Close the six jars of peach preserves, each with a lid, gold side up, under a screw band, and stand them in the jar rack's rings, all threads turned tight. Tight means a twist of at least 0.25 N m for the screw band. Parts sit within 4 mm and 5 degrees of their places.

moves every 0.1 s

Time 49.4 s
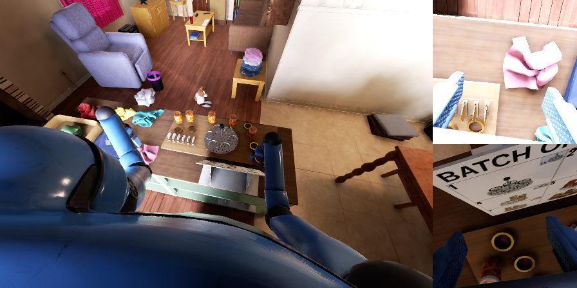C557 R567694339500600500404500529094e562648260 L381678362500600500404500529094e426639299

R500500500500500500492 L500500500500500500492
R500492498 L507500495
R500481494 L518501488
R500475484502502500500 L531503479502500501500
R501475471505504500500 L544504471505500503500
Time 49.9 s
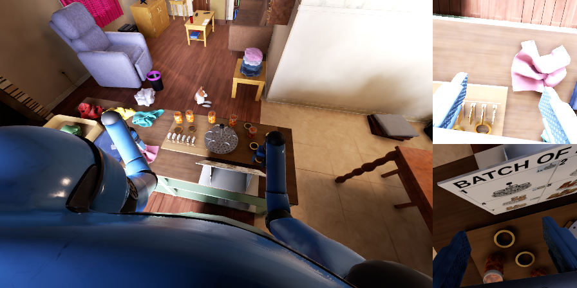C557 R567687335500600502405500530086e562649257 L389679356499600501404499529086e432644292

R501482456507508500500 L553505465506500503500
R501492442506512500500 L557505462505500502500
R500498433504514501500 L558505461503500501500
R499501431501514501500 L558506460501500499500
R499504432498516501500 L557508459499500498500
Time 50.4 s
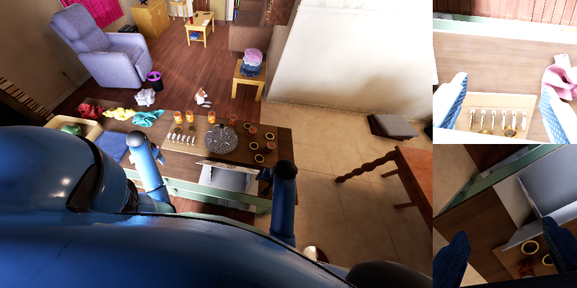C557 R567682301501599511415495552086e559654226 L423682335496600509404493528086e453654265

R500508431494519502500 L556509458498500497500
R500512431492521502500 L555509456496500497500
R499516432493522502500 L553509452494500497500
R499518435495523501500 L549511448495500498500
R500517440498522500500 L545512445496500498500
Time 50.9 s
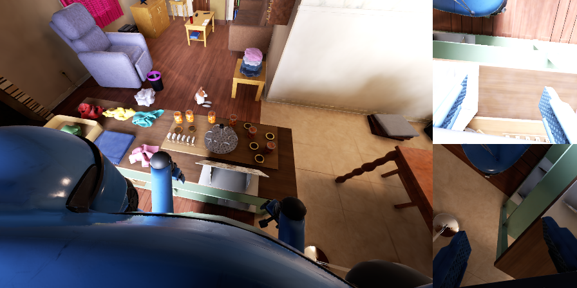C557 R567690264500600500443500582086e552646190 L452687308499600501404498528086e459651233

R500514452500517500500 L537513444
R499509467500512500500 L527514444
R499505483499507500500 L517513454
R500502495 L511510468
R500501500 L506506482
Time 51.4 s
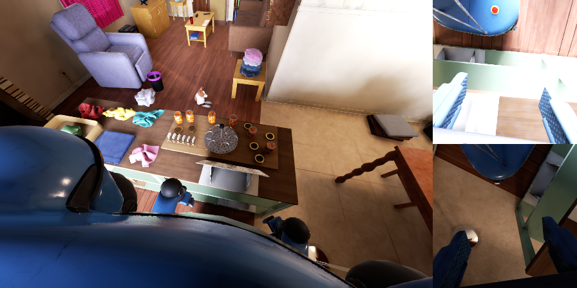C557 R567693252500600500457500590086e544637176 L463693284500600500404500528086e443638208

R500500501500500500500 L503502493
hold
hold
R500500500500497500500 L500500500500499500500
R500500500500481500500 L499500500500489500500
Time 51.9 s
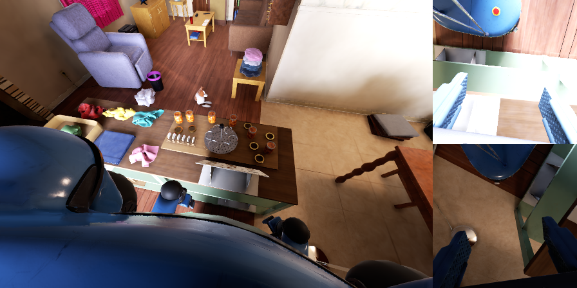C557 R567694252500600500452500588086e544637175 L464693283500600500403500525086e440637206

R500500500500463500500 L499500500500478500500
R500500500500455500500 L500500500500474500500
R500500500500455500500 L501500500500474500500
R500500500500466500500 L501500500500480500500
R500500500500480500500 L500500500500489500500
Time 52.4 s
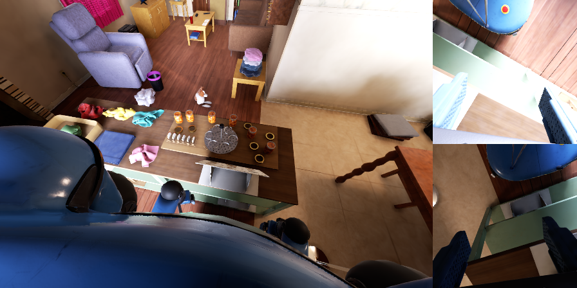C557 R567694252500600500406500533086e544637175 L464694283500600500401500483086e440637206

R500500500500491500500 L500500500500495500500
hold
hold
B500501501
B501505507
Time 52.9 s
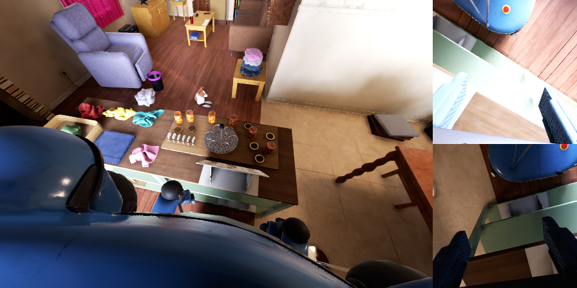C557 R567694252500600500404500529086e544637175 L463694283500600500402500480086e440637206

B503513518
R499499501 L498500501 B504523531
B505532543
B506539553
B507546562
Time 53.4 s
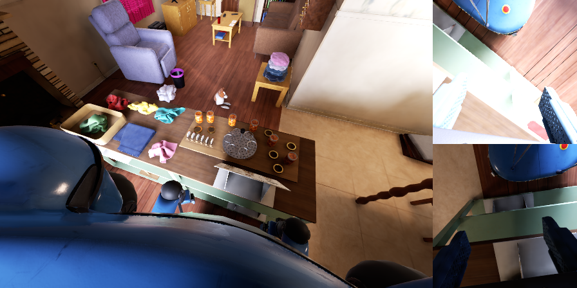C557 R566694252499600500404499529086e543637175 L463693283499600500402500480086e439637206

B507550568
B507552571
B507553573
B507552572
B507550569
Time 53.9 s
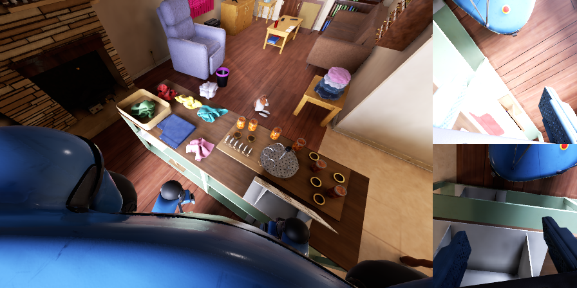C557 R567694252500600500404500529086e544637175 L463694283500600500402500480086e440637206

B507546563
B506539554
B505531544
B504524533
B503514520
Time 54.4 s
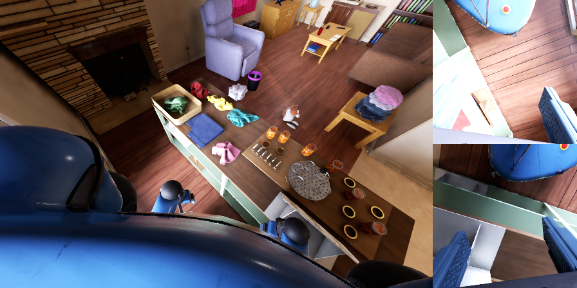C558 R568693251500600500404500529086e545637175 L464694282500600500402500480086e442637205

B502506509
B505505507
B511511515
B519520527
B526528537
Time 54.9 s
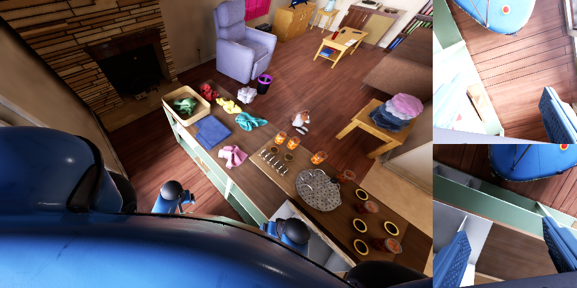C557 R566694253499600501404499529086e542637175 L462693284499600501402499480086e439637208

B532534545
B536539551
B539544557
B540546560
B541546561
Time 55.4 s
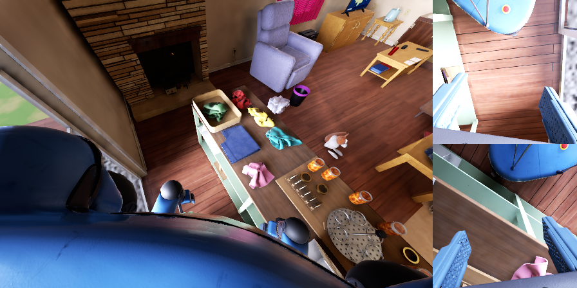C557 R567694252500600500404500529086e544637171 L463694283500600500402500480086e441637204

B540545561
B538543558
B535540553
B532535546
B526528538
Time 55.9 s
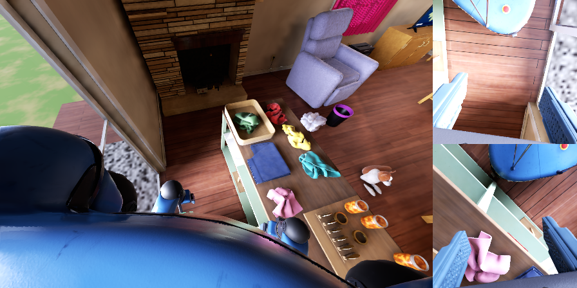C558 R567693251500600500404500529086e545637171 L464694282500600500402500480086e442637204

B519520528
B512512518
B505505508
B504501504
B508500507
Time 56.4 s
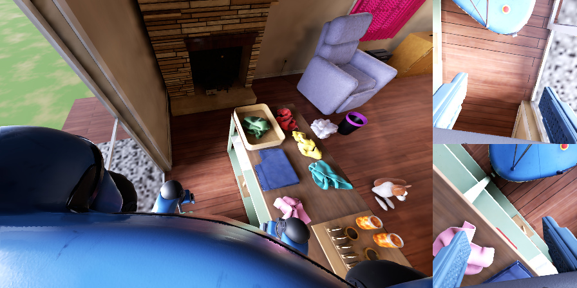C557 R567694252500600500404500529086e544637176 L464693283500600500402500480086e441637207

B514502513
B520504519
B526505525
B531505530
B534506534
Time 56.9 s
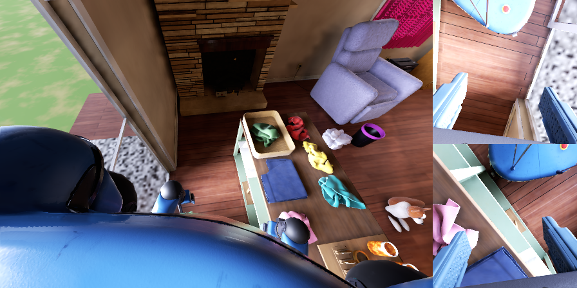C557 R567694252500600500404500529086e544637175 L464694283500600500402500480086e441637206

B537507537
B540507540
B543508543
B544509544
B545509544
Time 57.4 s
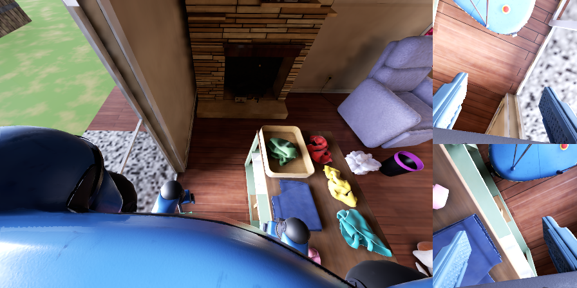C557 R567694252500600500404500529086e542637172 L463694283500600500402500480086e439637205

B545508545
B544508544
B541508542
B539508539
B536507536
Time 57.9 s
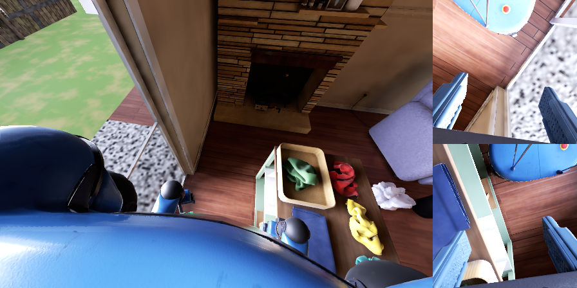C557 R567694252500600500404500529086e542637173 L463694283500600500402500480086e440637205

B533506533
B528505528
B523504523
B518502518
B513501513
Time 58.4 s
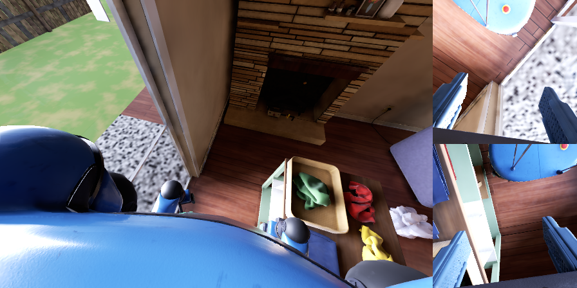C558 R567694251500600500404500529086e543637174 L464694282500600500402500480086e440637205

B506501506
hold
hold
hold
hold
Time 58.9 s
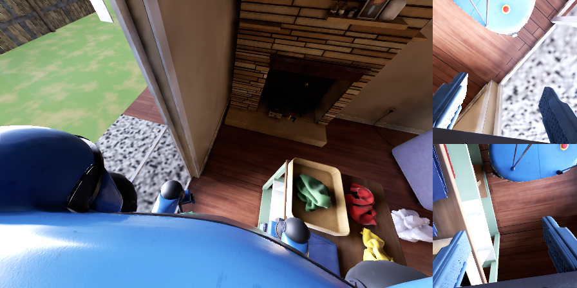C557 R567694252500600500404500529086e544637176 L464694283500600500402500480086e441637207

hold
hold
hold
B503500500
B506500500
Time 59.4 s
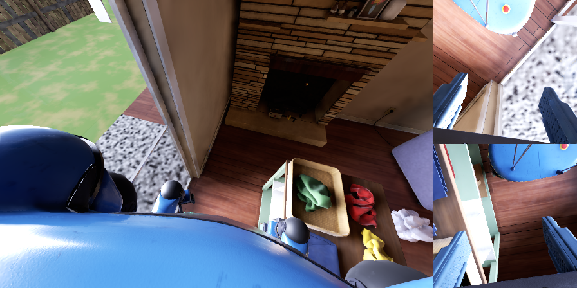C557 R567694252500600500404500529086e544637176 L464694283500600500402500480086e441637206

B509500500
B511500500
B514500500
B517499500
B520499500
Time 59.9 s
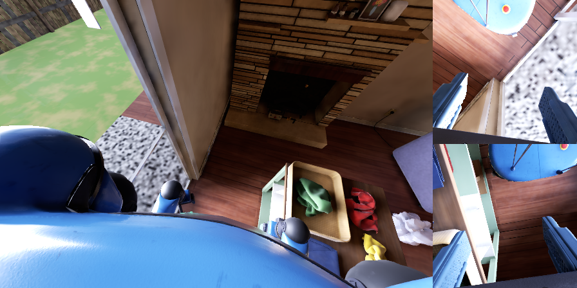C557 R567694252500600500404500529086e543637174 L464694283500600500402500480086e440637205

B523500500
B525500500
B528499500
B530499500
B533500500
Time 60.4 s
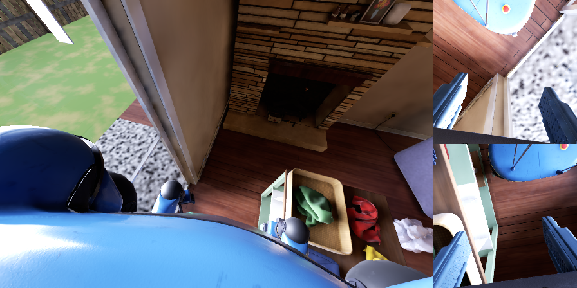C557 R567694252500600500404500529086e543637174 L464694283500600500402500480086e440637205

B535499500
B537499500
B538499500
B540499500
B542499500
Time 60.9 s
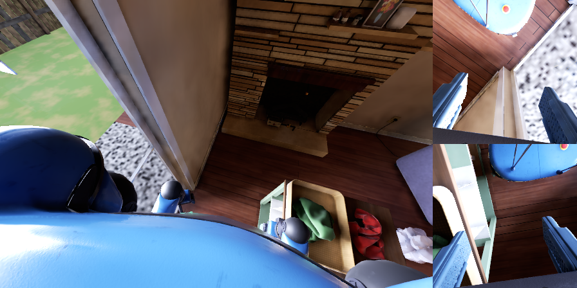C557 R567694252500600500404500529086e544637176 L464694283500600500402500480086e441637206

B544500499
B545499499
B546499500
B547499500
B548499500
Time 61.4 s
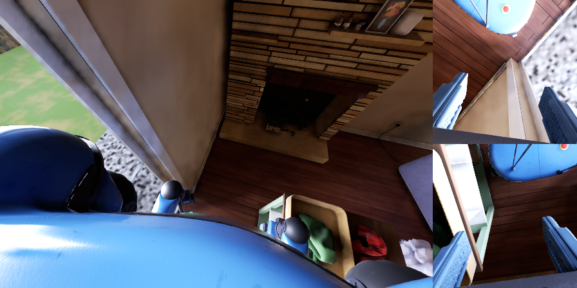C557 R567694252500600500404500529086e543637173 L464694283500600500402500480086e440637204

B548499500
B549499500
B549499500
B549499500
B549499500
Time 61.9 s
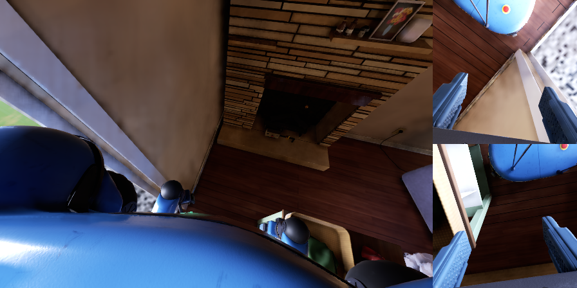C557 R567694252500600500404500529086e543637173 L464694283500600500402500480086e440637203

B550499500
B549499500
B548499500
B547499500
B546499500
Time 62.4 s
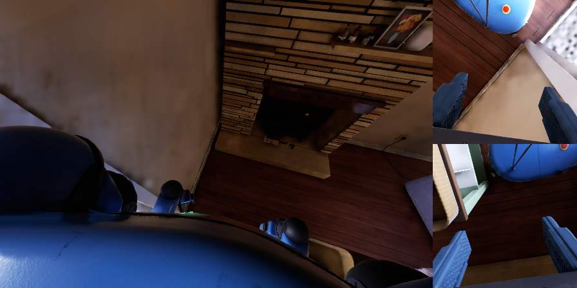C557 R567694252500600500404500529086e544637175 L463694283500600500402500480086e440637206

B545499500
B545499500
B543499499
B541499499
B539499500
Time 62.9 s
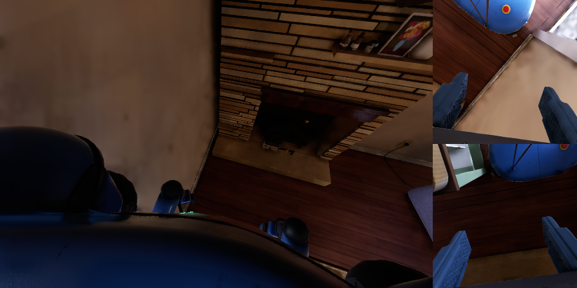C557 R567694252500600500404500529086e543637173 L463694283500600500402500480086e440637204

B538500500
B536500500
B533499500
B531499500
B529500500
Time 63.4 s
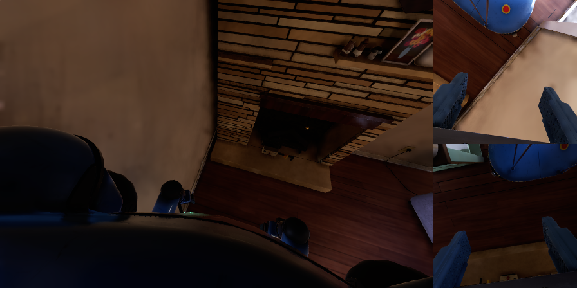C557 R567694252500600500404500529086e543637173 L463694283500600500402500480086e440637204

B526500500
B523499500
B521499500
B519500500
B516500500
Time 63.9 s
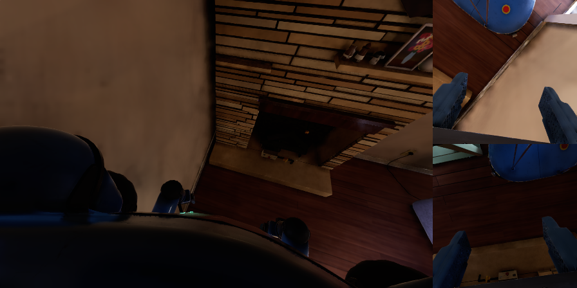C557 R567694252500600500404500529086e543637174 L463694283500600500402500480086e440637205

B513499500
B510499500
B507500500
B504500500
hold
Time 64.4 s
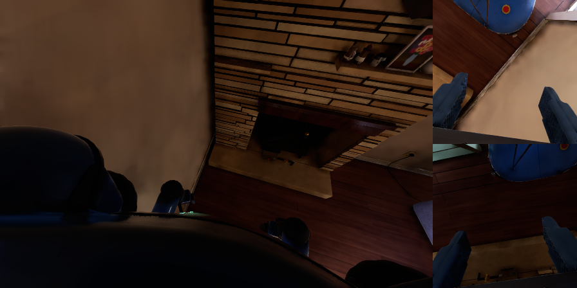C557 R567694252500600500404500529086e543637175 L463694283500600500402500480086e440637206

B502500497
B505501492
B509501486
B513501482
B516501477
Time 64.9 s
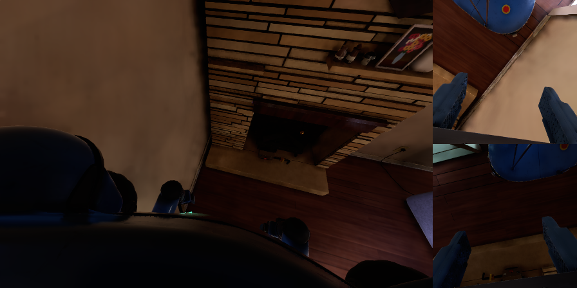C557 R567694252500600500404500529086e544637175 L464694283500600500402500480086e441637205

B519501472
B522500467
B525500463
B528501459
B531501455
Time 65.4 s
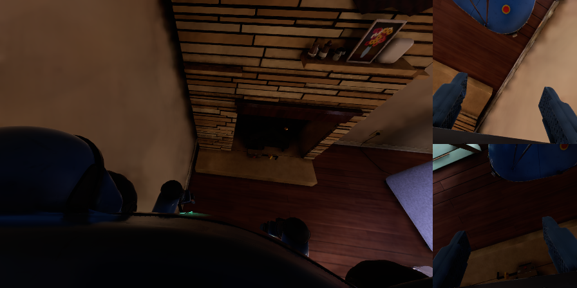C557 R567694252500600500404500529086e544637175 L464694283500600500402500480086e440637204

B533500451
B536500448
B538501445
B540501441
B542500438
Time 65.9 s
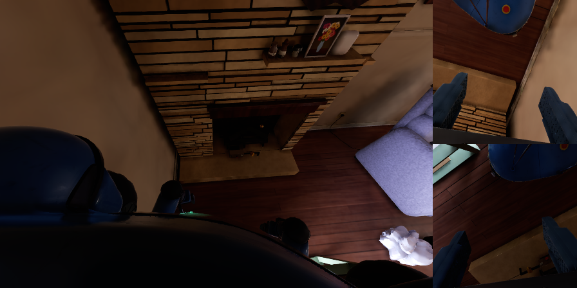C557 R567694252500600500404500529086e545637174 L464694283500600500402500480086e441637202

B544500436
B545500434
B546500432
B547500431
B548500430
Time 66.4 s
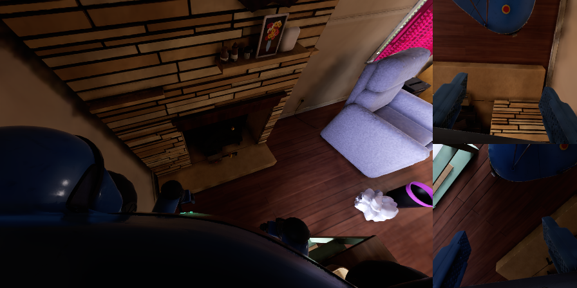C557 R567694252500600500404500529086e545637174 L464694283500600500402500480086e441637202

B548500429
B548500428
B548500429
B548500430
B548500430
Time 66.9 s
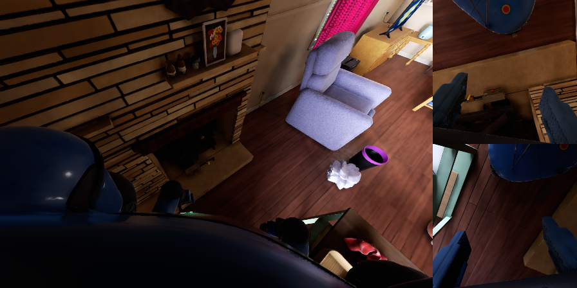C557 R567694252500600500404500529086e545637174 L464694283500600500402500480086e441637202

B547500431
B546500432
B545500434
B543500437
B541500439
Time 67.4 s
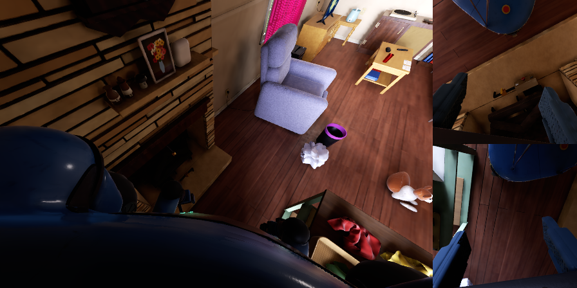C557 R567694252500600500404500529086e544637174 L464694283500600500402500480086e441637202

B539500442
B537501445
B535501448
B533501452
B531500456
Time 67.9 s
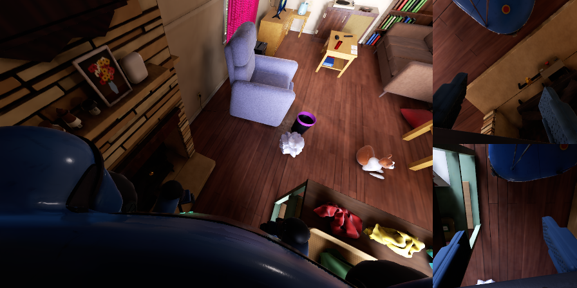C557 R567694252500600500404500529086e544637174 L464694283500600500402500480086e441637203

B527501460
B524501464
B521501469
B518500474
B515501478
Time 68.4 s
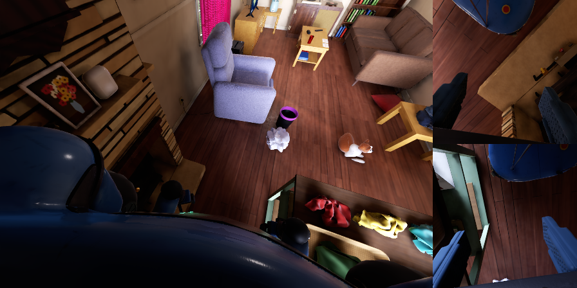C557 R567694252500600500404500529086e544637175 L464694283500600500402500480086e440637205

B512501483
B508500488
B504500493
B502500497
B503500500
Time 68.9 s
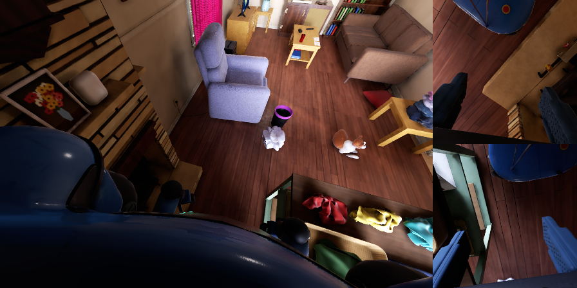C557 R567694252500600500404500529086e544637175 L464694283500600500402500480086e440637206

B506500500
B510500500
B515500500
B519500500
B522500500
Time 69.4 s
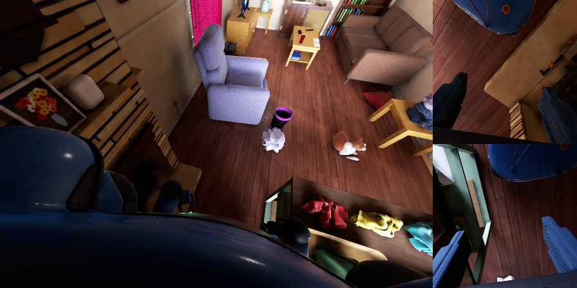C557 R567694252500600500404500529086e544637176 L464694283500600500402500480086e441637207

B525500501
B528500500
B531500500
B535500500
B537500500
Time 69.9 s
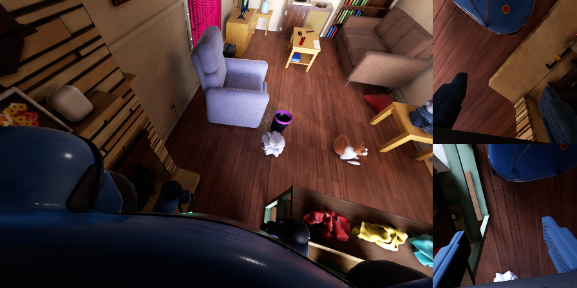C557 R567694252500600500404500529086e543637174 L464694283500600500402500480086e440637205

B539500500
B542500500
B544500500
B545500500
B546500500
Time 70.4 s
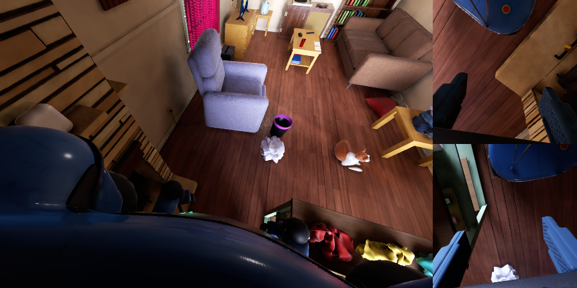C557 R567694252500600500404500529086e543637173 L464694283500600500402500480086e440637204

B547500500
B548500501
B548500501
B548500500
B547500500
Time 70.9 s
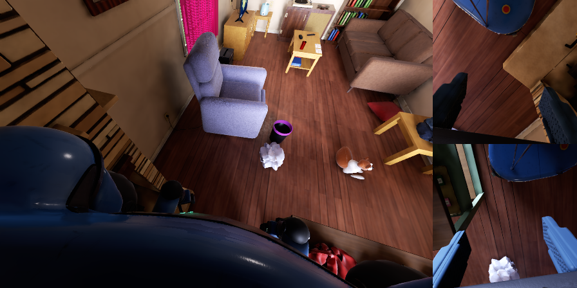C557 R567694252500600500404500529086e543637173 L464694283500600500402500480086e440637203

B547500500
B546500500
B544500500
B542500500
B541500500
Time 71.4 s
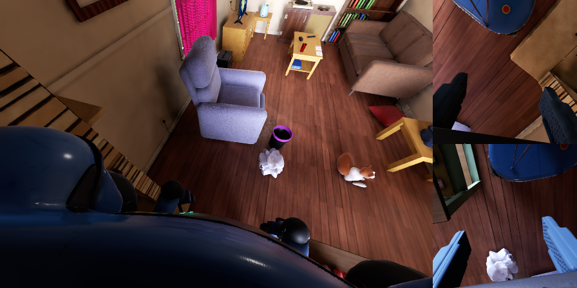C557 R567694252500600500404500529086e544637175 L463694283500600500402500480086e440637206

B539500500
B535500500
B532500500
B530500500
B527500500
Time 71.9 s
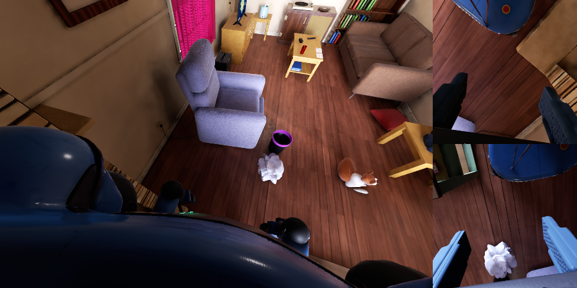C557 R567694252500600500404500529086e543637174 L463694283500600500402500480086e440637204

B523500500
B520500500
B516500500
B512500500
B508500500
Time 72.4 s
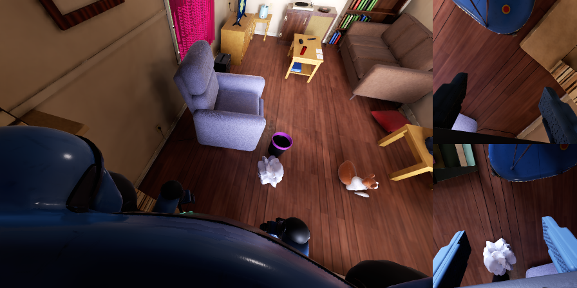C557 R567694251500600500404500529086e543637174 L463694282500600500402500480086e440637205

B505500500
B503501497
B507503487
B515505473
B523507459
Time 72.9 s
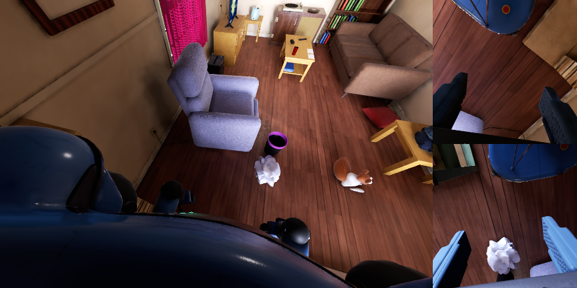C557 R567694253500600501404500529086e545637177 L464693284500600501402500480086e441637206

B530508447
B535509439
B538510433
B539510430
B539510429
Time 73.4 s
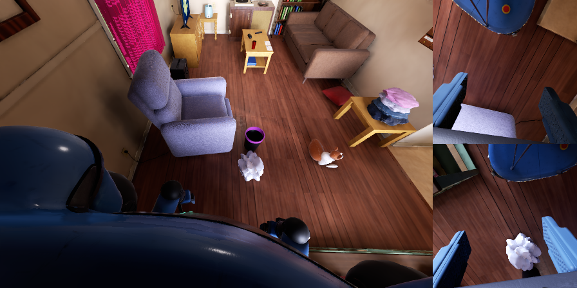C557 R567694252500600500404500529086e545637174 L464694283500600500402500480086e442637202

B537509433
B534509440
B529508449
B522506459
B514504473
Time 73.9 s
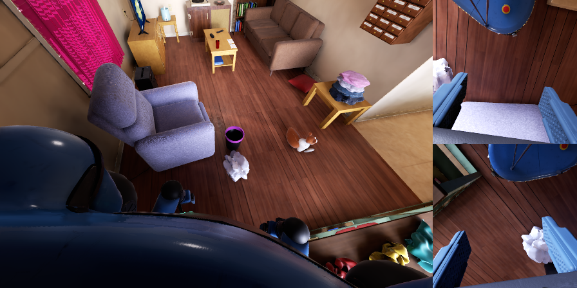C558 R567694251500600500404500529086e544637173 L464694282500600500402500480086e441637203

B507503487
B503503492
B505506483
B511511469
B517515456
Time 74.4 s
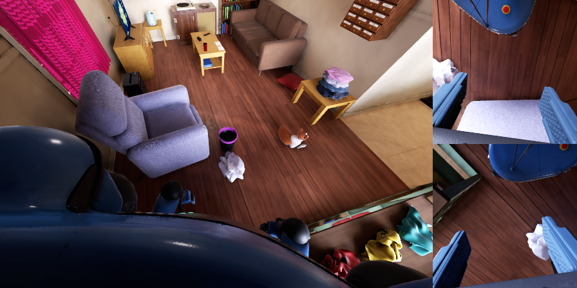C557 R567694253500600501404499529086e544637177 L463693284500600501402500480086e441637206

B522519445
B525522436
B526523431
B527523429
B526522430
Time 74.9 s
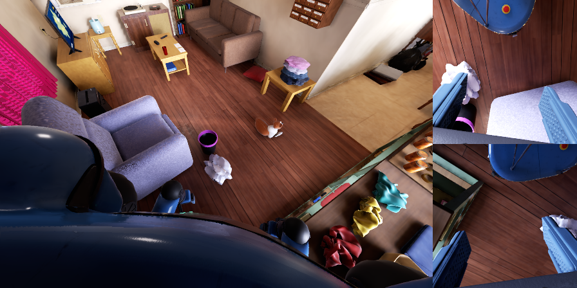C557 R567693252500600500404500529086e546637175 L464694283500600500402500480086e442637203

B524521434
B522519442
B518516452
B513512464
B508508477
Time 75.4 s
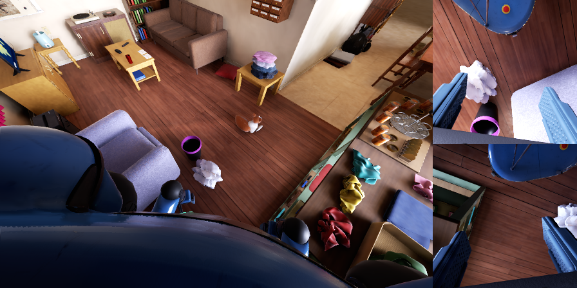C558 R567693251500600500404500529086e545637174 L464694282500600500402500480086e442637204

B503504490
B502502491
B505505479
B509509464
B512513453
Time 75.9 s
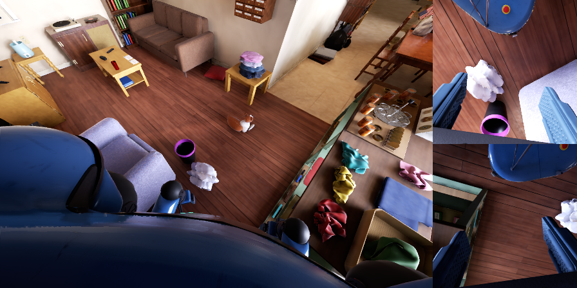C557 R566694253500600500404499529086e544637177 L463693283500600501402500480086e440637206

B516515443
B518517435
B518517431
B518517429
B518517431
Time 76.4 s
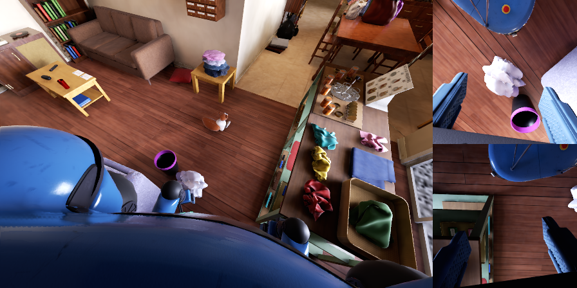C557 R567694252500600500404500529086e546637175 L464694283500600500402500480086e442637203

B517516435
B515514443
B512511454
B508509467
B504505481
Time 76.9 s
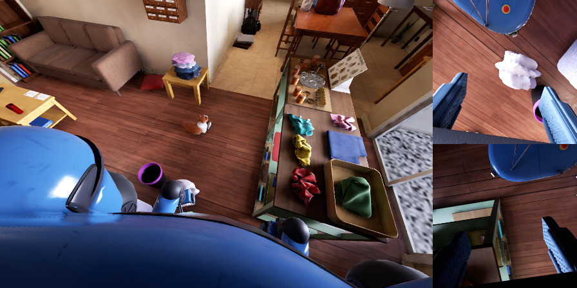C558 R567694251500600500404500529086e545637174 L464694282500600500402500480086e441637204

hold
hold
hold
hold
hold
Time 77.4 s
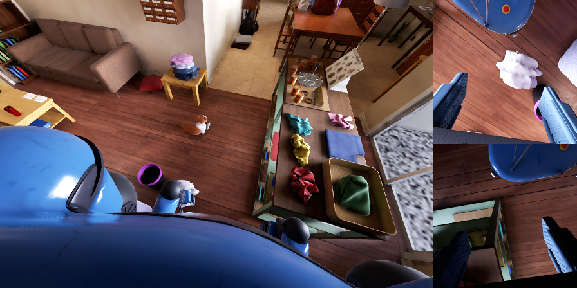C557 R567694252500600500404500529086e543637176 L463694283500600500402500480086e440637207

hold
B504501500
B513503499
B523505498
B530507498
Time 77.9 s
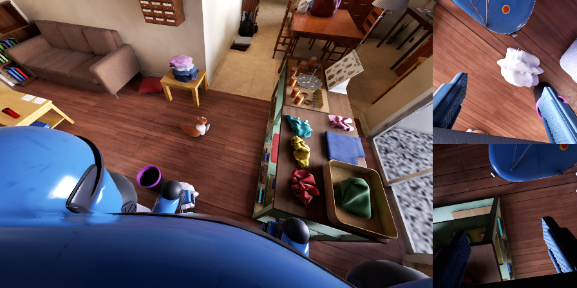C557 R567694253500600501404500529086e544637176 L464693284500600501402500480086e440637207

B536509498
B538510498
B537509498
B532508498
B524506498
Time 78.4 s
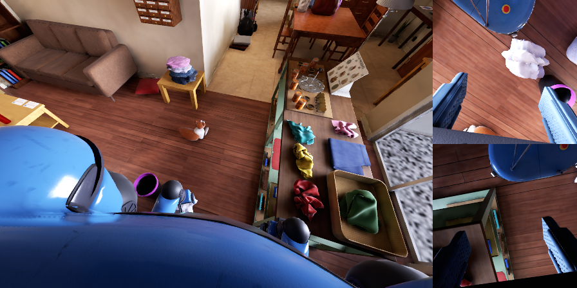C558 R567694251500600500404500529086e544637172 L464694282500600500402500480086e441637203

B515504499
hold
B503500500
B505500500
B509500500
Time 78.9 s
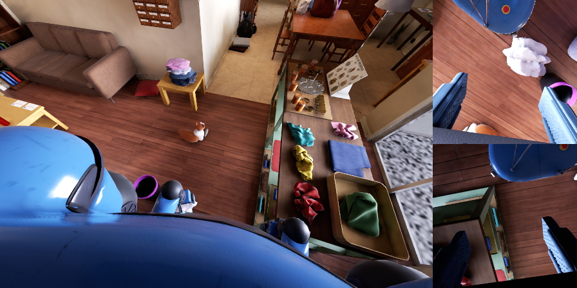C557 R567694252500600500404500529086e544637176 L464693283500600501402500480086e441637207

B513500500
B517500500
B520500500
B523500500
B526500500
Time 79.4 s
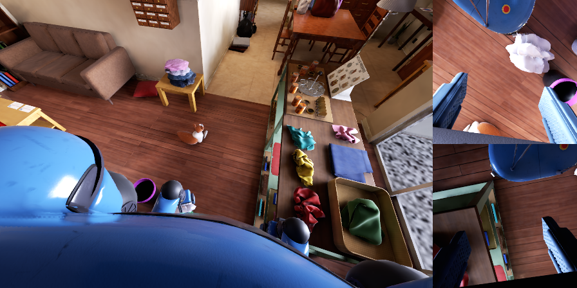C557 R567694252500600500404500529086e543637174 L464694283500600500402500480086e440637205

B529500500
B532500500
B535500500
B538500500
B539500500
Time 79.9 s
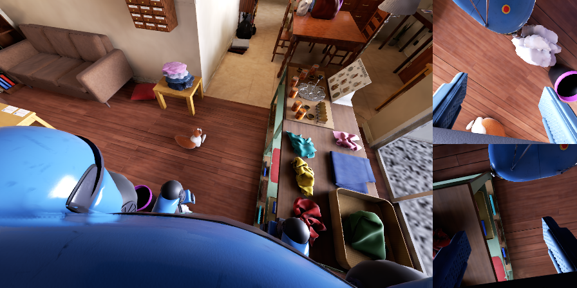C557 R567694252500600500404500529086e543637173 L464694283500600500402500480086e440637204

B541500500
B543500500
B545500500
B546500500
B547500500
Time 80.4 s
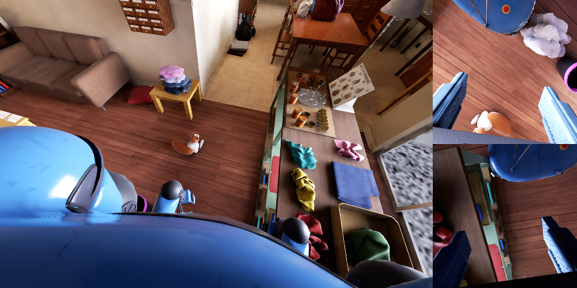C557 R567694252500600500404500529086e544637176 L464694283500600500402500480086e441637207

B547500500
B547500500
B548500500
B548500500
B547500500
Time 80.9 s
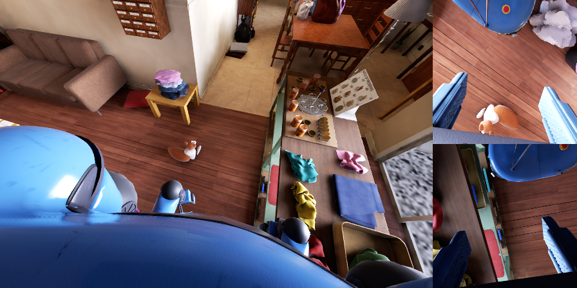C557 R567694252500600500404500529086e543637173 L464694283500600500402500480086e440637204

B546500500
B545500500
B543500500
B542500500
B540500500
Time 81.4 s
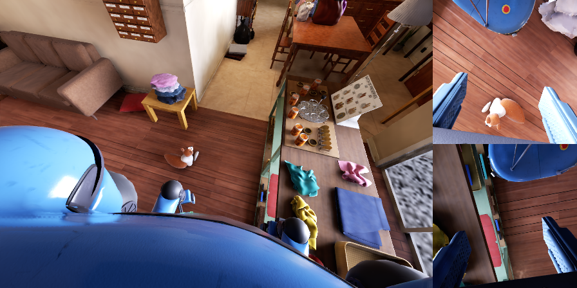C557 R567694252500600500404500529086e543637173 L464694283500600500402500480086e440637204

B538500500
B536500500
B534500500
B531500500
B528500500
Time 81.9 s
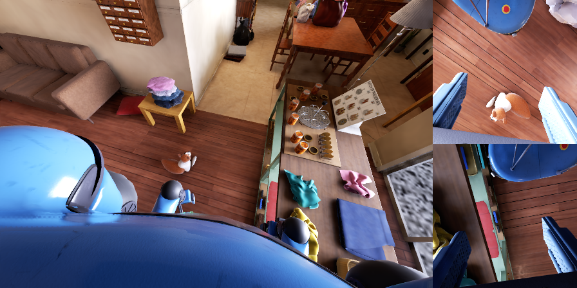C557 R567694252500600500404500529086e543637173 L463694283500600500402500480086e440637204

B524500500
B521500500
B518500500
B514500500
B511500500
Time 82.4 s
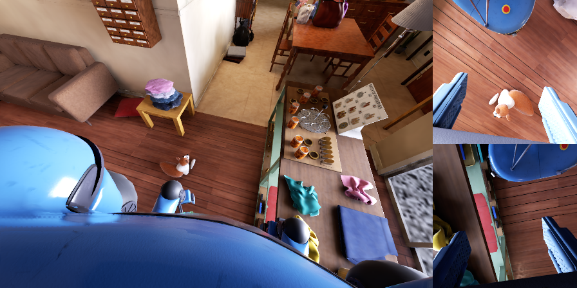C557 R567694252500600500404500529086e543637174 L463694283500600500402500480086e440637205

B507500500
B504500500
hold
B503500500
B507501500
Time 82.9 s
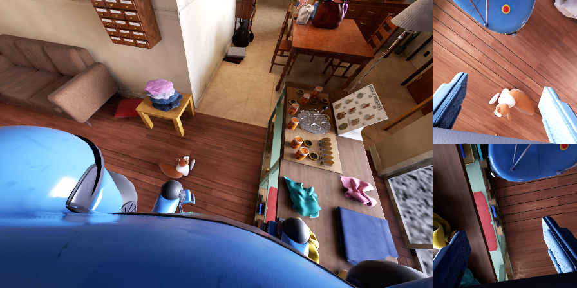C557 R567694252500600500404500529086e544637176 L464694283500600500402500480086e441637207

B511501500
B515502499
B518502499
B521502500
B524502501
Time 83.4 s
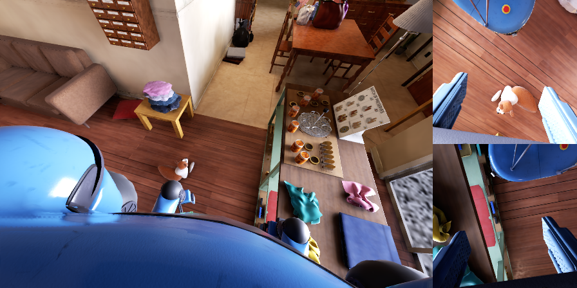C557 R567694252500600500404500529086e543637174 L464694283500600500402500480086e440637205

B528503500
B530504500
B533504500
B536504500
B538504500
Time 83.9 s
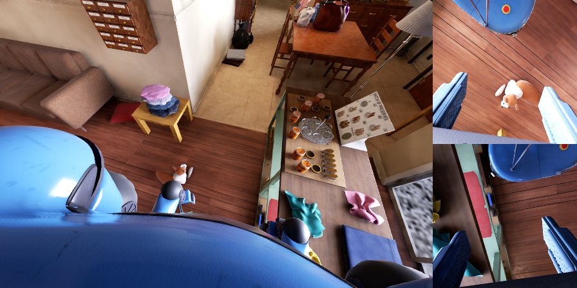C557 R567694252500600500404500529086e544637173 L464694283500600500402500480086e440637204

B540505500
B542505500
B543505500
B545505500
B547505499
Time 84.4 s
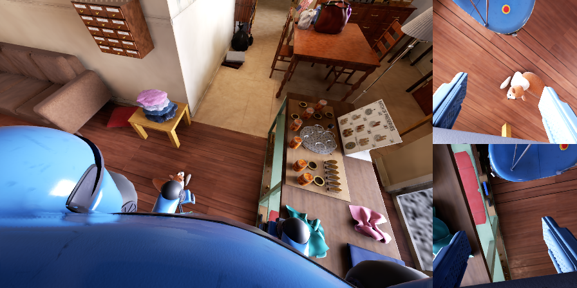C557 R567694252500600500404500529086e543637173 L464694283500600500402500480086e440637204

B547505499
B547505500
B548505500
B548505500
B548506500
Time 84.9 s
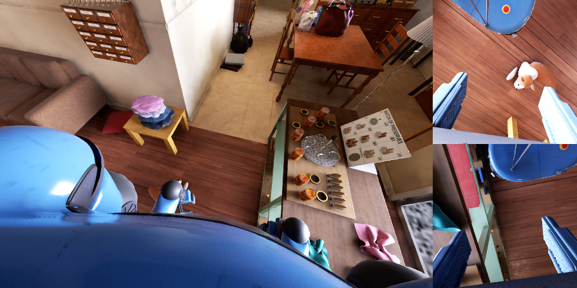C557 R567694252500600500404500529086e544637175 L464694283500600500402500480086e440637206

B548506500
B548505500
B547505500
B545505500
B543505500
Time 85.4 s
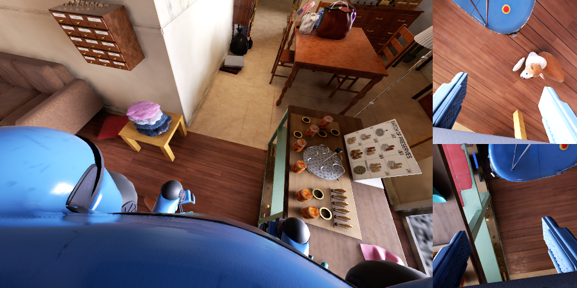C557 R567694252500600500404500529086e543637172 L463694282500600500402500480086e440637203

B542504500
B540504500
B537504500
B535505500
B533504500
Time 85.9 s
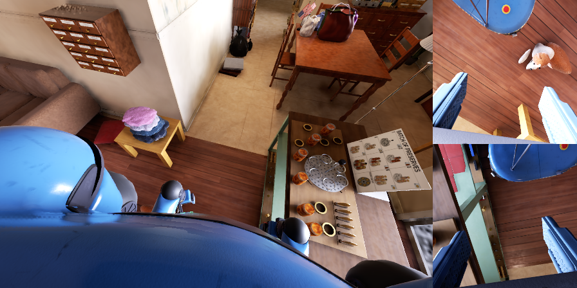C557 R567694252500600500404500529086e543637173 L463694283500600500402500480086e440637204

B530503500
B527503500
B524503500
B521502500
B518502500
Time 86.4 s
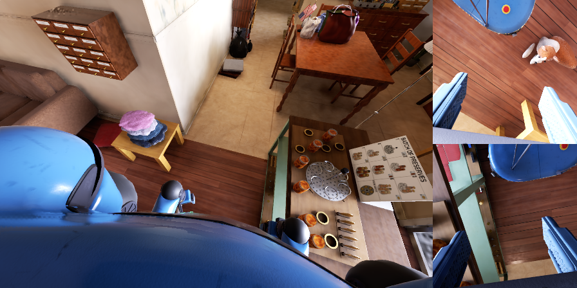C557 R567694252500600500404500529086e543637174 L463694283500600500402500480086e440637205

B514502500
B511501500
B507500500
B503500500
B502501497
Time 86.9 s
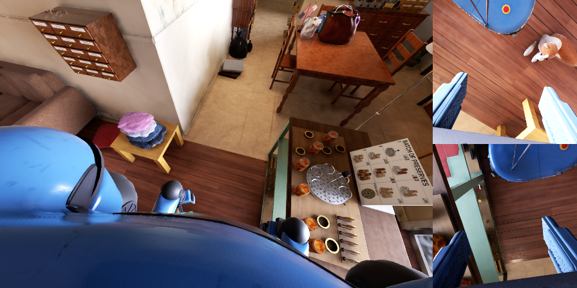C557 R567694252500600500404500529086e544637175 L463694283500600500402500480086e440637206

B506503491
B512505484
B518507477
B523509469
B528511461
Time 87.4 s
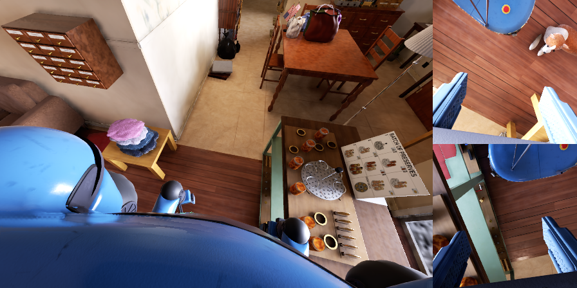C557 R567694252500600500404500529086e545637175 L464694283500600500402500480086e441637204

B533513455
B537514450
B539514445
B542515442
B545516439
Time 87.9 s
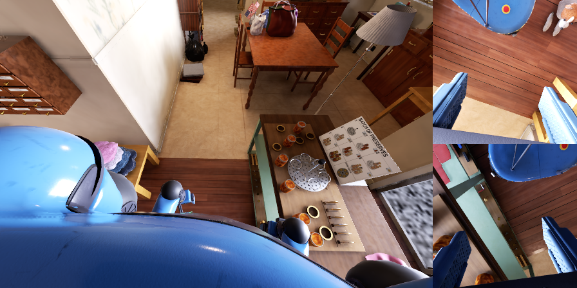C557 R567694252500600500404500529086e545637174 L464694283500600500402500480086e442637203

B547517436
B546517436
B546517437
B546516437
B544516440
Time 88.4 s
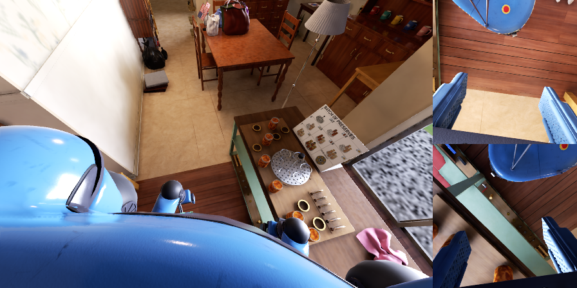C557 R567693252500600500404500529086e546637174 L464694283500600500402500480086e442637202

B541515443
B538514447
B534513453
B530512459
B525510465
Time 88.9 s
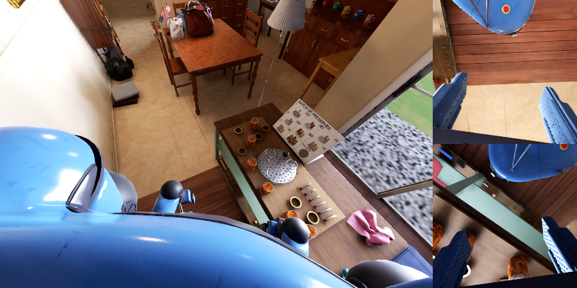C557 R567694251500600500404500529086e545637174 L464694282500600500402500480086e441637203

B520508472
B514506480
B508503488
B503502495
B504504492
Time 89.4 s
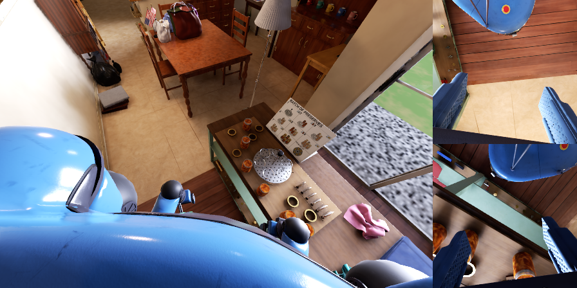C557 R567694252500600500404500529086e544637175 L463694283500600500402500480086e440637206

B509509482
B516515470
B522522459
B527526448
B531530440
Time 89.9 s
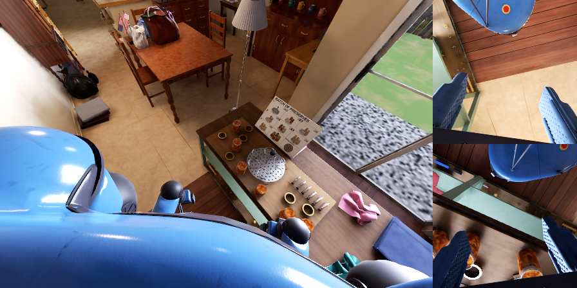C557 R567694252500600500404500529086e543637176 L463694283500600500402500480086e440637207

B535533433
B537534429
B538534426
B539535425
B538535427
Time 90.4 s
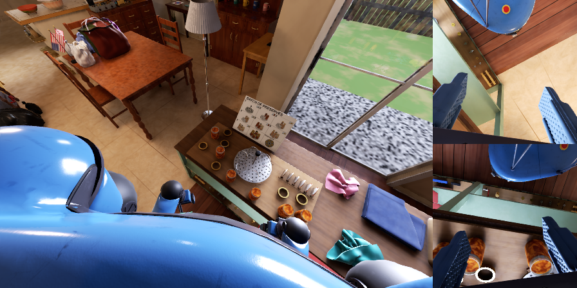C557 R567694252500600500404500529086e544637176 L464694283500600500402500480086e441637207

B536533431
B533530437
B529527444
B523523454
B517518465
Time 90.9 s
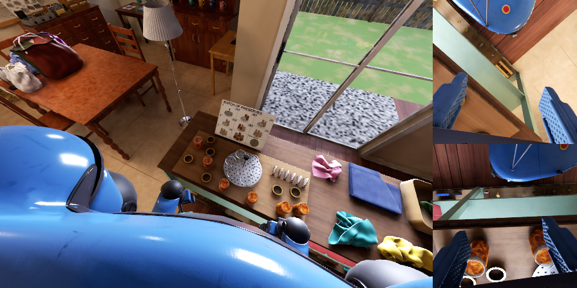C558 R567694251500600500404500529086e545637174 L464694282500600500402500480086e442637203

B511512477
B505505488
B505504494
B513510490
B523517482
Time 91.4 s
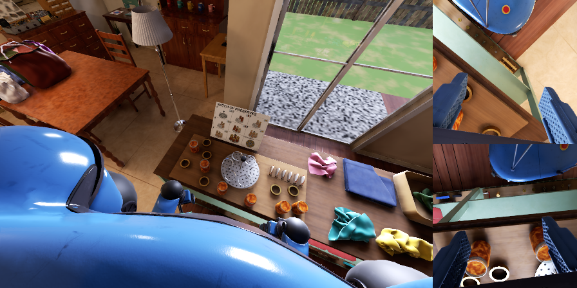C557 R566694253499600501404499529086e543637177 L463693284499600501402500480086e440637207

B530522476
B532524475
B529522477
B522516483
B511508491
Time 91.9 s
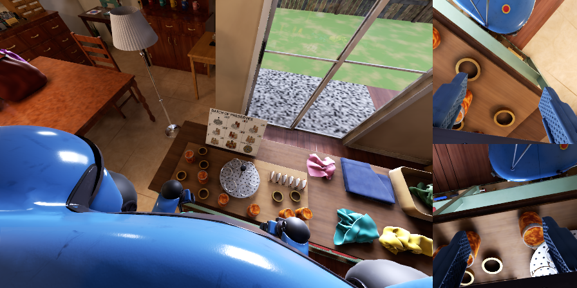C558 R568693250500600499404500529086e546636171 L464694281500600499402500480086e443636202

hold
hold
hold
hold
hold
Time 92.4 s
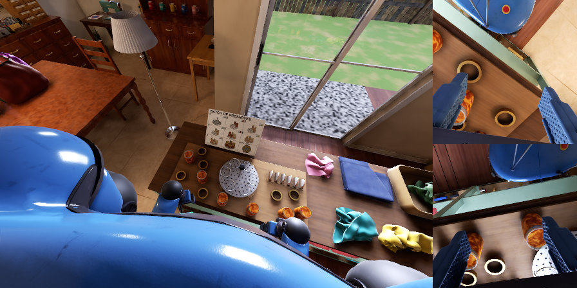C557 R567694252500600500404500529086e543637176 L463693283500600500402500480086e440637207

hold
hold
hold
hold
hold
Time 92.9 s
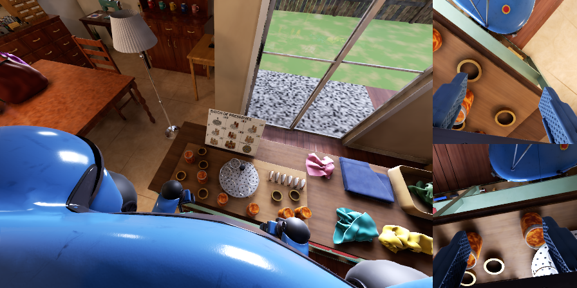C557 R567694252500600500404500529086e543637176 L463693283500600500402500480086e440637207

R499502501 L499503501
R499508502e500509500 L499509502e500509500
R500516501e500518500 L500516501e500518500
R500522500e500522500 L500522500e500522500
R500526499e500521500 L500526499e500521500
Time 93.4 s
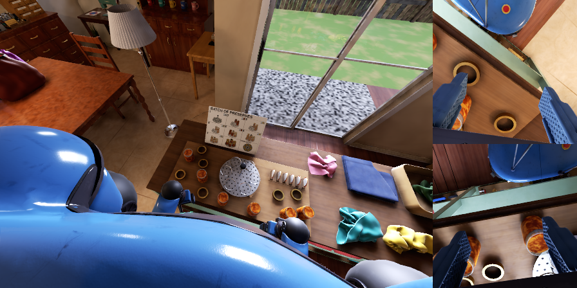C557 R567694252500600500404500529086e544635175 L464695283500600500402500480086e441635206

R501525499e500521500 L501525499e500521500
R500522500e500521500 L501521500e500521500
R500519501e500521500 L500519501e500521500
R500520501e500521500 L499520501e500521500
R500520500e500520500 L500520500e500520500
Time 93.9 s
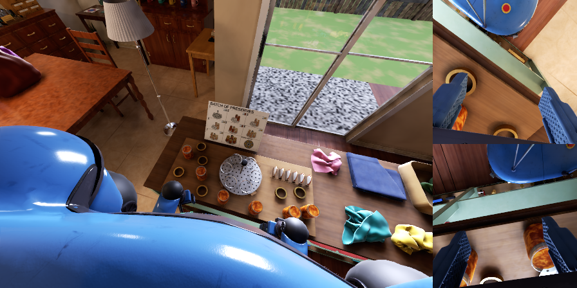C557 R567695252500600500404500529086e544636175 L464695283500600500402500480086e441636206

R500519500e500520500 L500519500e500520500
R500516500e500520500 L500516500e500520500
R500510500e500517500 L500510500e500517500
hold
hold
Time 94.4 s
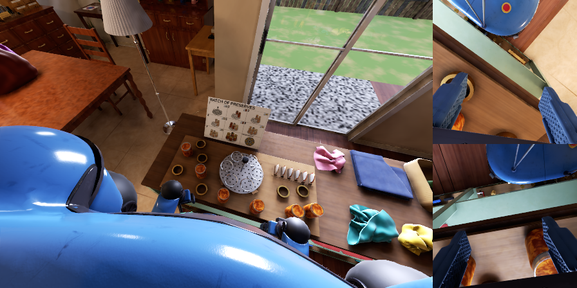C557 R567693252500600500404500529086e544637175 L464693283500600500402500480086e441637206

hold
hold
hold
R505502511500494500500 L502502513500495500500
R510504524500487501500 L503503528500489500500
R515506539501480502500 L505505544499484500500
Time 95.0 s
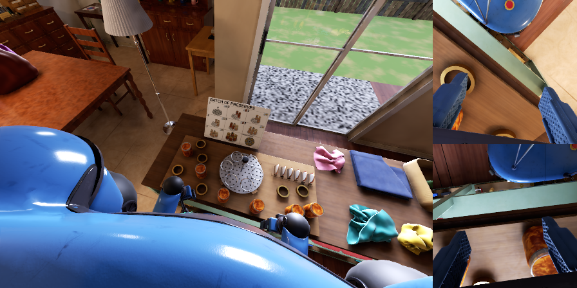C557 R569694257499600500402499520086e544641182 L464694289500600501404500472086e444641212

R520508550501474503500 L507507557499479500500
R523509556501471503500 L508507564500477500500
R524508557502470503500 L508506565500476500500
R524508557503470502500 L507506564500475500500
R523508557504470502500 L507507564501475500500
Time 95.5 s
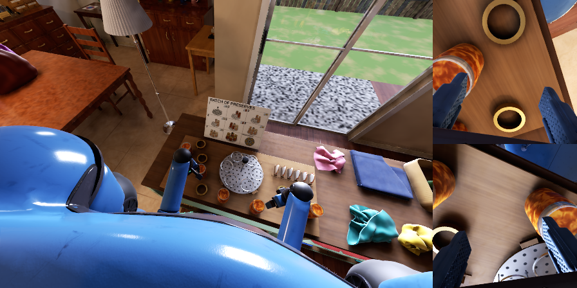C557 R581699287493600501406494465086e554653213 L468698323500600499425499433086e454653246

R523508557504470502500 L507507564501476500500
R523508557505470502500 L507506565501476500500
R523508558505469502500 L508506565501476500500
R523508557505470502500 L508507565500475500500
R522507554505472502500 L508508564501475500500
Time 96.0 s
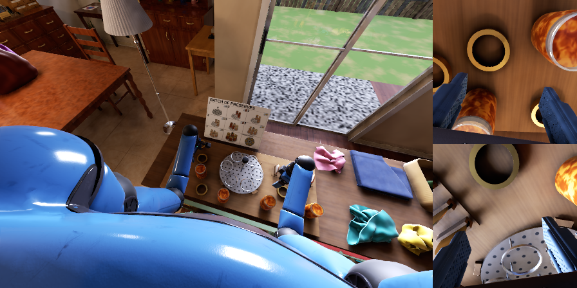C557 R594704319487599503442495419086e568652245 L472702359500600499465499406086e460651281

R520507549505474501500 L507509563501477500500
R515505536505480501500 L506514555501480500500
R510503523504487500500 L506519547501482500500
R505502512502494500500 L504522532501487500500
R501500504501498500500 L502523516502494500500
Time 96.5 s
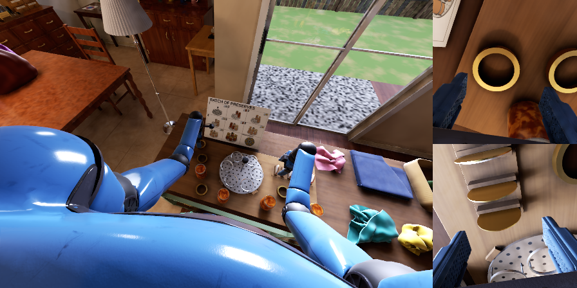C557 R601707337483598504471499404086e576645262 L475711387500600498501498400086e464637310

L501517506502498500500
L500507501
hold
L500501499500500500500
hold
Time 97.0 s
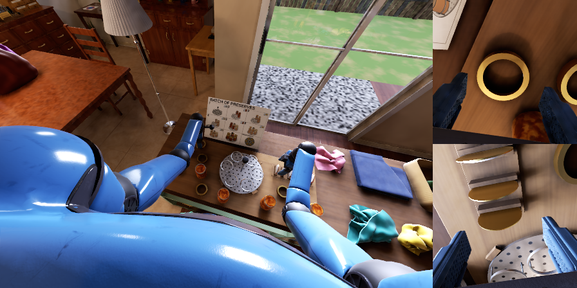C557 R601706337483598505472500404086e577645263 L475715389500600500503500400086e464635313

hold
R501506501 L500508500
R502513503500500499500 L500519501
R502520503 L500524501
R501525503 L500523501
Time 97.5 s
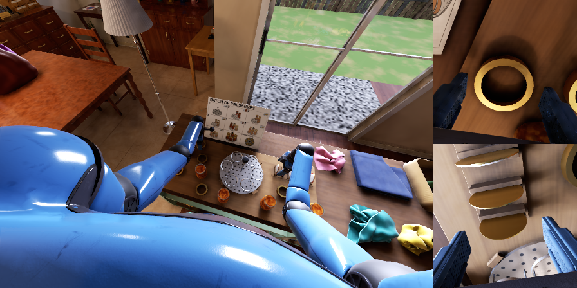C557 R602712338484599505472500404086e577644264 L475722390500600500503500400086e465631317

R501524501500501500500 L500516500
R500518500500501500474 L500505500501500500460
R500509499 L500500499501500500460
R500502499 L500499499500500500460
hold
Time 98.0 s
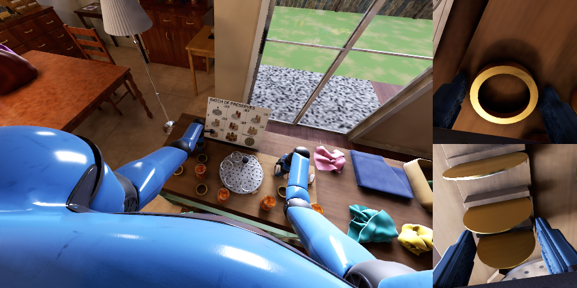C557 R602720339484599505471500404065e578643266 L475726389500600500503500400086e465629320

hold
L500500500500500500460
R500500500500500500496 L500500500500500499490
R500491500 L502495496500499499490
R498480499500502500500 L506487491500498500490
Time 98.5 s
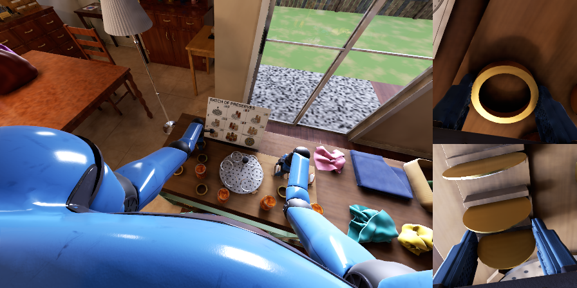C557 R602719338484599505471500404064e578644265 L476725389501600500504500400071e465631318

R487476494499514505500 L514484481500497500500
R472480487497529512500 L522484469500494500500
R463484483496540516500 L526484459500492500500
R458487481494545519500 L530484453499491500500
R456489481492546522500 L531485450499491500500
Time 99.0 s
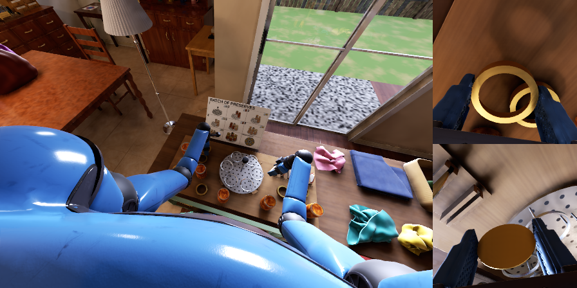C557 R587708332468594513425484435064e571650252 L488716371500600500516500401071e466646295

R456490481490546524500 L529484449499490500500
R455490481488545525500 L525484447499490500500
R455490481487543527500 L521484445499490500500
R455489480486542528500 L516483443499489500500
R456489480484541529500 L509483442500489500500
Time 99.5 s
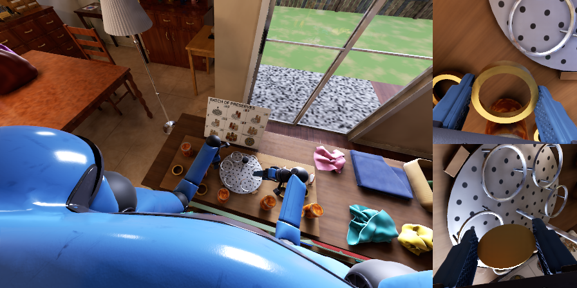C557 R563703321445578531423439516064e561654231 L501707342500600500534500406071e463653271

R456489481483539531500 L501483442500490500500
R456488481482537533500 L492484443499490499500
R456488481481535535500 L483485446499490499500
R457488481481533536500 L476487451499492500500
R457488480481530538500 L475490461499494500500
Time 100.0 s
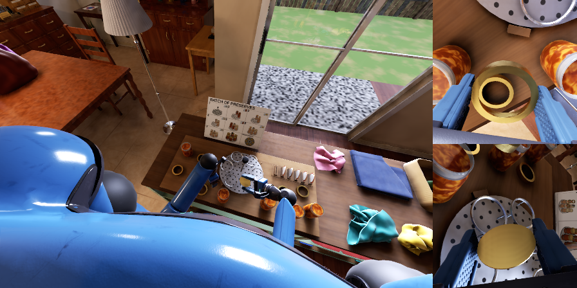C557 R539696311432553551501431572064e552652206 L495698312500600501551500414071e449653247

R456488480481528540500 L479494474499496500500
R459490481481524539500 L486497485499497501500
R464495483483519536500 L494499494
R468499485485516533500 L499500499
R477507488489511526500
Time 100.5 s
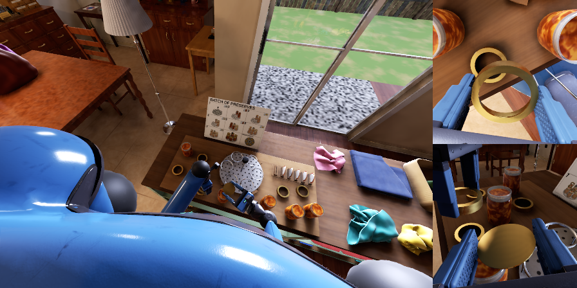C557 R519692302430526567563478575064e562646188 L488697304500600500555500416071e444652240

R486515491493506517500
R493512496496503508500
R497505499
hold
hold
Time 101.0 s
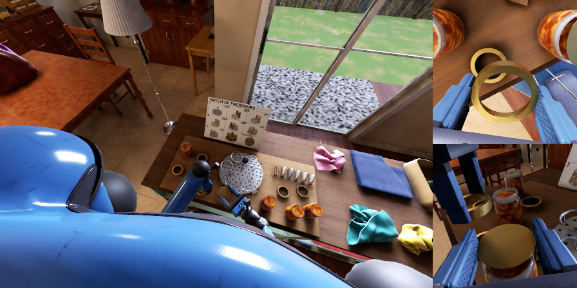C557 R513696299431518571572500570064e567646189 L488697304500600500555500416071e444652239

R499507499
R498513499
R498514499
R499511500499500500522
R500506500
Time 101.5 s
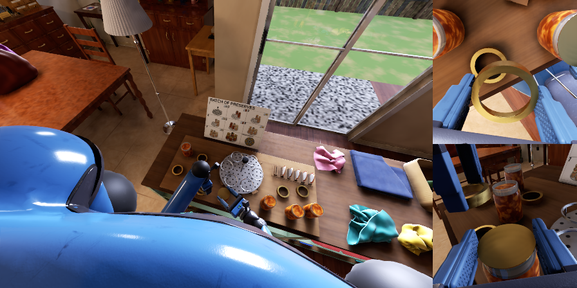C557 R512702298431518571572500570064e567647192 L488697304500600500555500416071e443652239

R500502500
R500502500500501499500
hold
hold
R500501499 L501500500
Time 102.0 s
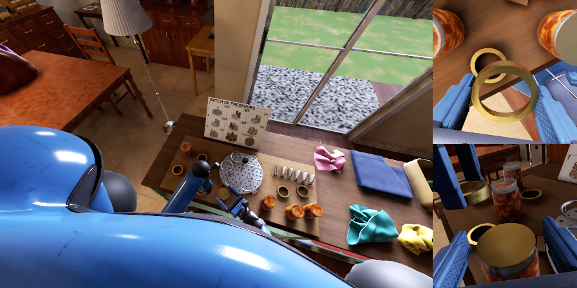C557 R512702298432518571572500569086e568647192 L488697304500600500555500416071e444652239

R500511499 L508500497500502500500
R500522500 L518500494500504500500
R500525501501500501500 L530501492500507500500
R501522501501500501460 L538502490500509499500
R501513501500500500460 L540501489500509499500
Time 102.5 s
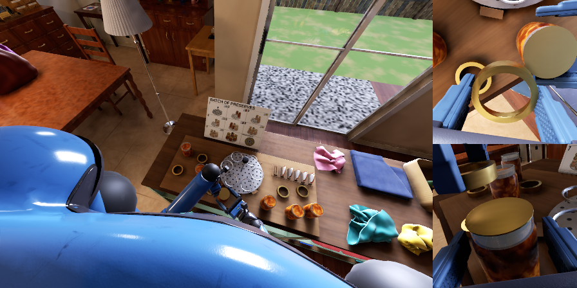C557 R512713298432517571572500569086e566650198 L501697301500600500546501411071e444653246

R500504500500500499460 L538501489499508499500
R500500499500500499460 L529501491499506499500
R500500499500500500460 L519500493500505500500
R500500500500499500490 L510500496
R500500500500499500490
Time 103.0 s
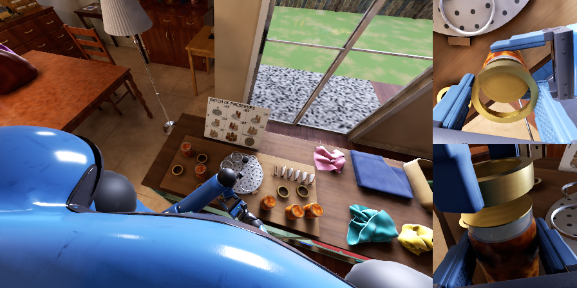C557 R512714299432517571572500570067e565650199 L514698296500600500536500407071e449654253

R500500500500500500490
hold
hold
hold
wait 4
L499499501
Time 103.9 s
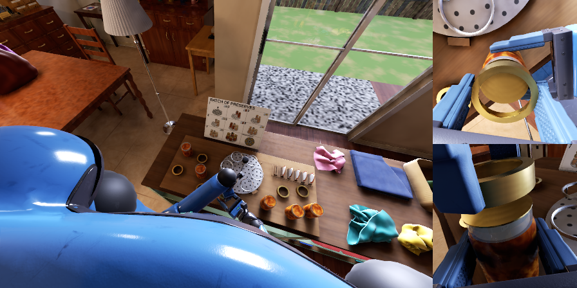C557 R512714299432517571572500569067e566650199 L514698297500600500536500407071e449654253

hold
hold
hold
L501508500
L501515500
L500516500
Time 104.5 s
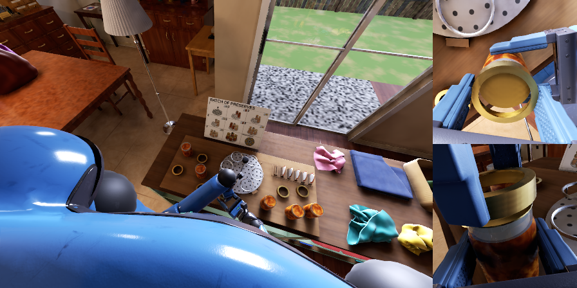C557 R512714299432517571572500570067e566650199 L514701297500600500536500407071e449654253

L500514500500503499500
L500509500500521499500
L500504500500541500500
L500504500500551500500
L500504500500555500500
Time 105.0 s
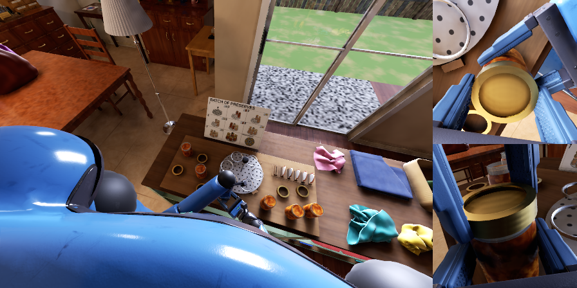C557 R513714299432517571572500569067e566650200 L514704297500600500495500400071e448654253

L500504500500556500500
L500504500500556500500
L500504500500556500500
L500504500500556500500
L500504500500556500500
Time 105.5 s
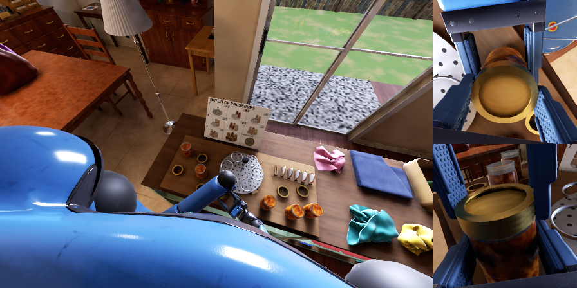C557 R513714299432517571572500569067e566650199 L514704297500600500406500465071e448654253

L500504500500556500500
L500504500500556500500
L500504500500556500500
L500504501500555500500
L500504501500556500500
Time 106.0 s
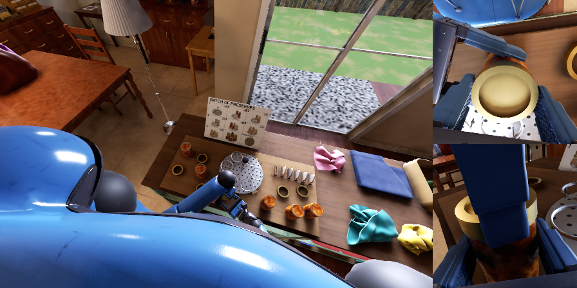C557 R513714299432517571572500569067e566650199 L514705297500600500424500565071e448654253

L500504500500556500500
L500504501500556500500
L500504501500556500500
L500504501500556500500
L500504501500556500500
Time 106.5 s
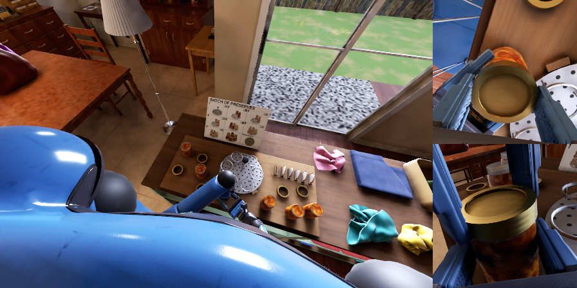C557 R513714299432517571572500569067e566650200 L514705297500600500521500598071e448654253

L500504501500555500500
L500504501500556500500
L500504501500556500500
L500504500500556500500
L500504501500556500500
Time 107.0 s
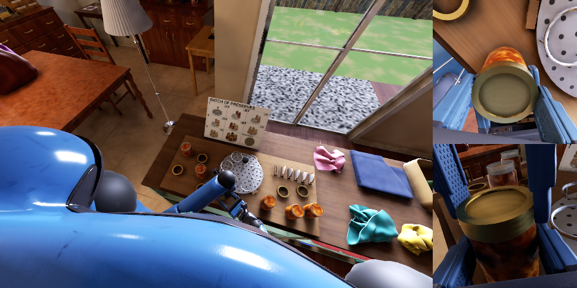C557 R513714299432517571572500569067e566650200 L514705297500600500592500539071e448654253

L500504501500556500500
L500504500500555499500
L500504500500552499500
L500504500500544500512
L500504501500526500500
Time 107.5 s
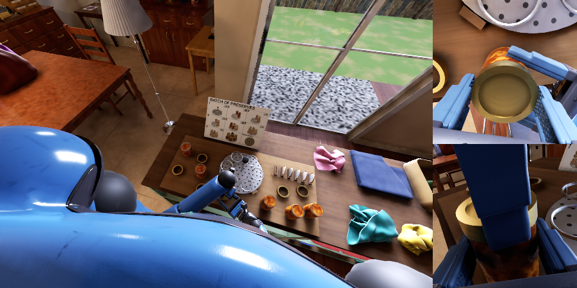C557 R513714299432517571572500569067e566650199 L514705297500600500578500437071e448654253

L500504501500509499500
hold
hold
hold
L500498499500479500500
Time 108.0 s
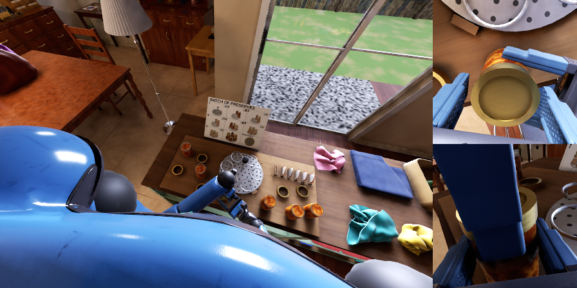C557 R512714299432517571572500569067e566650199 L514706297500600500576500434083e448654252

L500498499500457500500
L500499500500449500500
L500499500500447500500
L500499500500445500500
L500500500499445500500
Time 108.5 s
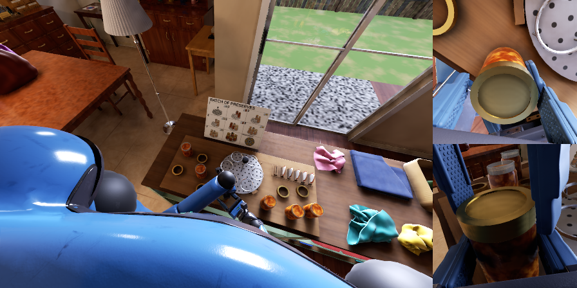C557 R512714299432517571572500569067e565650199 L514706297500600500596500529083e448654252

L500500500499446500500
L500500500500445500500
L500500500500445501500
L500500500500446500500
L500500500500450500500
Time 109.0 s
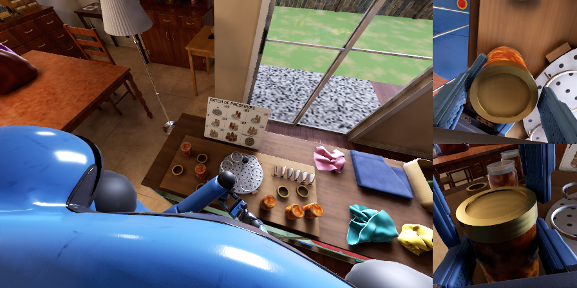C557 R512714299432517571572500569067e565650199 L514706297500600500523500597083e448654252

L499500499500458500482
L500500500500475500500
hold
L500499500499499500500
hold
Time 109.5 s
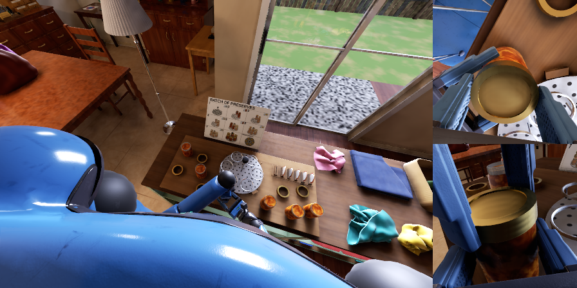C557 R512714299432517571572500569067e565650199 L514706297500600500492500600073e448654252

L500500500500500500500
L500500500500503500500
L500500500500520500500
L500500500501537500492
L500500500500546500500
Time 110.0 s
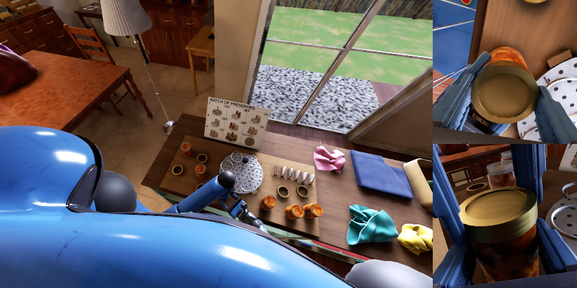C557 R512714299432517571572500569067e566650199 L514706297500600500522500598071e448654252

L500500500500550500500
L500500500501551499500
L500500500500550499500
L500500501500550500500
L500500501500551500500
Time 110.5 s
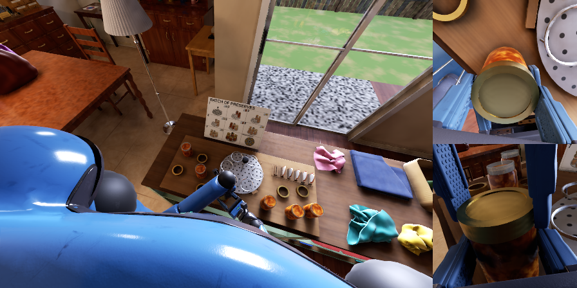C557 R512714299432517571572500569067e566650199 L514706297500600499593500538071e448654252

L500500500500551499500
L500500500500550499500
L501500500500550499500
L501500500500548499500
L501500500500535499500
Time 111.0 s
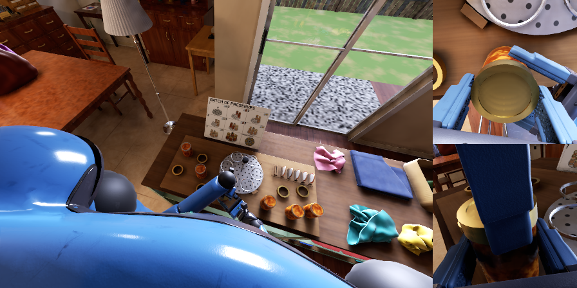C557 R513714299433517572573500568067e566650199 L515706297500600500582500442072e448654252

L500500500500521500500
L500500500500512500500
hold
hold
R498500498500497500523
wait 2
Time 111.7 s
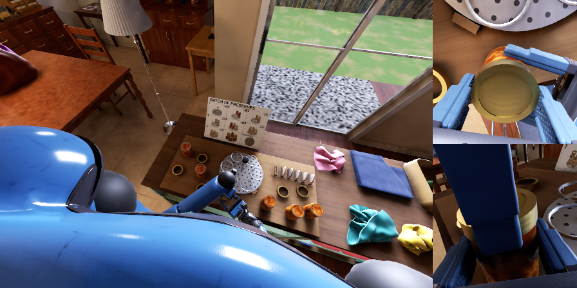C557 R513714299433517573574500568067e566650199 L515706297500600500574500433071e448654252

hold
hold
hold
R499498500500499500496
R503489495
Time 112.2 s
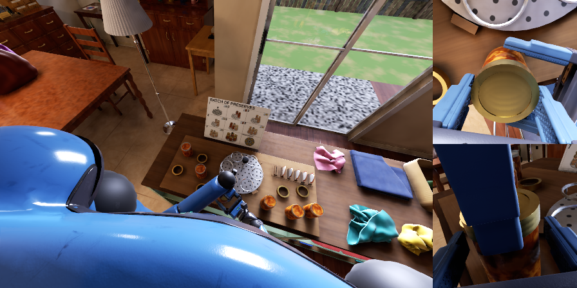C557 R513713298432517571572500569090e566650199 L514706297500600500572500431071e448654252

R509477490
R514464485
R518457482501500499500
R522462487503498494500
R523470493505496489500
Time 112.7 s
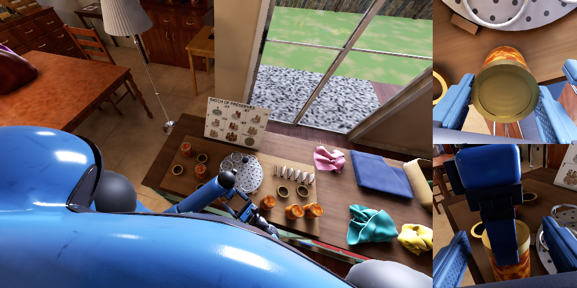C557 R522694291431520570570493571086e555642182 L514706297500600500573500431071e448654253

R526480501508492482500
R533495512514486472500
R540506521518481464500
R543510524520476460500
R545510525521472459500
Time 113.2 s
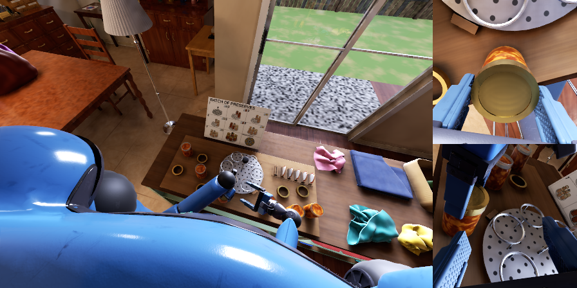C557 R540693297430541558531444577086e542648197 L515706297500600500573500431071e448654252

R546510526522469460500
R546509525521466462500
R545509525520464464500
R545509525520462466500
R545508524519460468500
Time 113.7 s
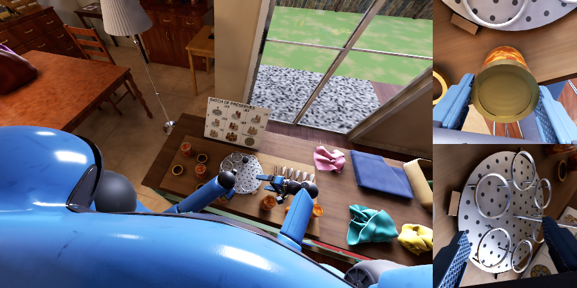C557 R568699313440572535434431529086e557654223 L514706297500600500573500431071e448654252

R545508523517459470500
R545508523516457471500
R545507524515455473500
R545506524513453475500
R545506523511452476500
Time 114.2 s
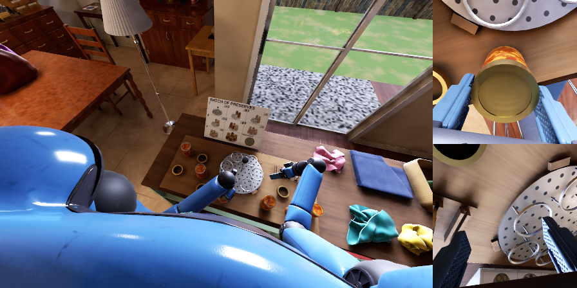C557 R594703326461591515421476444086e572651247 L514706297500600500573500431071e448654252

R545507523509452477500
R542506522507455480500
R533504517505463485500
R523503512503474489500 L499497500500500500490
R511501506501487494500 L499486501
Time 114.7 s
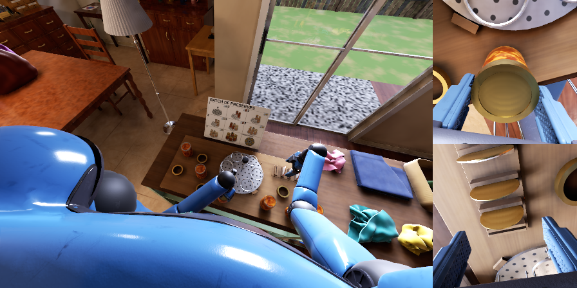C557 R612706335482598505471500404086e581644263 L514705296500600500572500431071e448654252

L501473506500496500500
L503466521500485500500
L504467537500472500500
L507479552501461500500
L510492562501455500500
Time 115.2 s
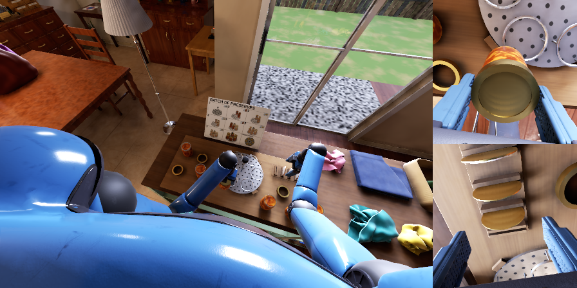C557 R612706335483598505472500404086e581643264 L516692312500600500594500465071e459654260

L514498564500452500500
R500500500 L519498562500451500500
L526498560501451500500
L531498557501452500500
L533498552501454500500
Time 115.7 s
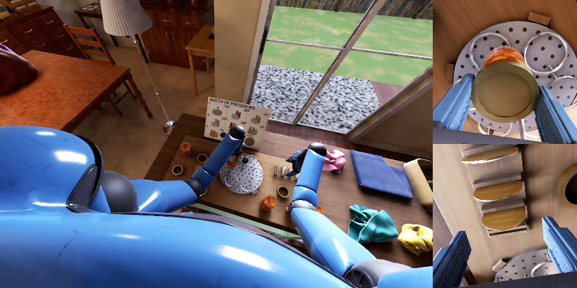C557 R612706335483598505472500404086e581643264 L529692349500600499579500561071e478647285

L532499545501459500500
L525502533501470500500
L516504520500481500500
L507503508500491500500
L502499501501497499500
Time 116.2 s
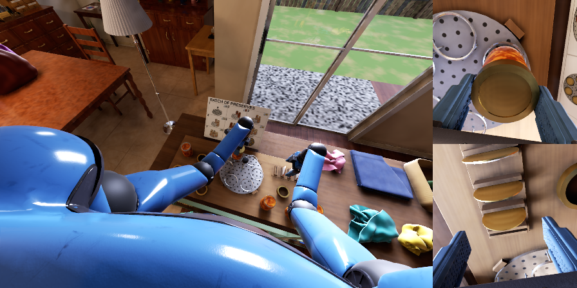C557 R612706335483598505472500404086e581643263 L539694361500600499548501588071e489637299

hold
hold
hold
hold
L501499500
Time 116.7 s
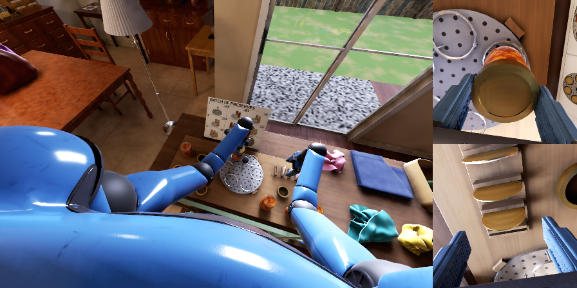C557 R612706335483598505472500404086e581643264 L539694361500600500548500588071e489637299

hold
hold
R500501499 L500499499
R500508500 L500505499
R500515501501500499500 L500511498500500501500
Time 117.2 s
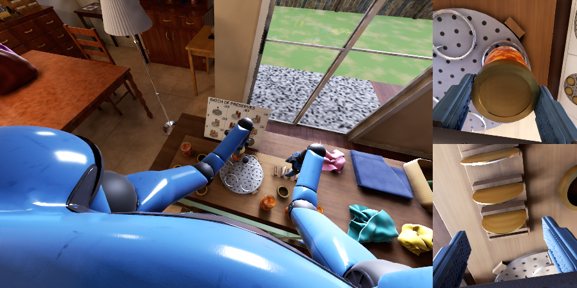C557 R612709335483598505472500404086e581643264 L539696361500600500548500588071e489637299

R499522500 L499515498
R499526499500501500500 L500515499
R500522499 L500513500
R500515500 L500508500
R500508500500500499500 L499503499
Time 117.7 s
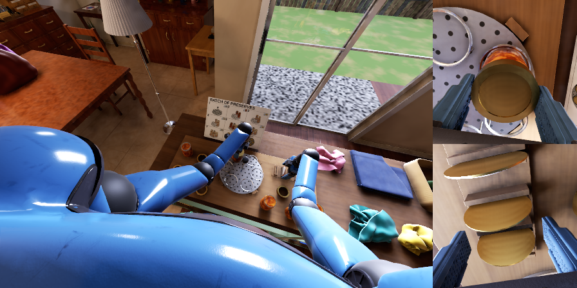C557 R612720335484599505471500404086e582642265 L539704361500600500548500588071e489637299

hold
hold
R500499499500500500474
hold
hold
hold
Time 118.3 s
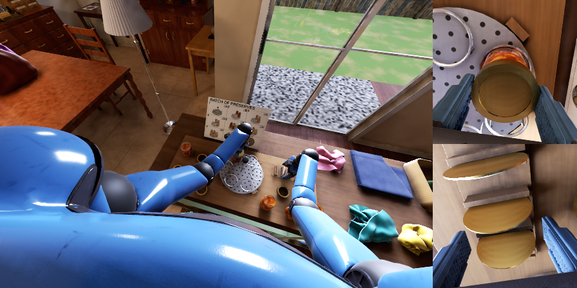C557 R612720335484599505471500404085e582642266 L539704361500600500548500588071e489637299

hold
hold
hold
hold
R500499500500500500496
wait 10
L499500500500500500515
hold
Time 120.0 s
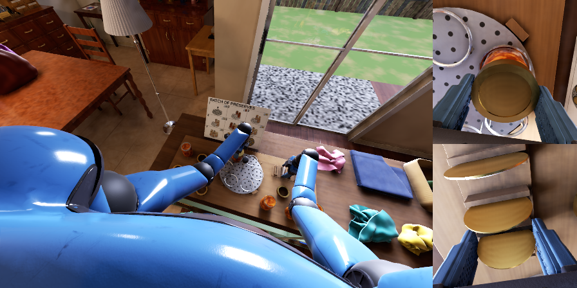C557 R612720336484599505471500404064e582642266 L539704361500600500548500588071e489637299

hold
L500500499
hold
hold
R499493499 L498493500500498500500
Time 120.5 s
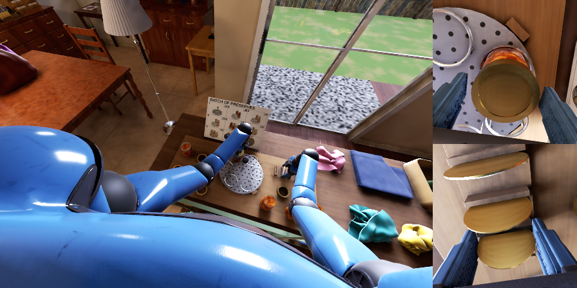C557 R612720335484599505471500404064e582642266 L539704361500600500547500588086e489637299

R498481499500501501500 L496482500500495500500
R483476496499512505500 L487480500500482500500
R460479491498529512500 L475488499500463500500
R442485488495540517500 L467497499500452500500
R433489486493545521500 L464504499500449500500
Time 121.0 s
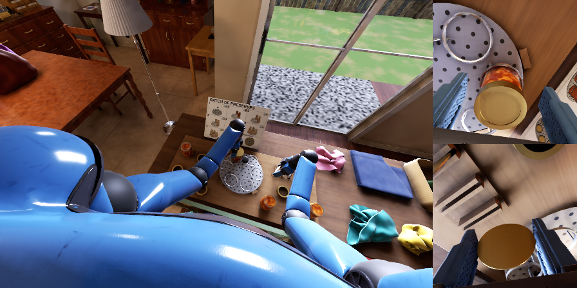C557 R593709332470595511432487428064e575648256 L527697361500600500489500599086e483642296

R431492487490547523500 L464509499500448500500
R431493488488546525500 L465512500500448500500
R432493488486545526500 L465513500500448500500
R432492489485543527500 L465513500500447500500
R432491490483541529500 L465512500500448500500
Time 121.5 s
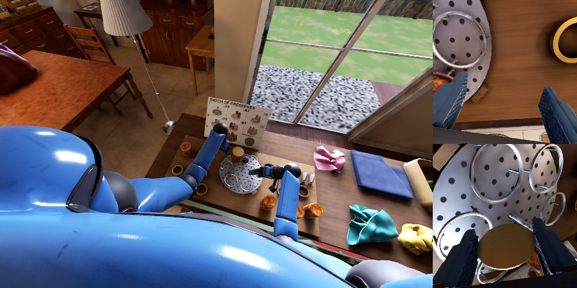C557 R559705326447581525417445500064e563654236 L509704361500600500415500552086e472647289

R432491491481540531500 L465512499500448500500
R432491493480538532500 L465513499500448500500
R432490495479536533500 L465513500500448500500
R433490497478533535500 L465512500500449501500
R433490500476531537500 L466512500500449501500
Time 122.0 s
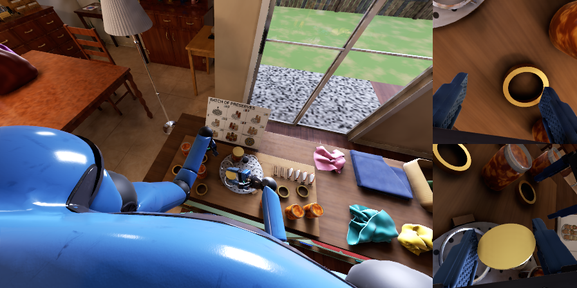C557 R518700323428553545493430571064e559654219 L488711361500600500415500448086e465650285

R434490504476528537500 L471511500500456500500
R434490508476525538500 L477508500500467500500
R438491515477521538500 L486505500500479500500
R444493523478517535500
R455497523482512528500 L499500500
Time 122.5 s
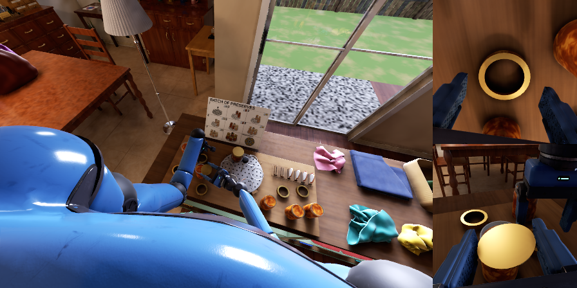C557 R487695330422525558554479582064e560654225 L479715361500600500446500416086e462651283

R469502517488508519500 L500500500
R483505510493505511500 L500500500500500500500
hold
R499501500
R500500500500500500500 L501499499
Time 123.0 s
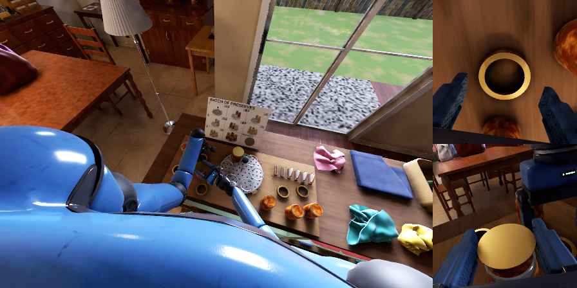C557 R478696335423518561562500578064e556654233 L479715361500600500446500416086e462651283

R500500500
hold
R499504500 L500507500
R499511501498500499500 L500518500
R499514501 L501524500
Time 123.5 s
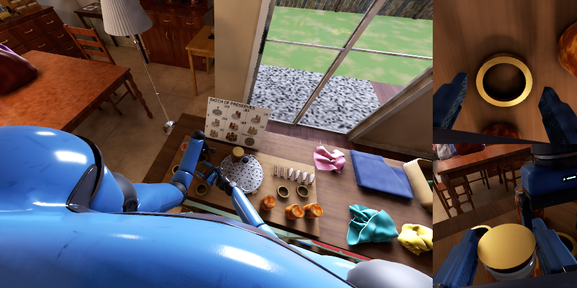C557 R478699335423519561562500578064e556654234 L479720361500600500446500416086e462650283

R500513501499500499500 L501524500
R500509500499500499522 L500518500500500500460
R500504500 L500507500500500500460
L500501500501500500460
hold
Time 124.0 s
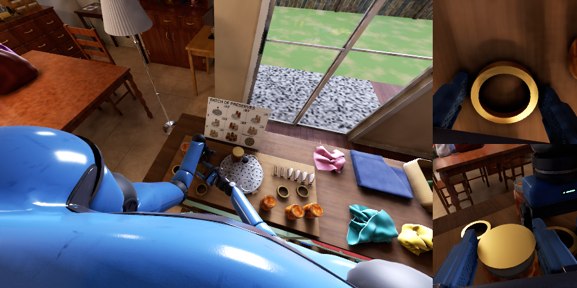C557 R478702335423520561562501578068e555654236 L479726360500600500446500416080e462650284

hold
L500499500499500500460
L500499500499500500490
L500499500500500500490
R500506500501500501500 L500493500501500500490
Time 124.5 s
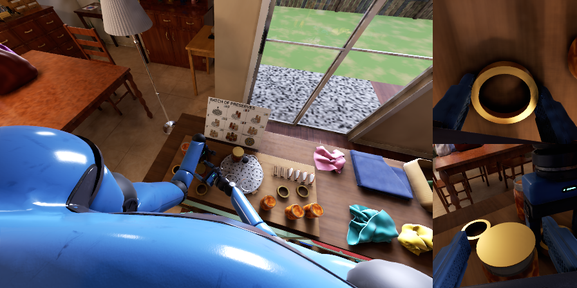C557 R478703335423520561562501578086e555654236 L479726360500600500446500416071e462650284

R500517500 L500482500
R499524500501500501500 L499470499500499500500
R499525499501499501500 L499458498499497500500
R500518500501500501460 L496452494499490500500
R501508500501500500460 L491453487499478500500
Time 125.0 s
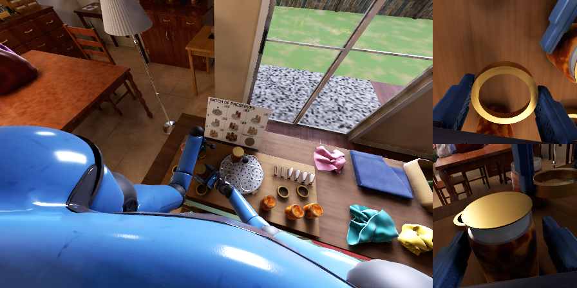C557 R478714335423517561562500578086e551652244 L478705358500600501456501410071e461651281

R500502499500500499460 L487465479499466500500
R500500499500500500460 L485482473499456501500
R500500500500500500460 L490494471500451501500
R500500500500500500490 L499499470500449500500
R500500500500500500490 L507500470500450500500
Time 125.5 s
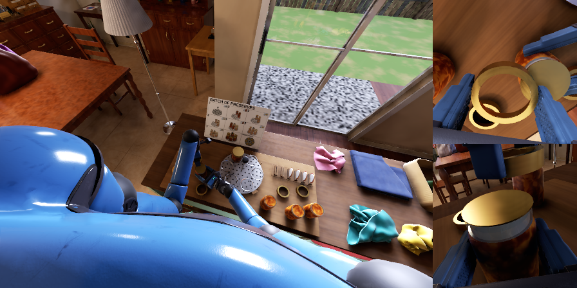C557 R478714335423517561562500578067e551652245 L474698345500600500532501405071e458654268

R500500500500500500490 L512500471499450500500
L514500476499457500500
L512501482500468500500
L507501489500480500500
L503500496500491499500
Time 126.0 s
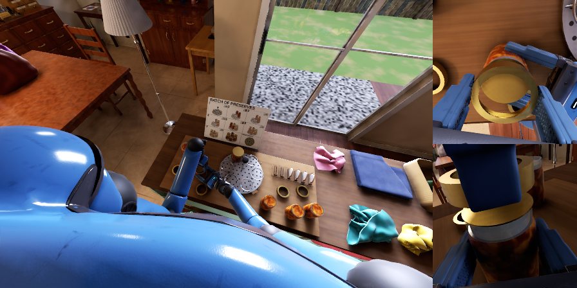C557 R478714335423517561562500578067e550652245 L480698333499600500586500450071e456654259

hold
hold
hold
hold
L500507501
L500514501
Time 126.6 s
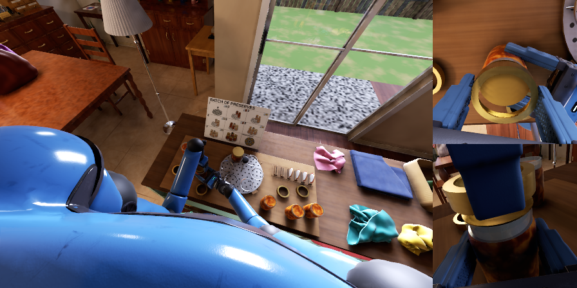C557 R478714335423517561562500578067e550652245 L480700334500600500587500450071e456654259

L500515501
L500514500500504500500
L500508500500522500500
L500503500500541500500
L500503500500551500500
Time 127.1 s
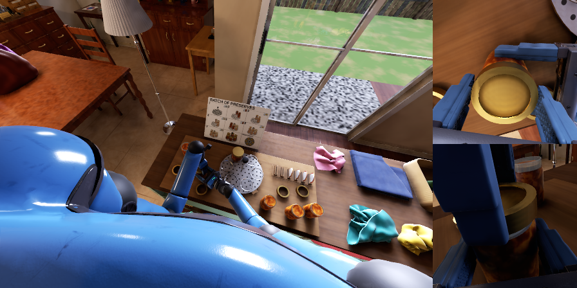C557 R478714335423517561562500578067e550652245 L480704334500600500558500419071e456654259

L500503500500554500500
L500503500500555500500
L500503500500556500500
L499503500500556500500
L499503500500556500500
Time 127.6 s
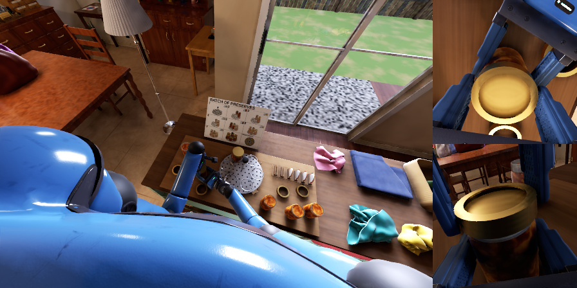C557 R478714335423517561562500578067e550652245 L480704334500600500457500409071e456654258

L499503500500556500500
L499503500500556500500
L499503500500556500500
L499503501500556500500
L499503501500555500500
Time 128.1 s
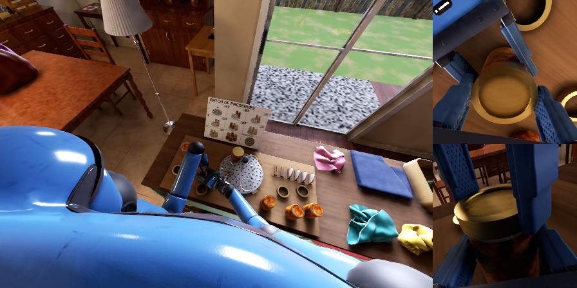C557 R478714335423517561562500578067e550652245 L480705333500600500401500483071e456654258

L499503501500555500500
L499503501500556500500
L499503501500556500500
L500503501500556500500
L500503501500556500500
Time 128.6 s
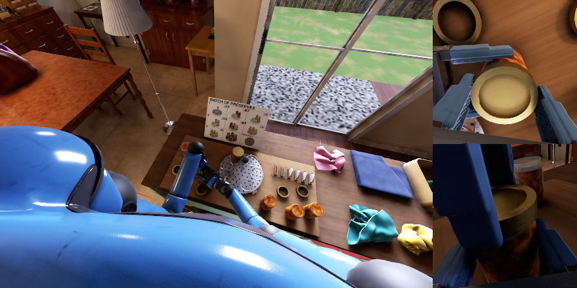C557 R478714335423517561562500578067e550652245 L480705333500600500446500584071e456654258

L500503501500556500500
L499503501500556500500
L500503501500556500500
L500503501500556500500
L500503501500556500500
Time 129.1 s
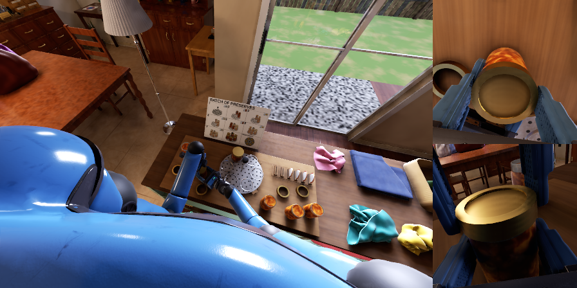C557 R478714335423517561562500578067e550652245 L480705334500600500538500592071e456654258

L500503501500556500500
L500503501500556500500
L500503501500555500500
L500503501500551500500
L500503501500543500511
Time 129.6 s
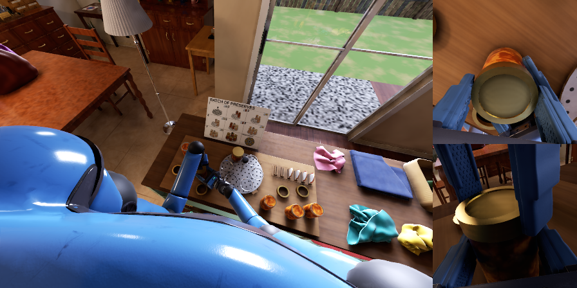C557 R478714335423517561562500578067e550652245 L480705334500600500600500506071e456654258

L500503501500526500500
hold
L499501500500502500500
hold
hold
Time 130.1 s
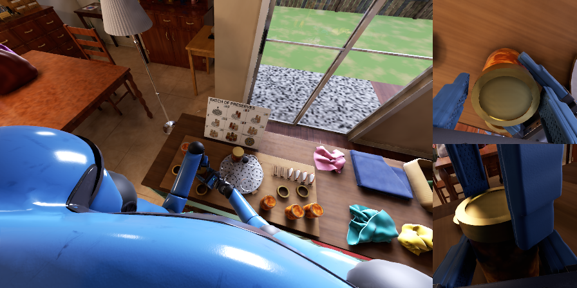C557 R478714335423517561562500578067e550652244 L480706334500600500600500491082e456654258

hold
hold
L500499500500479500500
L500498499500457500500
L500498499500449500500
L500499499500447500500
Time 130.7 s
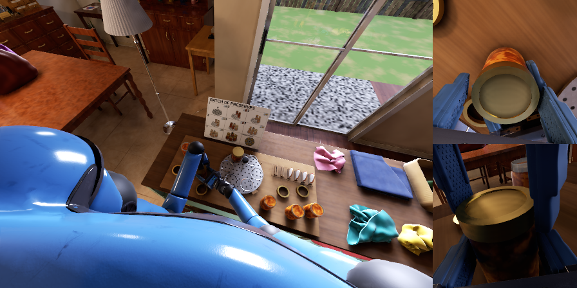C557 R478714335423517561562500578067e550652245 L480705333500600500591500542082e456654258

L500500500501445500500
L500500500500445500500
L500500500500446500500
L500500500500445500500
L500500500500445500500
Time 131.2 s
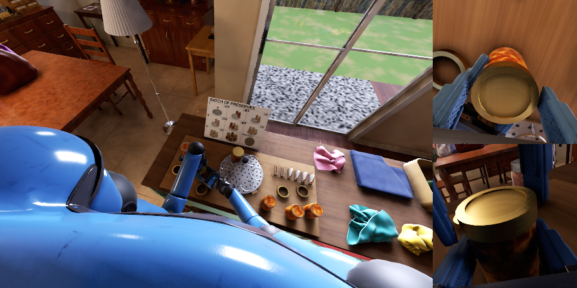C557 R478714335423517561562500578067e550652245 L480705333500600500508500600082e456654257

L500500500500446500500
L500500500500451500500
L500500500500458500482
L500500500500475500500
L500500500500491500500
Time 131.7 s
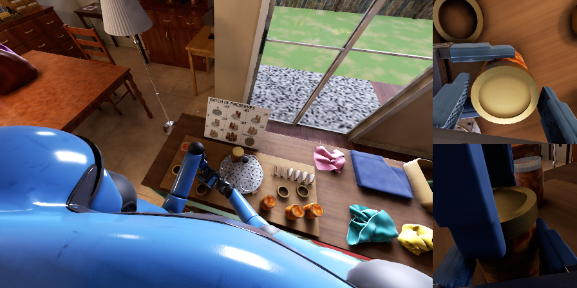C557 R478714335423517561562500578067e550652245 L480705333500600500434500575082e456654257

hold
hold
hold
L500499500500504500500
L500500500500520500492
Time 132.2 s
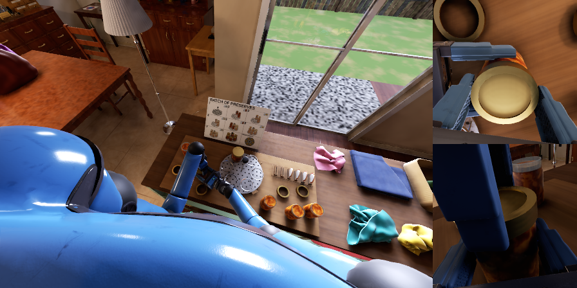C557 R478714335423517561562500578067e550652245 L480705333500600500432500574071e456654257

L500500500500537500500
L500500500500546500500
L500500500499550500500
L500500500499550500500
L500500500500550500500
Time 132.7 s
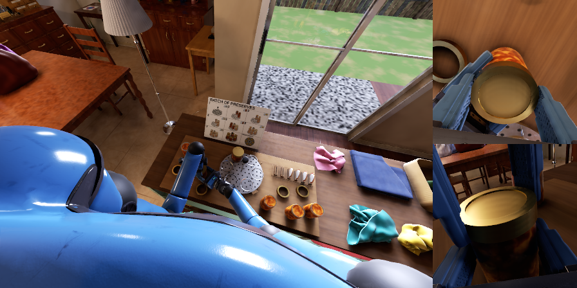C557 R478714335423517561562500578067e550652244 L480706333500600500512500599071e456654258

L500500500500551500500
L500499500499551500500
L500499500499550500500
L500500499500550500500
L500500499500551500500
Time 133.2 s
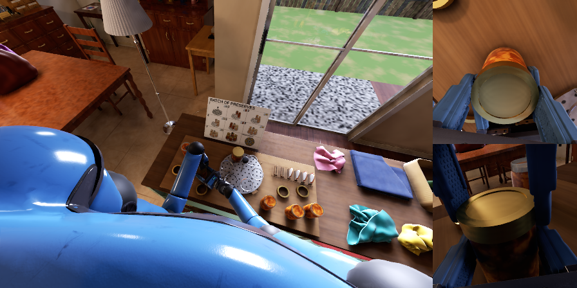C557 R478714335423517561562500578067e551652244 L480706333500600500589500545071e456654257

L500499500500548501500
L500499500500535501500
L499499499499521501500
L499499499500512500500
hold
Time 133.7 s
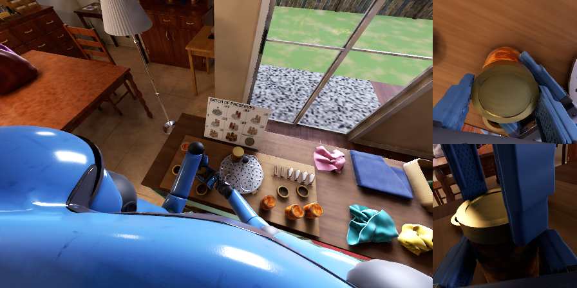C557 R478714335424517563564500577067e551652244 L480706333500600500600500493071e456654257

hold
L500500500
R499500499500498500523
hold
hold
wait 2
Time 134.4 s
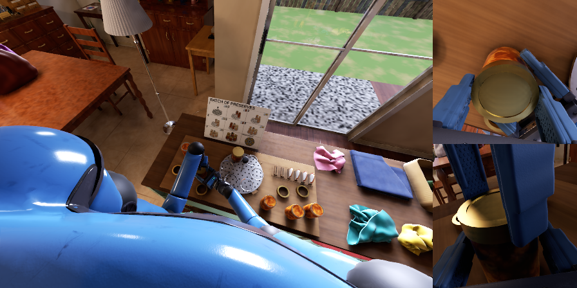C557 R478714335424517562563500577075e550652244 L480706333500600500600500492071e456654257

hold
hold
hold
R501487499500500500496
R502474499
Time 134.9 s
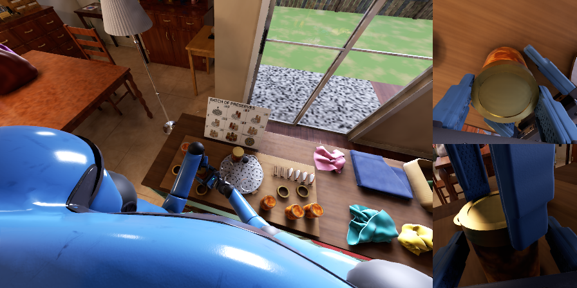C557 R478713335423517561562500578090e552653242 L480706333500600500600500491071e456654257

R506464498499499498500
R511459496499499497500
R522465494499500494500
R532477492499499491500
R539484491498499490500
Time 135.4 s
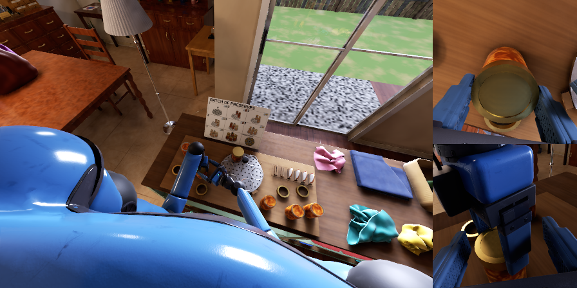C557 R486695333424524560561496579086e560654226 L480706333500600500600500491071e456654257

R549493488497498487500
R558501485496497484500
R562505483496497483500
R562505482496496483500
R562505482495495483500
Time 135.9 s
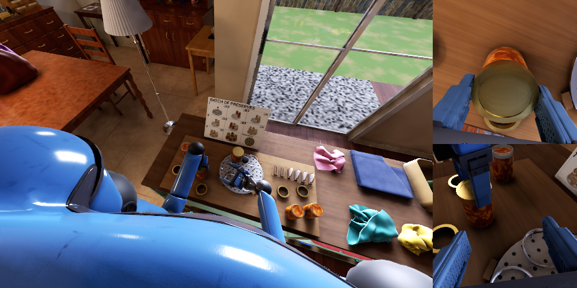C557 R519693324433551554554483583086e559653213 L480706333500600500600500491071e456654257

R562505482495495483500
R562505481495494483500
R562505481495494483500
R563504481494494483500
R563504479494493484500
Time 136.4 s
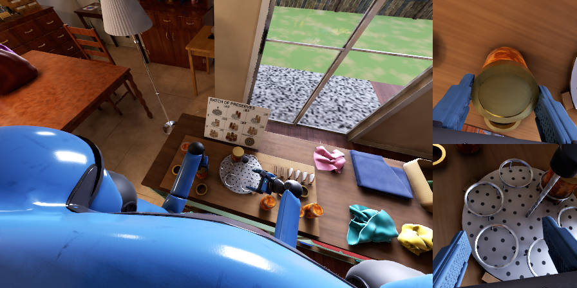C557 R555695313448574542539476589086e554653215 L480706333500600500600500491071e456654257

R562504479494492484500
R562503479493492484500
R562503477492492484500
R562502476492492485500
R562502476492491485500
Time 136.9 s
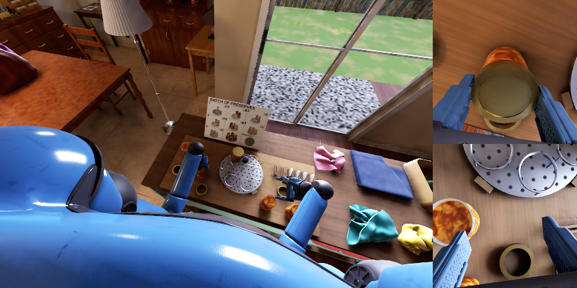C557 R589696301468591526520479596086e558654225 L480706333500600500600500491071e456654257

R562502475492491485500
R561502473491491486500
R557502474491491487500
R535501484495494492500
hold
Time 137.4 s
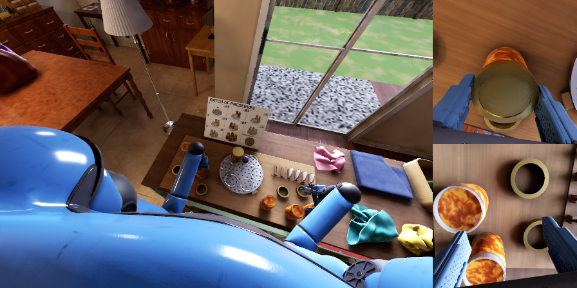C557 R618697288487599511503490599086e565654232 L480706333500600500600500491071e456654257

R501500500
hold
hold
hold
R499500501
R499500502
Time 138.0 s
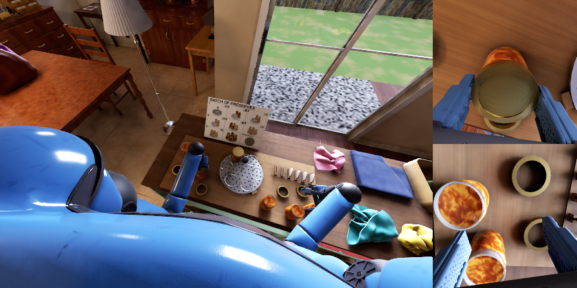C557 R619697288488599510502490599086e566654232 L480706333500600500600500491071e456654257

hold
hold
hold
R523500488496497495500
R543500476493494491500
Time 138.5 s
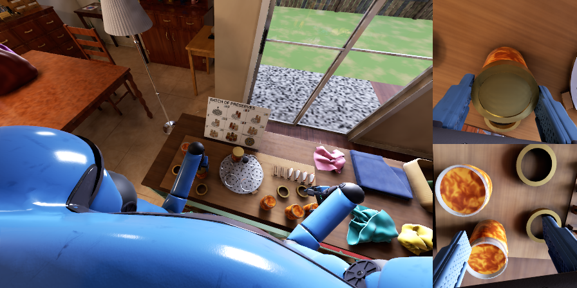C557 R626697285493600506498494600086e567654233 L480706333500600500600500491071e456654257

R539500478494494492500
R527500484495496494500 L501498500500500500490
R513500491 L504490498500499500500
L511481495500497500500
R500499499500500499500 L528479488500492500500
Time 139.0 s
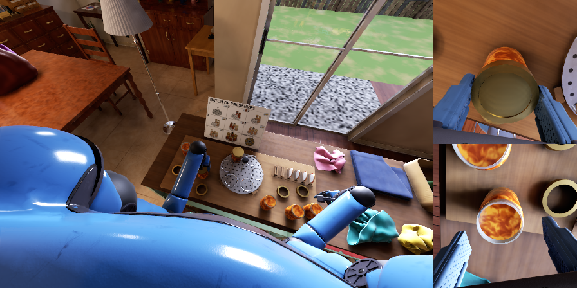C557 R636697279500600500493500600086e571653234 L484701331500600500600500495071e456654257

L545481481500486500500
L555484477500484500500
R501501500 L558486476500484499500
L558486476500483499500
L557486476499483500500
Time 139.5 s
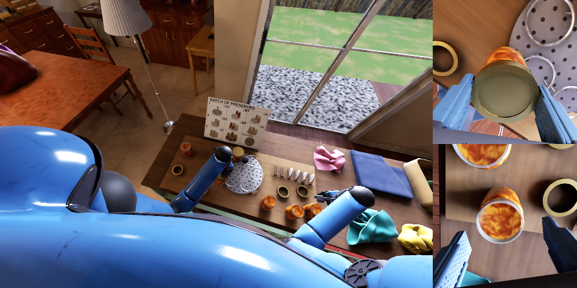C557 R636697279500600500493500600086e571653234 L514693319499600500597501526071e460654262

L558486478499483500500
L559485481500482499500
L561484487500481499500
L560484497500480499500
L555484517500481499500
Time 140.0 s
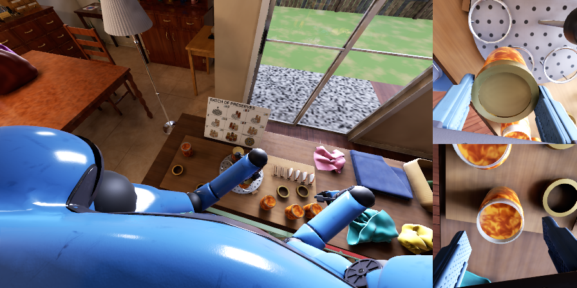C557 R636697279500600500493500600086e571653235 L547686313499600500582501558071e479650272

L546484535500483499500
L531486550500486500500
L518490560501489500500
R499499500 L512491564501490499500
L509494561501491499500
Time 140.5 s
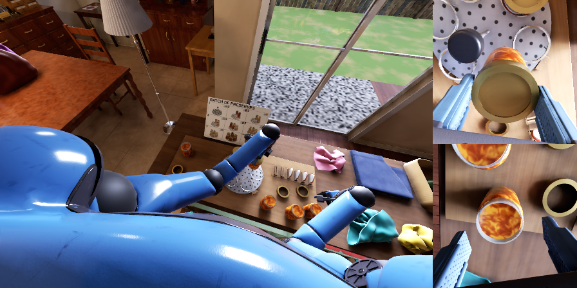C557 R636697279500600500493500600086e571653234 L561681342499600500566501576071e499636291

L507511547501493499500
L504528531500496500500
L501530515500498500500
L500522505
L499512501
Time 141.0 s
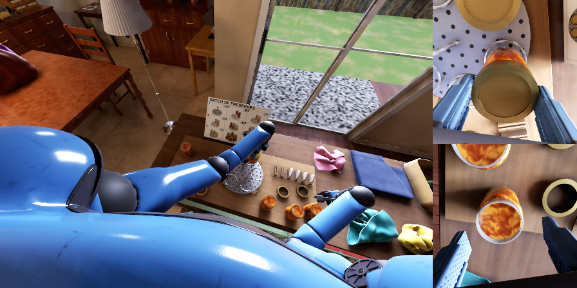C557 R635697279500600500493500600086e570653234 L562694354500600499561501579071e503628300

hold
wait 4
R500499499
hold
hold
hold
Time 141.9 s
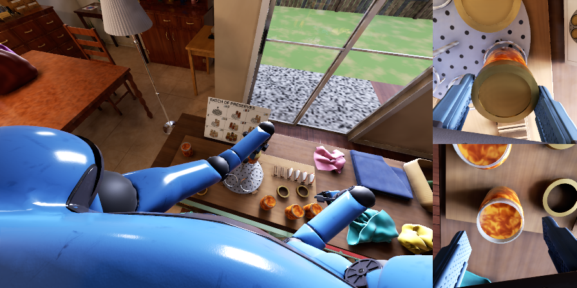C557 R636697279500600500493500600086e571653234 L562694354500600500561500579071e503628301

R498507497 L500505500
R497516495 L500512500
R498525496 L499516500
R498529497 L499515500
R499525498 L499512499
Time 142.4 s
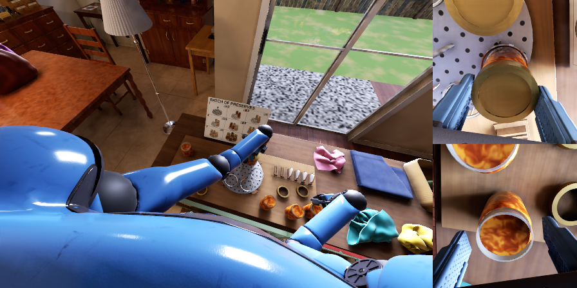C557 R635707277500600500493500600086e568654233 L562701354500600500561500579071e504627302

R500518499 L500508499
R500509500 L500504500
hold
hold
R499499500500500500460
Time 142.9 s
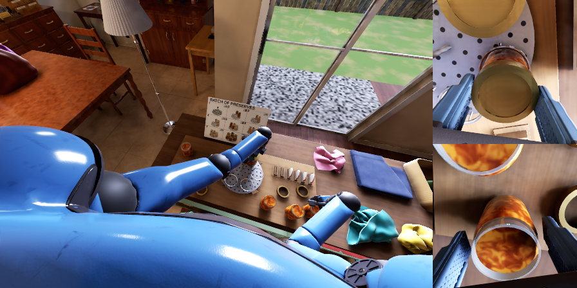C557 R635712277500600500493500600086e568654233 L562704354500600500561500579071e505626302

R499499500500500500460
R500500500500500500460
hold
R500499500500500500460
R500499499500500500460
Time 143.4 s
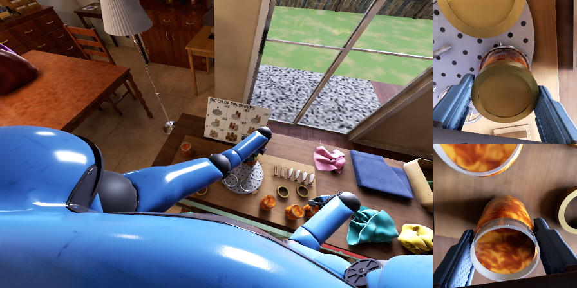C557 R635712277500600500493500600067e568654233 L562704354500600500561500579071e505626302

R500499499500500500490
R500499499500500500490
R500499499500500500490
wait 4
R499487501 L500500499500500500515
R496476504500498500500
R486471517500491499500
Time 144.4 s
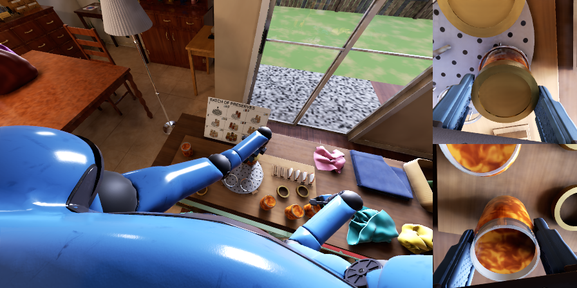C557 R634707278500600500492500600067e568654233 L562704354500600500561500579075e505626302

R475472530500485500500
R466481539500480500500
R460492544500476500500
R455498543500474501500
R452498540501473501500
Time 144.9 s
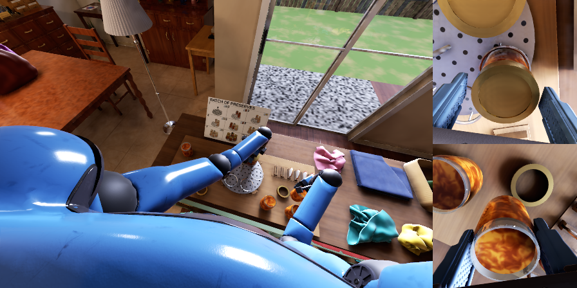C557 R615700298500600499454501589067e567653236 L562704354500600500561500579086e505626302

R449498534501471500500
R446499528501469500500
R442499520500469501500
R439499513500468501500
R438499504500468501500
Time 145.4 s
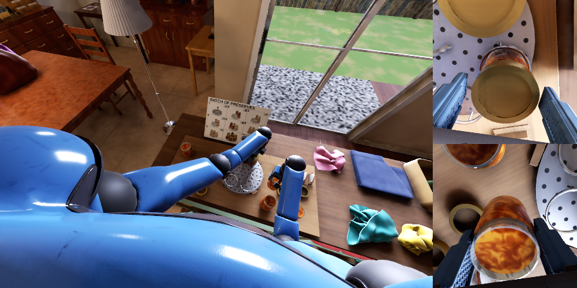C557 R584700312501600500412501548067e562654236 L562704354500600500561500579086e505626302

R439498495500468501500
R440499486500469501500
R441499479500471501500
R443499473500473501500
R446500470500474501500
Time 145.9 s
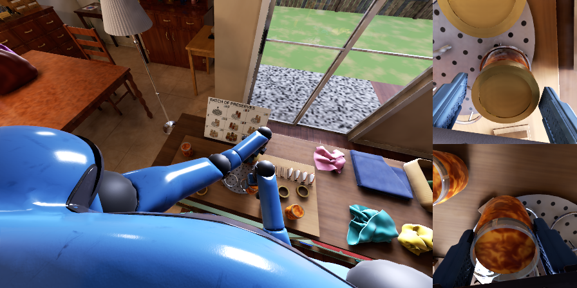C557 R551700304500600500400500493067e559654226 L562704354500600500561500579086e505626302

R450504469500476500500
R456510470500479500500
R469519477500485501500
R482525487500491501500
R492522494
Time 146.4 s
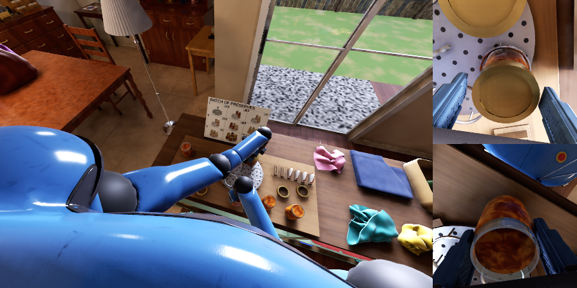C557 R531708291501600500408501460067e563654218 L562704354500600500561500579086e505626302

R498516498500499501519
R500508500
hold
hold
R500500499
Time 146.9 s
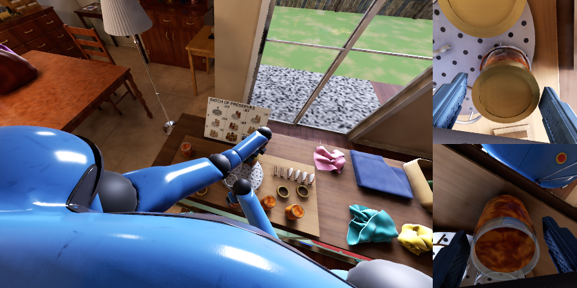C557 R531712291500600500409500459086e563654218 L562704354500600500561500579086e505626302

hold
hold
hold
R500488500 L500488500
R502475500 L500474500
R512466501500497500500 L500461500
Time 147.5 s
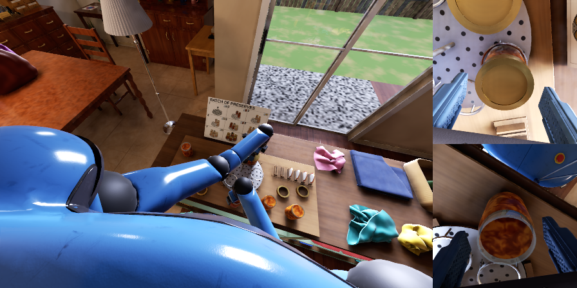C557 R532705291500600500409500458086e563654217 L562696354500600500561500579086e504627301

R526464501500494501500 L499453498500498500500
R542475504500490502500 L496450495499491497500
R555490508501487502500 L491454490498482494500
R559498515501485502500 L483472484495469489500
R558500521501484502500 L477492479491458485500
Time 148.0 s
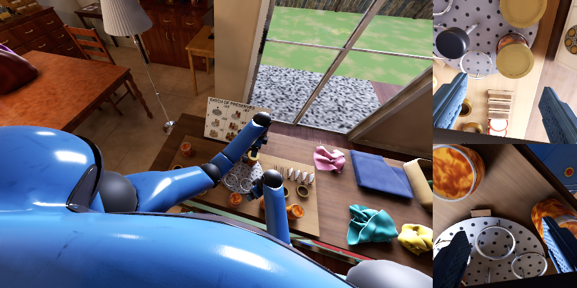C557 R558696296494600501421496439086e559654216 L557675349514599498528498596086e496635297

R557500526502485501500 L474508476487454484500
R556500529502485501500 L475517476484453484500
R556500530502484501500 L476521475481454485500
R556500530503484501500 L476522475478456486500
R556500531503485502500 L477521474475458486500
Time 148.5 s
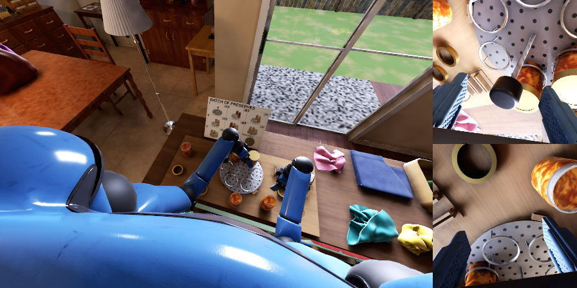C557 R589696312489599503443496418086e563654236 L543684335547588492449534579086e472650279

R555500532503485502500 L477520474473459486500
R555500533503485501500 L477520474470461487500
R554502533503485501500 L477519474467463487500
R549509530503486501500 L477519473465465487500
R542517526503489501500 L478519473463468488500
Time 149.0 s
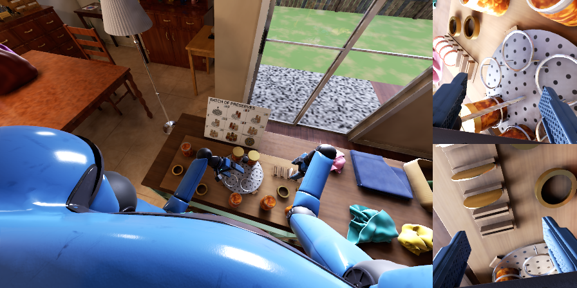C557 R617699329483599504467498406086e580646259 L531695320574566488433574495086e456654256

R527521516502493500500 L479519472460471489500
R512521507502497499500 L480518471459473489500
R503513502501499499500 L480518470457476489500
L481518468456479489500
R500500500 L484518467455482490500
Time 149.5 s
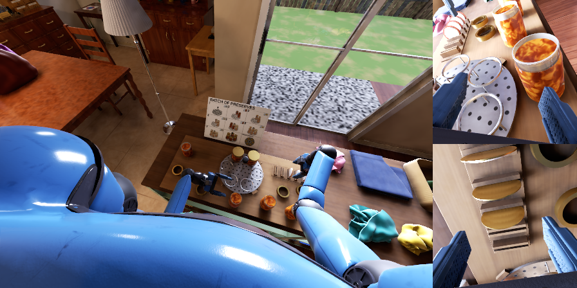C557 R622706332483598505472500404086e586642264 L520705304592536485470544415086e453653241

L487517468456486490500
L491513474465491492500
L494509480475495495500
L497504489487498498500
hold
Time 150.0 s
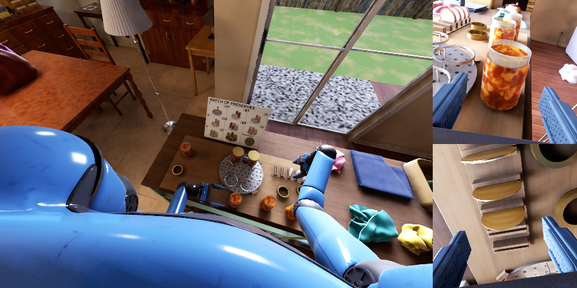C557 R622706332483599505472500404086e586642264 L516710293597518485485500401086e455652238

hold
hold
R501508501
R501517502 L500500500500500500500
R500524502
R500526501
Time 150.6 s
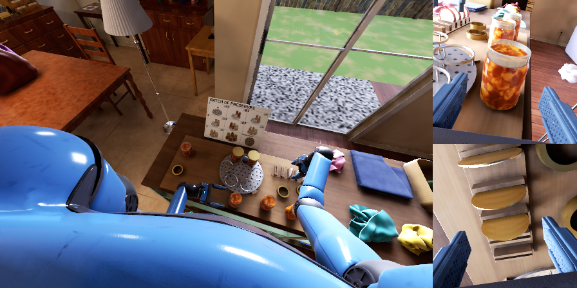C557 R622713333483598505472500404086e587641266 L516710293597518485485500401086e455652238

R500522500
R500515499500501499474
R500508499
hold
hold
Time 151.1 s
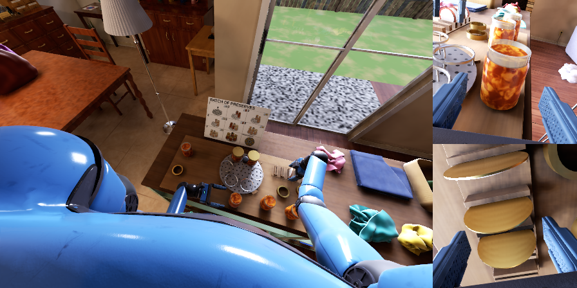C557 R622720333484599505471500404084e588640267 L516710293597518485485500401086e455652238

hold
hold
hold
hold
R499498500500500500496
R499488500
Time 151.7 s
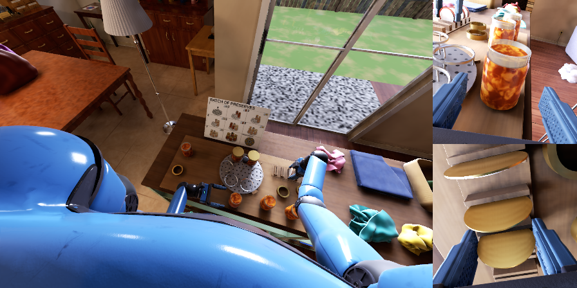C557 R622719333484599505471500404064e587640267 L516711293597518485485500401086e455652238

R495477499500504502500
R478475495499521509500
R460479491497538515500
R452485489494546519500
R449489488492547522500
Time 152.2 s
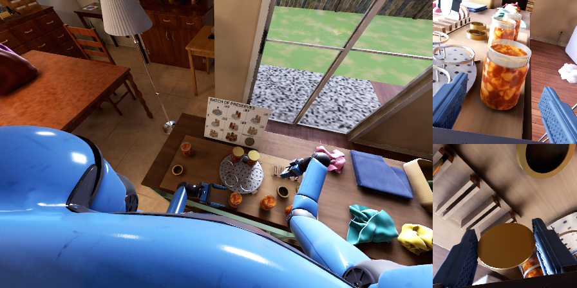C557 R605708329467594513425483436064e580647257 L516710293597518485485500401086e455652238

R450490487490547524500
R451490487489546525500
R451489486487544526500
R451489484485543528500
R452489482484542530500
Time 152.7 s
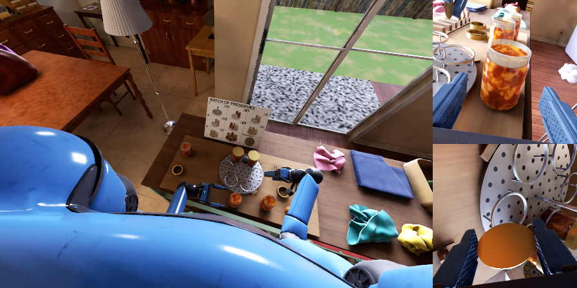C557 R578702321444577531424437518064e567653238 L516711293597518485485500401086e455652238

R454489481483541531500
R455488480482538533500
R455488479481536535500
R456488478480534536500
R456487476480532538500
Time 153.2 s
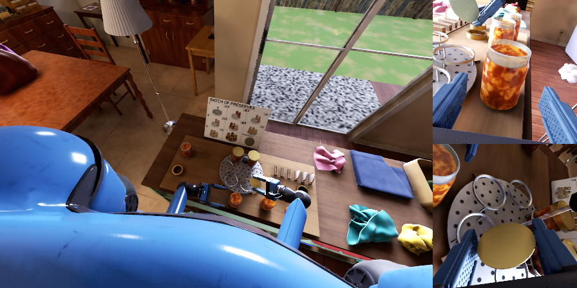C557 R553696309431551552504432573064e552653215 L516711293597518485485500401086e455652238

R457487473480529540500
R458488472480526541500
R459492472480523542500
R463498473482520540500
R476508480488513528500
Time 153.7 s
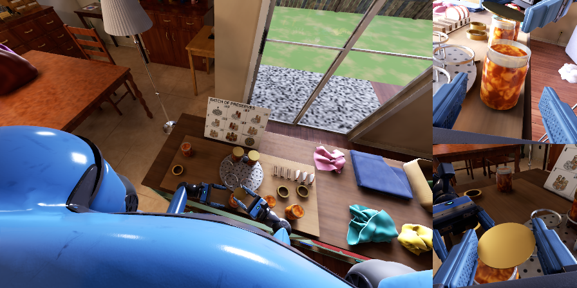C557 R531692294431521570569491571064e542645190 L516710293597518485485500401086e455652238

R488515489494506515500
R495511497497502506500
R499505500
hold
R500500500500500500500
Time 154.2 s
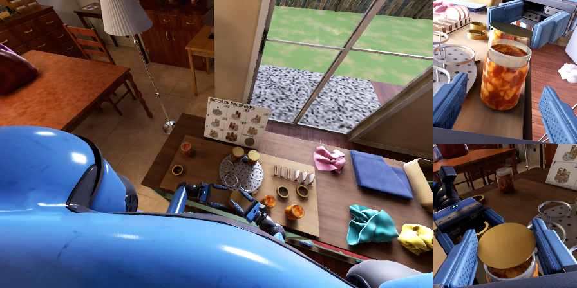C557 R529696293432518571572500569064e543644187 L516711293597518485485500401086e455652238

R499501500
R498508500
R497514500499500499500
R498515501
R499513500500500499522
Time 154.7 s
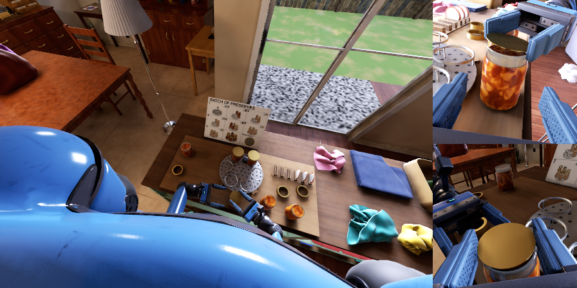C557 R528701293432518571572499569064e546645189 L516711293597518485485500401086e455652238

hold
hold
R499503500
hold
hold
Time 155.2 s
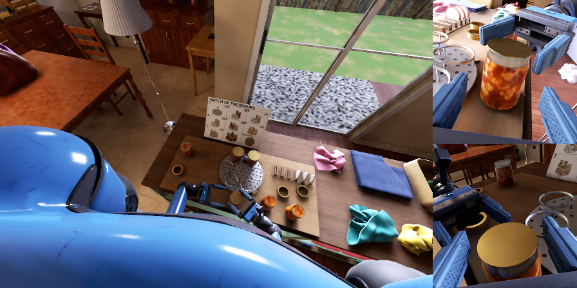C557 R528703293432519571572499569086e546645190 L516710293597518485485500401086e455652238

hold
hold
R500488500 L501500499
R501474501500499499500 L503501499
R505463504502498493500 L510502498
R510459508506497485500 L519503497
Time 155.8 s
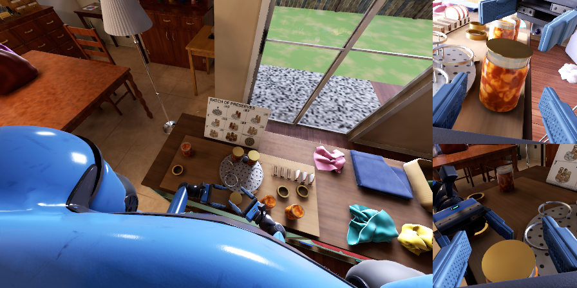C557 R529693294432521570571495570086e544643186 L518711293597518485484500401086e454652238

R519471516511492472500 L528505496
R529490524515486460500 L531506496
R534506527516482455500 L527505496
R535516525515479456500 L521503498500499500460
R536519520514476457500 L511501499500499500460
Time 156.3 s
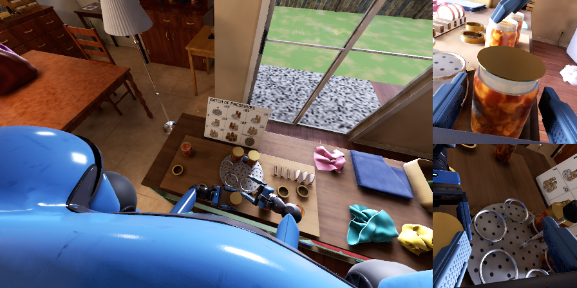C557 R544689305440550562524438574086e545648198 L533714290597518485485500401086e449653243

R536519515512473458500 L503500499500500500460
R537519511511469460500
R538519508509467462500 L499500500500500500460
R539518506507465463500 L499500500500500500460
R540518503505462465500 L500500500500500500490
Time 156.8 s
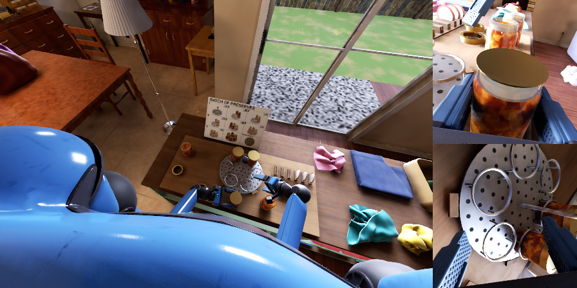C557 R563699311455577546442436551086e553653215 L534714291597518485485500401068e449653243

R541518499503459468500 L500500500500500500490
R541517496501458470500 L500500500500500500490
R542516494498456472500
R542517492495455475500
R542516490493455478500
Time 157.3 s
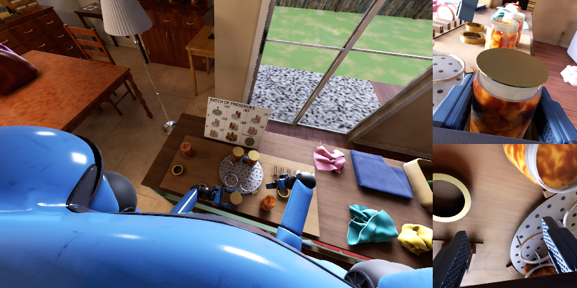C557 R589709309482597518405488471086e561654229 L534714290597518485485500401067e449653243

R541515489492456481500
R533512490492464486500
R522508493493475491500
R511504496496487495500
hold
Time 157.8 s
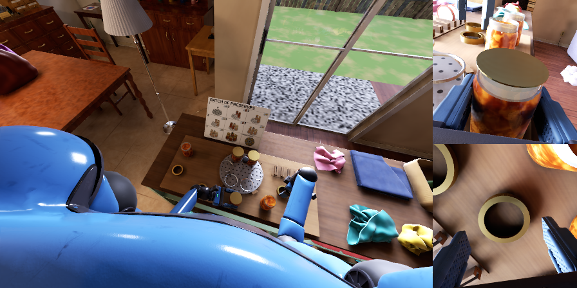C557 R605715305499600500434500425086e565654236 L534714290597518485485500401067e449653243

hold
hold
hold
R500512500
R500524500
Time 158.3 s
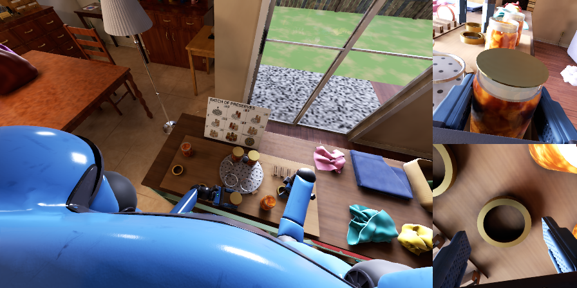C557 R605719305500600500435500424086e565654236 L534714291597518485485500401067e449653243

R500526500
R500522500501500500460
R500513500501500500460
R500504500500500500460
hold
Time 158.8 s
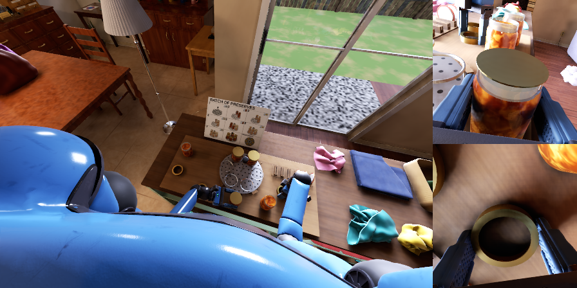C557 R605726305500600500435500424071e565654237 L534714291597518485485500401067e449653243

R500499499500500500460
R500499499500500500490
R499498500500499500490
R494491502500495500490
R486483505500488500500
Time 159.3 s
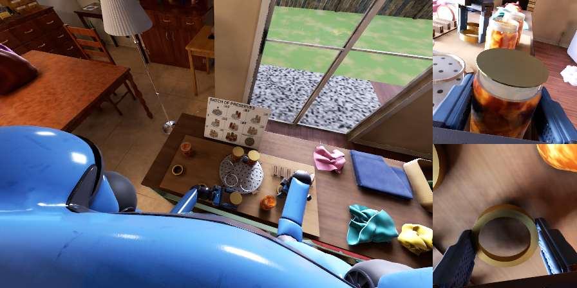C557 R603723305500600500440500420071e565654236 L534714290597518485485500401067e449653243

R470479510500474500500
R454478514500460500500
R446478513500453500500
R444477509500450501500
R443476504499448501500
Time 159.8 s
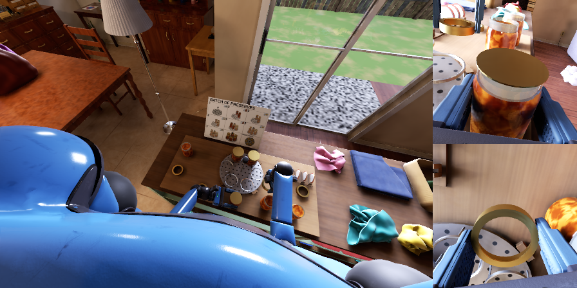C557 R577711311501600501517500401071e561654233 L534714290597518485485500401067e449653243

R444477498499448501500
R445477490500448501500
R446476484500447501500
R448477477499447501500
R450478471499449501500
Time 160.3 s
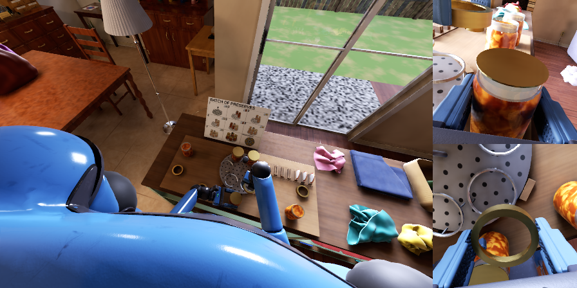C557 R547698303501600500593500462071e560654226 L534714290597518485485500401067e449653243

R453483467500451501500
R459490468500456501500
R472502477499470501500
R485512488499484501500
R494511496499493501500
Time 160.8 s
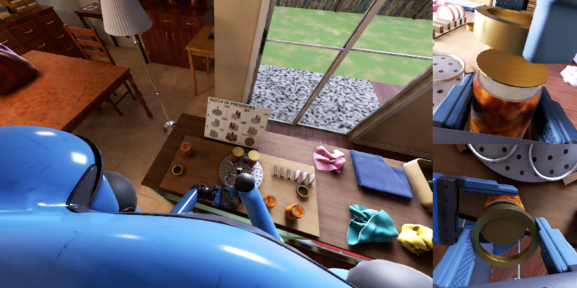C557 R531696291500600500598500519071e563654219 L534714291597518485485500401067e449653244

hold
R500500500
hold
R500501500
R500508500
R500515500500500499500
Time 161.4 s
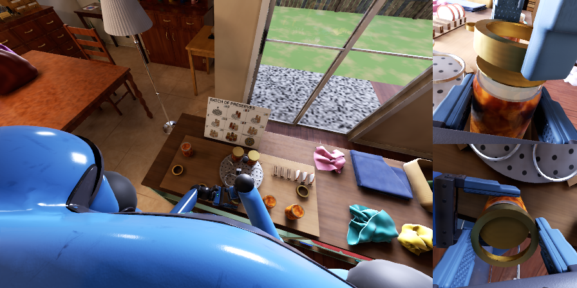C557 R531700291500600500598500520071e563654219 L534714290597518485485500401067e449653243

R499516500
R499514500501504500500
R500509500501521500500
R500503500500540501500
R500503500500551500500
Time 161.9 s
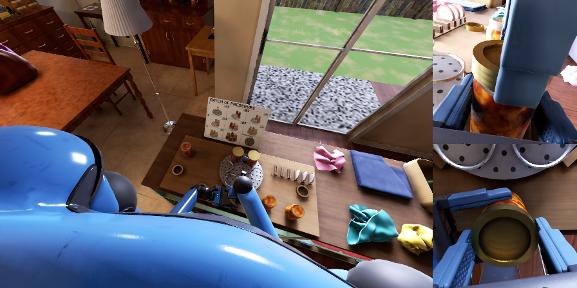C557 R531704291500600500598500478071e563654219 L534714291597518485485500401067e449653244

R499503500500555500500
R499503500500556501500
R499503500500556501500
R499503500500555500500
R499503500500555500500
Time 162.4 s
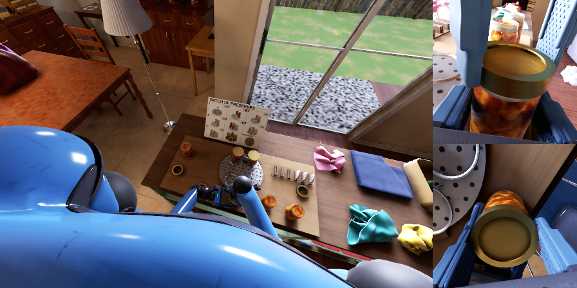C557 R530705291501600500529500404071e563654219 L534714291597517485485500401067e449653244

R499503500501556501500
R500503501501556501500
R499503501500556500500
R499503501501556500500
R500503501501556500500
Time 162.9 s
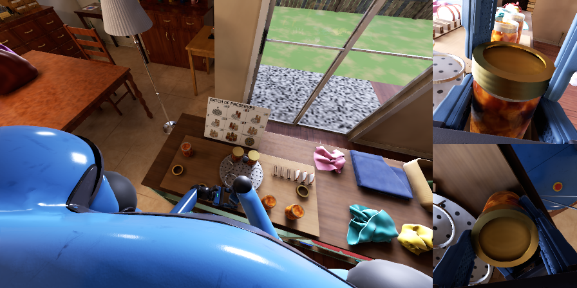C557 R530705291500600500438500422071e563654219 L534714291597517485485500401067e449653244

R500503501501556500500 L500501500500500500500
R500503501501556500500
R500503501501556500500
R500503501501556500500
R500503501500555500500
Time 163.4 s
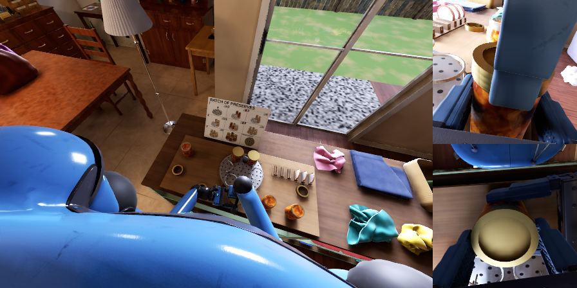C557 R530705291500600500404500527071e563654219 L534714291597518485485500401067e449653244

R500503500500555500500
R500503500500556500500
R500503500500556500500
R500503500500556500500
R500503500500556500500
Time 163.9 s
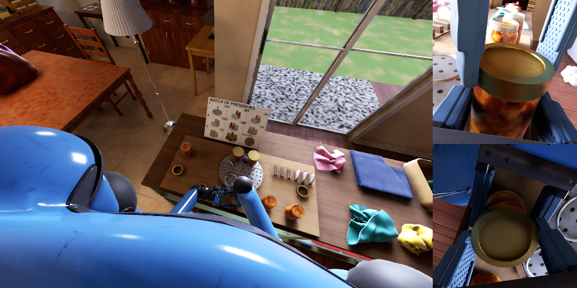C557 R531705291500600500467500594071e563654219 L534714291597518485485500401067e449653244

R500503500500556500500
R500503500500556500500
R500503500500555500500
R500503500500551500500
R500503500500544500511
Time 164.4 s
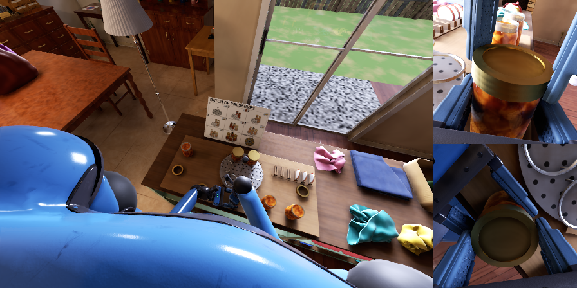C557 R531705291500600500564500577071e563654219 L534714291597518485485500401067e449653244

R500503500500526500500
R500503500500509500500
hold
hold
hold
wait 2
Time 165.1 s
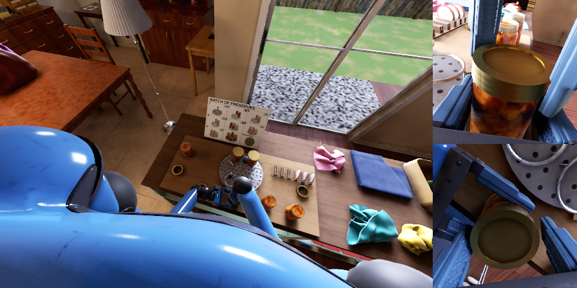C557 R531706291500600500580500560082e563654218 L534714291597518485485500401067e449653244

R500498501500479500500
R499497501500457500500
R499498500500449500500
R500500500500447500500
R501500500500446500500
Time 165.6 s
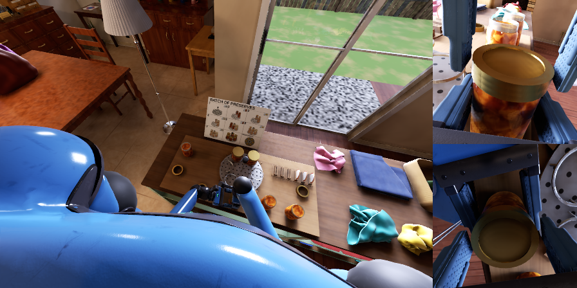C557 R530705291500600500519499598082e563654218 L534714291597518485485500401067e449653244

R500500500500445500500
R500500500500445500500
R500500500500445500500
R500500500500445500500
R500500500500447499500
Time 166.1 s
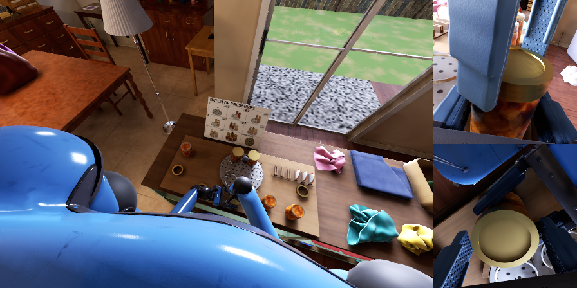C557 R530706291500600501418499557082e563654218 L534714291597518485485500401067e449653244

R500500500500450499500
R500500500499457500482
R500500500499475500500
R500500501500492500500
hold
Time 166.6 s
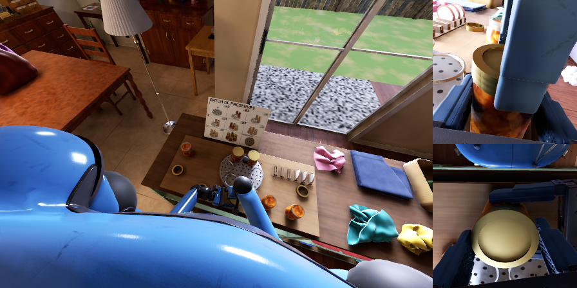C557 R530706291500600500400500509071e563654218 L534714291597518485485500401067e449653244

hold
hold
R500499500500503500492
R500500500500520500500
R500500500500538500500
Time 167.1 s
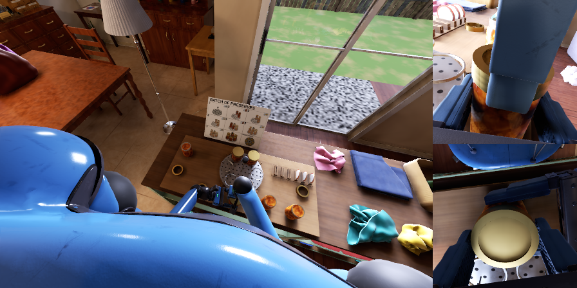C557 R530706291500600500402500522071e563654218 L534714291597518485485500401067e449653243

R500500500500546500500
R500500500500549500500
R500500500500550500500
R500500500500550500500
R500500500500551500500
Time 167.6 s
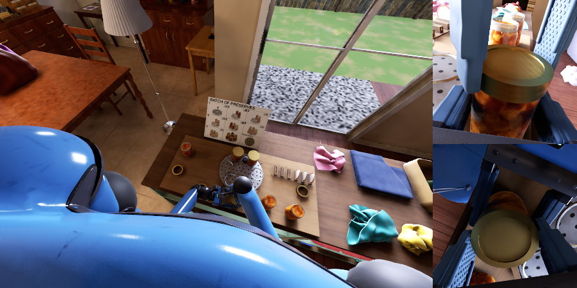C557 R530706291500600500469500595071e563654218 L534714291597518485485500401067e449653244

R500500500501551500500
R500500500501550500500
R500500500500551500500
R500500500500551500500
R500499500501548500500
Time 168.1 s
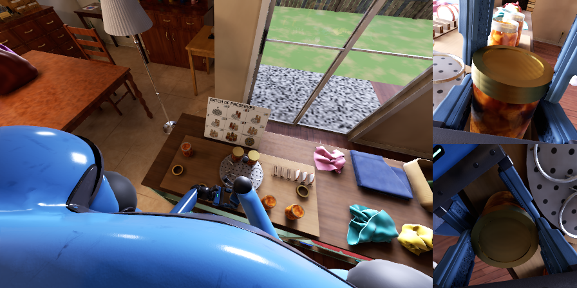C557 R530706291500600500554500584071e563654218 L534714290597518485485500401067e449653244

R500499500501534500500
R500499501500521500500
R500500501500512500500
R500500500
hold
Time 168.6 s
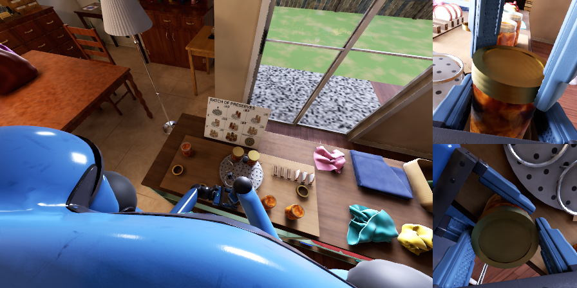C557 R530706291500600501579500561071e563654218 L534714290597517483483500401067e450653244

hold
L499500500500498500523
hold
hold
hold
hold
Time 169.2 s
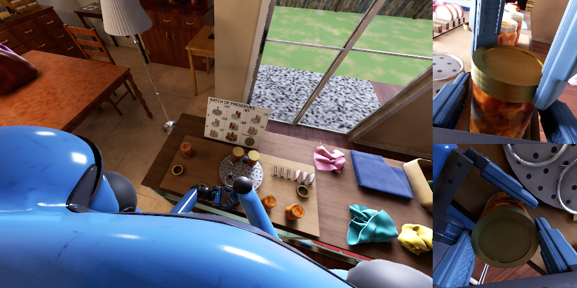C557 R530706291500600500580500560071e563654218 L533714290597518484484500401089e449653244

L500500501
hold
hold
L494500501500500500496
L483500502
R500493500500500500490 L472499507501500501500
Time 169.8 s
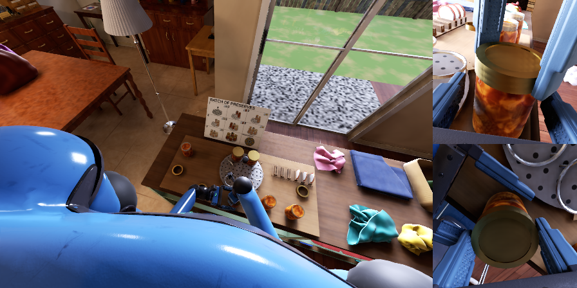C557 R530706291500600500580500560071e563654218 L530714291597517485485500401090e450653242

R501482501 L462498513502500503500
R507472509500497500500 L458496523504501509500
R518468520500493500500 L460494536506502517500
R530471531500489500500 L462493545508502522500
R538483540500486499500 L463492549509503523500
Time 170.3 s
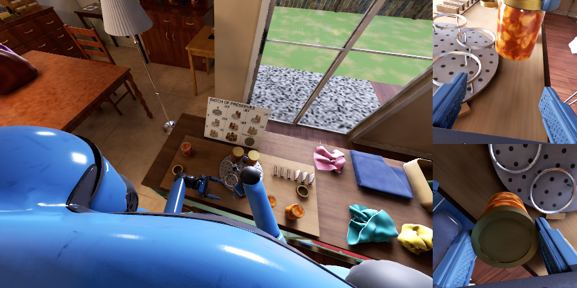C557 R536694297499600500575500566070e560654225 L510712304592536486483505402086e456653243

R542493545500484499500 L463492550509504524500
R544497546501483500500 L462491550509504524500
R543498544501484500500 L461490549509504524500
R541500542501485499500 L460489549509504524500
R534502535501487499500 L460489549508505524500
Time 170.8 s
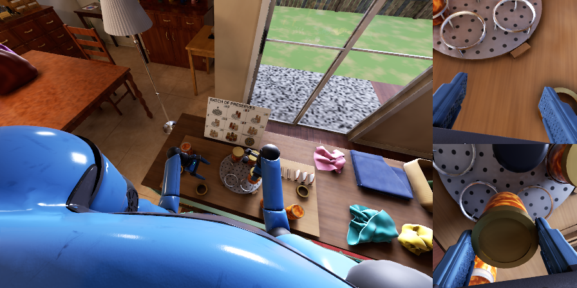C557 R561692323500600500550500587070e560652245 L487706333563577490472511405086e456654259

R523504524500491499500 L460489549507505524500
R513504513500495500500 L459488550507506525500
R505501505 L459487549507506525500
L460486548506506524500
L462487545505506522500
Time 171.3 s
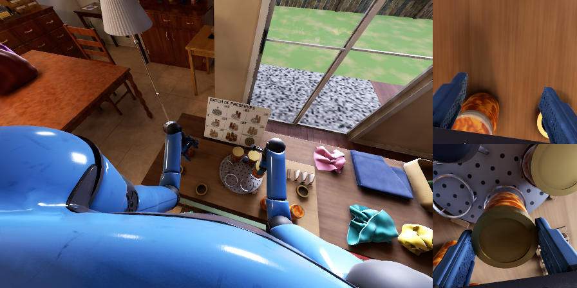C557 R568694330500600500542500591070e561651252 L464700359522597496457506410086e455651282

L469489537504505519500
L478491527503503514500
L487494517502502509500
L495497507
hold
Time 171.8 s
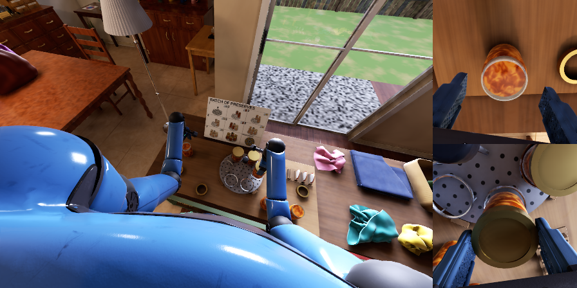C557 R568694330500600500542500591070e561651252 L454697372500600499452500412086e455647293

hold
R499506499 L499508500
R498514499500499499500 L498518501
R498517499 L499525501
R499515500500500500500 L500528501501500500500
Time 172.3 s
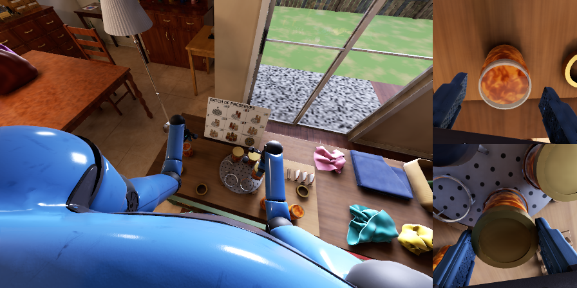C557 R567699330501600500541500591070e561651251 L453704373500600500452500412086e455647293

R500513500 L500525501
R500508500 L500518500
R500503499 L500508499
L499502499
hold
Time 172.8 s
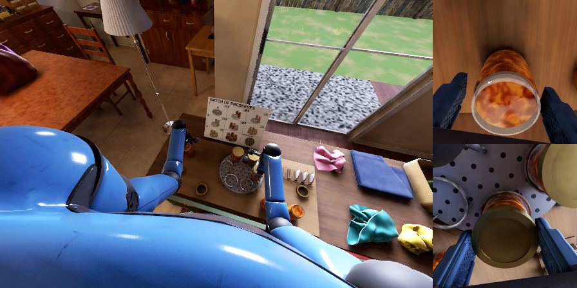C557 R567704330500600500542500591070e561651250 L453712373500600500452500412086e455647293

L500499500500500500460
L500499500500500500460
L500499500500500500460
hold
hold
L500500499500500500460
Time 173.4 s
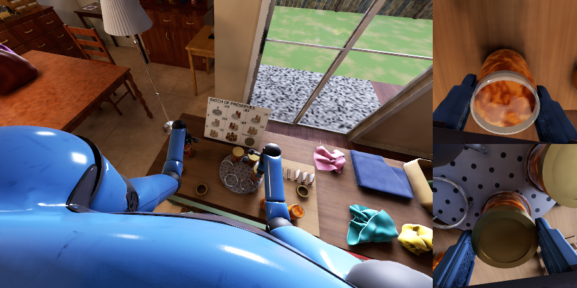C557 R567704330500600500542500591070e561651250 L453712373500600500452500412067e455647293

L500500500500500500490
L500500500500500500490
L500500500500500500490
hold
hold
hold
hold
R500500500500500500515
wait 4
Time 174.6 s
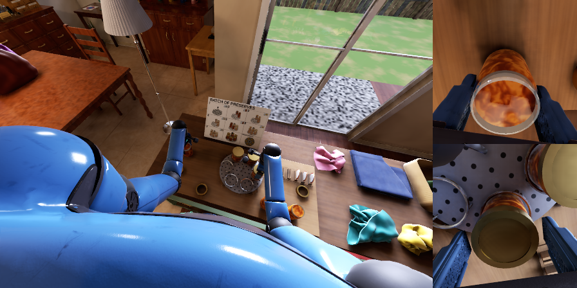C557 R568704330500600500542500591085e561651251 L453712373500600500452500412067e455647293

hold
R502494500500497500500 L502496497500501500500
R506484500500490500500 L506489491500503500500
R515481499501478501500 L513486481500507500500
R526488499501463502500 L521488468500511500500
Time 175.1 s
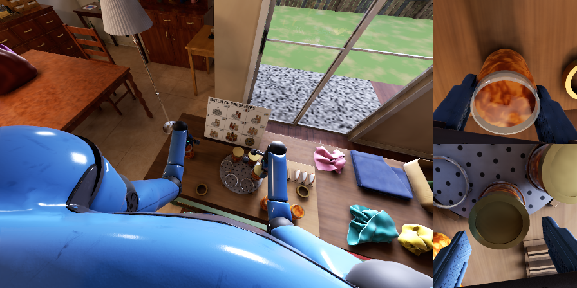C557 R573698330499600501517499599085e562651250 L458708366500600500445500416067e456649288

R533495498501454502500 L527491458500514500500
R535500499502451502500 L531493455500516500500
R534504499503450502500 L532494455500516500500
R534505499503450501500 L533495455500516500500
R534505499503449501500 L534496456499517500500
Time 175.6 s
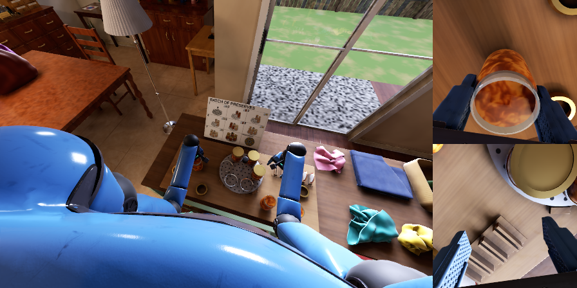C557 R589699330494600502437495578085e568650253 L473706344499600501425500434067e458654266

R534504500504449501500 L535495457499517499500
R534505500505450501500 L537495458499516499500
R534505499505451500500 L538495459500516500500
R534505499506450500500 L539495460500517500500
R534505500506450501500 L540495461499517499500
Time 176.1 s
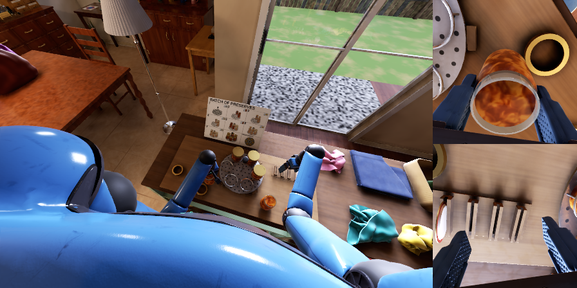C557 R611702330489599504402490482085e576647258 L496703319499600501406500465067e453654253

R533505499506450500500 L541495462499516499500
R534505499507450500500 L543495463500516500500
R534505500508450500500 L545495463500517500500
R532504500508453500500 L546496464499517499500
R526504499507462499500 L546500466499517499500
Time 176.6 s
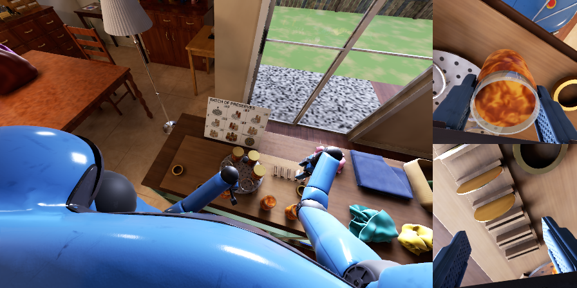C557 R629705330484599505456497410085e588641264 L520701299500600501400500497067e452654255

R518502499505474499500 L541507470499515500500
R508500500502487500500 L529518480500510500500
R502500500 L516524489500505499500
L506520495
L502513499500501499519
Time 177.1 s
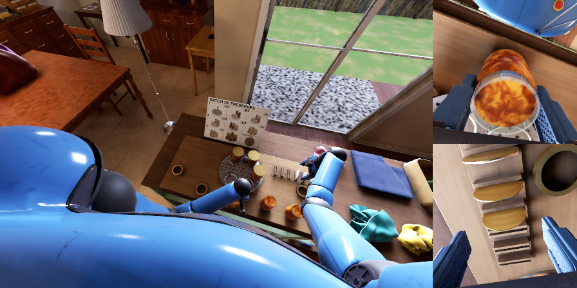C557 R632706329483598505472500404085e591639265 L530711291500600501400500510067e457654258

L500506500
L500501500500500500500
hold
hold
hold
hold
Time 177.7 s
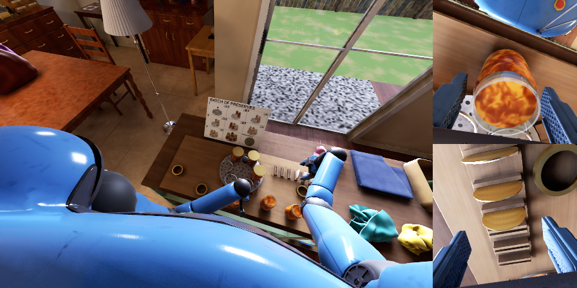C557 R632706330483598505472500404085e591639265 L531712291500600501401500510086e457654258

hold
R500507500
R500516500501501499500 L500500500
R500523500
R499526500
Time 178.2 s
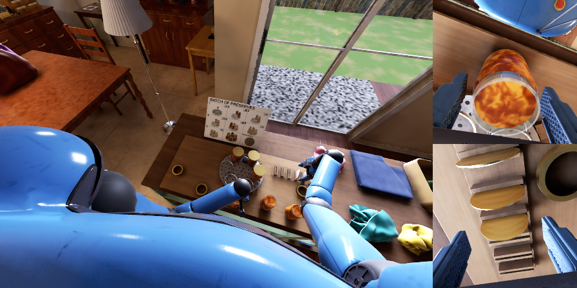C557 R632713330484599505471501404085e592639266 L531712291500600501401500510086e457654258

R499522501
R500516500500500500474
R500508500
hold
hold
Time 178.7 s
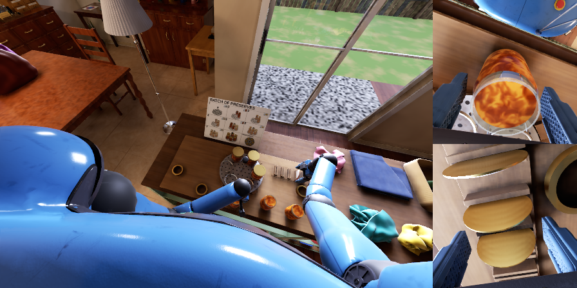C557 R632720330484599505471501404085e593637268 L531712291500600501401500510086e457654258

hold
hold
hold
hold
R500497499 L500498500
R499487499500501500500 L500489500
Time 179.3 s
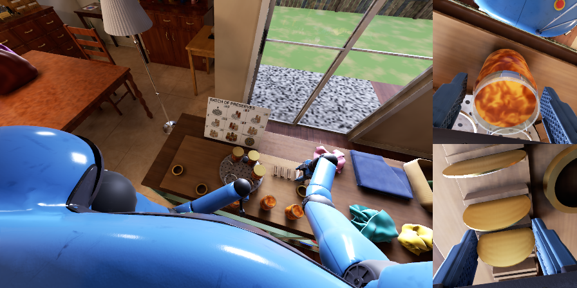C557 R632719329484599505471500404064e593637267 L531712291500600501401500510086e457654258

R494476498499506502500 L499478501500499500500
R474474494498523509500 L494469508500492500500
R455477490496540516500 L487468517500483500500
R446482487494547521500 L475485524500470500500
R443485487492549523500 L463505528500458500500
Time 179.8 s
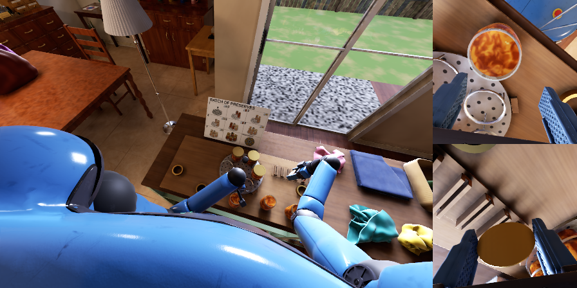C557 R612707325466593515423481439064e583646256 L522700300500600500403501475086e456654258

R442486487490549525500 L455516523500453500500
R443485486488548527500 L451518515500452500500
R443485485486546529500 L449519509500451500500
R443485486485544530500 L449518507500452501500
R444485485483543532500 L451517506501454501500
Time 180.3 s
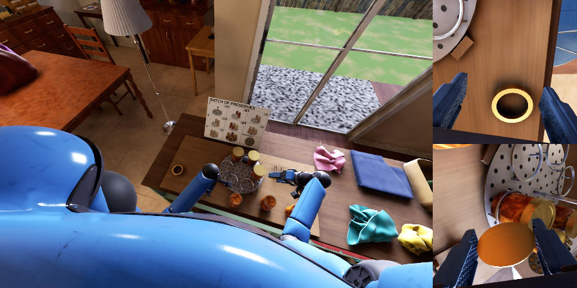C557 R581698317443575534429435525064e567653237 L495710307500600500461500408086e446653246

R445485485482541534500 L455517505501457500500
R445484484481538536500 L465513503500467500500
R445484483480536538500 L476509501500478501500
R446483481479534540500 L488505500501489501500
R447483479479532541500
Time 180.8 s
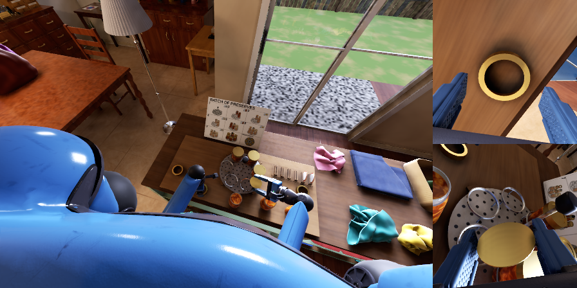C557 R554690309432550553507433573064e549653212 L482715308501600500506500400086e445651236

R448483474479529543500 L499500500
R452486470480525544500
R460502470482519540500
R469520473486514534500
R483528483492509520500
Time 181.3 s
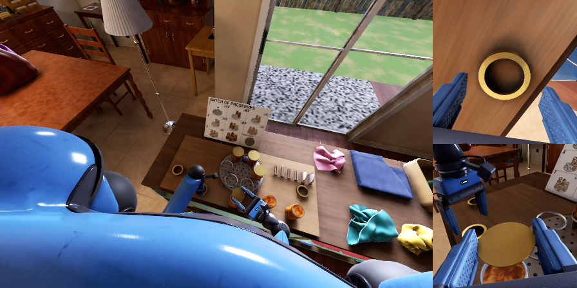C557 R530691293432518571571496570064e542643187 L481715308500600501506501400086e446651237

R495526494496503507500
R499515499
R499505500499500500500
hold
hold
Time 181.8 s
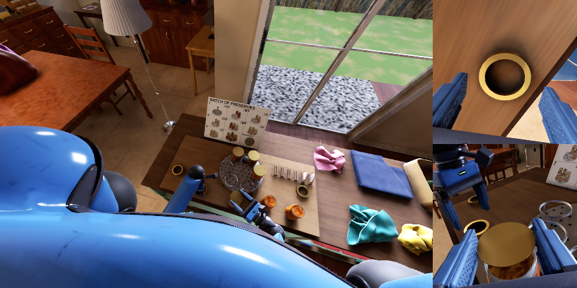C557 R529696292432518571572500569064e544644187 L481715308500600501505501400086e445651236

R501507499499500499500 L500511500
R501514499 L500523500
R501515500499500499500 L500526501
R500512500499500499522 L501522501500499500460
R499507500 L500512500500499500460
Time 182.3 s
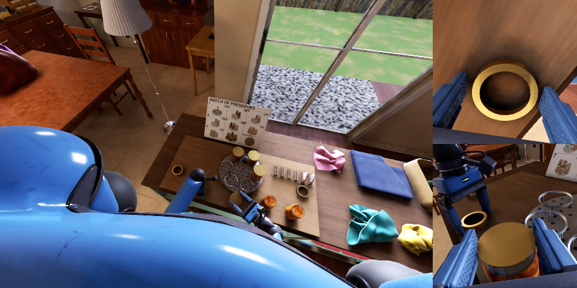C557 R529702292432519571572500569064e544645189 L481725308500600500506500400086e446652238

L500503500500500500460
hold
L500500500500500500460
L500500500500500500460
R501501500 L500498500500500500490
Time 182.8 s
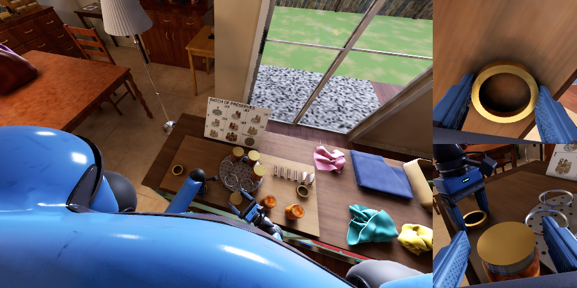C557 R529703292432520571572500569086e545645189 L481726308500600500506500400071e446652238

R500511500501500501500 L500488500500500500490
R500521501 L500476499500500500490
R500524501501500501500 L502463499
R500522501501500501460 L506455498
R500513501500500500460 L517455494499499500500
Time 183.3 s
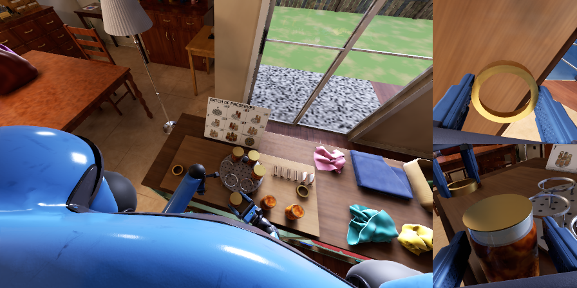C557 R529713292432517571572500569083e547648196 L484708307500600501506501400071e445651237

R500504500500500500460 L529460490499498500500
R500500499500500500460 L542472486500496500500
R500500500500500500490 L552485482500496500500
R500499500500500500490 L557494480499496500500
R500499500500500500490 L558499480499495499500
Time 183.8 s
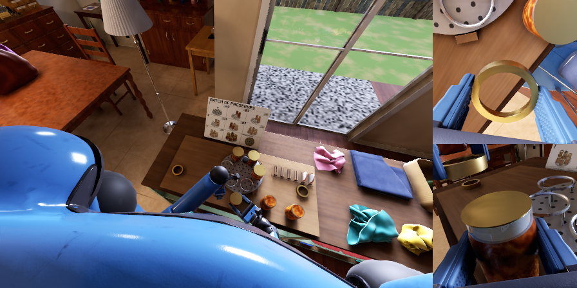C557 R529714293432517571572500569067e548648197 L509697298499600501514501401071e446653249

L555500480499495499500
L550500482499496499500
L538500486499497499500
L526500490500498499500
L514500495
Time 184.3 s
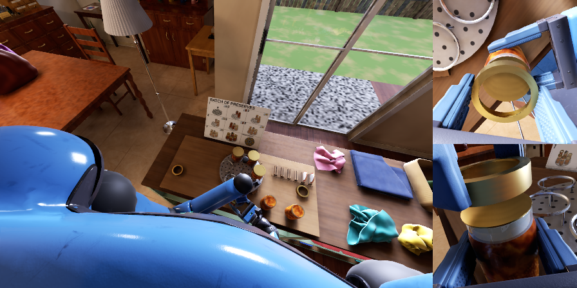C557 R529714292432517571572500569067e547648197 L530698290500600501519501402071e458654258

hold
hold
hold
L500507500
L500514500
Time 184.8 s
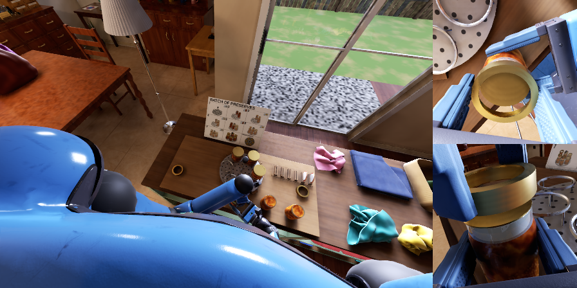C557 R529714292432517571572500569067e547648197 L531700291500600500519500402071e458654259

L500516500
L500514500500503500500
L500508500500521500500
L500503500500540500500
L500503500500551500500
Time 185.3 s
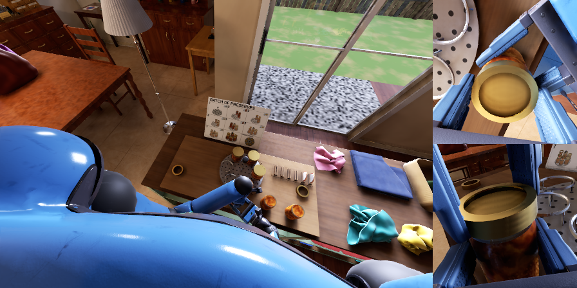C557 R529714293432517571572500569067e548648197 L531704291500600500478500402071e458654259

L500503500500555500500
L499503500500556500500
L499503500500556500500
L500503500500556500500
L500503500500555500500
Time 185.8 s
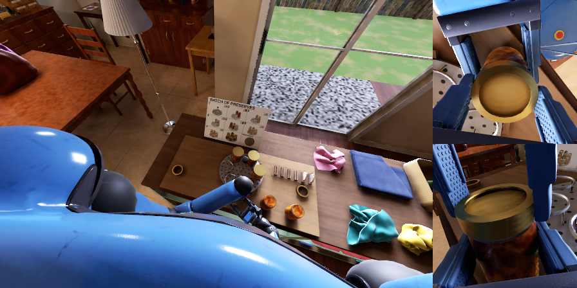C557 R529714293432517571572500569067e548648197 L531704291500600500404500472071e458654258

L500503500500556500500
L500503500500556500500
L500503500500556500500
L500503500500556500500
L500503500500556500500
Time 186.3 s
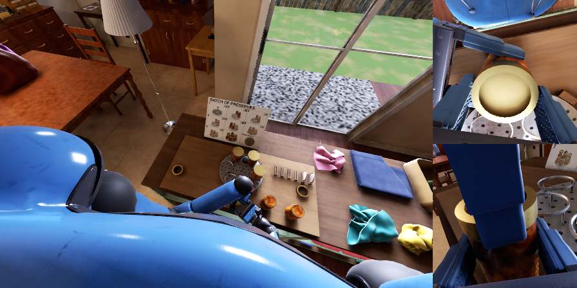C557 R529714293432517571572500569067e548648197 L531704291500600500429500571071e458654259

L500503500500556500500
L500503500500555500500
L499503500500555500500
L499503500500556500500
L500503500500556500500
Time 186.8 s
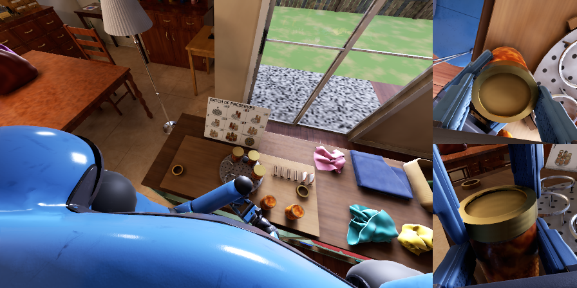C557 R529714293432517571572500569067e547648197 L531705291500600500527500596071e458654259

L500503500500556500500
L500503500500556500500
L500503500500556500500
L499503500500556500500
L499503500500556500500
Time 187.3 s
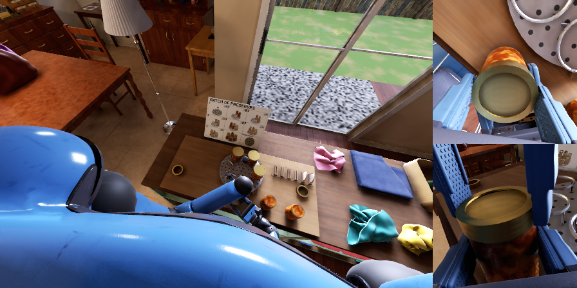C557 R529714293432517571573500569067e547648197 L531705291500600500597500523071e458654259

L499503500500556500500
L500503500500556500500
L500503500500555500500
L500503500500551500500
L499503500500544500511
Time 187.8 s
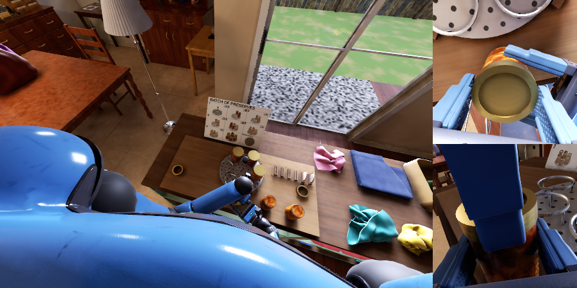C557 R529714293432517571573500569067e548648197 L531705291500600500571500430071e458654259

L499503500500526500500
L499503500500509500500
hold
L500502500
hold
hold
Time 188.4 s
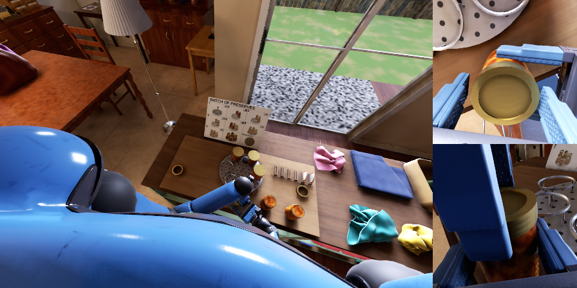C557 R529714292432517571572500569067e547648196 L531706290500600500559500420082e458654258

hold
L500499500500479500500
L500498500500457500500
L500498500500449500500
L500499500500447500500
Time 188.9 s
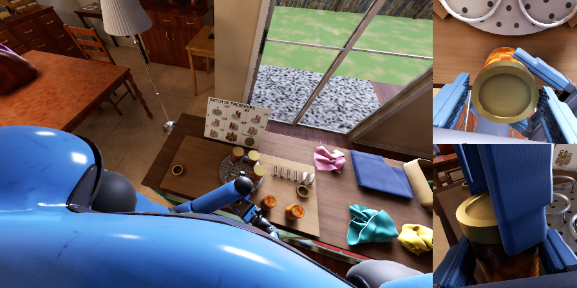C557 R529714292432517571572500569067e547648196 L531705291500600500595500470082e458654258

L500500500500446500500
L500500500500445500500
L500500500500445500500
L500500499500445500500
L500500499500445500500
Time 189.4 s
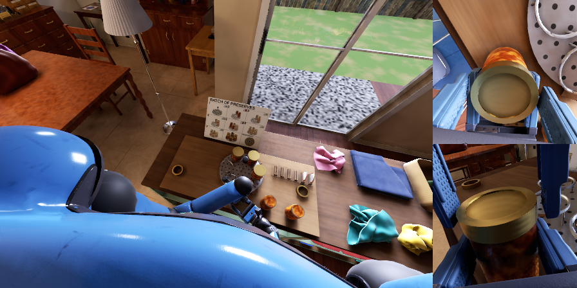C557 R529714292432517571572500569067e547648197 L531705290500600500580500560082e458654258

L500500500500446500500
L500500500500450500500
L500499500500458500483
L499499500500475500500
hold
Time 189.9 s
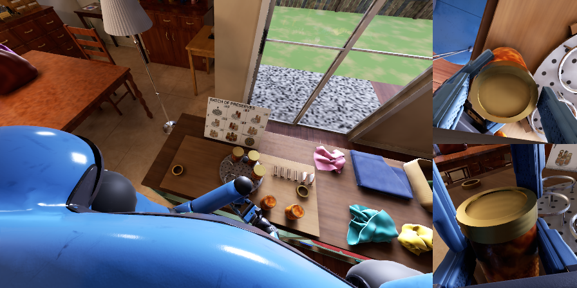C557 R529714292432517571572500569067e547648197 L530705291500600500510500600079e458654258

L500500500500499500500
hold
hold
L500500500500503500492
L500500500500520500500
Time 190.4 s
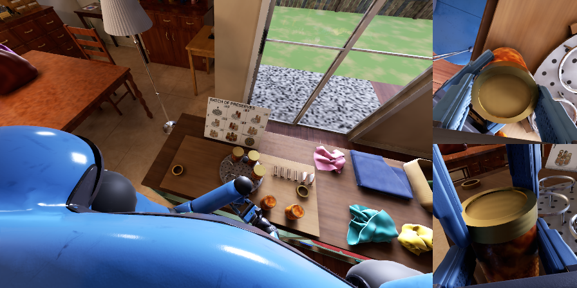C557 R529714293432517571572500569067e548648197 L531705291500600500515500599071e458654258

L500500500500538500500
L500500500500546500500
L500500499500549500500
L500500499500550500500
L500500500500550500500
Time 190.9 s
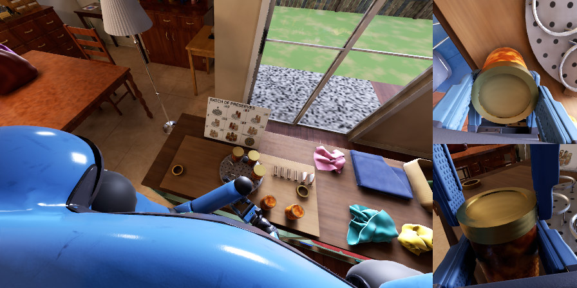C557 R529714292432517571572500569067e547648197 L531705290500600500582500557071e458654258

L500500500500551500500
L500500500500551500500
L500500500500551500500
L500500500500551500500
L500500499500550500500
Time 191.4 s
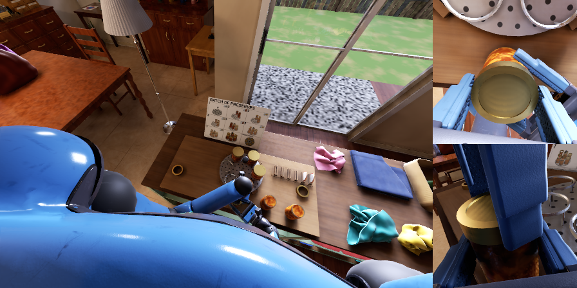C557 R529714292432517571572500569067e547648197 L531706291500600500593500463071e458654258

L499500499500547500500
L499500500500535500500
L499500500500521500500
R499500499 L499500500500511500504
hold
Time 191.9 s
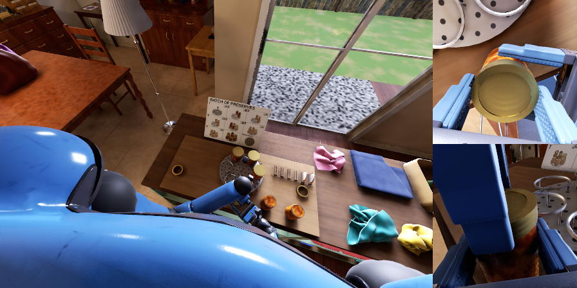C557 R529714293434517573575500567067e548648195 L531706291501600500562500421071e458654258

L499500500
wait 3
R498499498500496500523
hold
L499500500500503501500
hold
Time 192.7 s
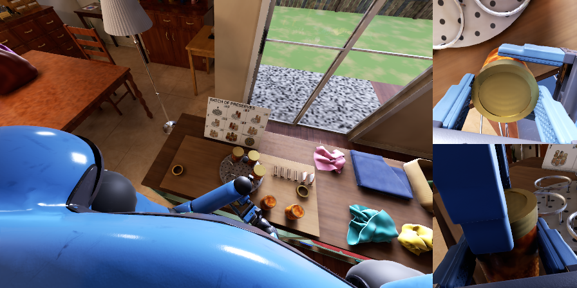C557 R529713292434517573574500567074e548648196 L531706290500600500561499420071e458654258

hold
hold
L500493500500500500490
R500500501500500500500 L500481500
R500500500 L497467504500494500500
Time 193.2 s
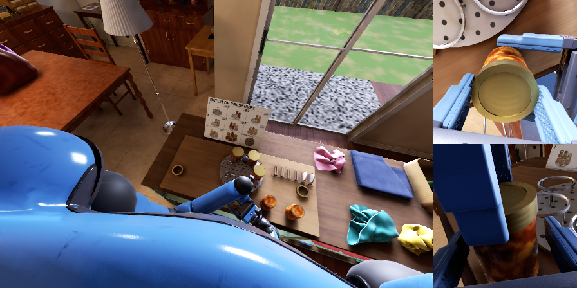C557 R529713292432517571572500569090e547648196 L530702290500600500559500419071e458654258

L490458510500485500500
R503498499500499494496 L483463520500472500500
R511494499500497484500 L476481531500457500500
R519488499501493473500 L478495538500449500500
R527484499500489464500 L485499540500447501500
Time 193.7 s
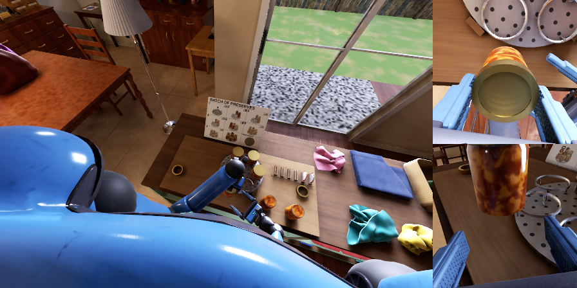C557 R534711292434532568566482573088e542646194 L521689303500600499595499469070e459654260

R533482498499486459500 L493498542501447501500
R537481496499481457500 L499498543501446501500
R538479496497477458500 L502498544501445500500
R538478496494473460500 L503498545501445500500
R538478496491470462500 L503499545500446500500
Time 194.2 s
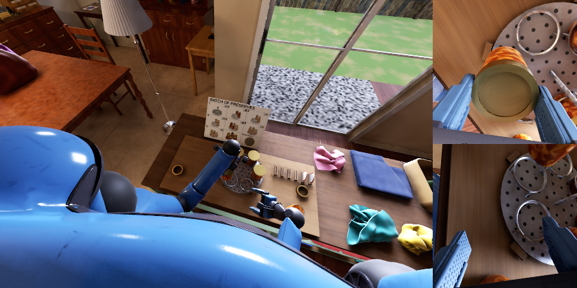C557 R551701290455576547514454588086e542646193 L520689325500600500581500558070e468653271

R539479495489468465500 L503500545500447500500
R539483495486466468500 L502504538501454500500
R537491495483465472500 L501511525501469500500
R530500495484470479500 L500512512500484500500
R518510496490482488500 L500505504500494500500
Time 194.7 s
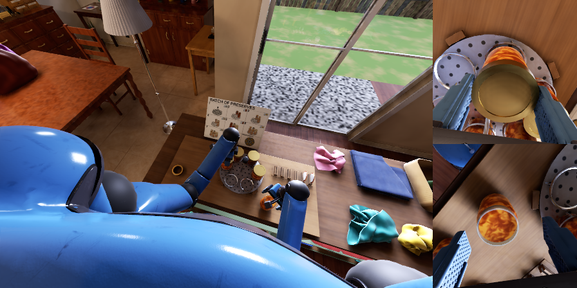C557 R574693287495600505436493576086e554652209 L520693344500600499513501599070e474649281

R507513498495492494500
R501508499498497498500
hold
L500499499
hold
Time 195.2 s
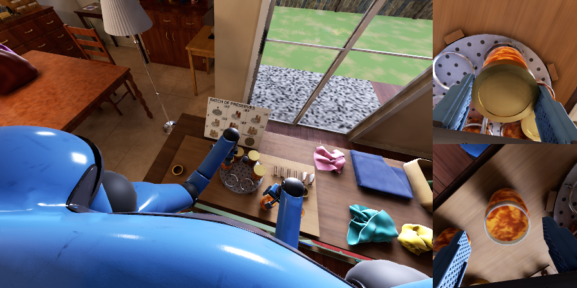C557 R576697287500600500430500571086e555653211 L521694345500600500512500599070e474649282

R500503500 L501502500
R499512501 L502509499
R499521502 L502515499
R500527501 L500517499
R500527500 L500515500
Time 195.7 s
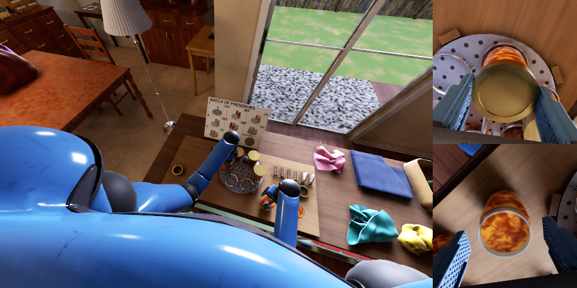C557 R576705287500600500430500571086e555653210 L521700344500600500512500599070e474649281

R499522500 L500511500
R499514500 L500506499
R500506500
hold
hold
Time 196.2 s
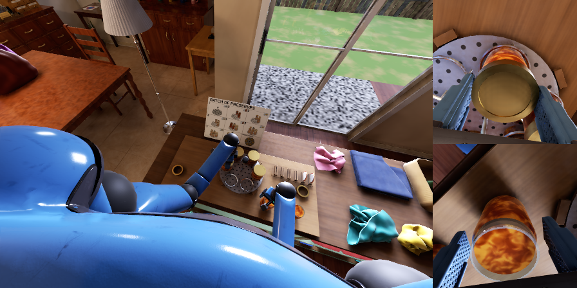C557 R576712288500600500430500571086e555653210 L521704344500600500512500599070e473650281

R500499500500500500460
R500499500500500500460
R500499500500500500460
hold
R500500500500500500460
R500500500500500500460
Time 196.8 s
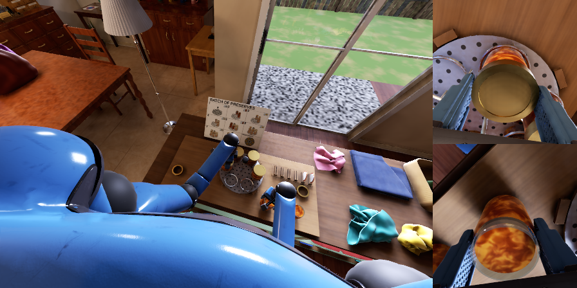C557 R576712288500600500430500571067e555653210 L521704344500600500512500599070e473650281

R500500500500500500490
R500500500500500500490
R500500500500500500490
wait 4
R495493500500498500500 L499501500500500500516
R487486501500494500500
R471486503500487500500
R456490504500481500500
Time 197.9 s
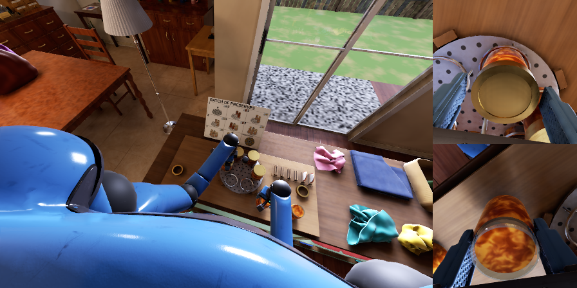C557 R566708288500600500420500561067e556653209 L521704344500600500512500599086e473650280

R447494505500477500500 L500500500
R443498505500475501500
R443499505500475501500
R446500505500477501500
R457503504500481501500
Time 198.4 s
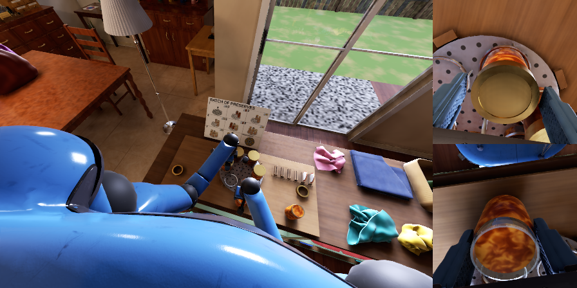C557 R537708291501600500402501520067e563653214 L521704344500600500512500599086e473650280

R469507502500486501500
R483509502500493501500
R495510501500498500519
R500506500
hold
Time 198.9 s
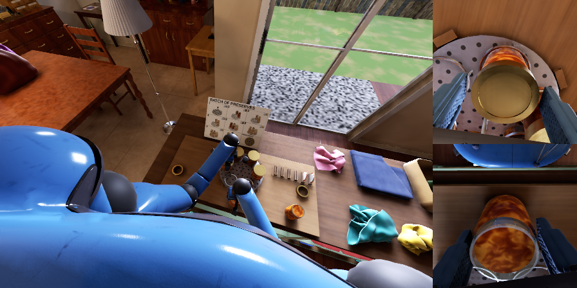C557 R531712291500600500401500511080e563654218 L521704344500600500512500599086e473650281

hold
hold
hold
hold
hold
R500488500 L495489500500494500500
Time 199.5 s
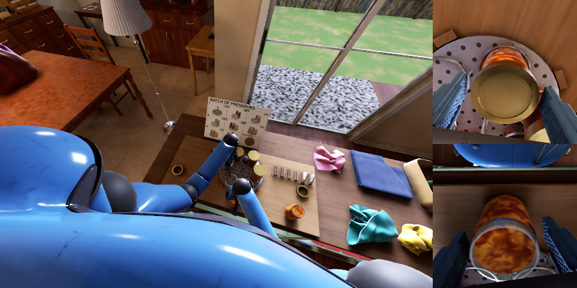C557 R531712291500600500401500511086e563654218 L521704344500600500512500599086e473650280

R502475501500499501500 L487480499500485500500
R511468506500496501500 L473486498500469500500
R523467512500491501500 L460497498500453500500
R537479519501486501500 L453505497500446500500
R549493525501482501500 L452509497500445500500
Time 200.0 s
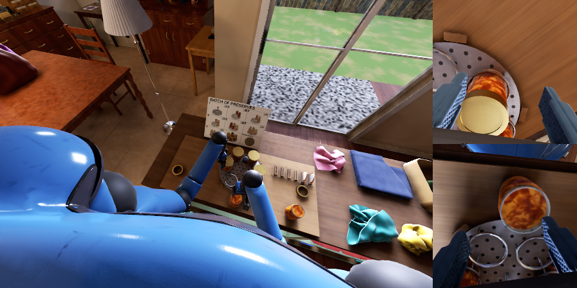C557 R541698296498600501400498497086e561654220 L505700343500600500447500585086e466652274

R555502526501480502500 L453511497500445500500
R556505526502479502500 L454511497500445500500
R557505524502479501500 L454511497499445501500
R557505522502479501500 L453511497499446501500
R558506520503479501500 L453511497500446501500
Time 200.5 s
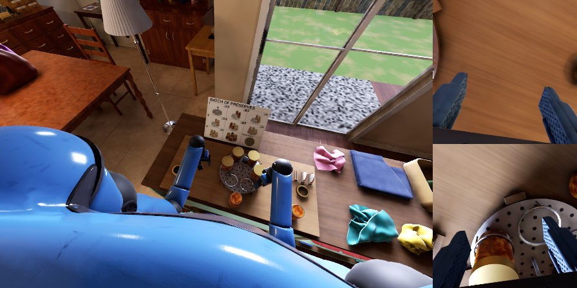C557 R571700310492600502409494459086e560654232 L478706342500600499400500495086e458654265

R559506519503479500500 L453511497501445501500
R559505518503479500500 L453511497500445501500
R559505517503479501500 L454511497500446500500
R560505515503480501500 L454511497500446501500
R560505514503480501500 L455511498500448501500
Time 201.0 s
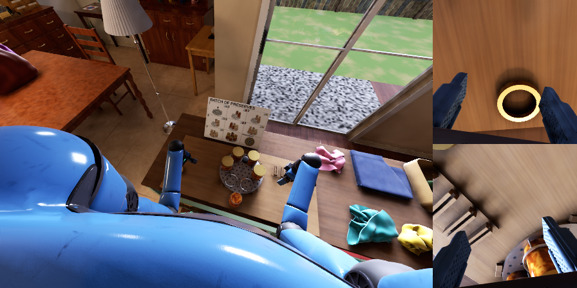C557 R600702319488599504430494429086e572651248 L455711340501600500447500415086e456654260

R560505513503479501500 L464508499500458501500
R560505511503479500500 L475505499500471501500
R558505510504481500500 L487503499500485501500
R552505508504483500500
R540503506503487500500
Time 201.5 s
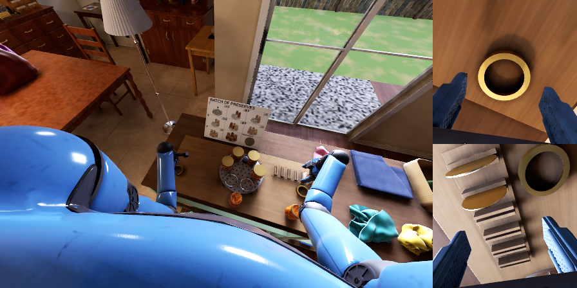C557 R635705326484599505464499407086e592640263 L440715339500600500502500400086e455654261

R527501504502491500500
R513500502
hold
R500500500
hold
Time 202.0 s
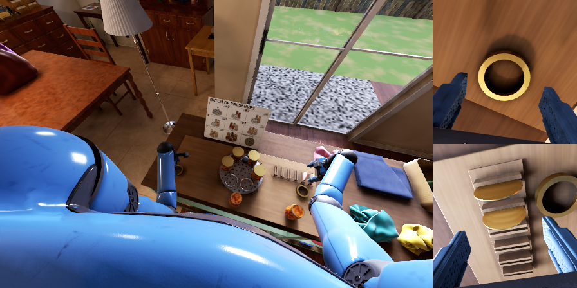C557 R642706327483598505471500404086e597636267 L440715339500600500501500400086e455654261

R500502500 L500501500
R500509500 L500511501
R500517500 L500521501
R499523500 L500525500
R499526500500500499500 L500522500501500500500
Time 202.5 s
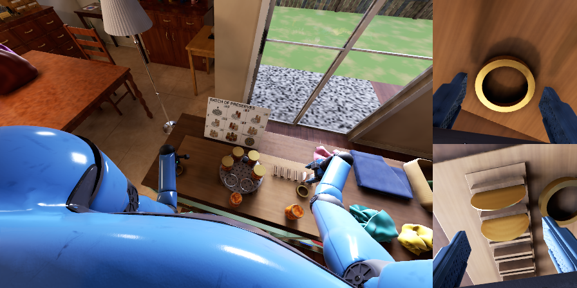C557 R642711327483598505471500404086e599634268 L440721339500600499501499400086e455654262

R500522500 L500513500
R501515500500500500474 L500504499500500500460
R500508500 L500499499500500500460
L500499500500500500460
hold
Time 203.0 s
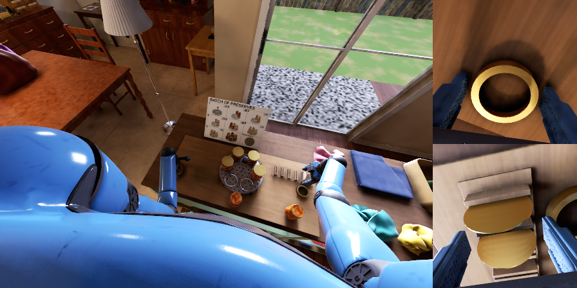C557 R642720327484599505471500404086e601631271 L440726339500600500501500400086e455654262

hold
L500500500500500500460
L500500500500500500490
L500499500500500500490
R500498500500500500496 L501498499500499500490
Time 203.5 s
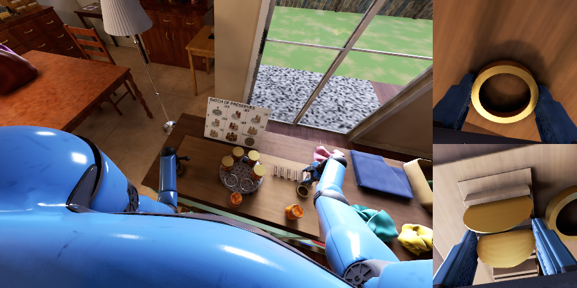C557 R642720327484599505471500404064e601631270 L440726339500600500502500400071e455654262

R499487499500501500500 L506491496
R493477498500505502500 L513483491500498500500
R473476492498521509500 L528479481500496500500
R452480485495537517500 L543478473500495500500
R441485481492545522500 L550479468500494499500
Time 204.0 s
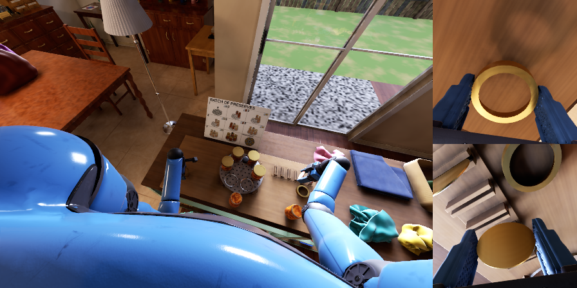C557 R627710323471595510437488423064e592641261 L455716330499600500508500400071e456654252

R437489480489547524500 L552479466500493499500
R436490481486546526500 L552479467500493499500
R436490482483545528500 L553480467500493499500
R436489481480543529500 L553480467499493499500
R436489481477541529500 L552479467499493499500
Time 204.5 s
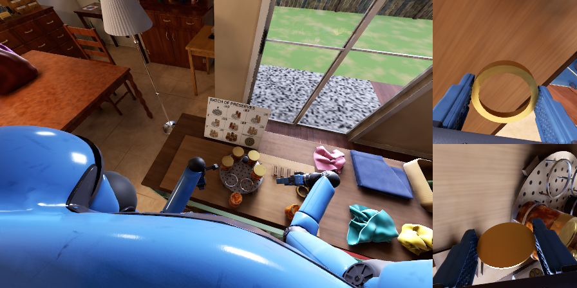C557 R593704312440577521421438504064e575651243 L485704312499600501522501402071e448652241

R436489481474539531500 L551480468499493499500
R437489481473537532500 L547482470499493499500
R437488481471533533500 L536486477499495499500
R437487481469530534500 L525490485499497499500
R437487480467528535500 L513495493
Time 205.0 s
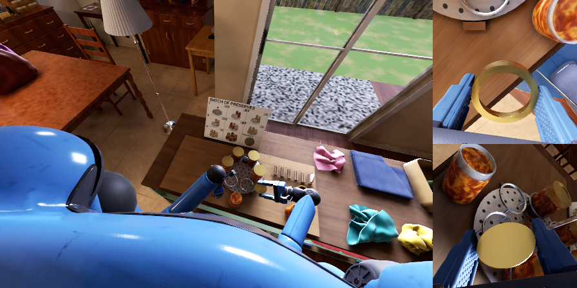C557 R561698303420552531482431570064e557654224 L503697300499600500530501405071e445653248

R438488480465525536500
R440490481465520536500
R445494483468516534500
R461502487476511525500
R477509491484506516500 L501500500
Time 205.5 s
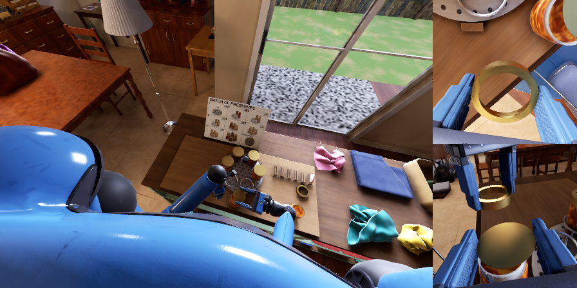C557 R531695293410520539539494592064e548651206 L505697299500600500531500405071e445653248

R489507496492503508500
hold
hold
hold
R500507500498500496500
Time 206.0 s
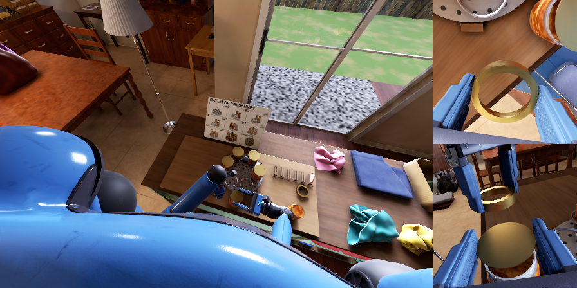C557 R529697292410518540540500591064e548651205 L505697299500600500531500405071e445653248

R500513500497500493500
R500513500498500495500
R500511500499500498522
R500506500
R500502500
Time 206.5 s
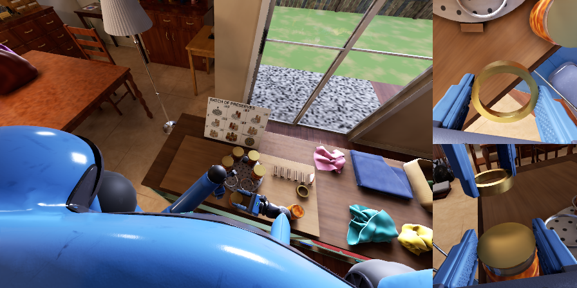C557 R529702292411525539540500592064e549651205 L505697299500600500531500405071e445653248

hold
hold
hold
R500502500 L501500500
R500512500501500502500 L509500497
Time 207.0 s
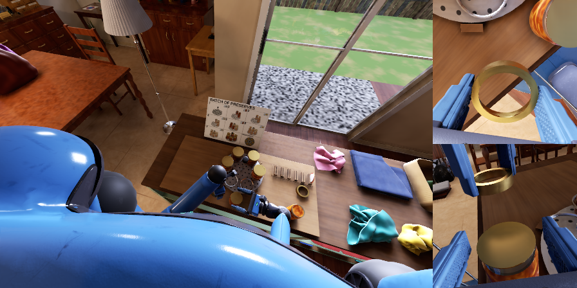C557 R529703292411525539540500591086e549651206 L505697299500600500531500405071e445653248

R499522501502500504500 L519500495500502500500
R499525501502500505500 L530501492500504500500
R500522501501500504460 L538501489500504500500
R500513500501500502460 L540501488500505500500
R500504499500500500460 L538501488499505499500
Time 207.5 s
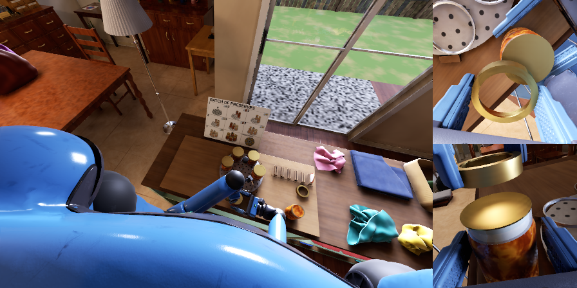C557 R528714292410517540540500591076e552653214 L524697293499600501523501403071e453654256

R500500499500500500460 L529501491499503499500
R500500499500500500460 L519501494500502499500
R499500500500500500490 L509500497
R499500500500500500490
R500500500500500500490 L500500500
hold
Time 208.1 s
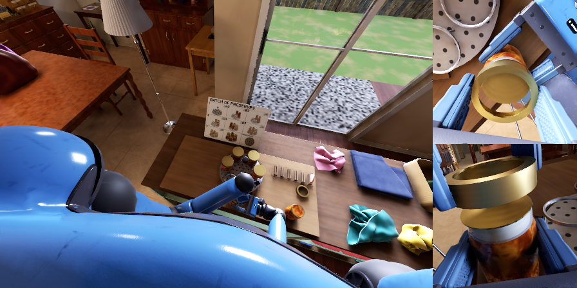C557 R528714292410517540540500591067e553653214 L531698291500600500521500402071e459654259

hold
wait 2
L500507499
L500514499
L500516499
L500514500500504500500
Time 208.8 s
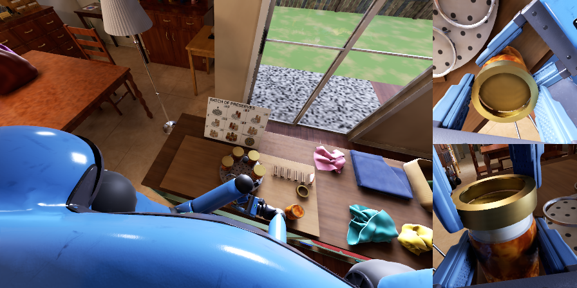C557 R528714292410517540540500591067e553653214 L531703291500600500521500402071e459654259

L500508500500522500500
L500503499500541500500
L500503500500551500500
L500503500500554500500
L500503500500555500500
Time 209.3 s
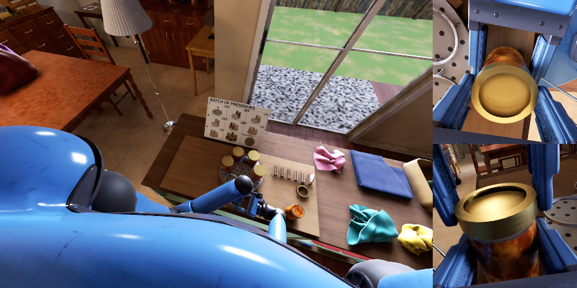C557 R529714293410517540541500591067e553653214 L531704291500600500449500414071e459654259

L500503500500556500500
L500503500500556500500
L500503499500556500500
L500503500500556500500
L500503500500556500500
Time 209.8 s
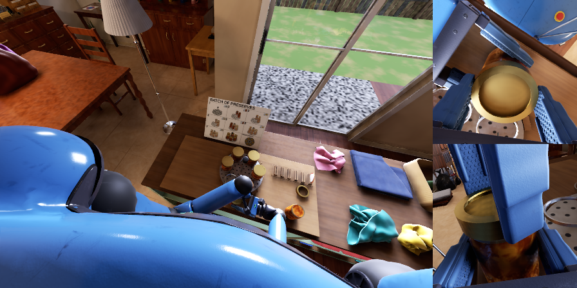C557 R529714292410517540541500591067e553653214 L531704291500600500400500503071e459654259

L500503500500556500500
L500503500500556500500
L500503500500556500500
L500503500500556500500
L500503500500556500500
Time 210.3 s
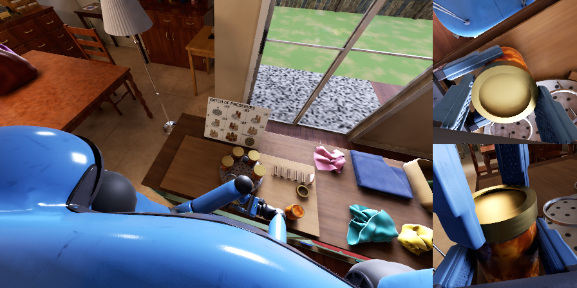C557 R529714292410517540541500591067e553653214 L531705291500600500445500584071e459654259

L500503500500556500500
L500503500500556500500
L500503500500556500500
L500503500500556500500
L500503500500556500500
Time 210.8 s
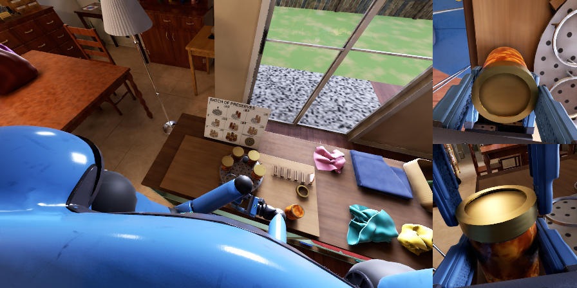C557 R529714292410517540541500591067e553653214 L531705291500600500556500583071e459654259

L500503500500556500500
L500503499500555500500
L500503499500556500500
L500503500500556500500
L500503500500556500500
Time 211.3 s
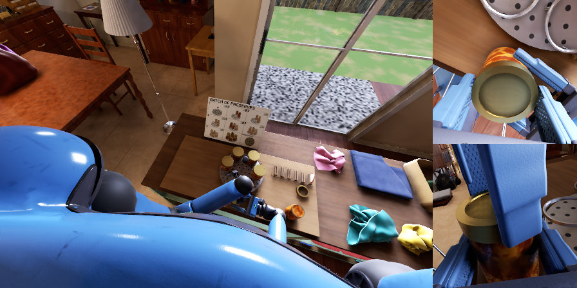C557 R529714292410517540541500591067e553653214 L531705291500600500600500491071e459654259

L500503499500555500500
L500503499500551500500
L500503500500544500511
L500503500500526500500
L500503500500509500500
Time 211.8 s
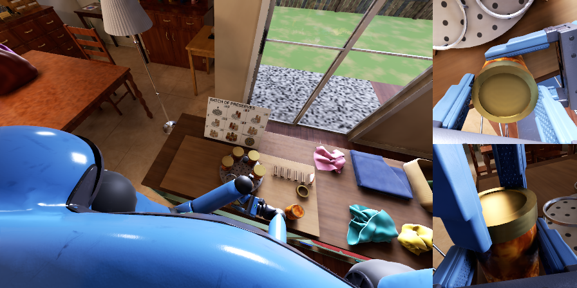C557 R529714292410517540541500591067e553653214 L531705291500600500561500421071e459654259

hold
hold
hold
hold
hold
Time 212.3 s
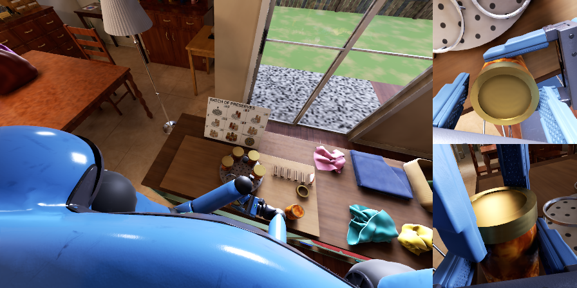C557 R528714292410517540541500591067e553653214 L531706291500600500559500420082e458654259

L500499500500479500500
L500498500500457500500
L500498500500449500500
L500499500500447500500
L500500500500445500500
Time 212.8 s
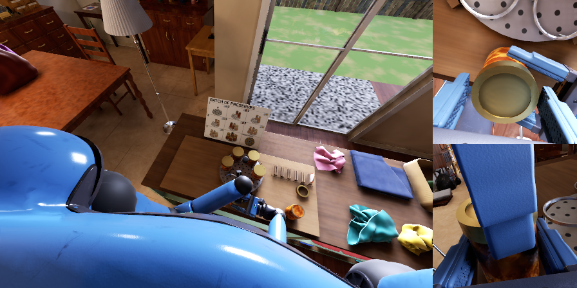C557 R528714292410517540541500591067e553653214 L531705291500600500600500491082e458654259

L500500500500445500500
L500500500500446500500
L500500500500445500500
L500500500500445500500
L500500500500446500500
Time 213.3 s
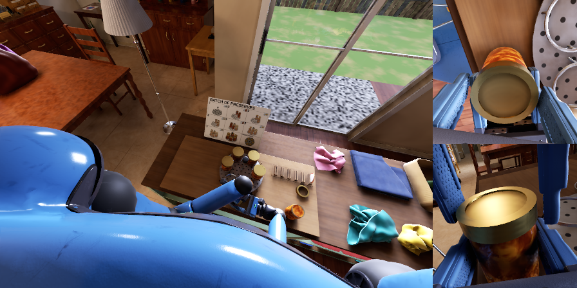C557 R528714292410517540541500591067e553653214 L531705291500600500557500582082e458654259

L500500500500450500500
L500500500500458500483
L500500499500475500500
hold
L500499500500499500500
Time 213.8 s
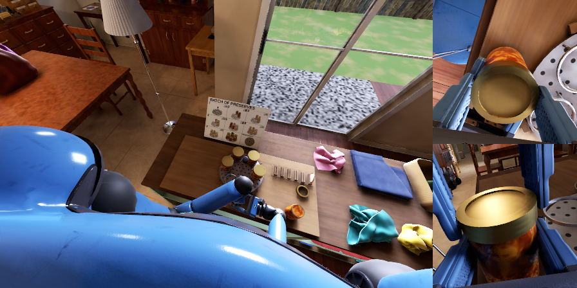C557 R528714292410517540540500591067e553653214 L531706291500600500510500600071e458654259

hold
hold
L500499500500503500492
L500499500500520500500
L500500500500538500500
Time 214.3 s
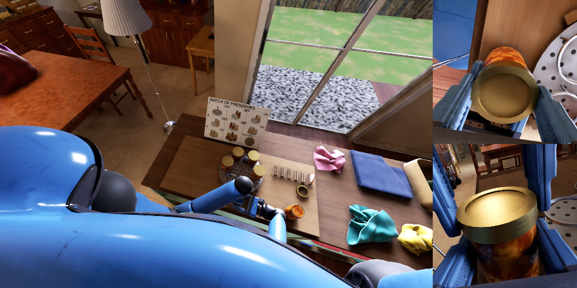C557 R528714292410517540541500591067e553653214 L531706291500600500523500597071e458654259

L500500500500546500500
L500500500500549500500
L500500500500550500500
L500500500500550501500
L500500500500551501500
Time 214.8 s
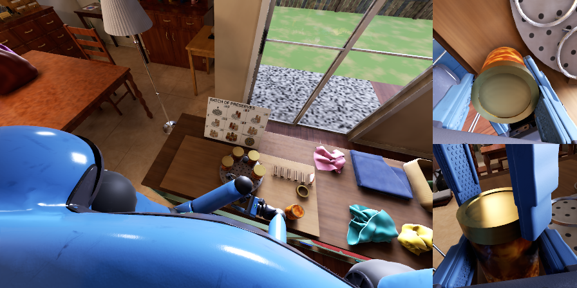C557 R529714292410517540541500591067e553653214 L531706291500600500595500530071e458654259

L500500500500551500500
R499500500 L500500500500550500500
L500499500500550500500
L500499500500550500500
L500499500500548500500
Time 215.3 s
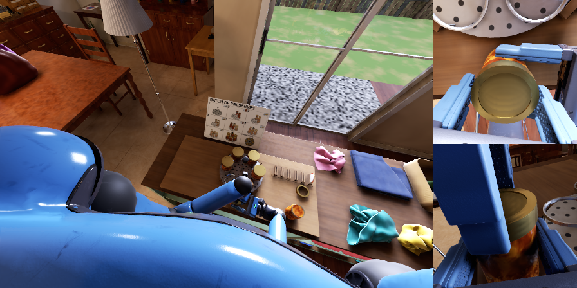C557 R528714292410517540541500591067e552653214 L531706291500600500580500439071e458654258

L500499500500535500500
L500499500500522500500
L501500499500512500500
hold
L500500499500502500500
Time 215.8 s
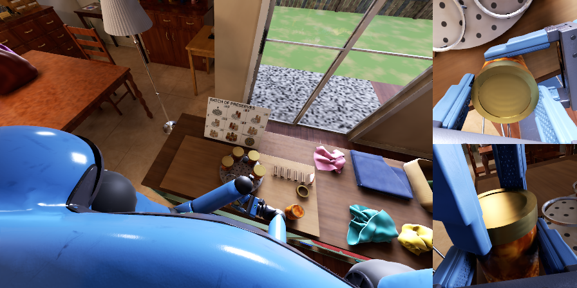C557 R528714292411517541542500591067e552653213 L531706291500600500561500420071e458654259

hold
R499500499500498500523 L500500500500501500504
hold
hold
hold
hold
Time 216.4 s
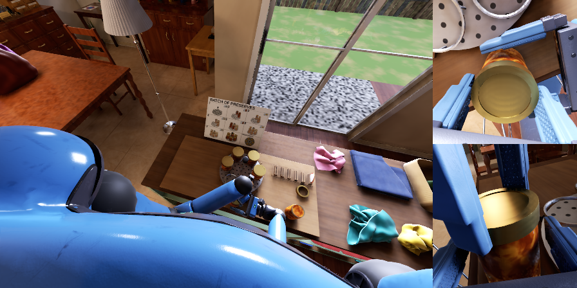C557 R528714292410517540541500591090e553653214 L531706291500600500560500420071e458654259

hold
L500498499500500500490
L500488499
R502499500500500499496 L499474500500499500500
R512497498500499493500 L494462504500492500500
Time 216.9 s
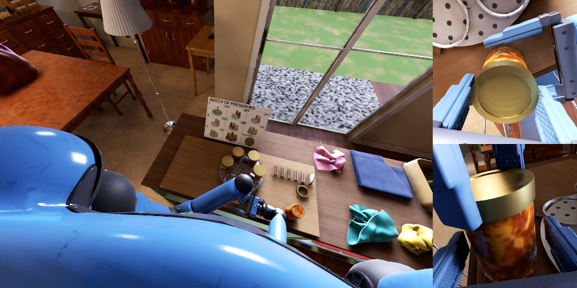C557 R529713292410519539540499592090e552653214 L530698291500600500562500421071e459654259

R524495495500498486500 L486458508500482500500
R539492492500497477500 L473471515500467500500
R551489489500495470500 L463488521500454500500
R559487488500493467500 L467497524501449500500
R562487488498491466500 L478499526501448501500
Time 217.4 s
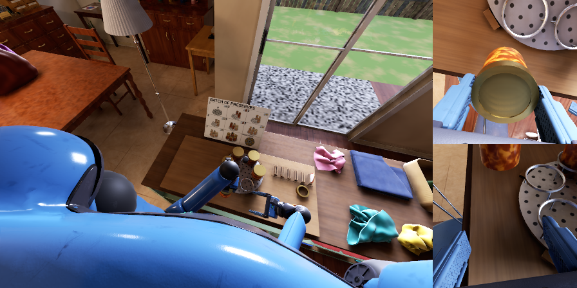C557 R556708287427561532526482595086e546652211 L516689302500600500599500485071e455654256

R564486487497490466500 L495499529500448501500
R566485487496488467500 L512499532500448500500
R567485487494487467500 L525500533501449500500
R567484487493486467500 L530503531500453500500
R564484486492486469500 L523508523500466500500
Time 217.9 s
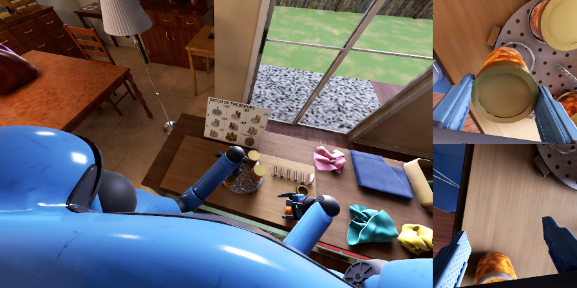C557 R588700280468594514495483598086e549653217 L523690317500600500575500567071e466653266

R558486487491487473500 L512512512501481500500
R544491490492489479500 L504508504501492500500
R529497493494493485500 L500501500
R515500496497496492500
R505500499
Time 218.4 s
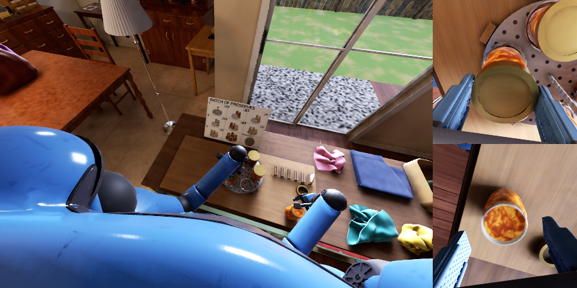C557 R609697276499600500475500597086e553654221 L526694321500600500562500579071e469653269

L500499500
hold
hold
hold
R499509499 L500506499
R499519499 L500513499
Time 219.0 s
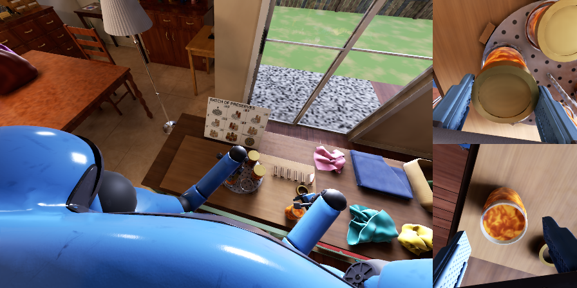C557 R609698276500600500475500597086e553654221 L526695321500600500562500578071e468653268

R499526499 L500516499
R500528499 L500516500
R500525499 L500513500
R500518500 L500508500
R500509500 L499503499
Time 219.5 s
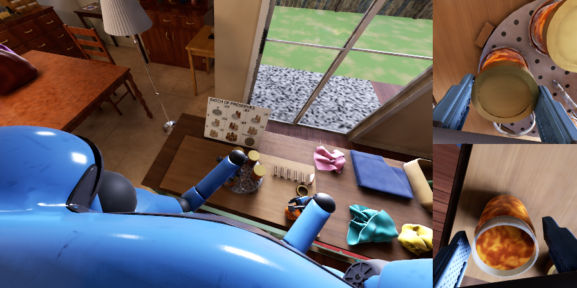C557 R609712275500600500475500597086e552654219 L527704321500600500562500578071e467653267

L499500499
hold
R500499499500501500460 L500499500
R500500500500501500460
R500500500500500500460
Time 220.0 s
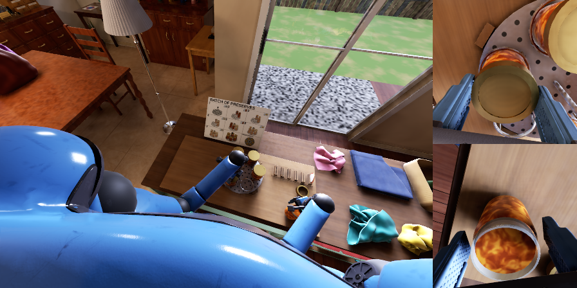C557 R609712275500600500476500597086e552654220 L526704321500600500562500578071e467653268

hold
R500499500500500500460
R499500500500500500490
R499500500500500500490
R500500500500500500490
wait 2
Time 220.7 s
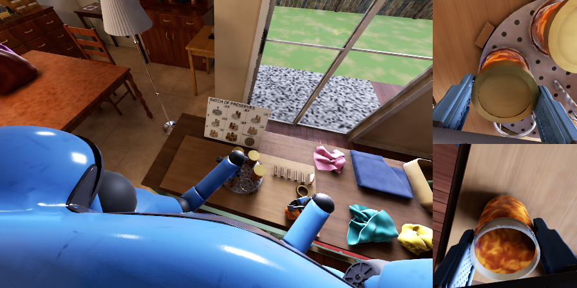C557 R609712275500600500475500597067e552654220 L526704321500600500562500578071e467653268

hold
hold
L500500500500500500516
hold
hold
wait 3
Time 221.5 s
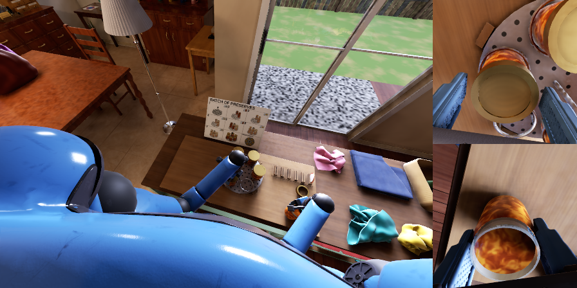C557 R609712276500600500475500597067e552654220 L526704321500600500562500578087e467653268

L498495500499496498500
L496485499499489496500
L491483499497477492500
L485488498494462487500
L483494496490453484500
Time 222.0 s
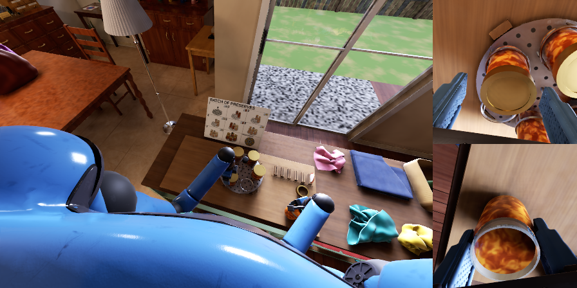C557 R609712276500600500475500597067e552654220 L521698320517599497521500598087e462654264

L486497493486451483500
R496496501500498500500 L490499491482451483500
R489490502500495500500 L494499488479452484500
R476487505500489500500 L497497486475454485500
R458490508500482500500 L498497485472456486500
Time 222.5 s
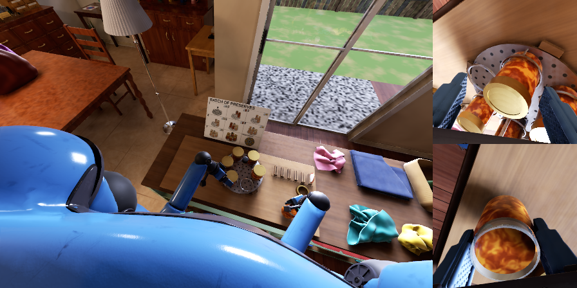C557 R603709277500600500467500594067e550653217 L517697314549587492447537576087e451654249

R445494511501476500500 L498497484468458486500
R440496512501473500500 L498497484465460486500
R439497512500473500500 L499497484463463487500
R439498512500473501500 L500496483460465487500
R439499512500473501500 L501497483457468488500
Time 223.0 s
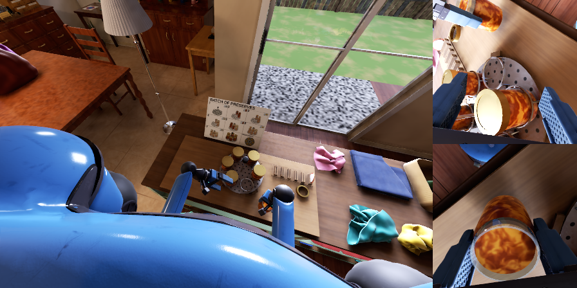C557 R568708284501600500423501563067e555651205 L517695305579560487439575474087e450652236

R439498513500472501500 L500498483455472488500
R438498513500472501500 L499501483454475488500
R438499513500473501500 L499506484452478489500
R444500512500476501500 L499516485452483489500
R455503510500480501500 L498528485455487490500
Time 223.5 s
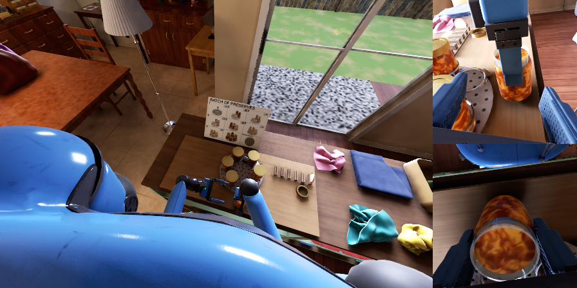C557 R536709290501600500402501519067e564653214 L517700296595526485478523405087e453650232

R471507506500487501500 L498532489466491493500
R487509503500494501500 L499529494482496496500
R497509501500499501519 L500520497494499499500
R500504501 L501509499
hold
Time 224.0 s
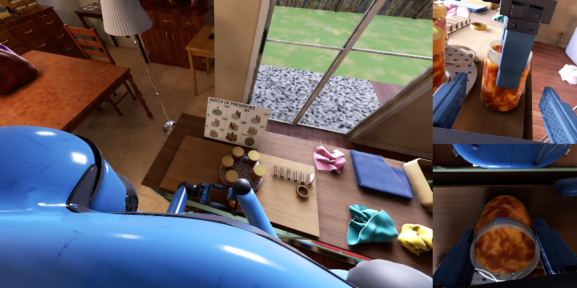C557 R530712291500600500401500511067e563654218 L517711293597517485485500401087e455652239

hold
L499500500500500500500
hold
hold
hold
R500487500
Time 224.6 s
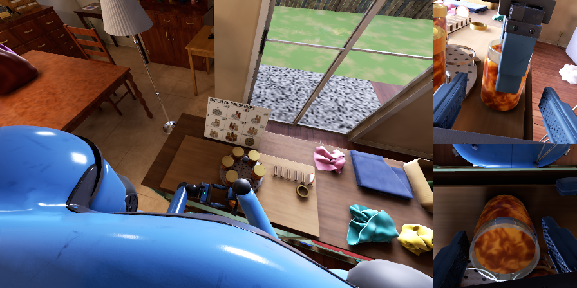C557 R531712291500600500401500511086e563654218 L516711293597517485485500401087e455652238

R502474501500499500500
R513466508500495500500
R526466517501491501500
R541480524501486502500
R553496527501481501500
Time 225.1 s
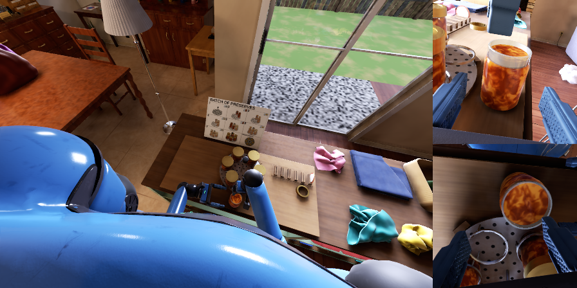C557 R539698296498600501400498500086e561654221 L516711293597517485485500401087e455652239

R559504525502480501500
R562505521503480501500
R563505519503479500500
R564506516503479500500
R564506515503479500500
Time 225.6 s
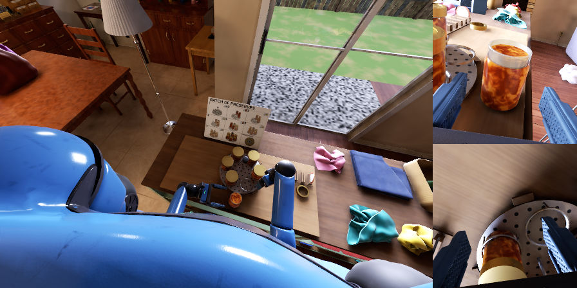C557 R572700309494600504407496462086e560654230 L516711293597517485485500401087e455652238

R564505514503479500500
R564505514504480500500
R565505513504480500500
R565505512504479499500
R564505511504479499500
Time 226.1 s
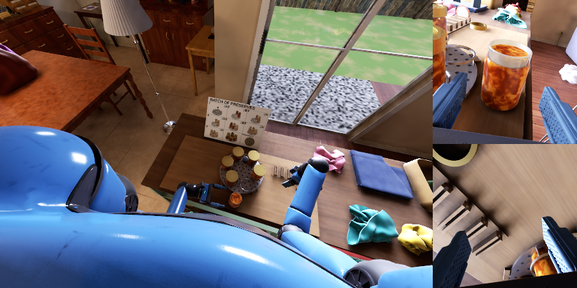C557 R610703317489599508432499426086e572651246 L516711293597517485485500401087e455652238

R564505511504480499500
R564505511504480499500
R562505510504481499500
R557504509504482499500
R545503507503486499500
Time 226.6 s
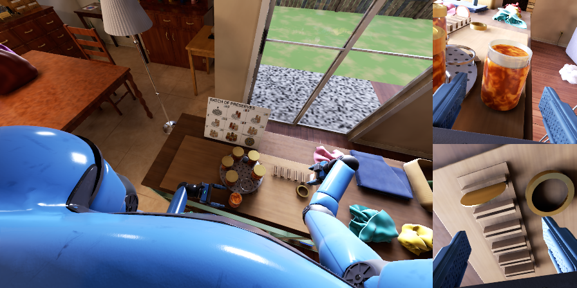C557 R644706323486598511464505407086e595640261 L516711293597517485485500401087e455652238

R530501504502491499500
R515500501
R504500500501499499500
R500500500
R500500500500500500500
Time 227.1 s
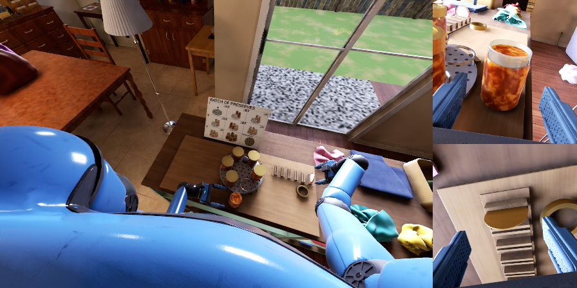C557 R652706324486598512472507404086e602634265 L516711293597517485485500401087e455652238

hold
hold
hold
hold
R500507500
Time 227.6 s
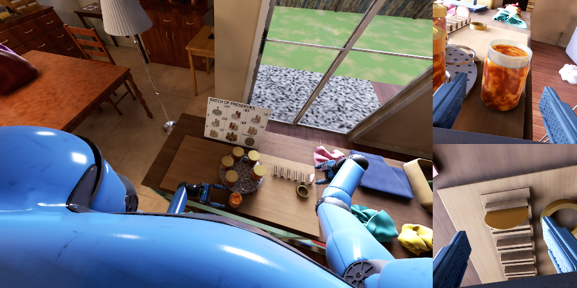C557 R652706324485598512472507404086e602634265 L516711293597517485485500401087e455652238

R501516501500500499500
R501523501
R501526500
R500522500
R500515500500501499474
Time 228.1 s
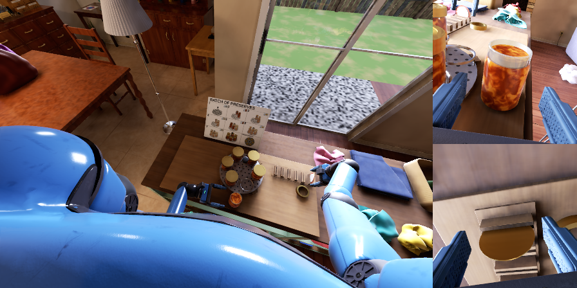C557 R652719324486598511472507404086e605630268 L516711293597517485485500401087e455652238

R500508500
hold
hold
hold
hold
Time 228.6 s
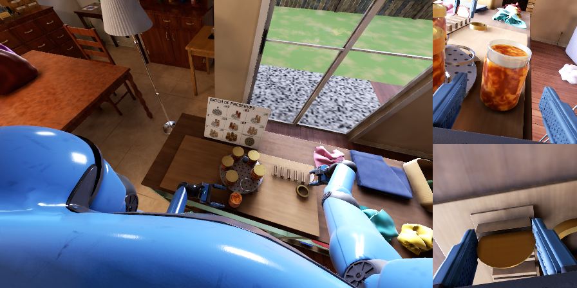C557 R652720324486598511471507405064e606629269 L516711294597517485485500401087e455652239

R501497502
R501487502
R497476502501503501500
R478477495501515508500
R459481490501529514500
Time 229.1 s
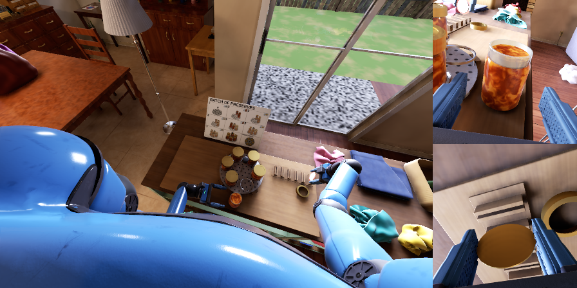C557 R648713323484598514461506408063e600636263 L516711293597517485485500401087e455652238

R446486486499538519500
R439489485497542524500
R436491485494542527500
R436491485492542529500
R435490484488540531500
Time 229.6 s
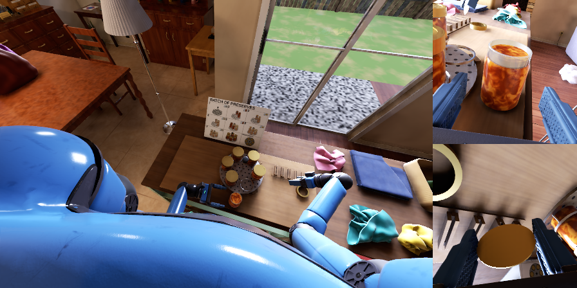C557 R613706315457585530411466470063e580650245 L516711293597517485485500401087e455652238

R435490484486538533500
R436490484483536533500
R436489484480534534500
R436489484477531536500
R437489483475529536500
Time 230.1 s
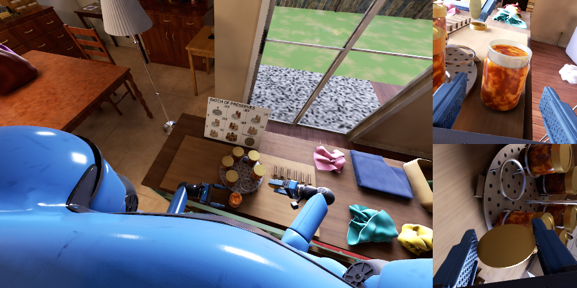C557 R578700306432563539453423543063e562654229 L516711293597517485485500401087e455652238

R438489483473526536500
R438489483471523537500
R438489483469520537500
R439489483467517537500
R442491483467514536500
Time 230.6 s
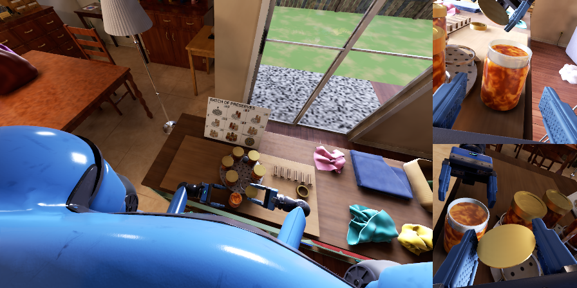C557 R547695298416537541520451585063e549653213 L516711293597517485485500401087e455652238

R446495484468510533500
R460501487475506525500
R476508491484504516500
R488507496491502508500
R496503499
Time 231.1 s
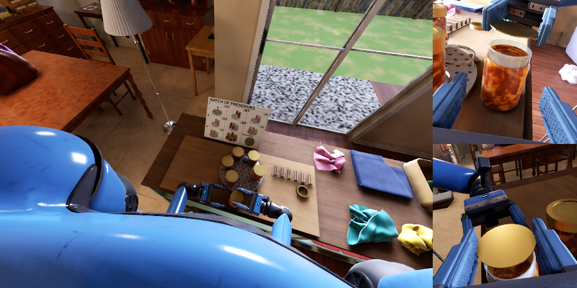C557 R529696292410518540540499591063e548651205 L516711293597517485485500401087e455652239

hold
hold
R500506499499500501500
R500512499
R500513500
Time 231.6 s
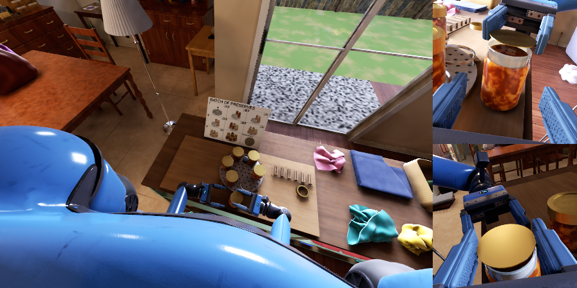C557 R529699292410517540540501591063e548651206 L516711293597517485485500401087e455652239

R500511500500500500522
R500506500
hold
hold
hold
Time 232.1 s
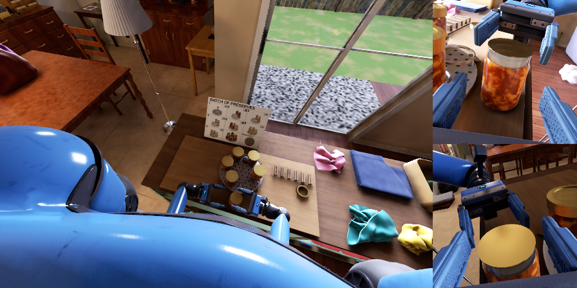C557 R529702292410517540540501591085e549652207 L516711293597517485485500401087e455652238

hold
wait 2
R510497495 L510502498
R523495491500500498500 L521504496
R536495492504499492500 L528505495
R547498494509496485500 L531505495
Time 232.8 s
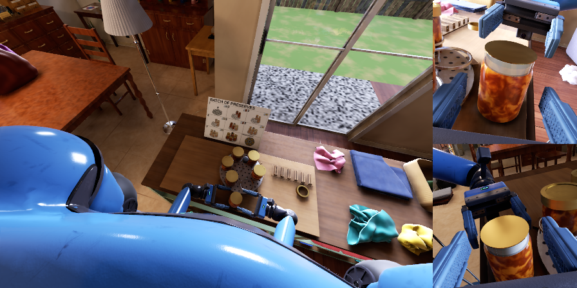C557 R538700289411521540540496592085e546652210 L525712292597517485485500401087e452652240

R555503500515492476500 L527504496
R560508507519488468500 L520504497500500500460
R563511511521483463500 L511502499500500500460
R564513513522478461500 L503500500500500500460
R564513514520474461500
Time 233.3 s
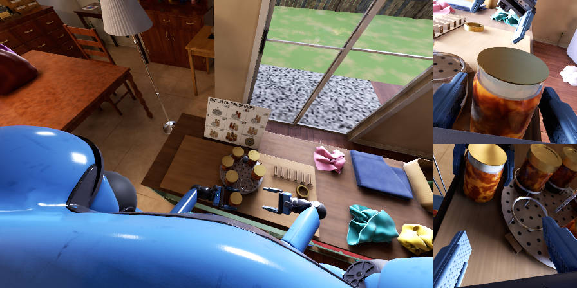C557 R567704292423554533506454588085e555654223 L533714290597517485484500401087e449653244

R565512514517472462500
R566512514514468463500 L500500500500500500460
R566511514511465464500 L500500500500500500490
R566510514508463465500 L500500500500500500490
R566510513504462467500 L500500500500500500490
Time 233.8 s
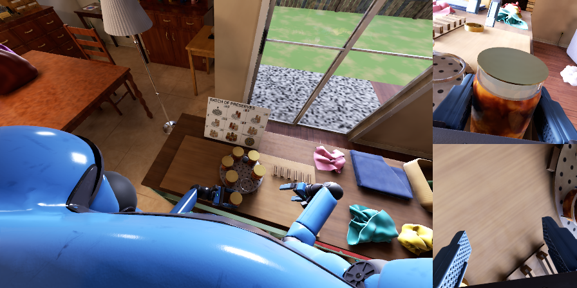C557 R603711299458589518427455552085e570653236 L533714291597517485484500401067e449653244

R564509513500461470500
R558506512497464474500
R544504509496472481500
R530502506497481487500
R516501503498490493500
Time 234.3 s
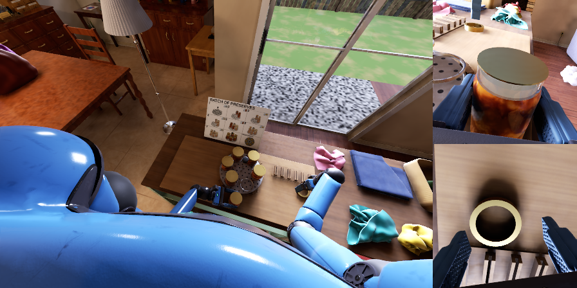C557 R632715305495600501400495494085e579650247 L533714290597517485484500401067e449653244

hold
hold
hold
R501511500500500499500
R501523500
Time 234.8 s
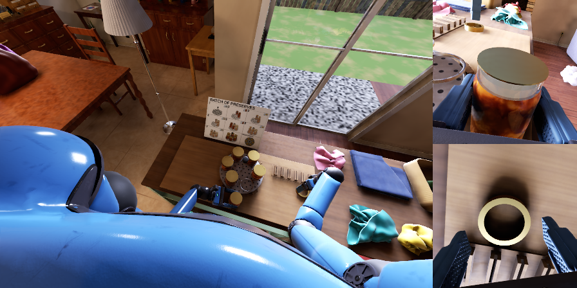C557 R635717306500600500401500489085e580649248 L533714291597517485484500401067e449653244

R501525500
R501521501501500500460
R500512500501500500460
R499504500500500500460
hold
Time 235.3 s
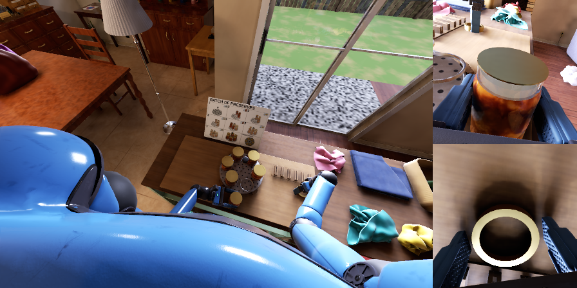C557 R635726306500600500401500489080e581649250 L533714291597517485484500401067e449653244

R500499500500500499460
R500499500500500500490
R499499500500499500490
R494492499500495500490
R486485498500488500500
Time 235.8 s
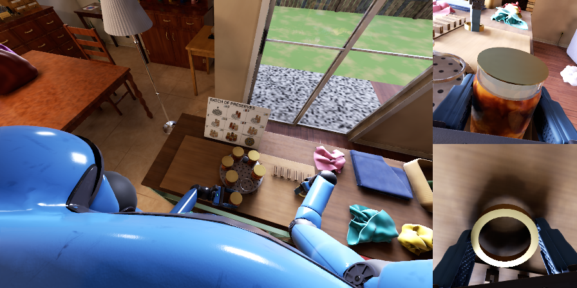C557 R634725305500600500401500485071e580649248 L533714291597517485484500401067e449653244

R470482496500474500500
R455483493500461500500
R447484492500453500500
R444485492499450500500
R444485493499450501500
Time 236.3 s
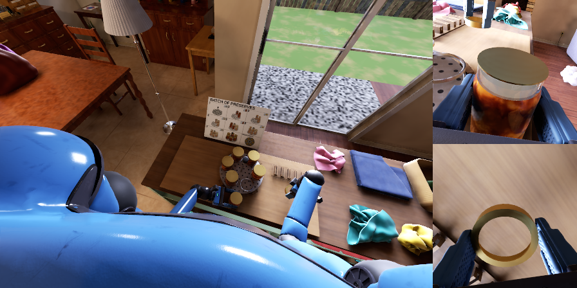C557 R613716303501600501429501429071e565654235 L534714291597517485484500401067e450653244

R444485493499450501500
R444485492500449501500
R444485492500450501500
R443484492499450501500
R443484492499449501500
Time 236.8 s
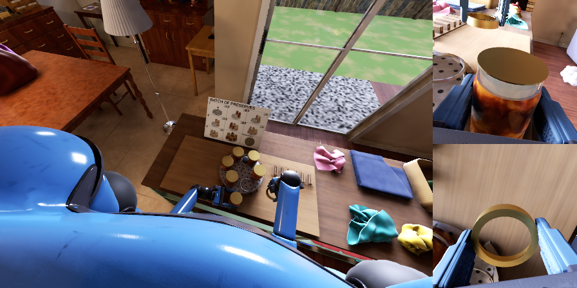C557 R579706298501600500527500404071e558654221 L534714291597517485484500401067e450653244

R444485492500449501500
R444485492500450501500
R443485493499450501500
R444486493499450501500
R446488493499452501500
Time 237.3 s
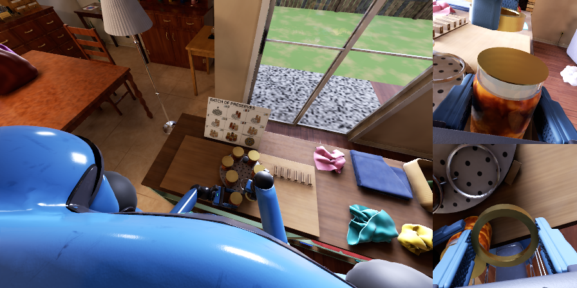C557 R548698294501600500595499468071e561654216 L534714291597517485484500401067e449653244

R450492493499456501500
R464500495500468501500
R478507497500480501500
R490506499500490501500
R497502500
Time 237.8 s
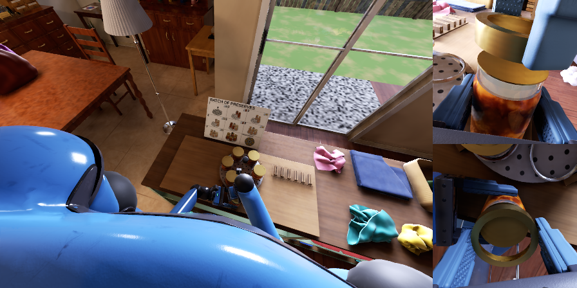C557 R531698291501600500598499519071e563654219 L533714291597517485484500401067e449653244

hold
hold
R500507500
R500514500499500500500
R500516500
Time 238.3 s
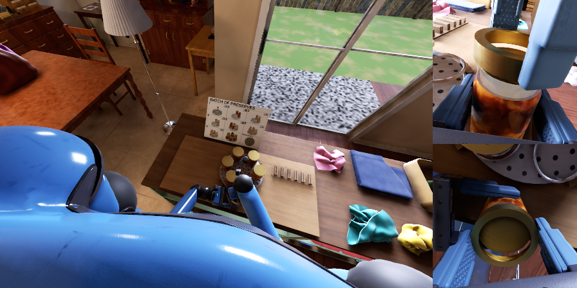C557 R531702291500600500598500520071e563654219 L533714291597517485484500401067e449653244

R500514501500504500500
R500508500501522500500
R500503500501541500500
R500503501500551500500
R500503500500554500500
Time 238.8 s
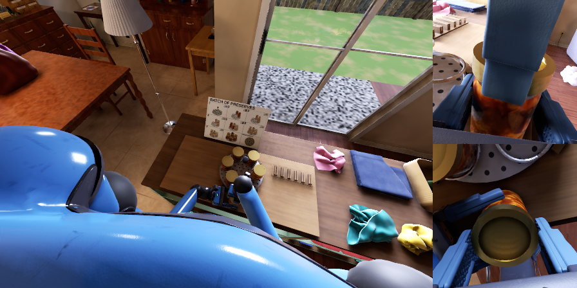C557 R531704291500600500591500458071e563654219 L533714291597517485484500401067e449653244

R500503500500555500500
R500503500500556500500
R500503500500556500500
R500503501500556500500
R500503501500556500500
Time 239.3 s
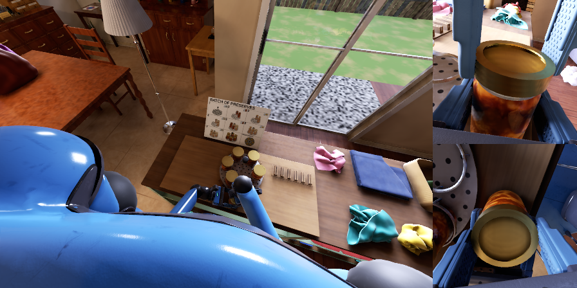C557 R531704291500600500507500400071e563654219 L533714291597517485484500401067e449653244

R500503501500556500500
R500503501500556500500
R500503501500556500500
R500503500500556500500
R500503500500556500500
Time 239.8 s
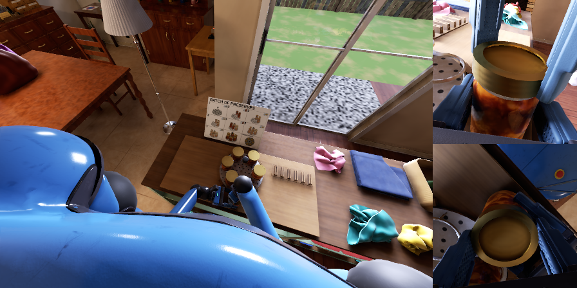C557 R531705291500600500416500446071e563654219 L533714291597517485484500401067e449653244

R500503501500556500500
R500503501500556500500
R500503501500556500500
R500503500500556500500
R500503500500556500500
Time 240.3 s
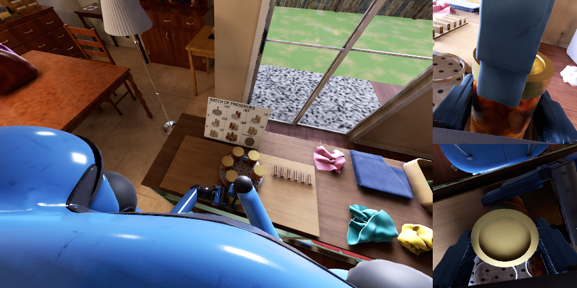C557 R531705291500600500407500538071e563654219 L533714291597517485484500401067e449653244

R500503500500555500500
R500503500500556500500
R500503500500556500500
R500503500500556500500
R500503500500556500500
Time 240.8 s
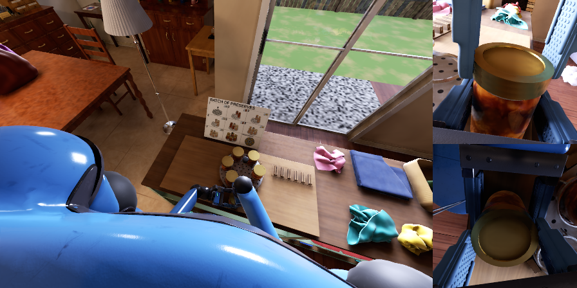C557 R531705291500600500499500600071e563654219 L533714291597517485484500401067e449653244

R500503500500556500500
R500503500500555500500
R500503500500551500500
R500503500500544500511
R500503500500526500500
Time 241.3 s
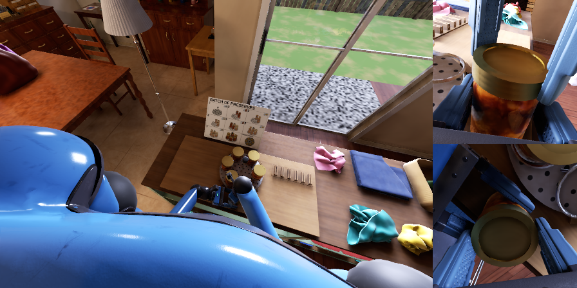C557 R531705291500600500578500562071e563654218 L533714291597517485484500401067e449653244

R500503500500509500500
hold
hold
hold
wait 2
R500499501500479500500
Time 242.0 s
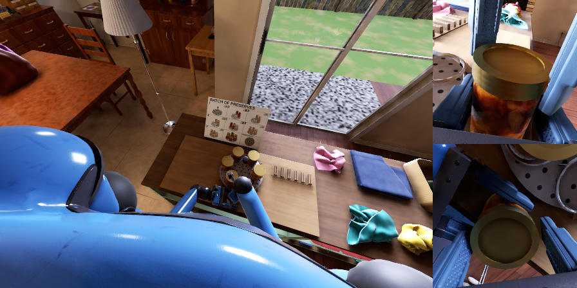C557 R531706291500600500581500559082e563654218 L533714291597517485484500401067e449653244

R499498501500457500500
R499498500499449500500
R500499500499447500500
R500500500500445500500
R500500500500445500500
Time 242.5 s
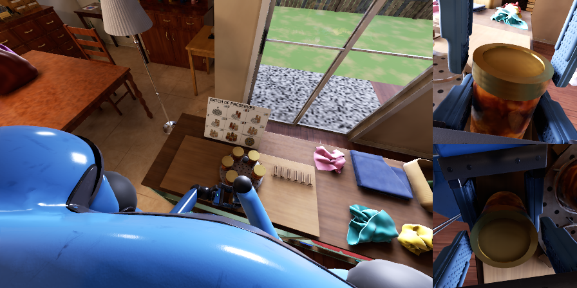C557 R530705291500600500510500600082e563654219 L533714291597517485484500401067e449653244

R500500500500445500500
R500500500500445500500
R500500499500446500500
R500500500499446500500
R500500500499450500500
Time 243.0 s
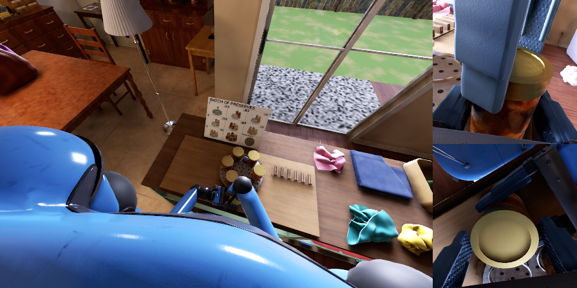C557 R530706291500600500412500548082e563654219 L533714291597517485484500401067e449653244

R500500500500457500483
R500500500500475500500
R500499500500492500500
hold
hold
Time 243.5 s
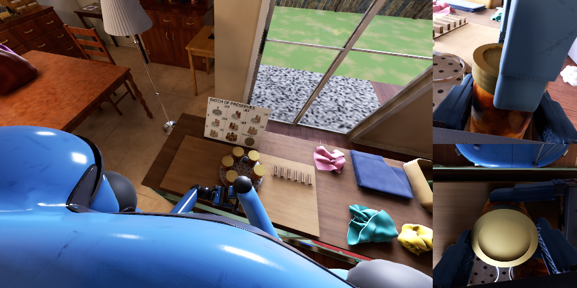C557 R530705291500600500400500509072e563654219 L533714291597517485484500401067e449653244

hold
R500500500500503500500
R500500500500520500492
R500500500500538500500
R500500500500546500500
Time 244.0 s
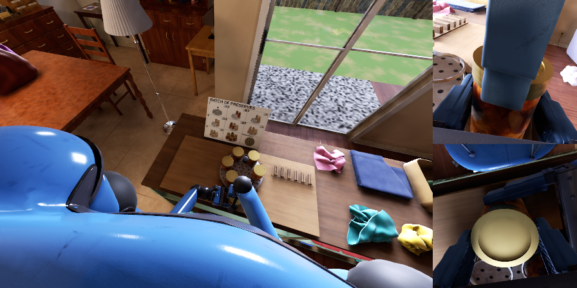C557 R531705291500600500408501539071e563654219 L533714291597517485484500401067e449653244

R499500500500549500500
R499500500500550500500
R499500500500550500500
R500500500501551500500
R499500500501551500500
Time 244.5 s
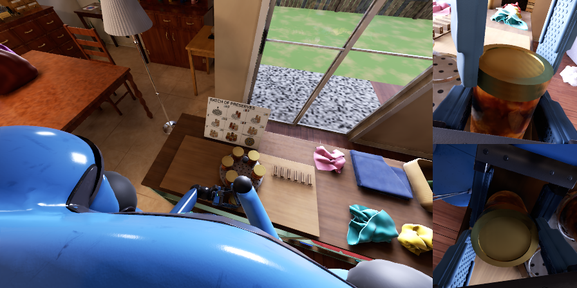C557 R531706291500600500479500598071e563654219 L533714291597517485484500401067e449653244

R499500500500550500500
R499500501500550500500
R499500501501551500500
R499500501501548500500
R500500501501534500500
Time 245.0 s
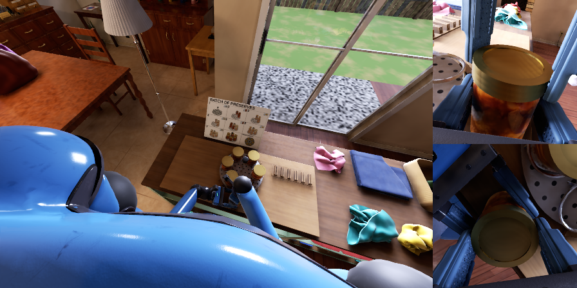C557 R530706291500600500567500574071e563654219 L533714291597517483483500401067e450653244

R501500500500522500504
R501500501500513500500
hold
hold
R500500500
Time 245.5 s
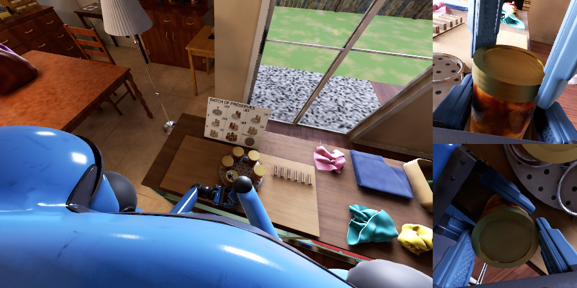C557 R530706291500600500579500561071e563654219 L533714291597517482482500402067e450653245

hold
hold
L500500501500497500523
hold
hold
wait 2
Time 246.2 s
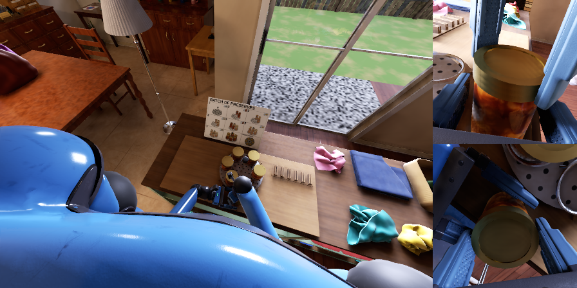C557 R530706291500600500580500560071e563654219 L533714291597517484483500401087e450653244

hold
hold
L500500500
L493500501500500500496
L481500503
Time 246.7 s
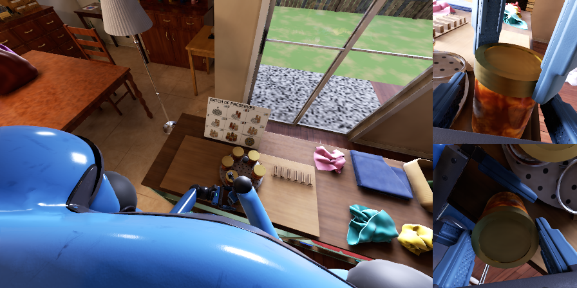C557 R530706291500600500580500559071e563654219 L532714291597517484484500401090e450653243

R501494500500500500490 L468499507503500504500
R501484501500499500500 L456497510507501510500
R504476506500491500500 L452494513512504519500
R511474513500479500500 L454492515518507529500
R517475519500471500500 L455490517521509535500
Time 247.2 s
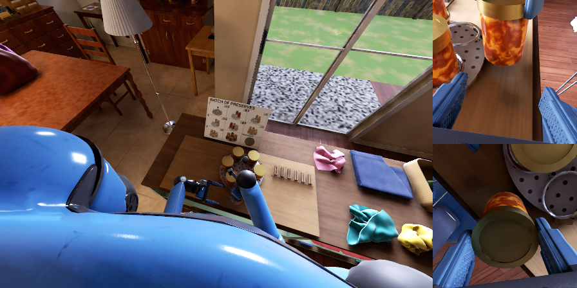C557 R534696295500600499565501576071e562654221 L507711298584553486474515405086e455651233

R521482525500463500500 L452488520522513539500
R524492528500457500500 L447485522522516542500
R525498530501454500500 L444483523519519544500
R524500529501455500500 L445481523516520544500
R520500523500463499500 L455483519511517536500
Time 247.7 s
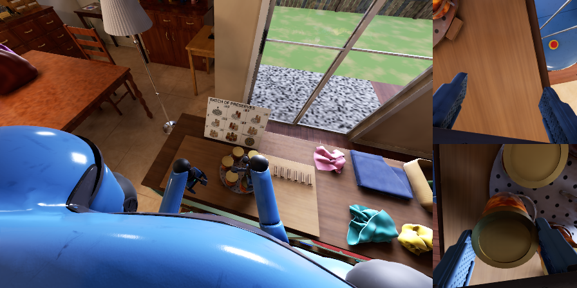C557 R547693310500600500490500600071e558654232 L478702309518598497433510426086e451651232

R514500516500474499500 L468487513507512525500
R507500508500486500500 L483492507503507514500
R502499502
L499499500
hold
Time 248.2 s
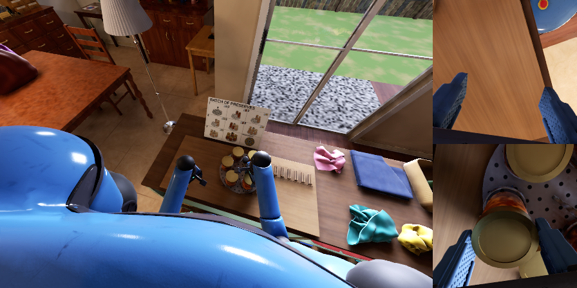C557 R550694314500600499472501596071e558654237 L472699312500600500427500432086e450651236

hold
R499504499501500500500
R499511499
R499515498
R499516499
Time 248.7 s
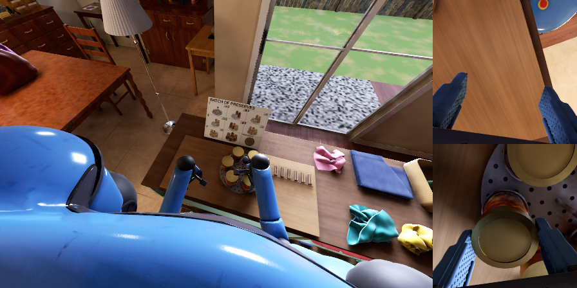C557 R549700313500600500472500596071e558654235 L472699312500600500427500432086e450651236

R500514500
R500510500
R500505499
hold
R500499500
hold
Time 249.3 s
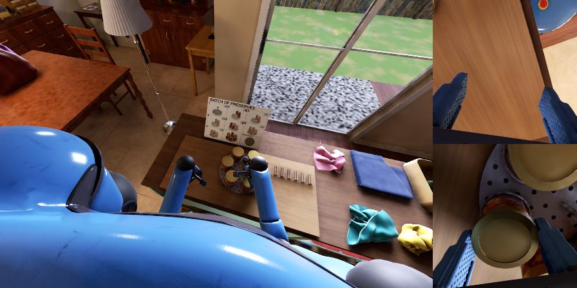C557 R550704313500600500472500596071e559654234 L472699312500600500427500432086e450651236

R500500500500500500515
hold
hold
hold
hold
R501493500
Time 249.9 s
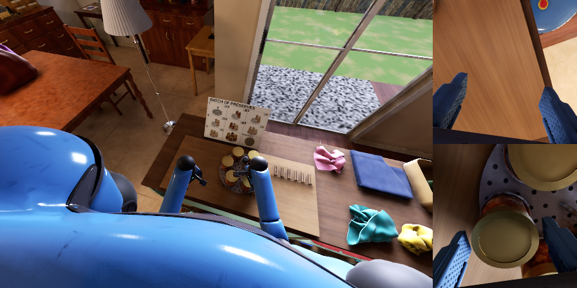C557 R550704313500600500472500596086e559654234 L472699312500600500427500432086e450651236

R504483499500501500500
R517481497500506500500
R534484495500512500500
R547491492500515500500
R553499491500517500500
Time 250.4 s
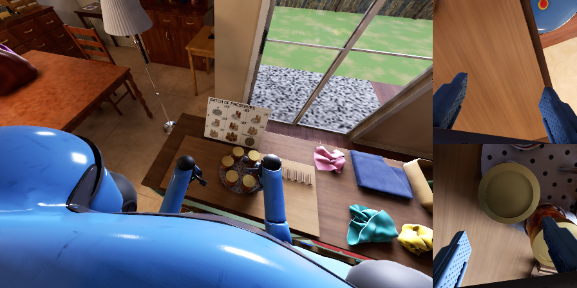C557 R560696312500600501484499599086e560654233 L472699312501600500427500432086e450651236

R555504491500519500500
R556506491499519499500
R553506491499518499500
R548505492500516499500
R538504494500513499500
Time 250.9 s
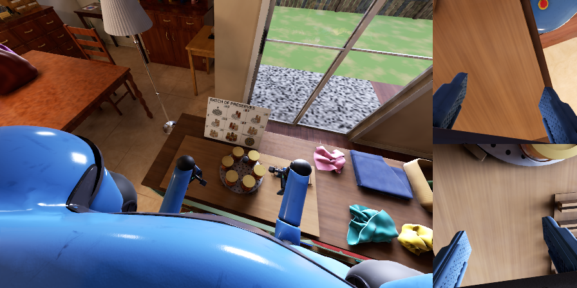C557 R590698307499600500519500598086e562654234 L472699312501600500427500432086e450651236

R527502496500509499500
R515501497500505499500
hold
R501500500
hold
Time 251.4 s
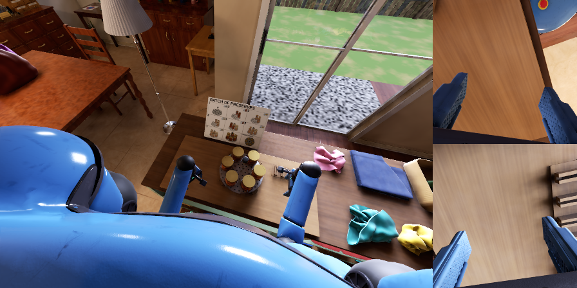C557 R600699305500600500530500595086e564654235 L472699312500600500427500432086e450651236

hold
hold
hold
hold
hold
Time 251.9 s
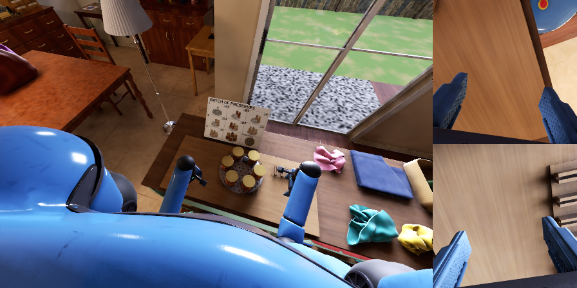C557 R600699305500600500530500595086e564654235 L472699312500600500427500432086e450651236

hold
hold
hold
hold
hold
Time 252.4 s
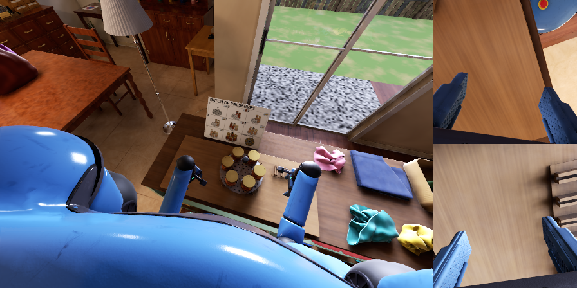C557 R600699305500600500530500595086e564654235 L472699312500600500427500432086e450651236

done
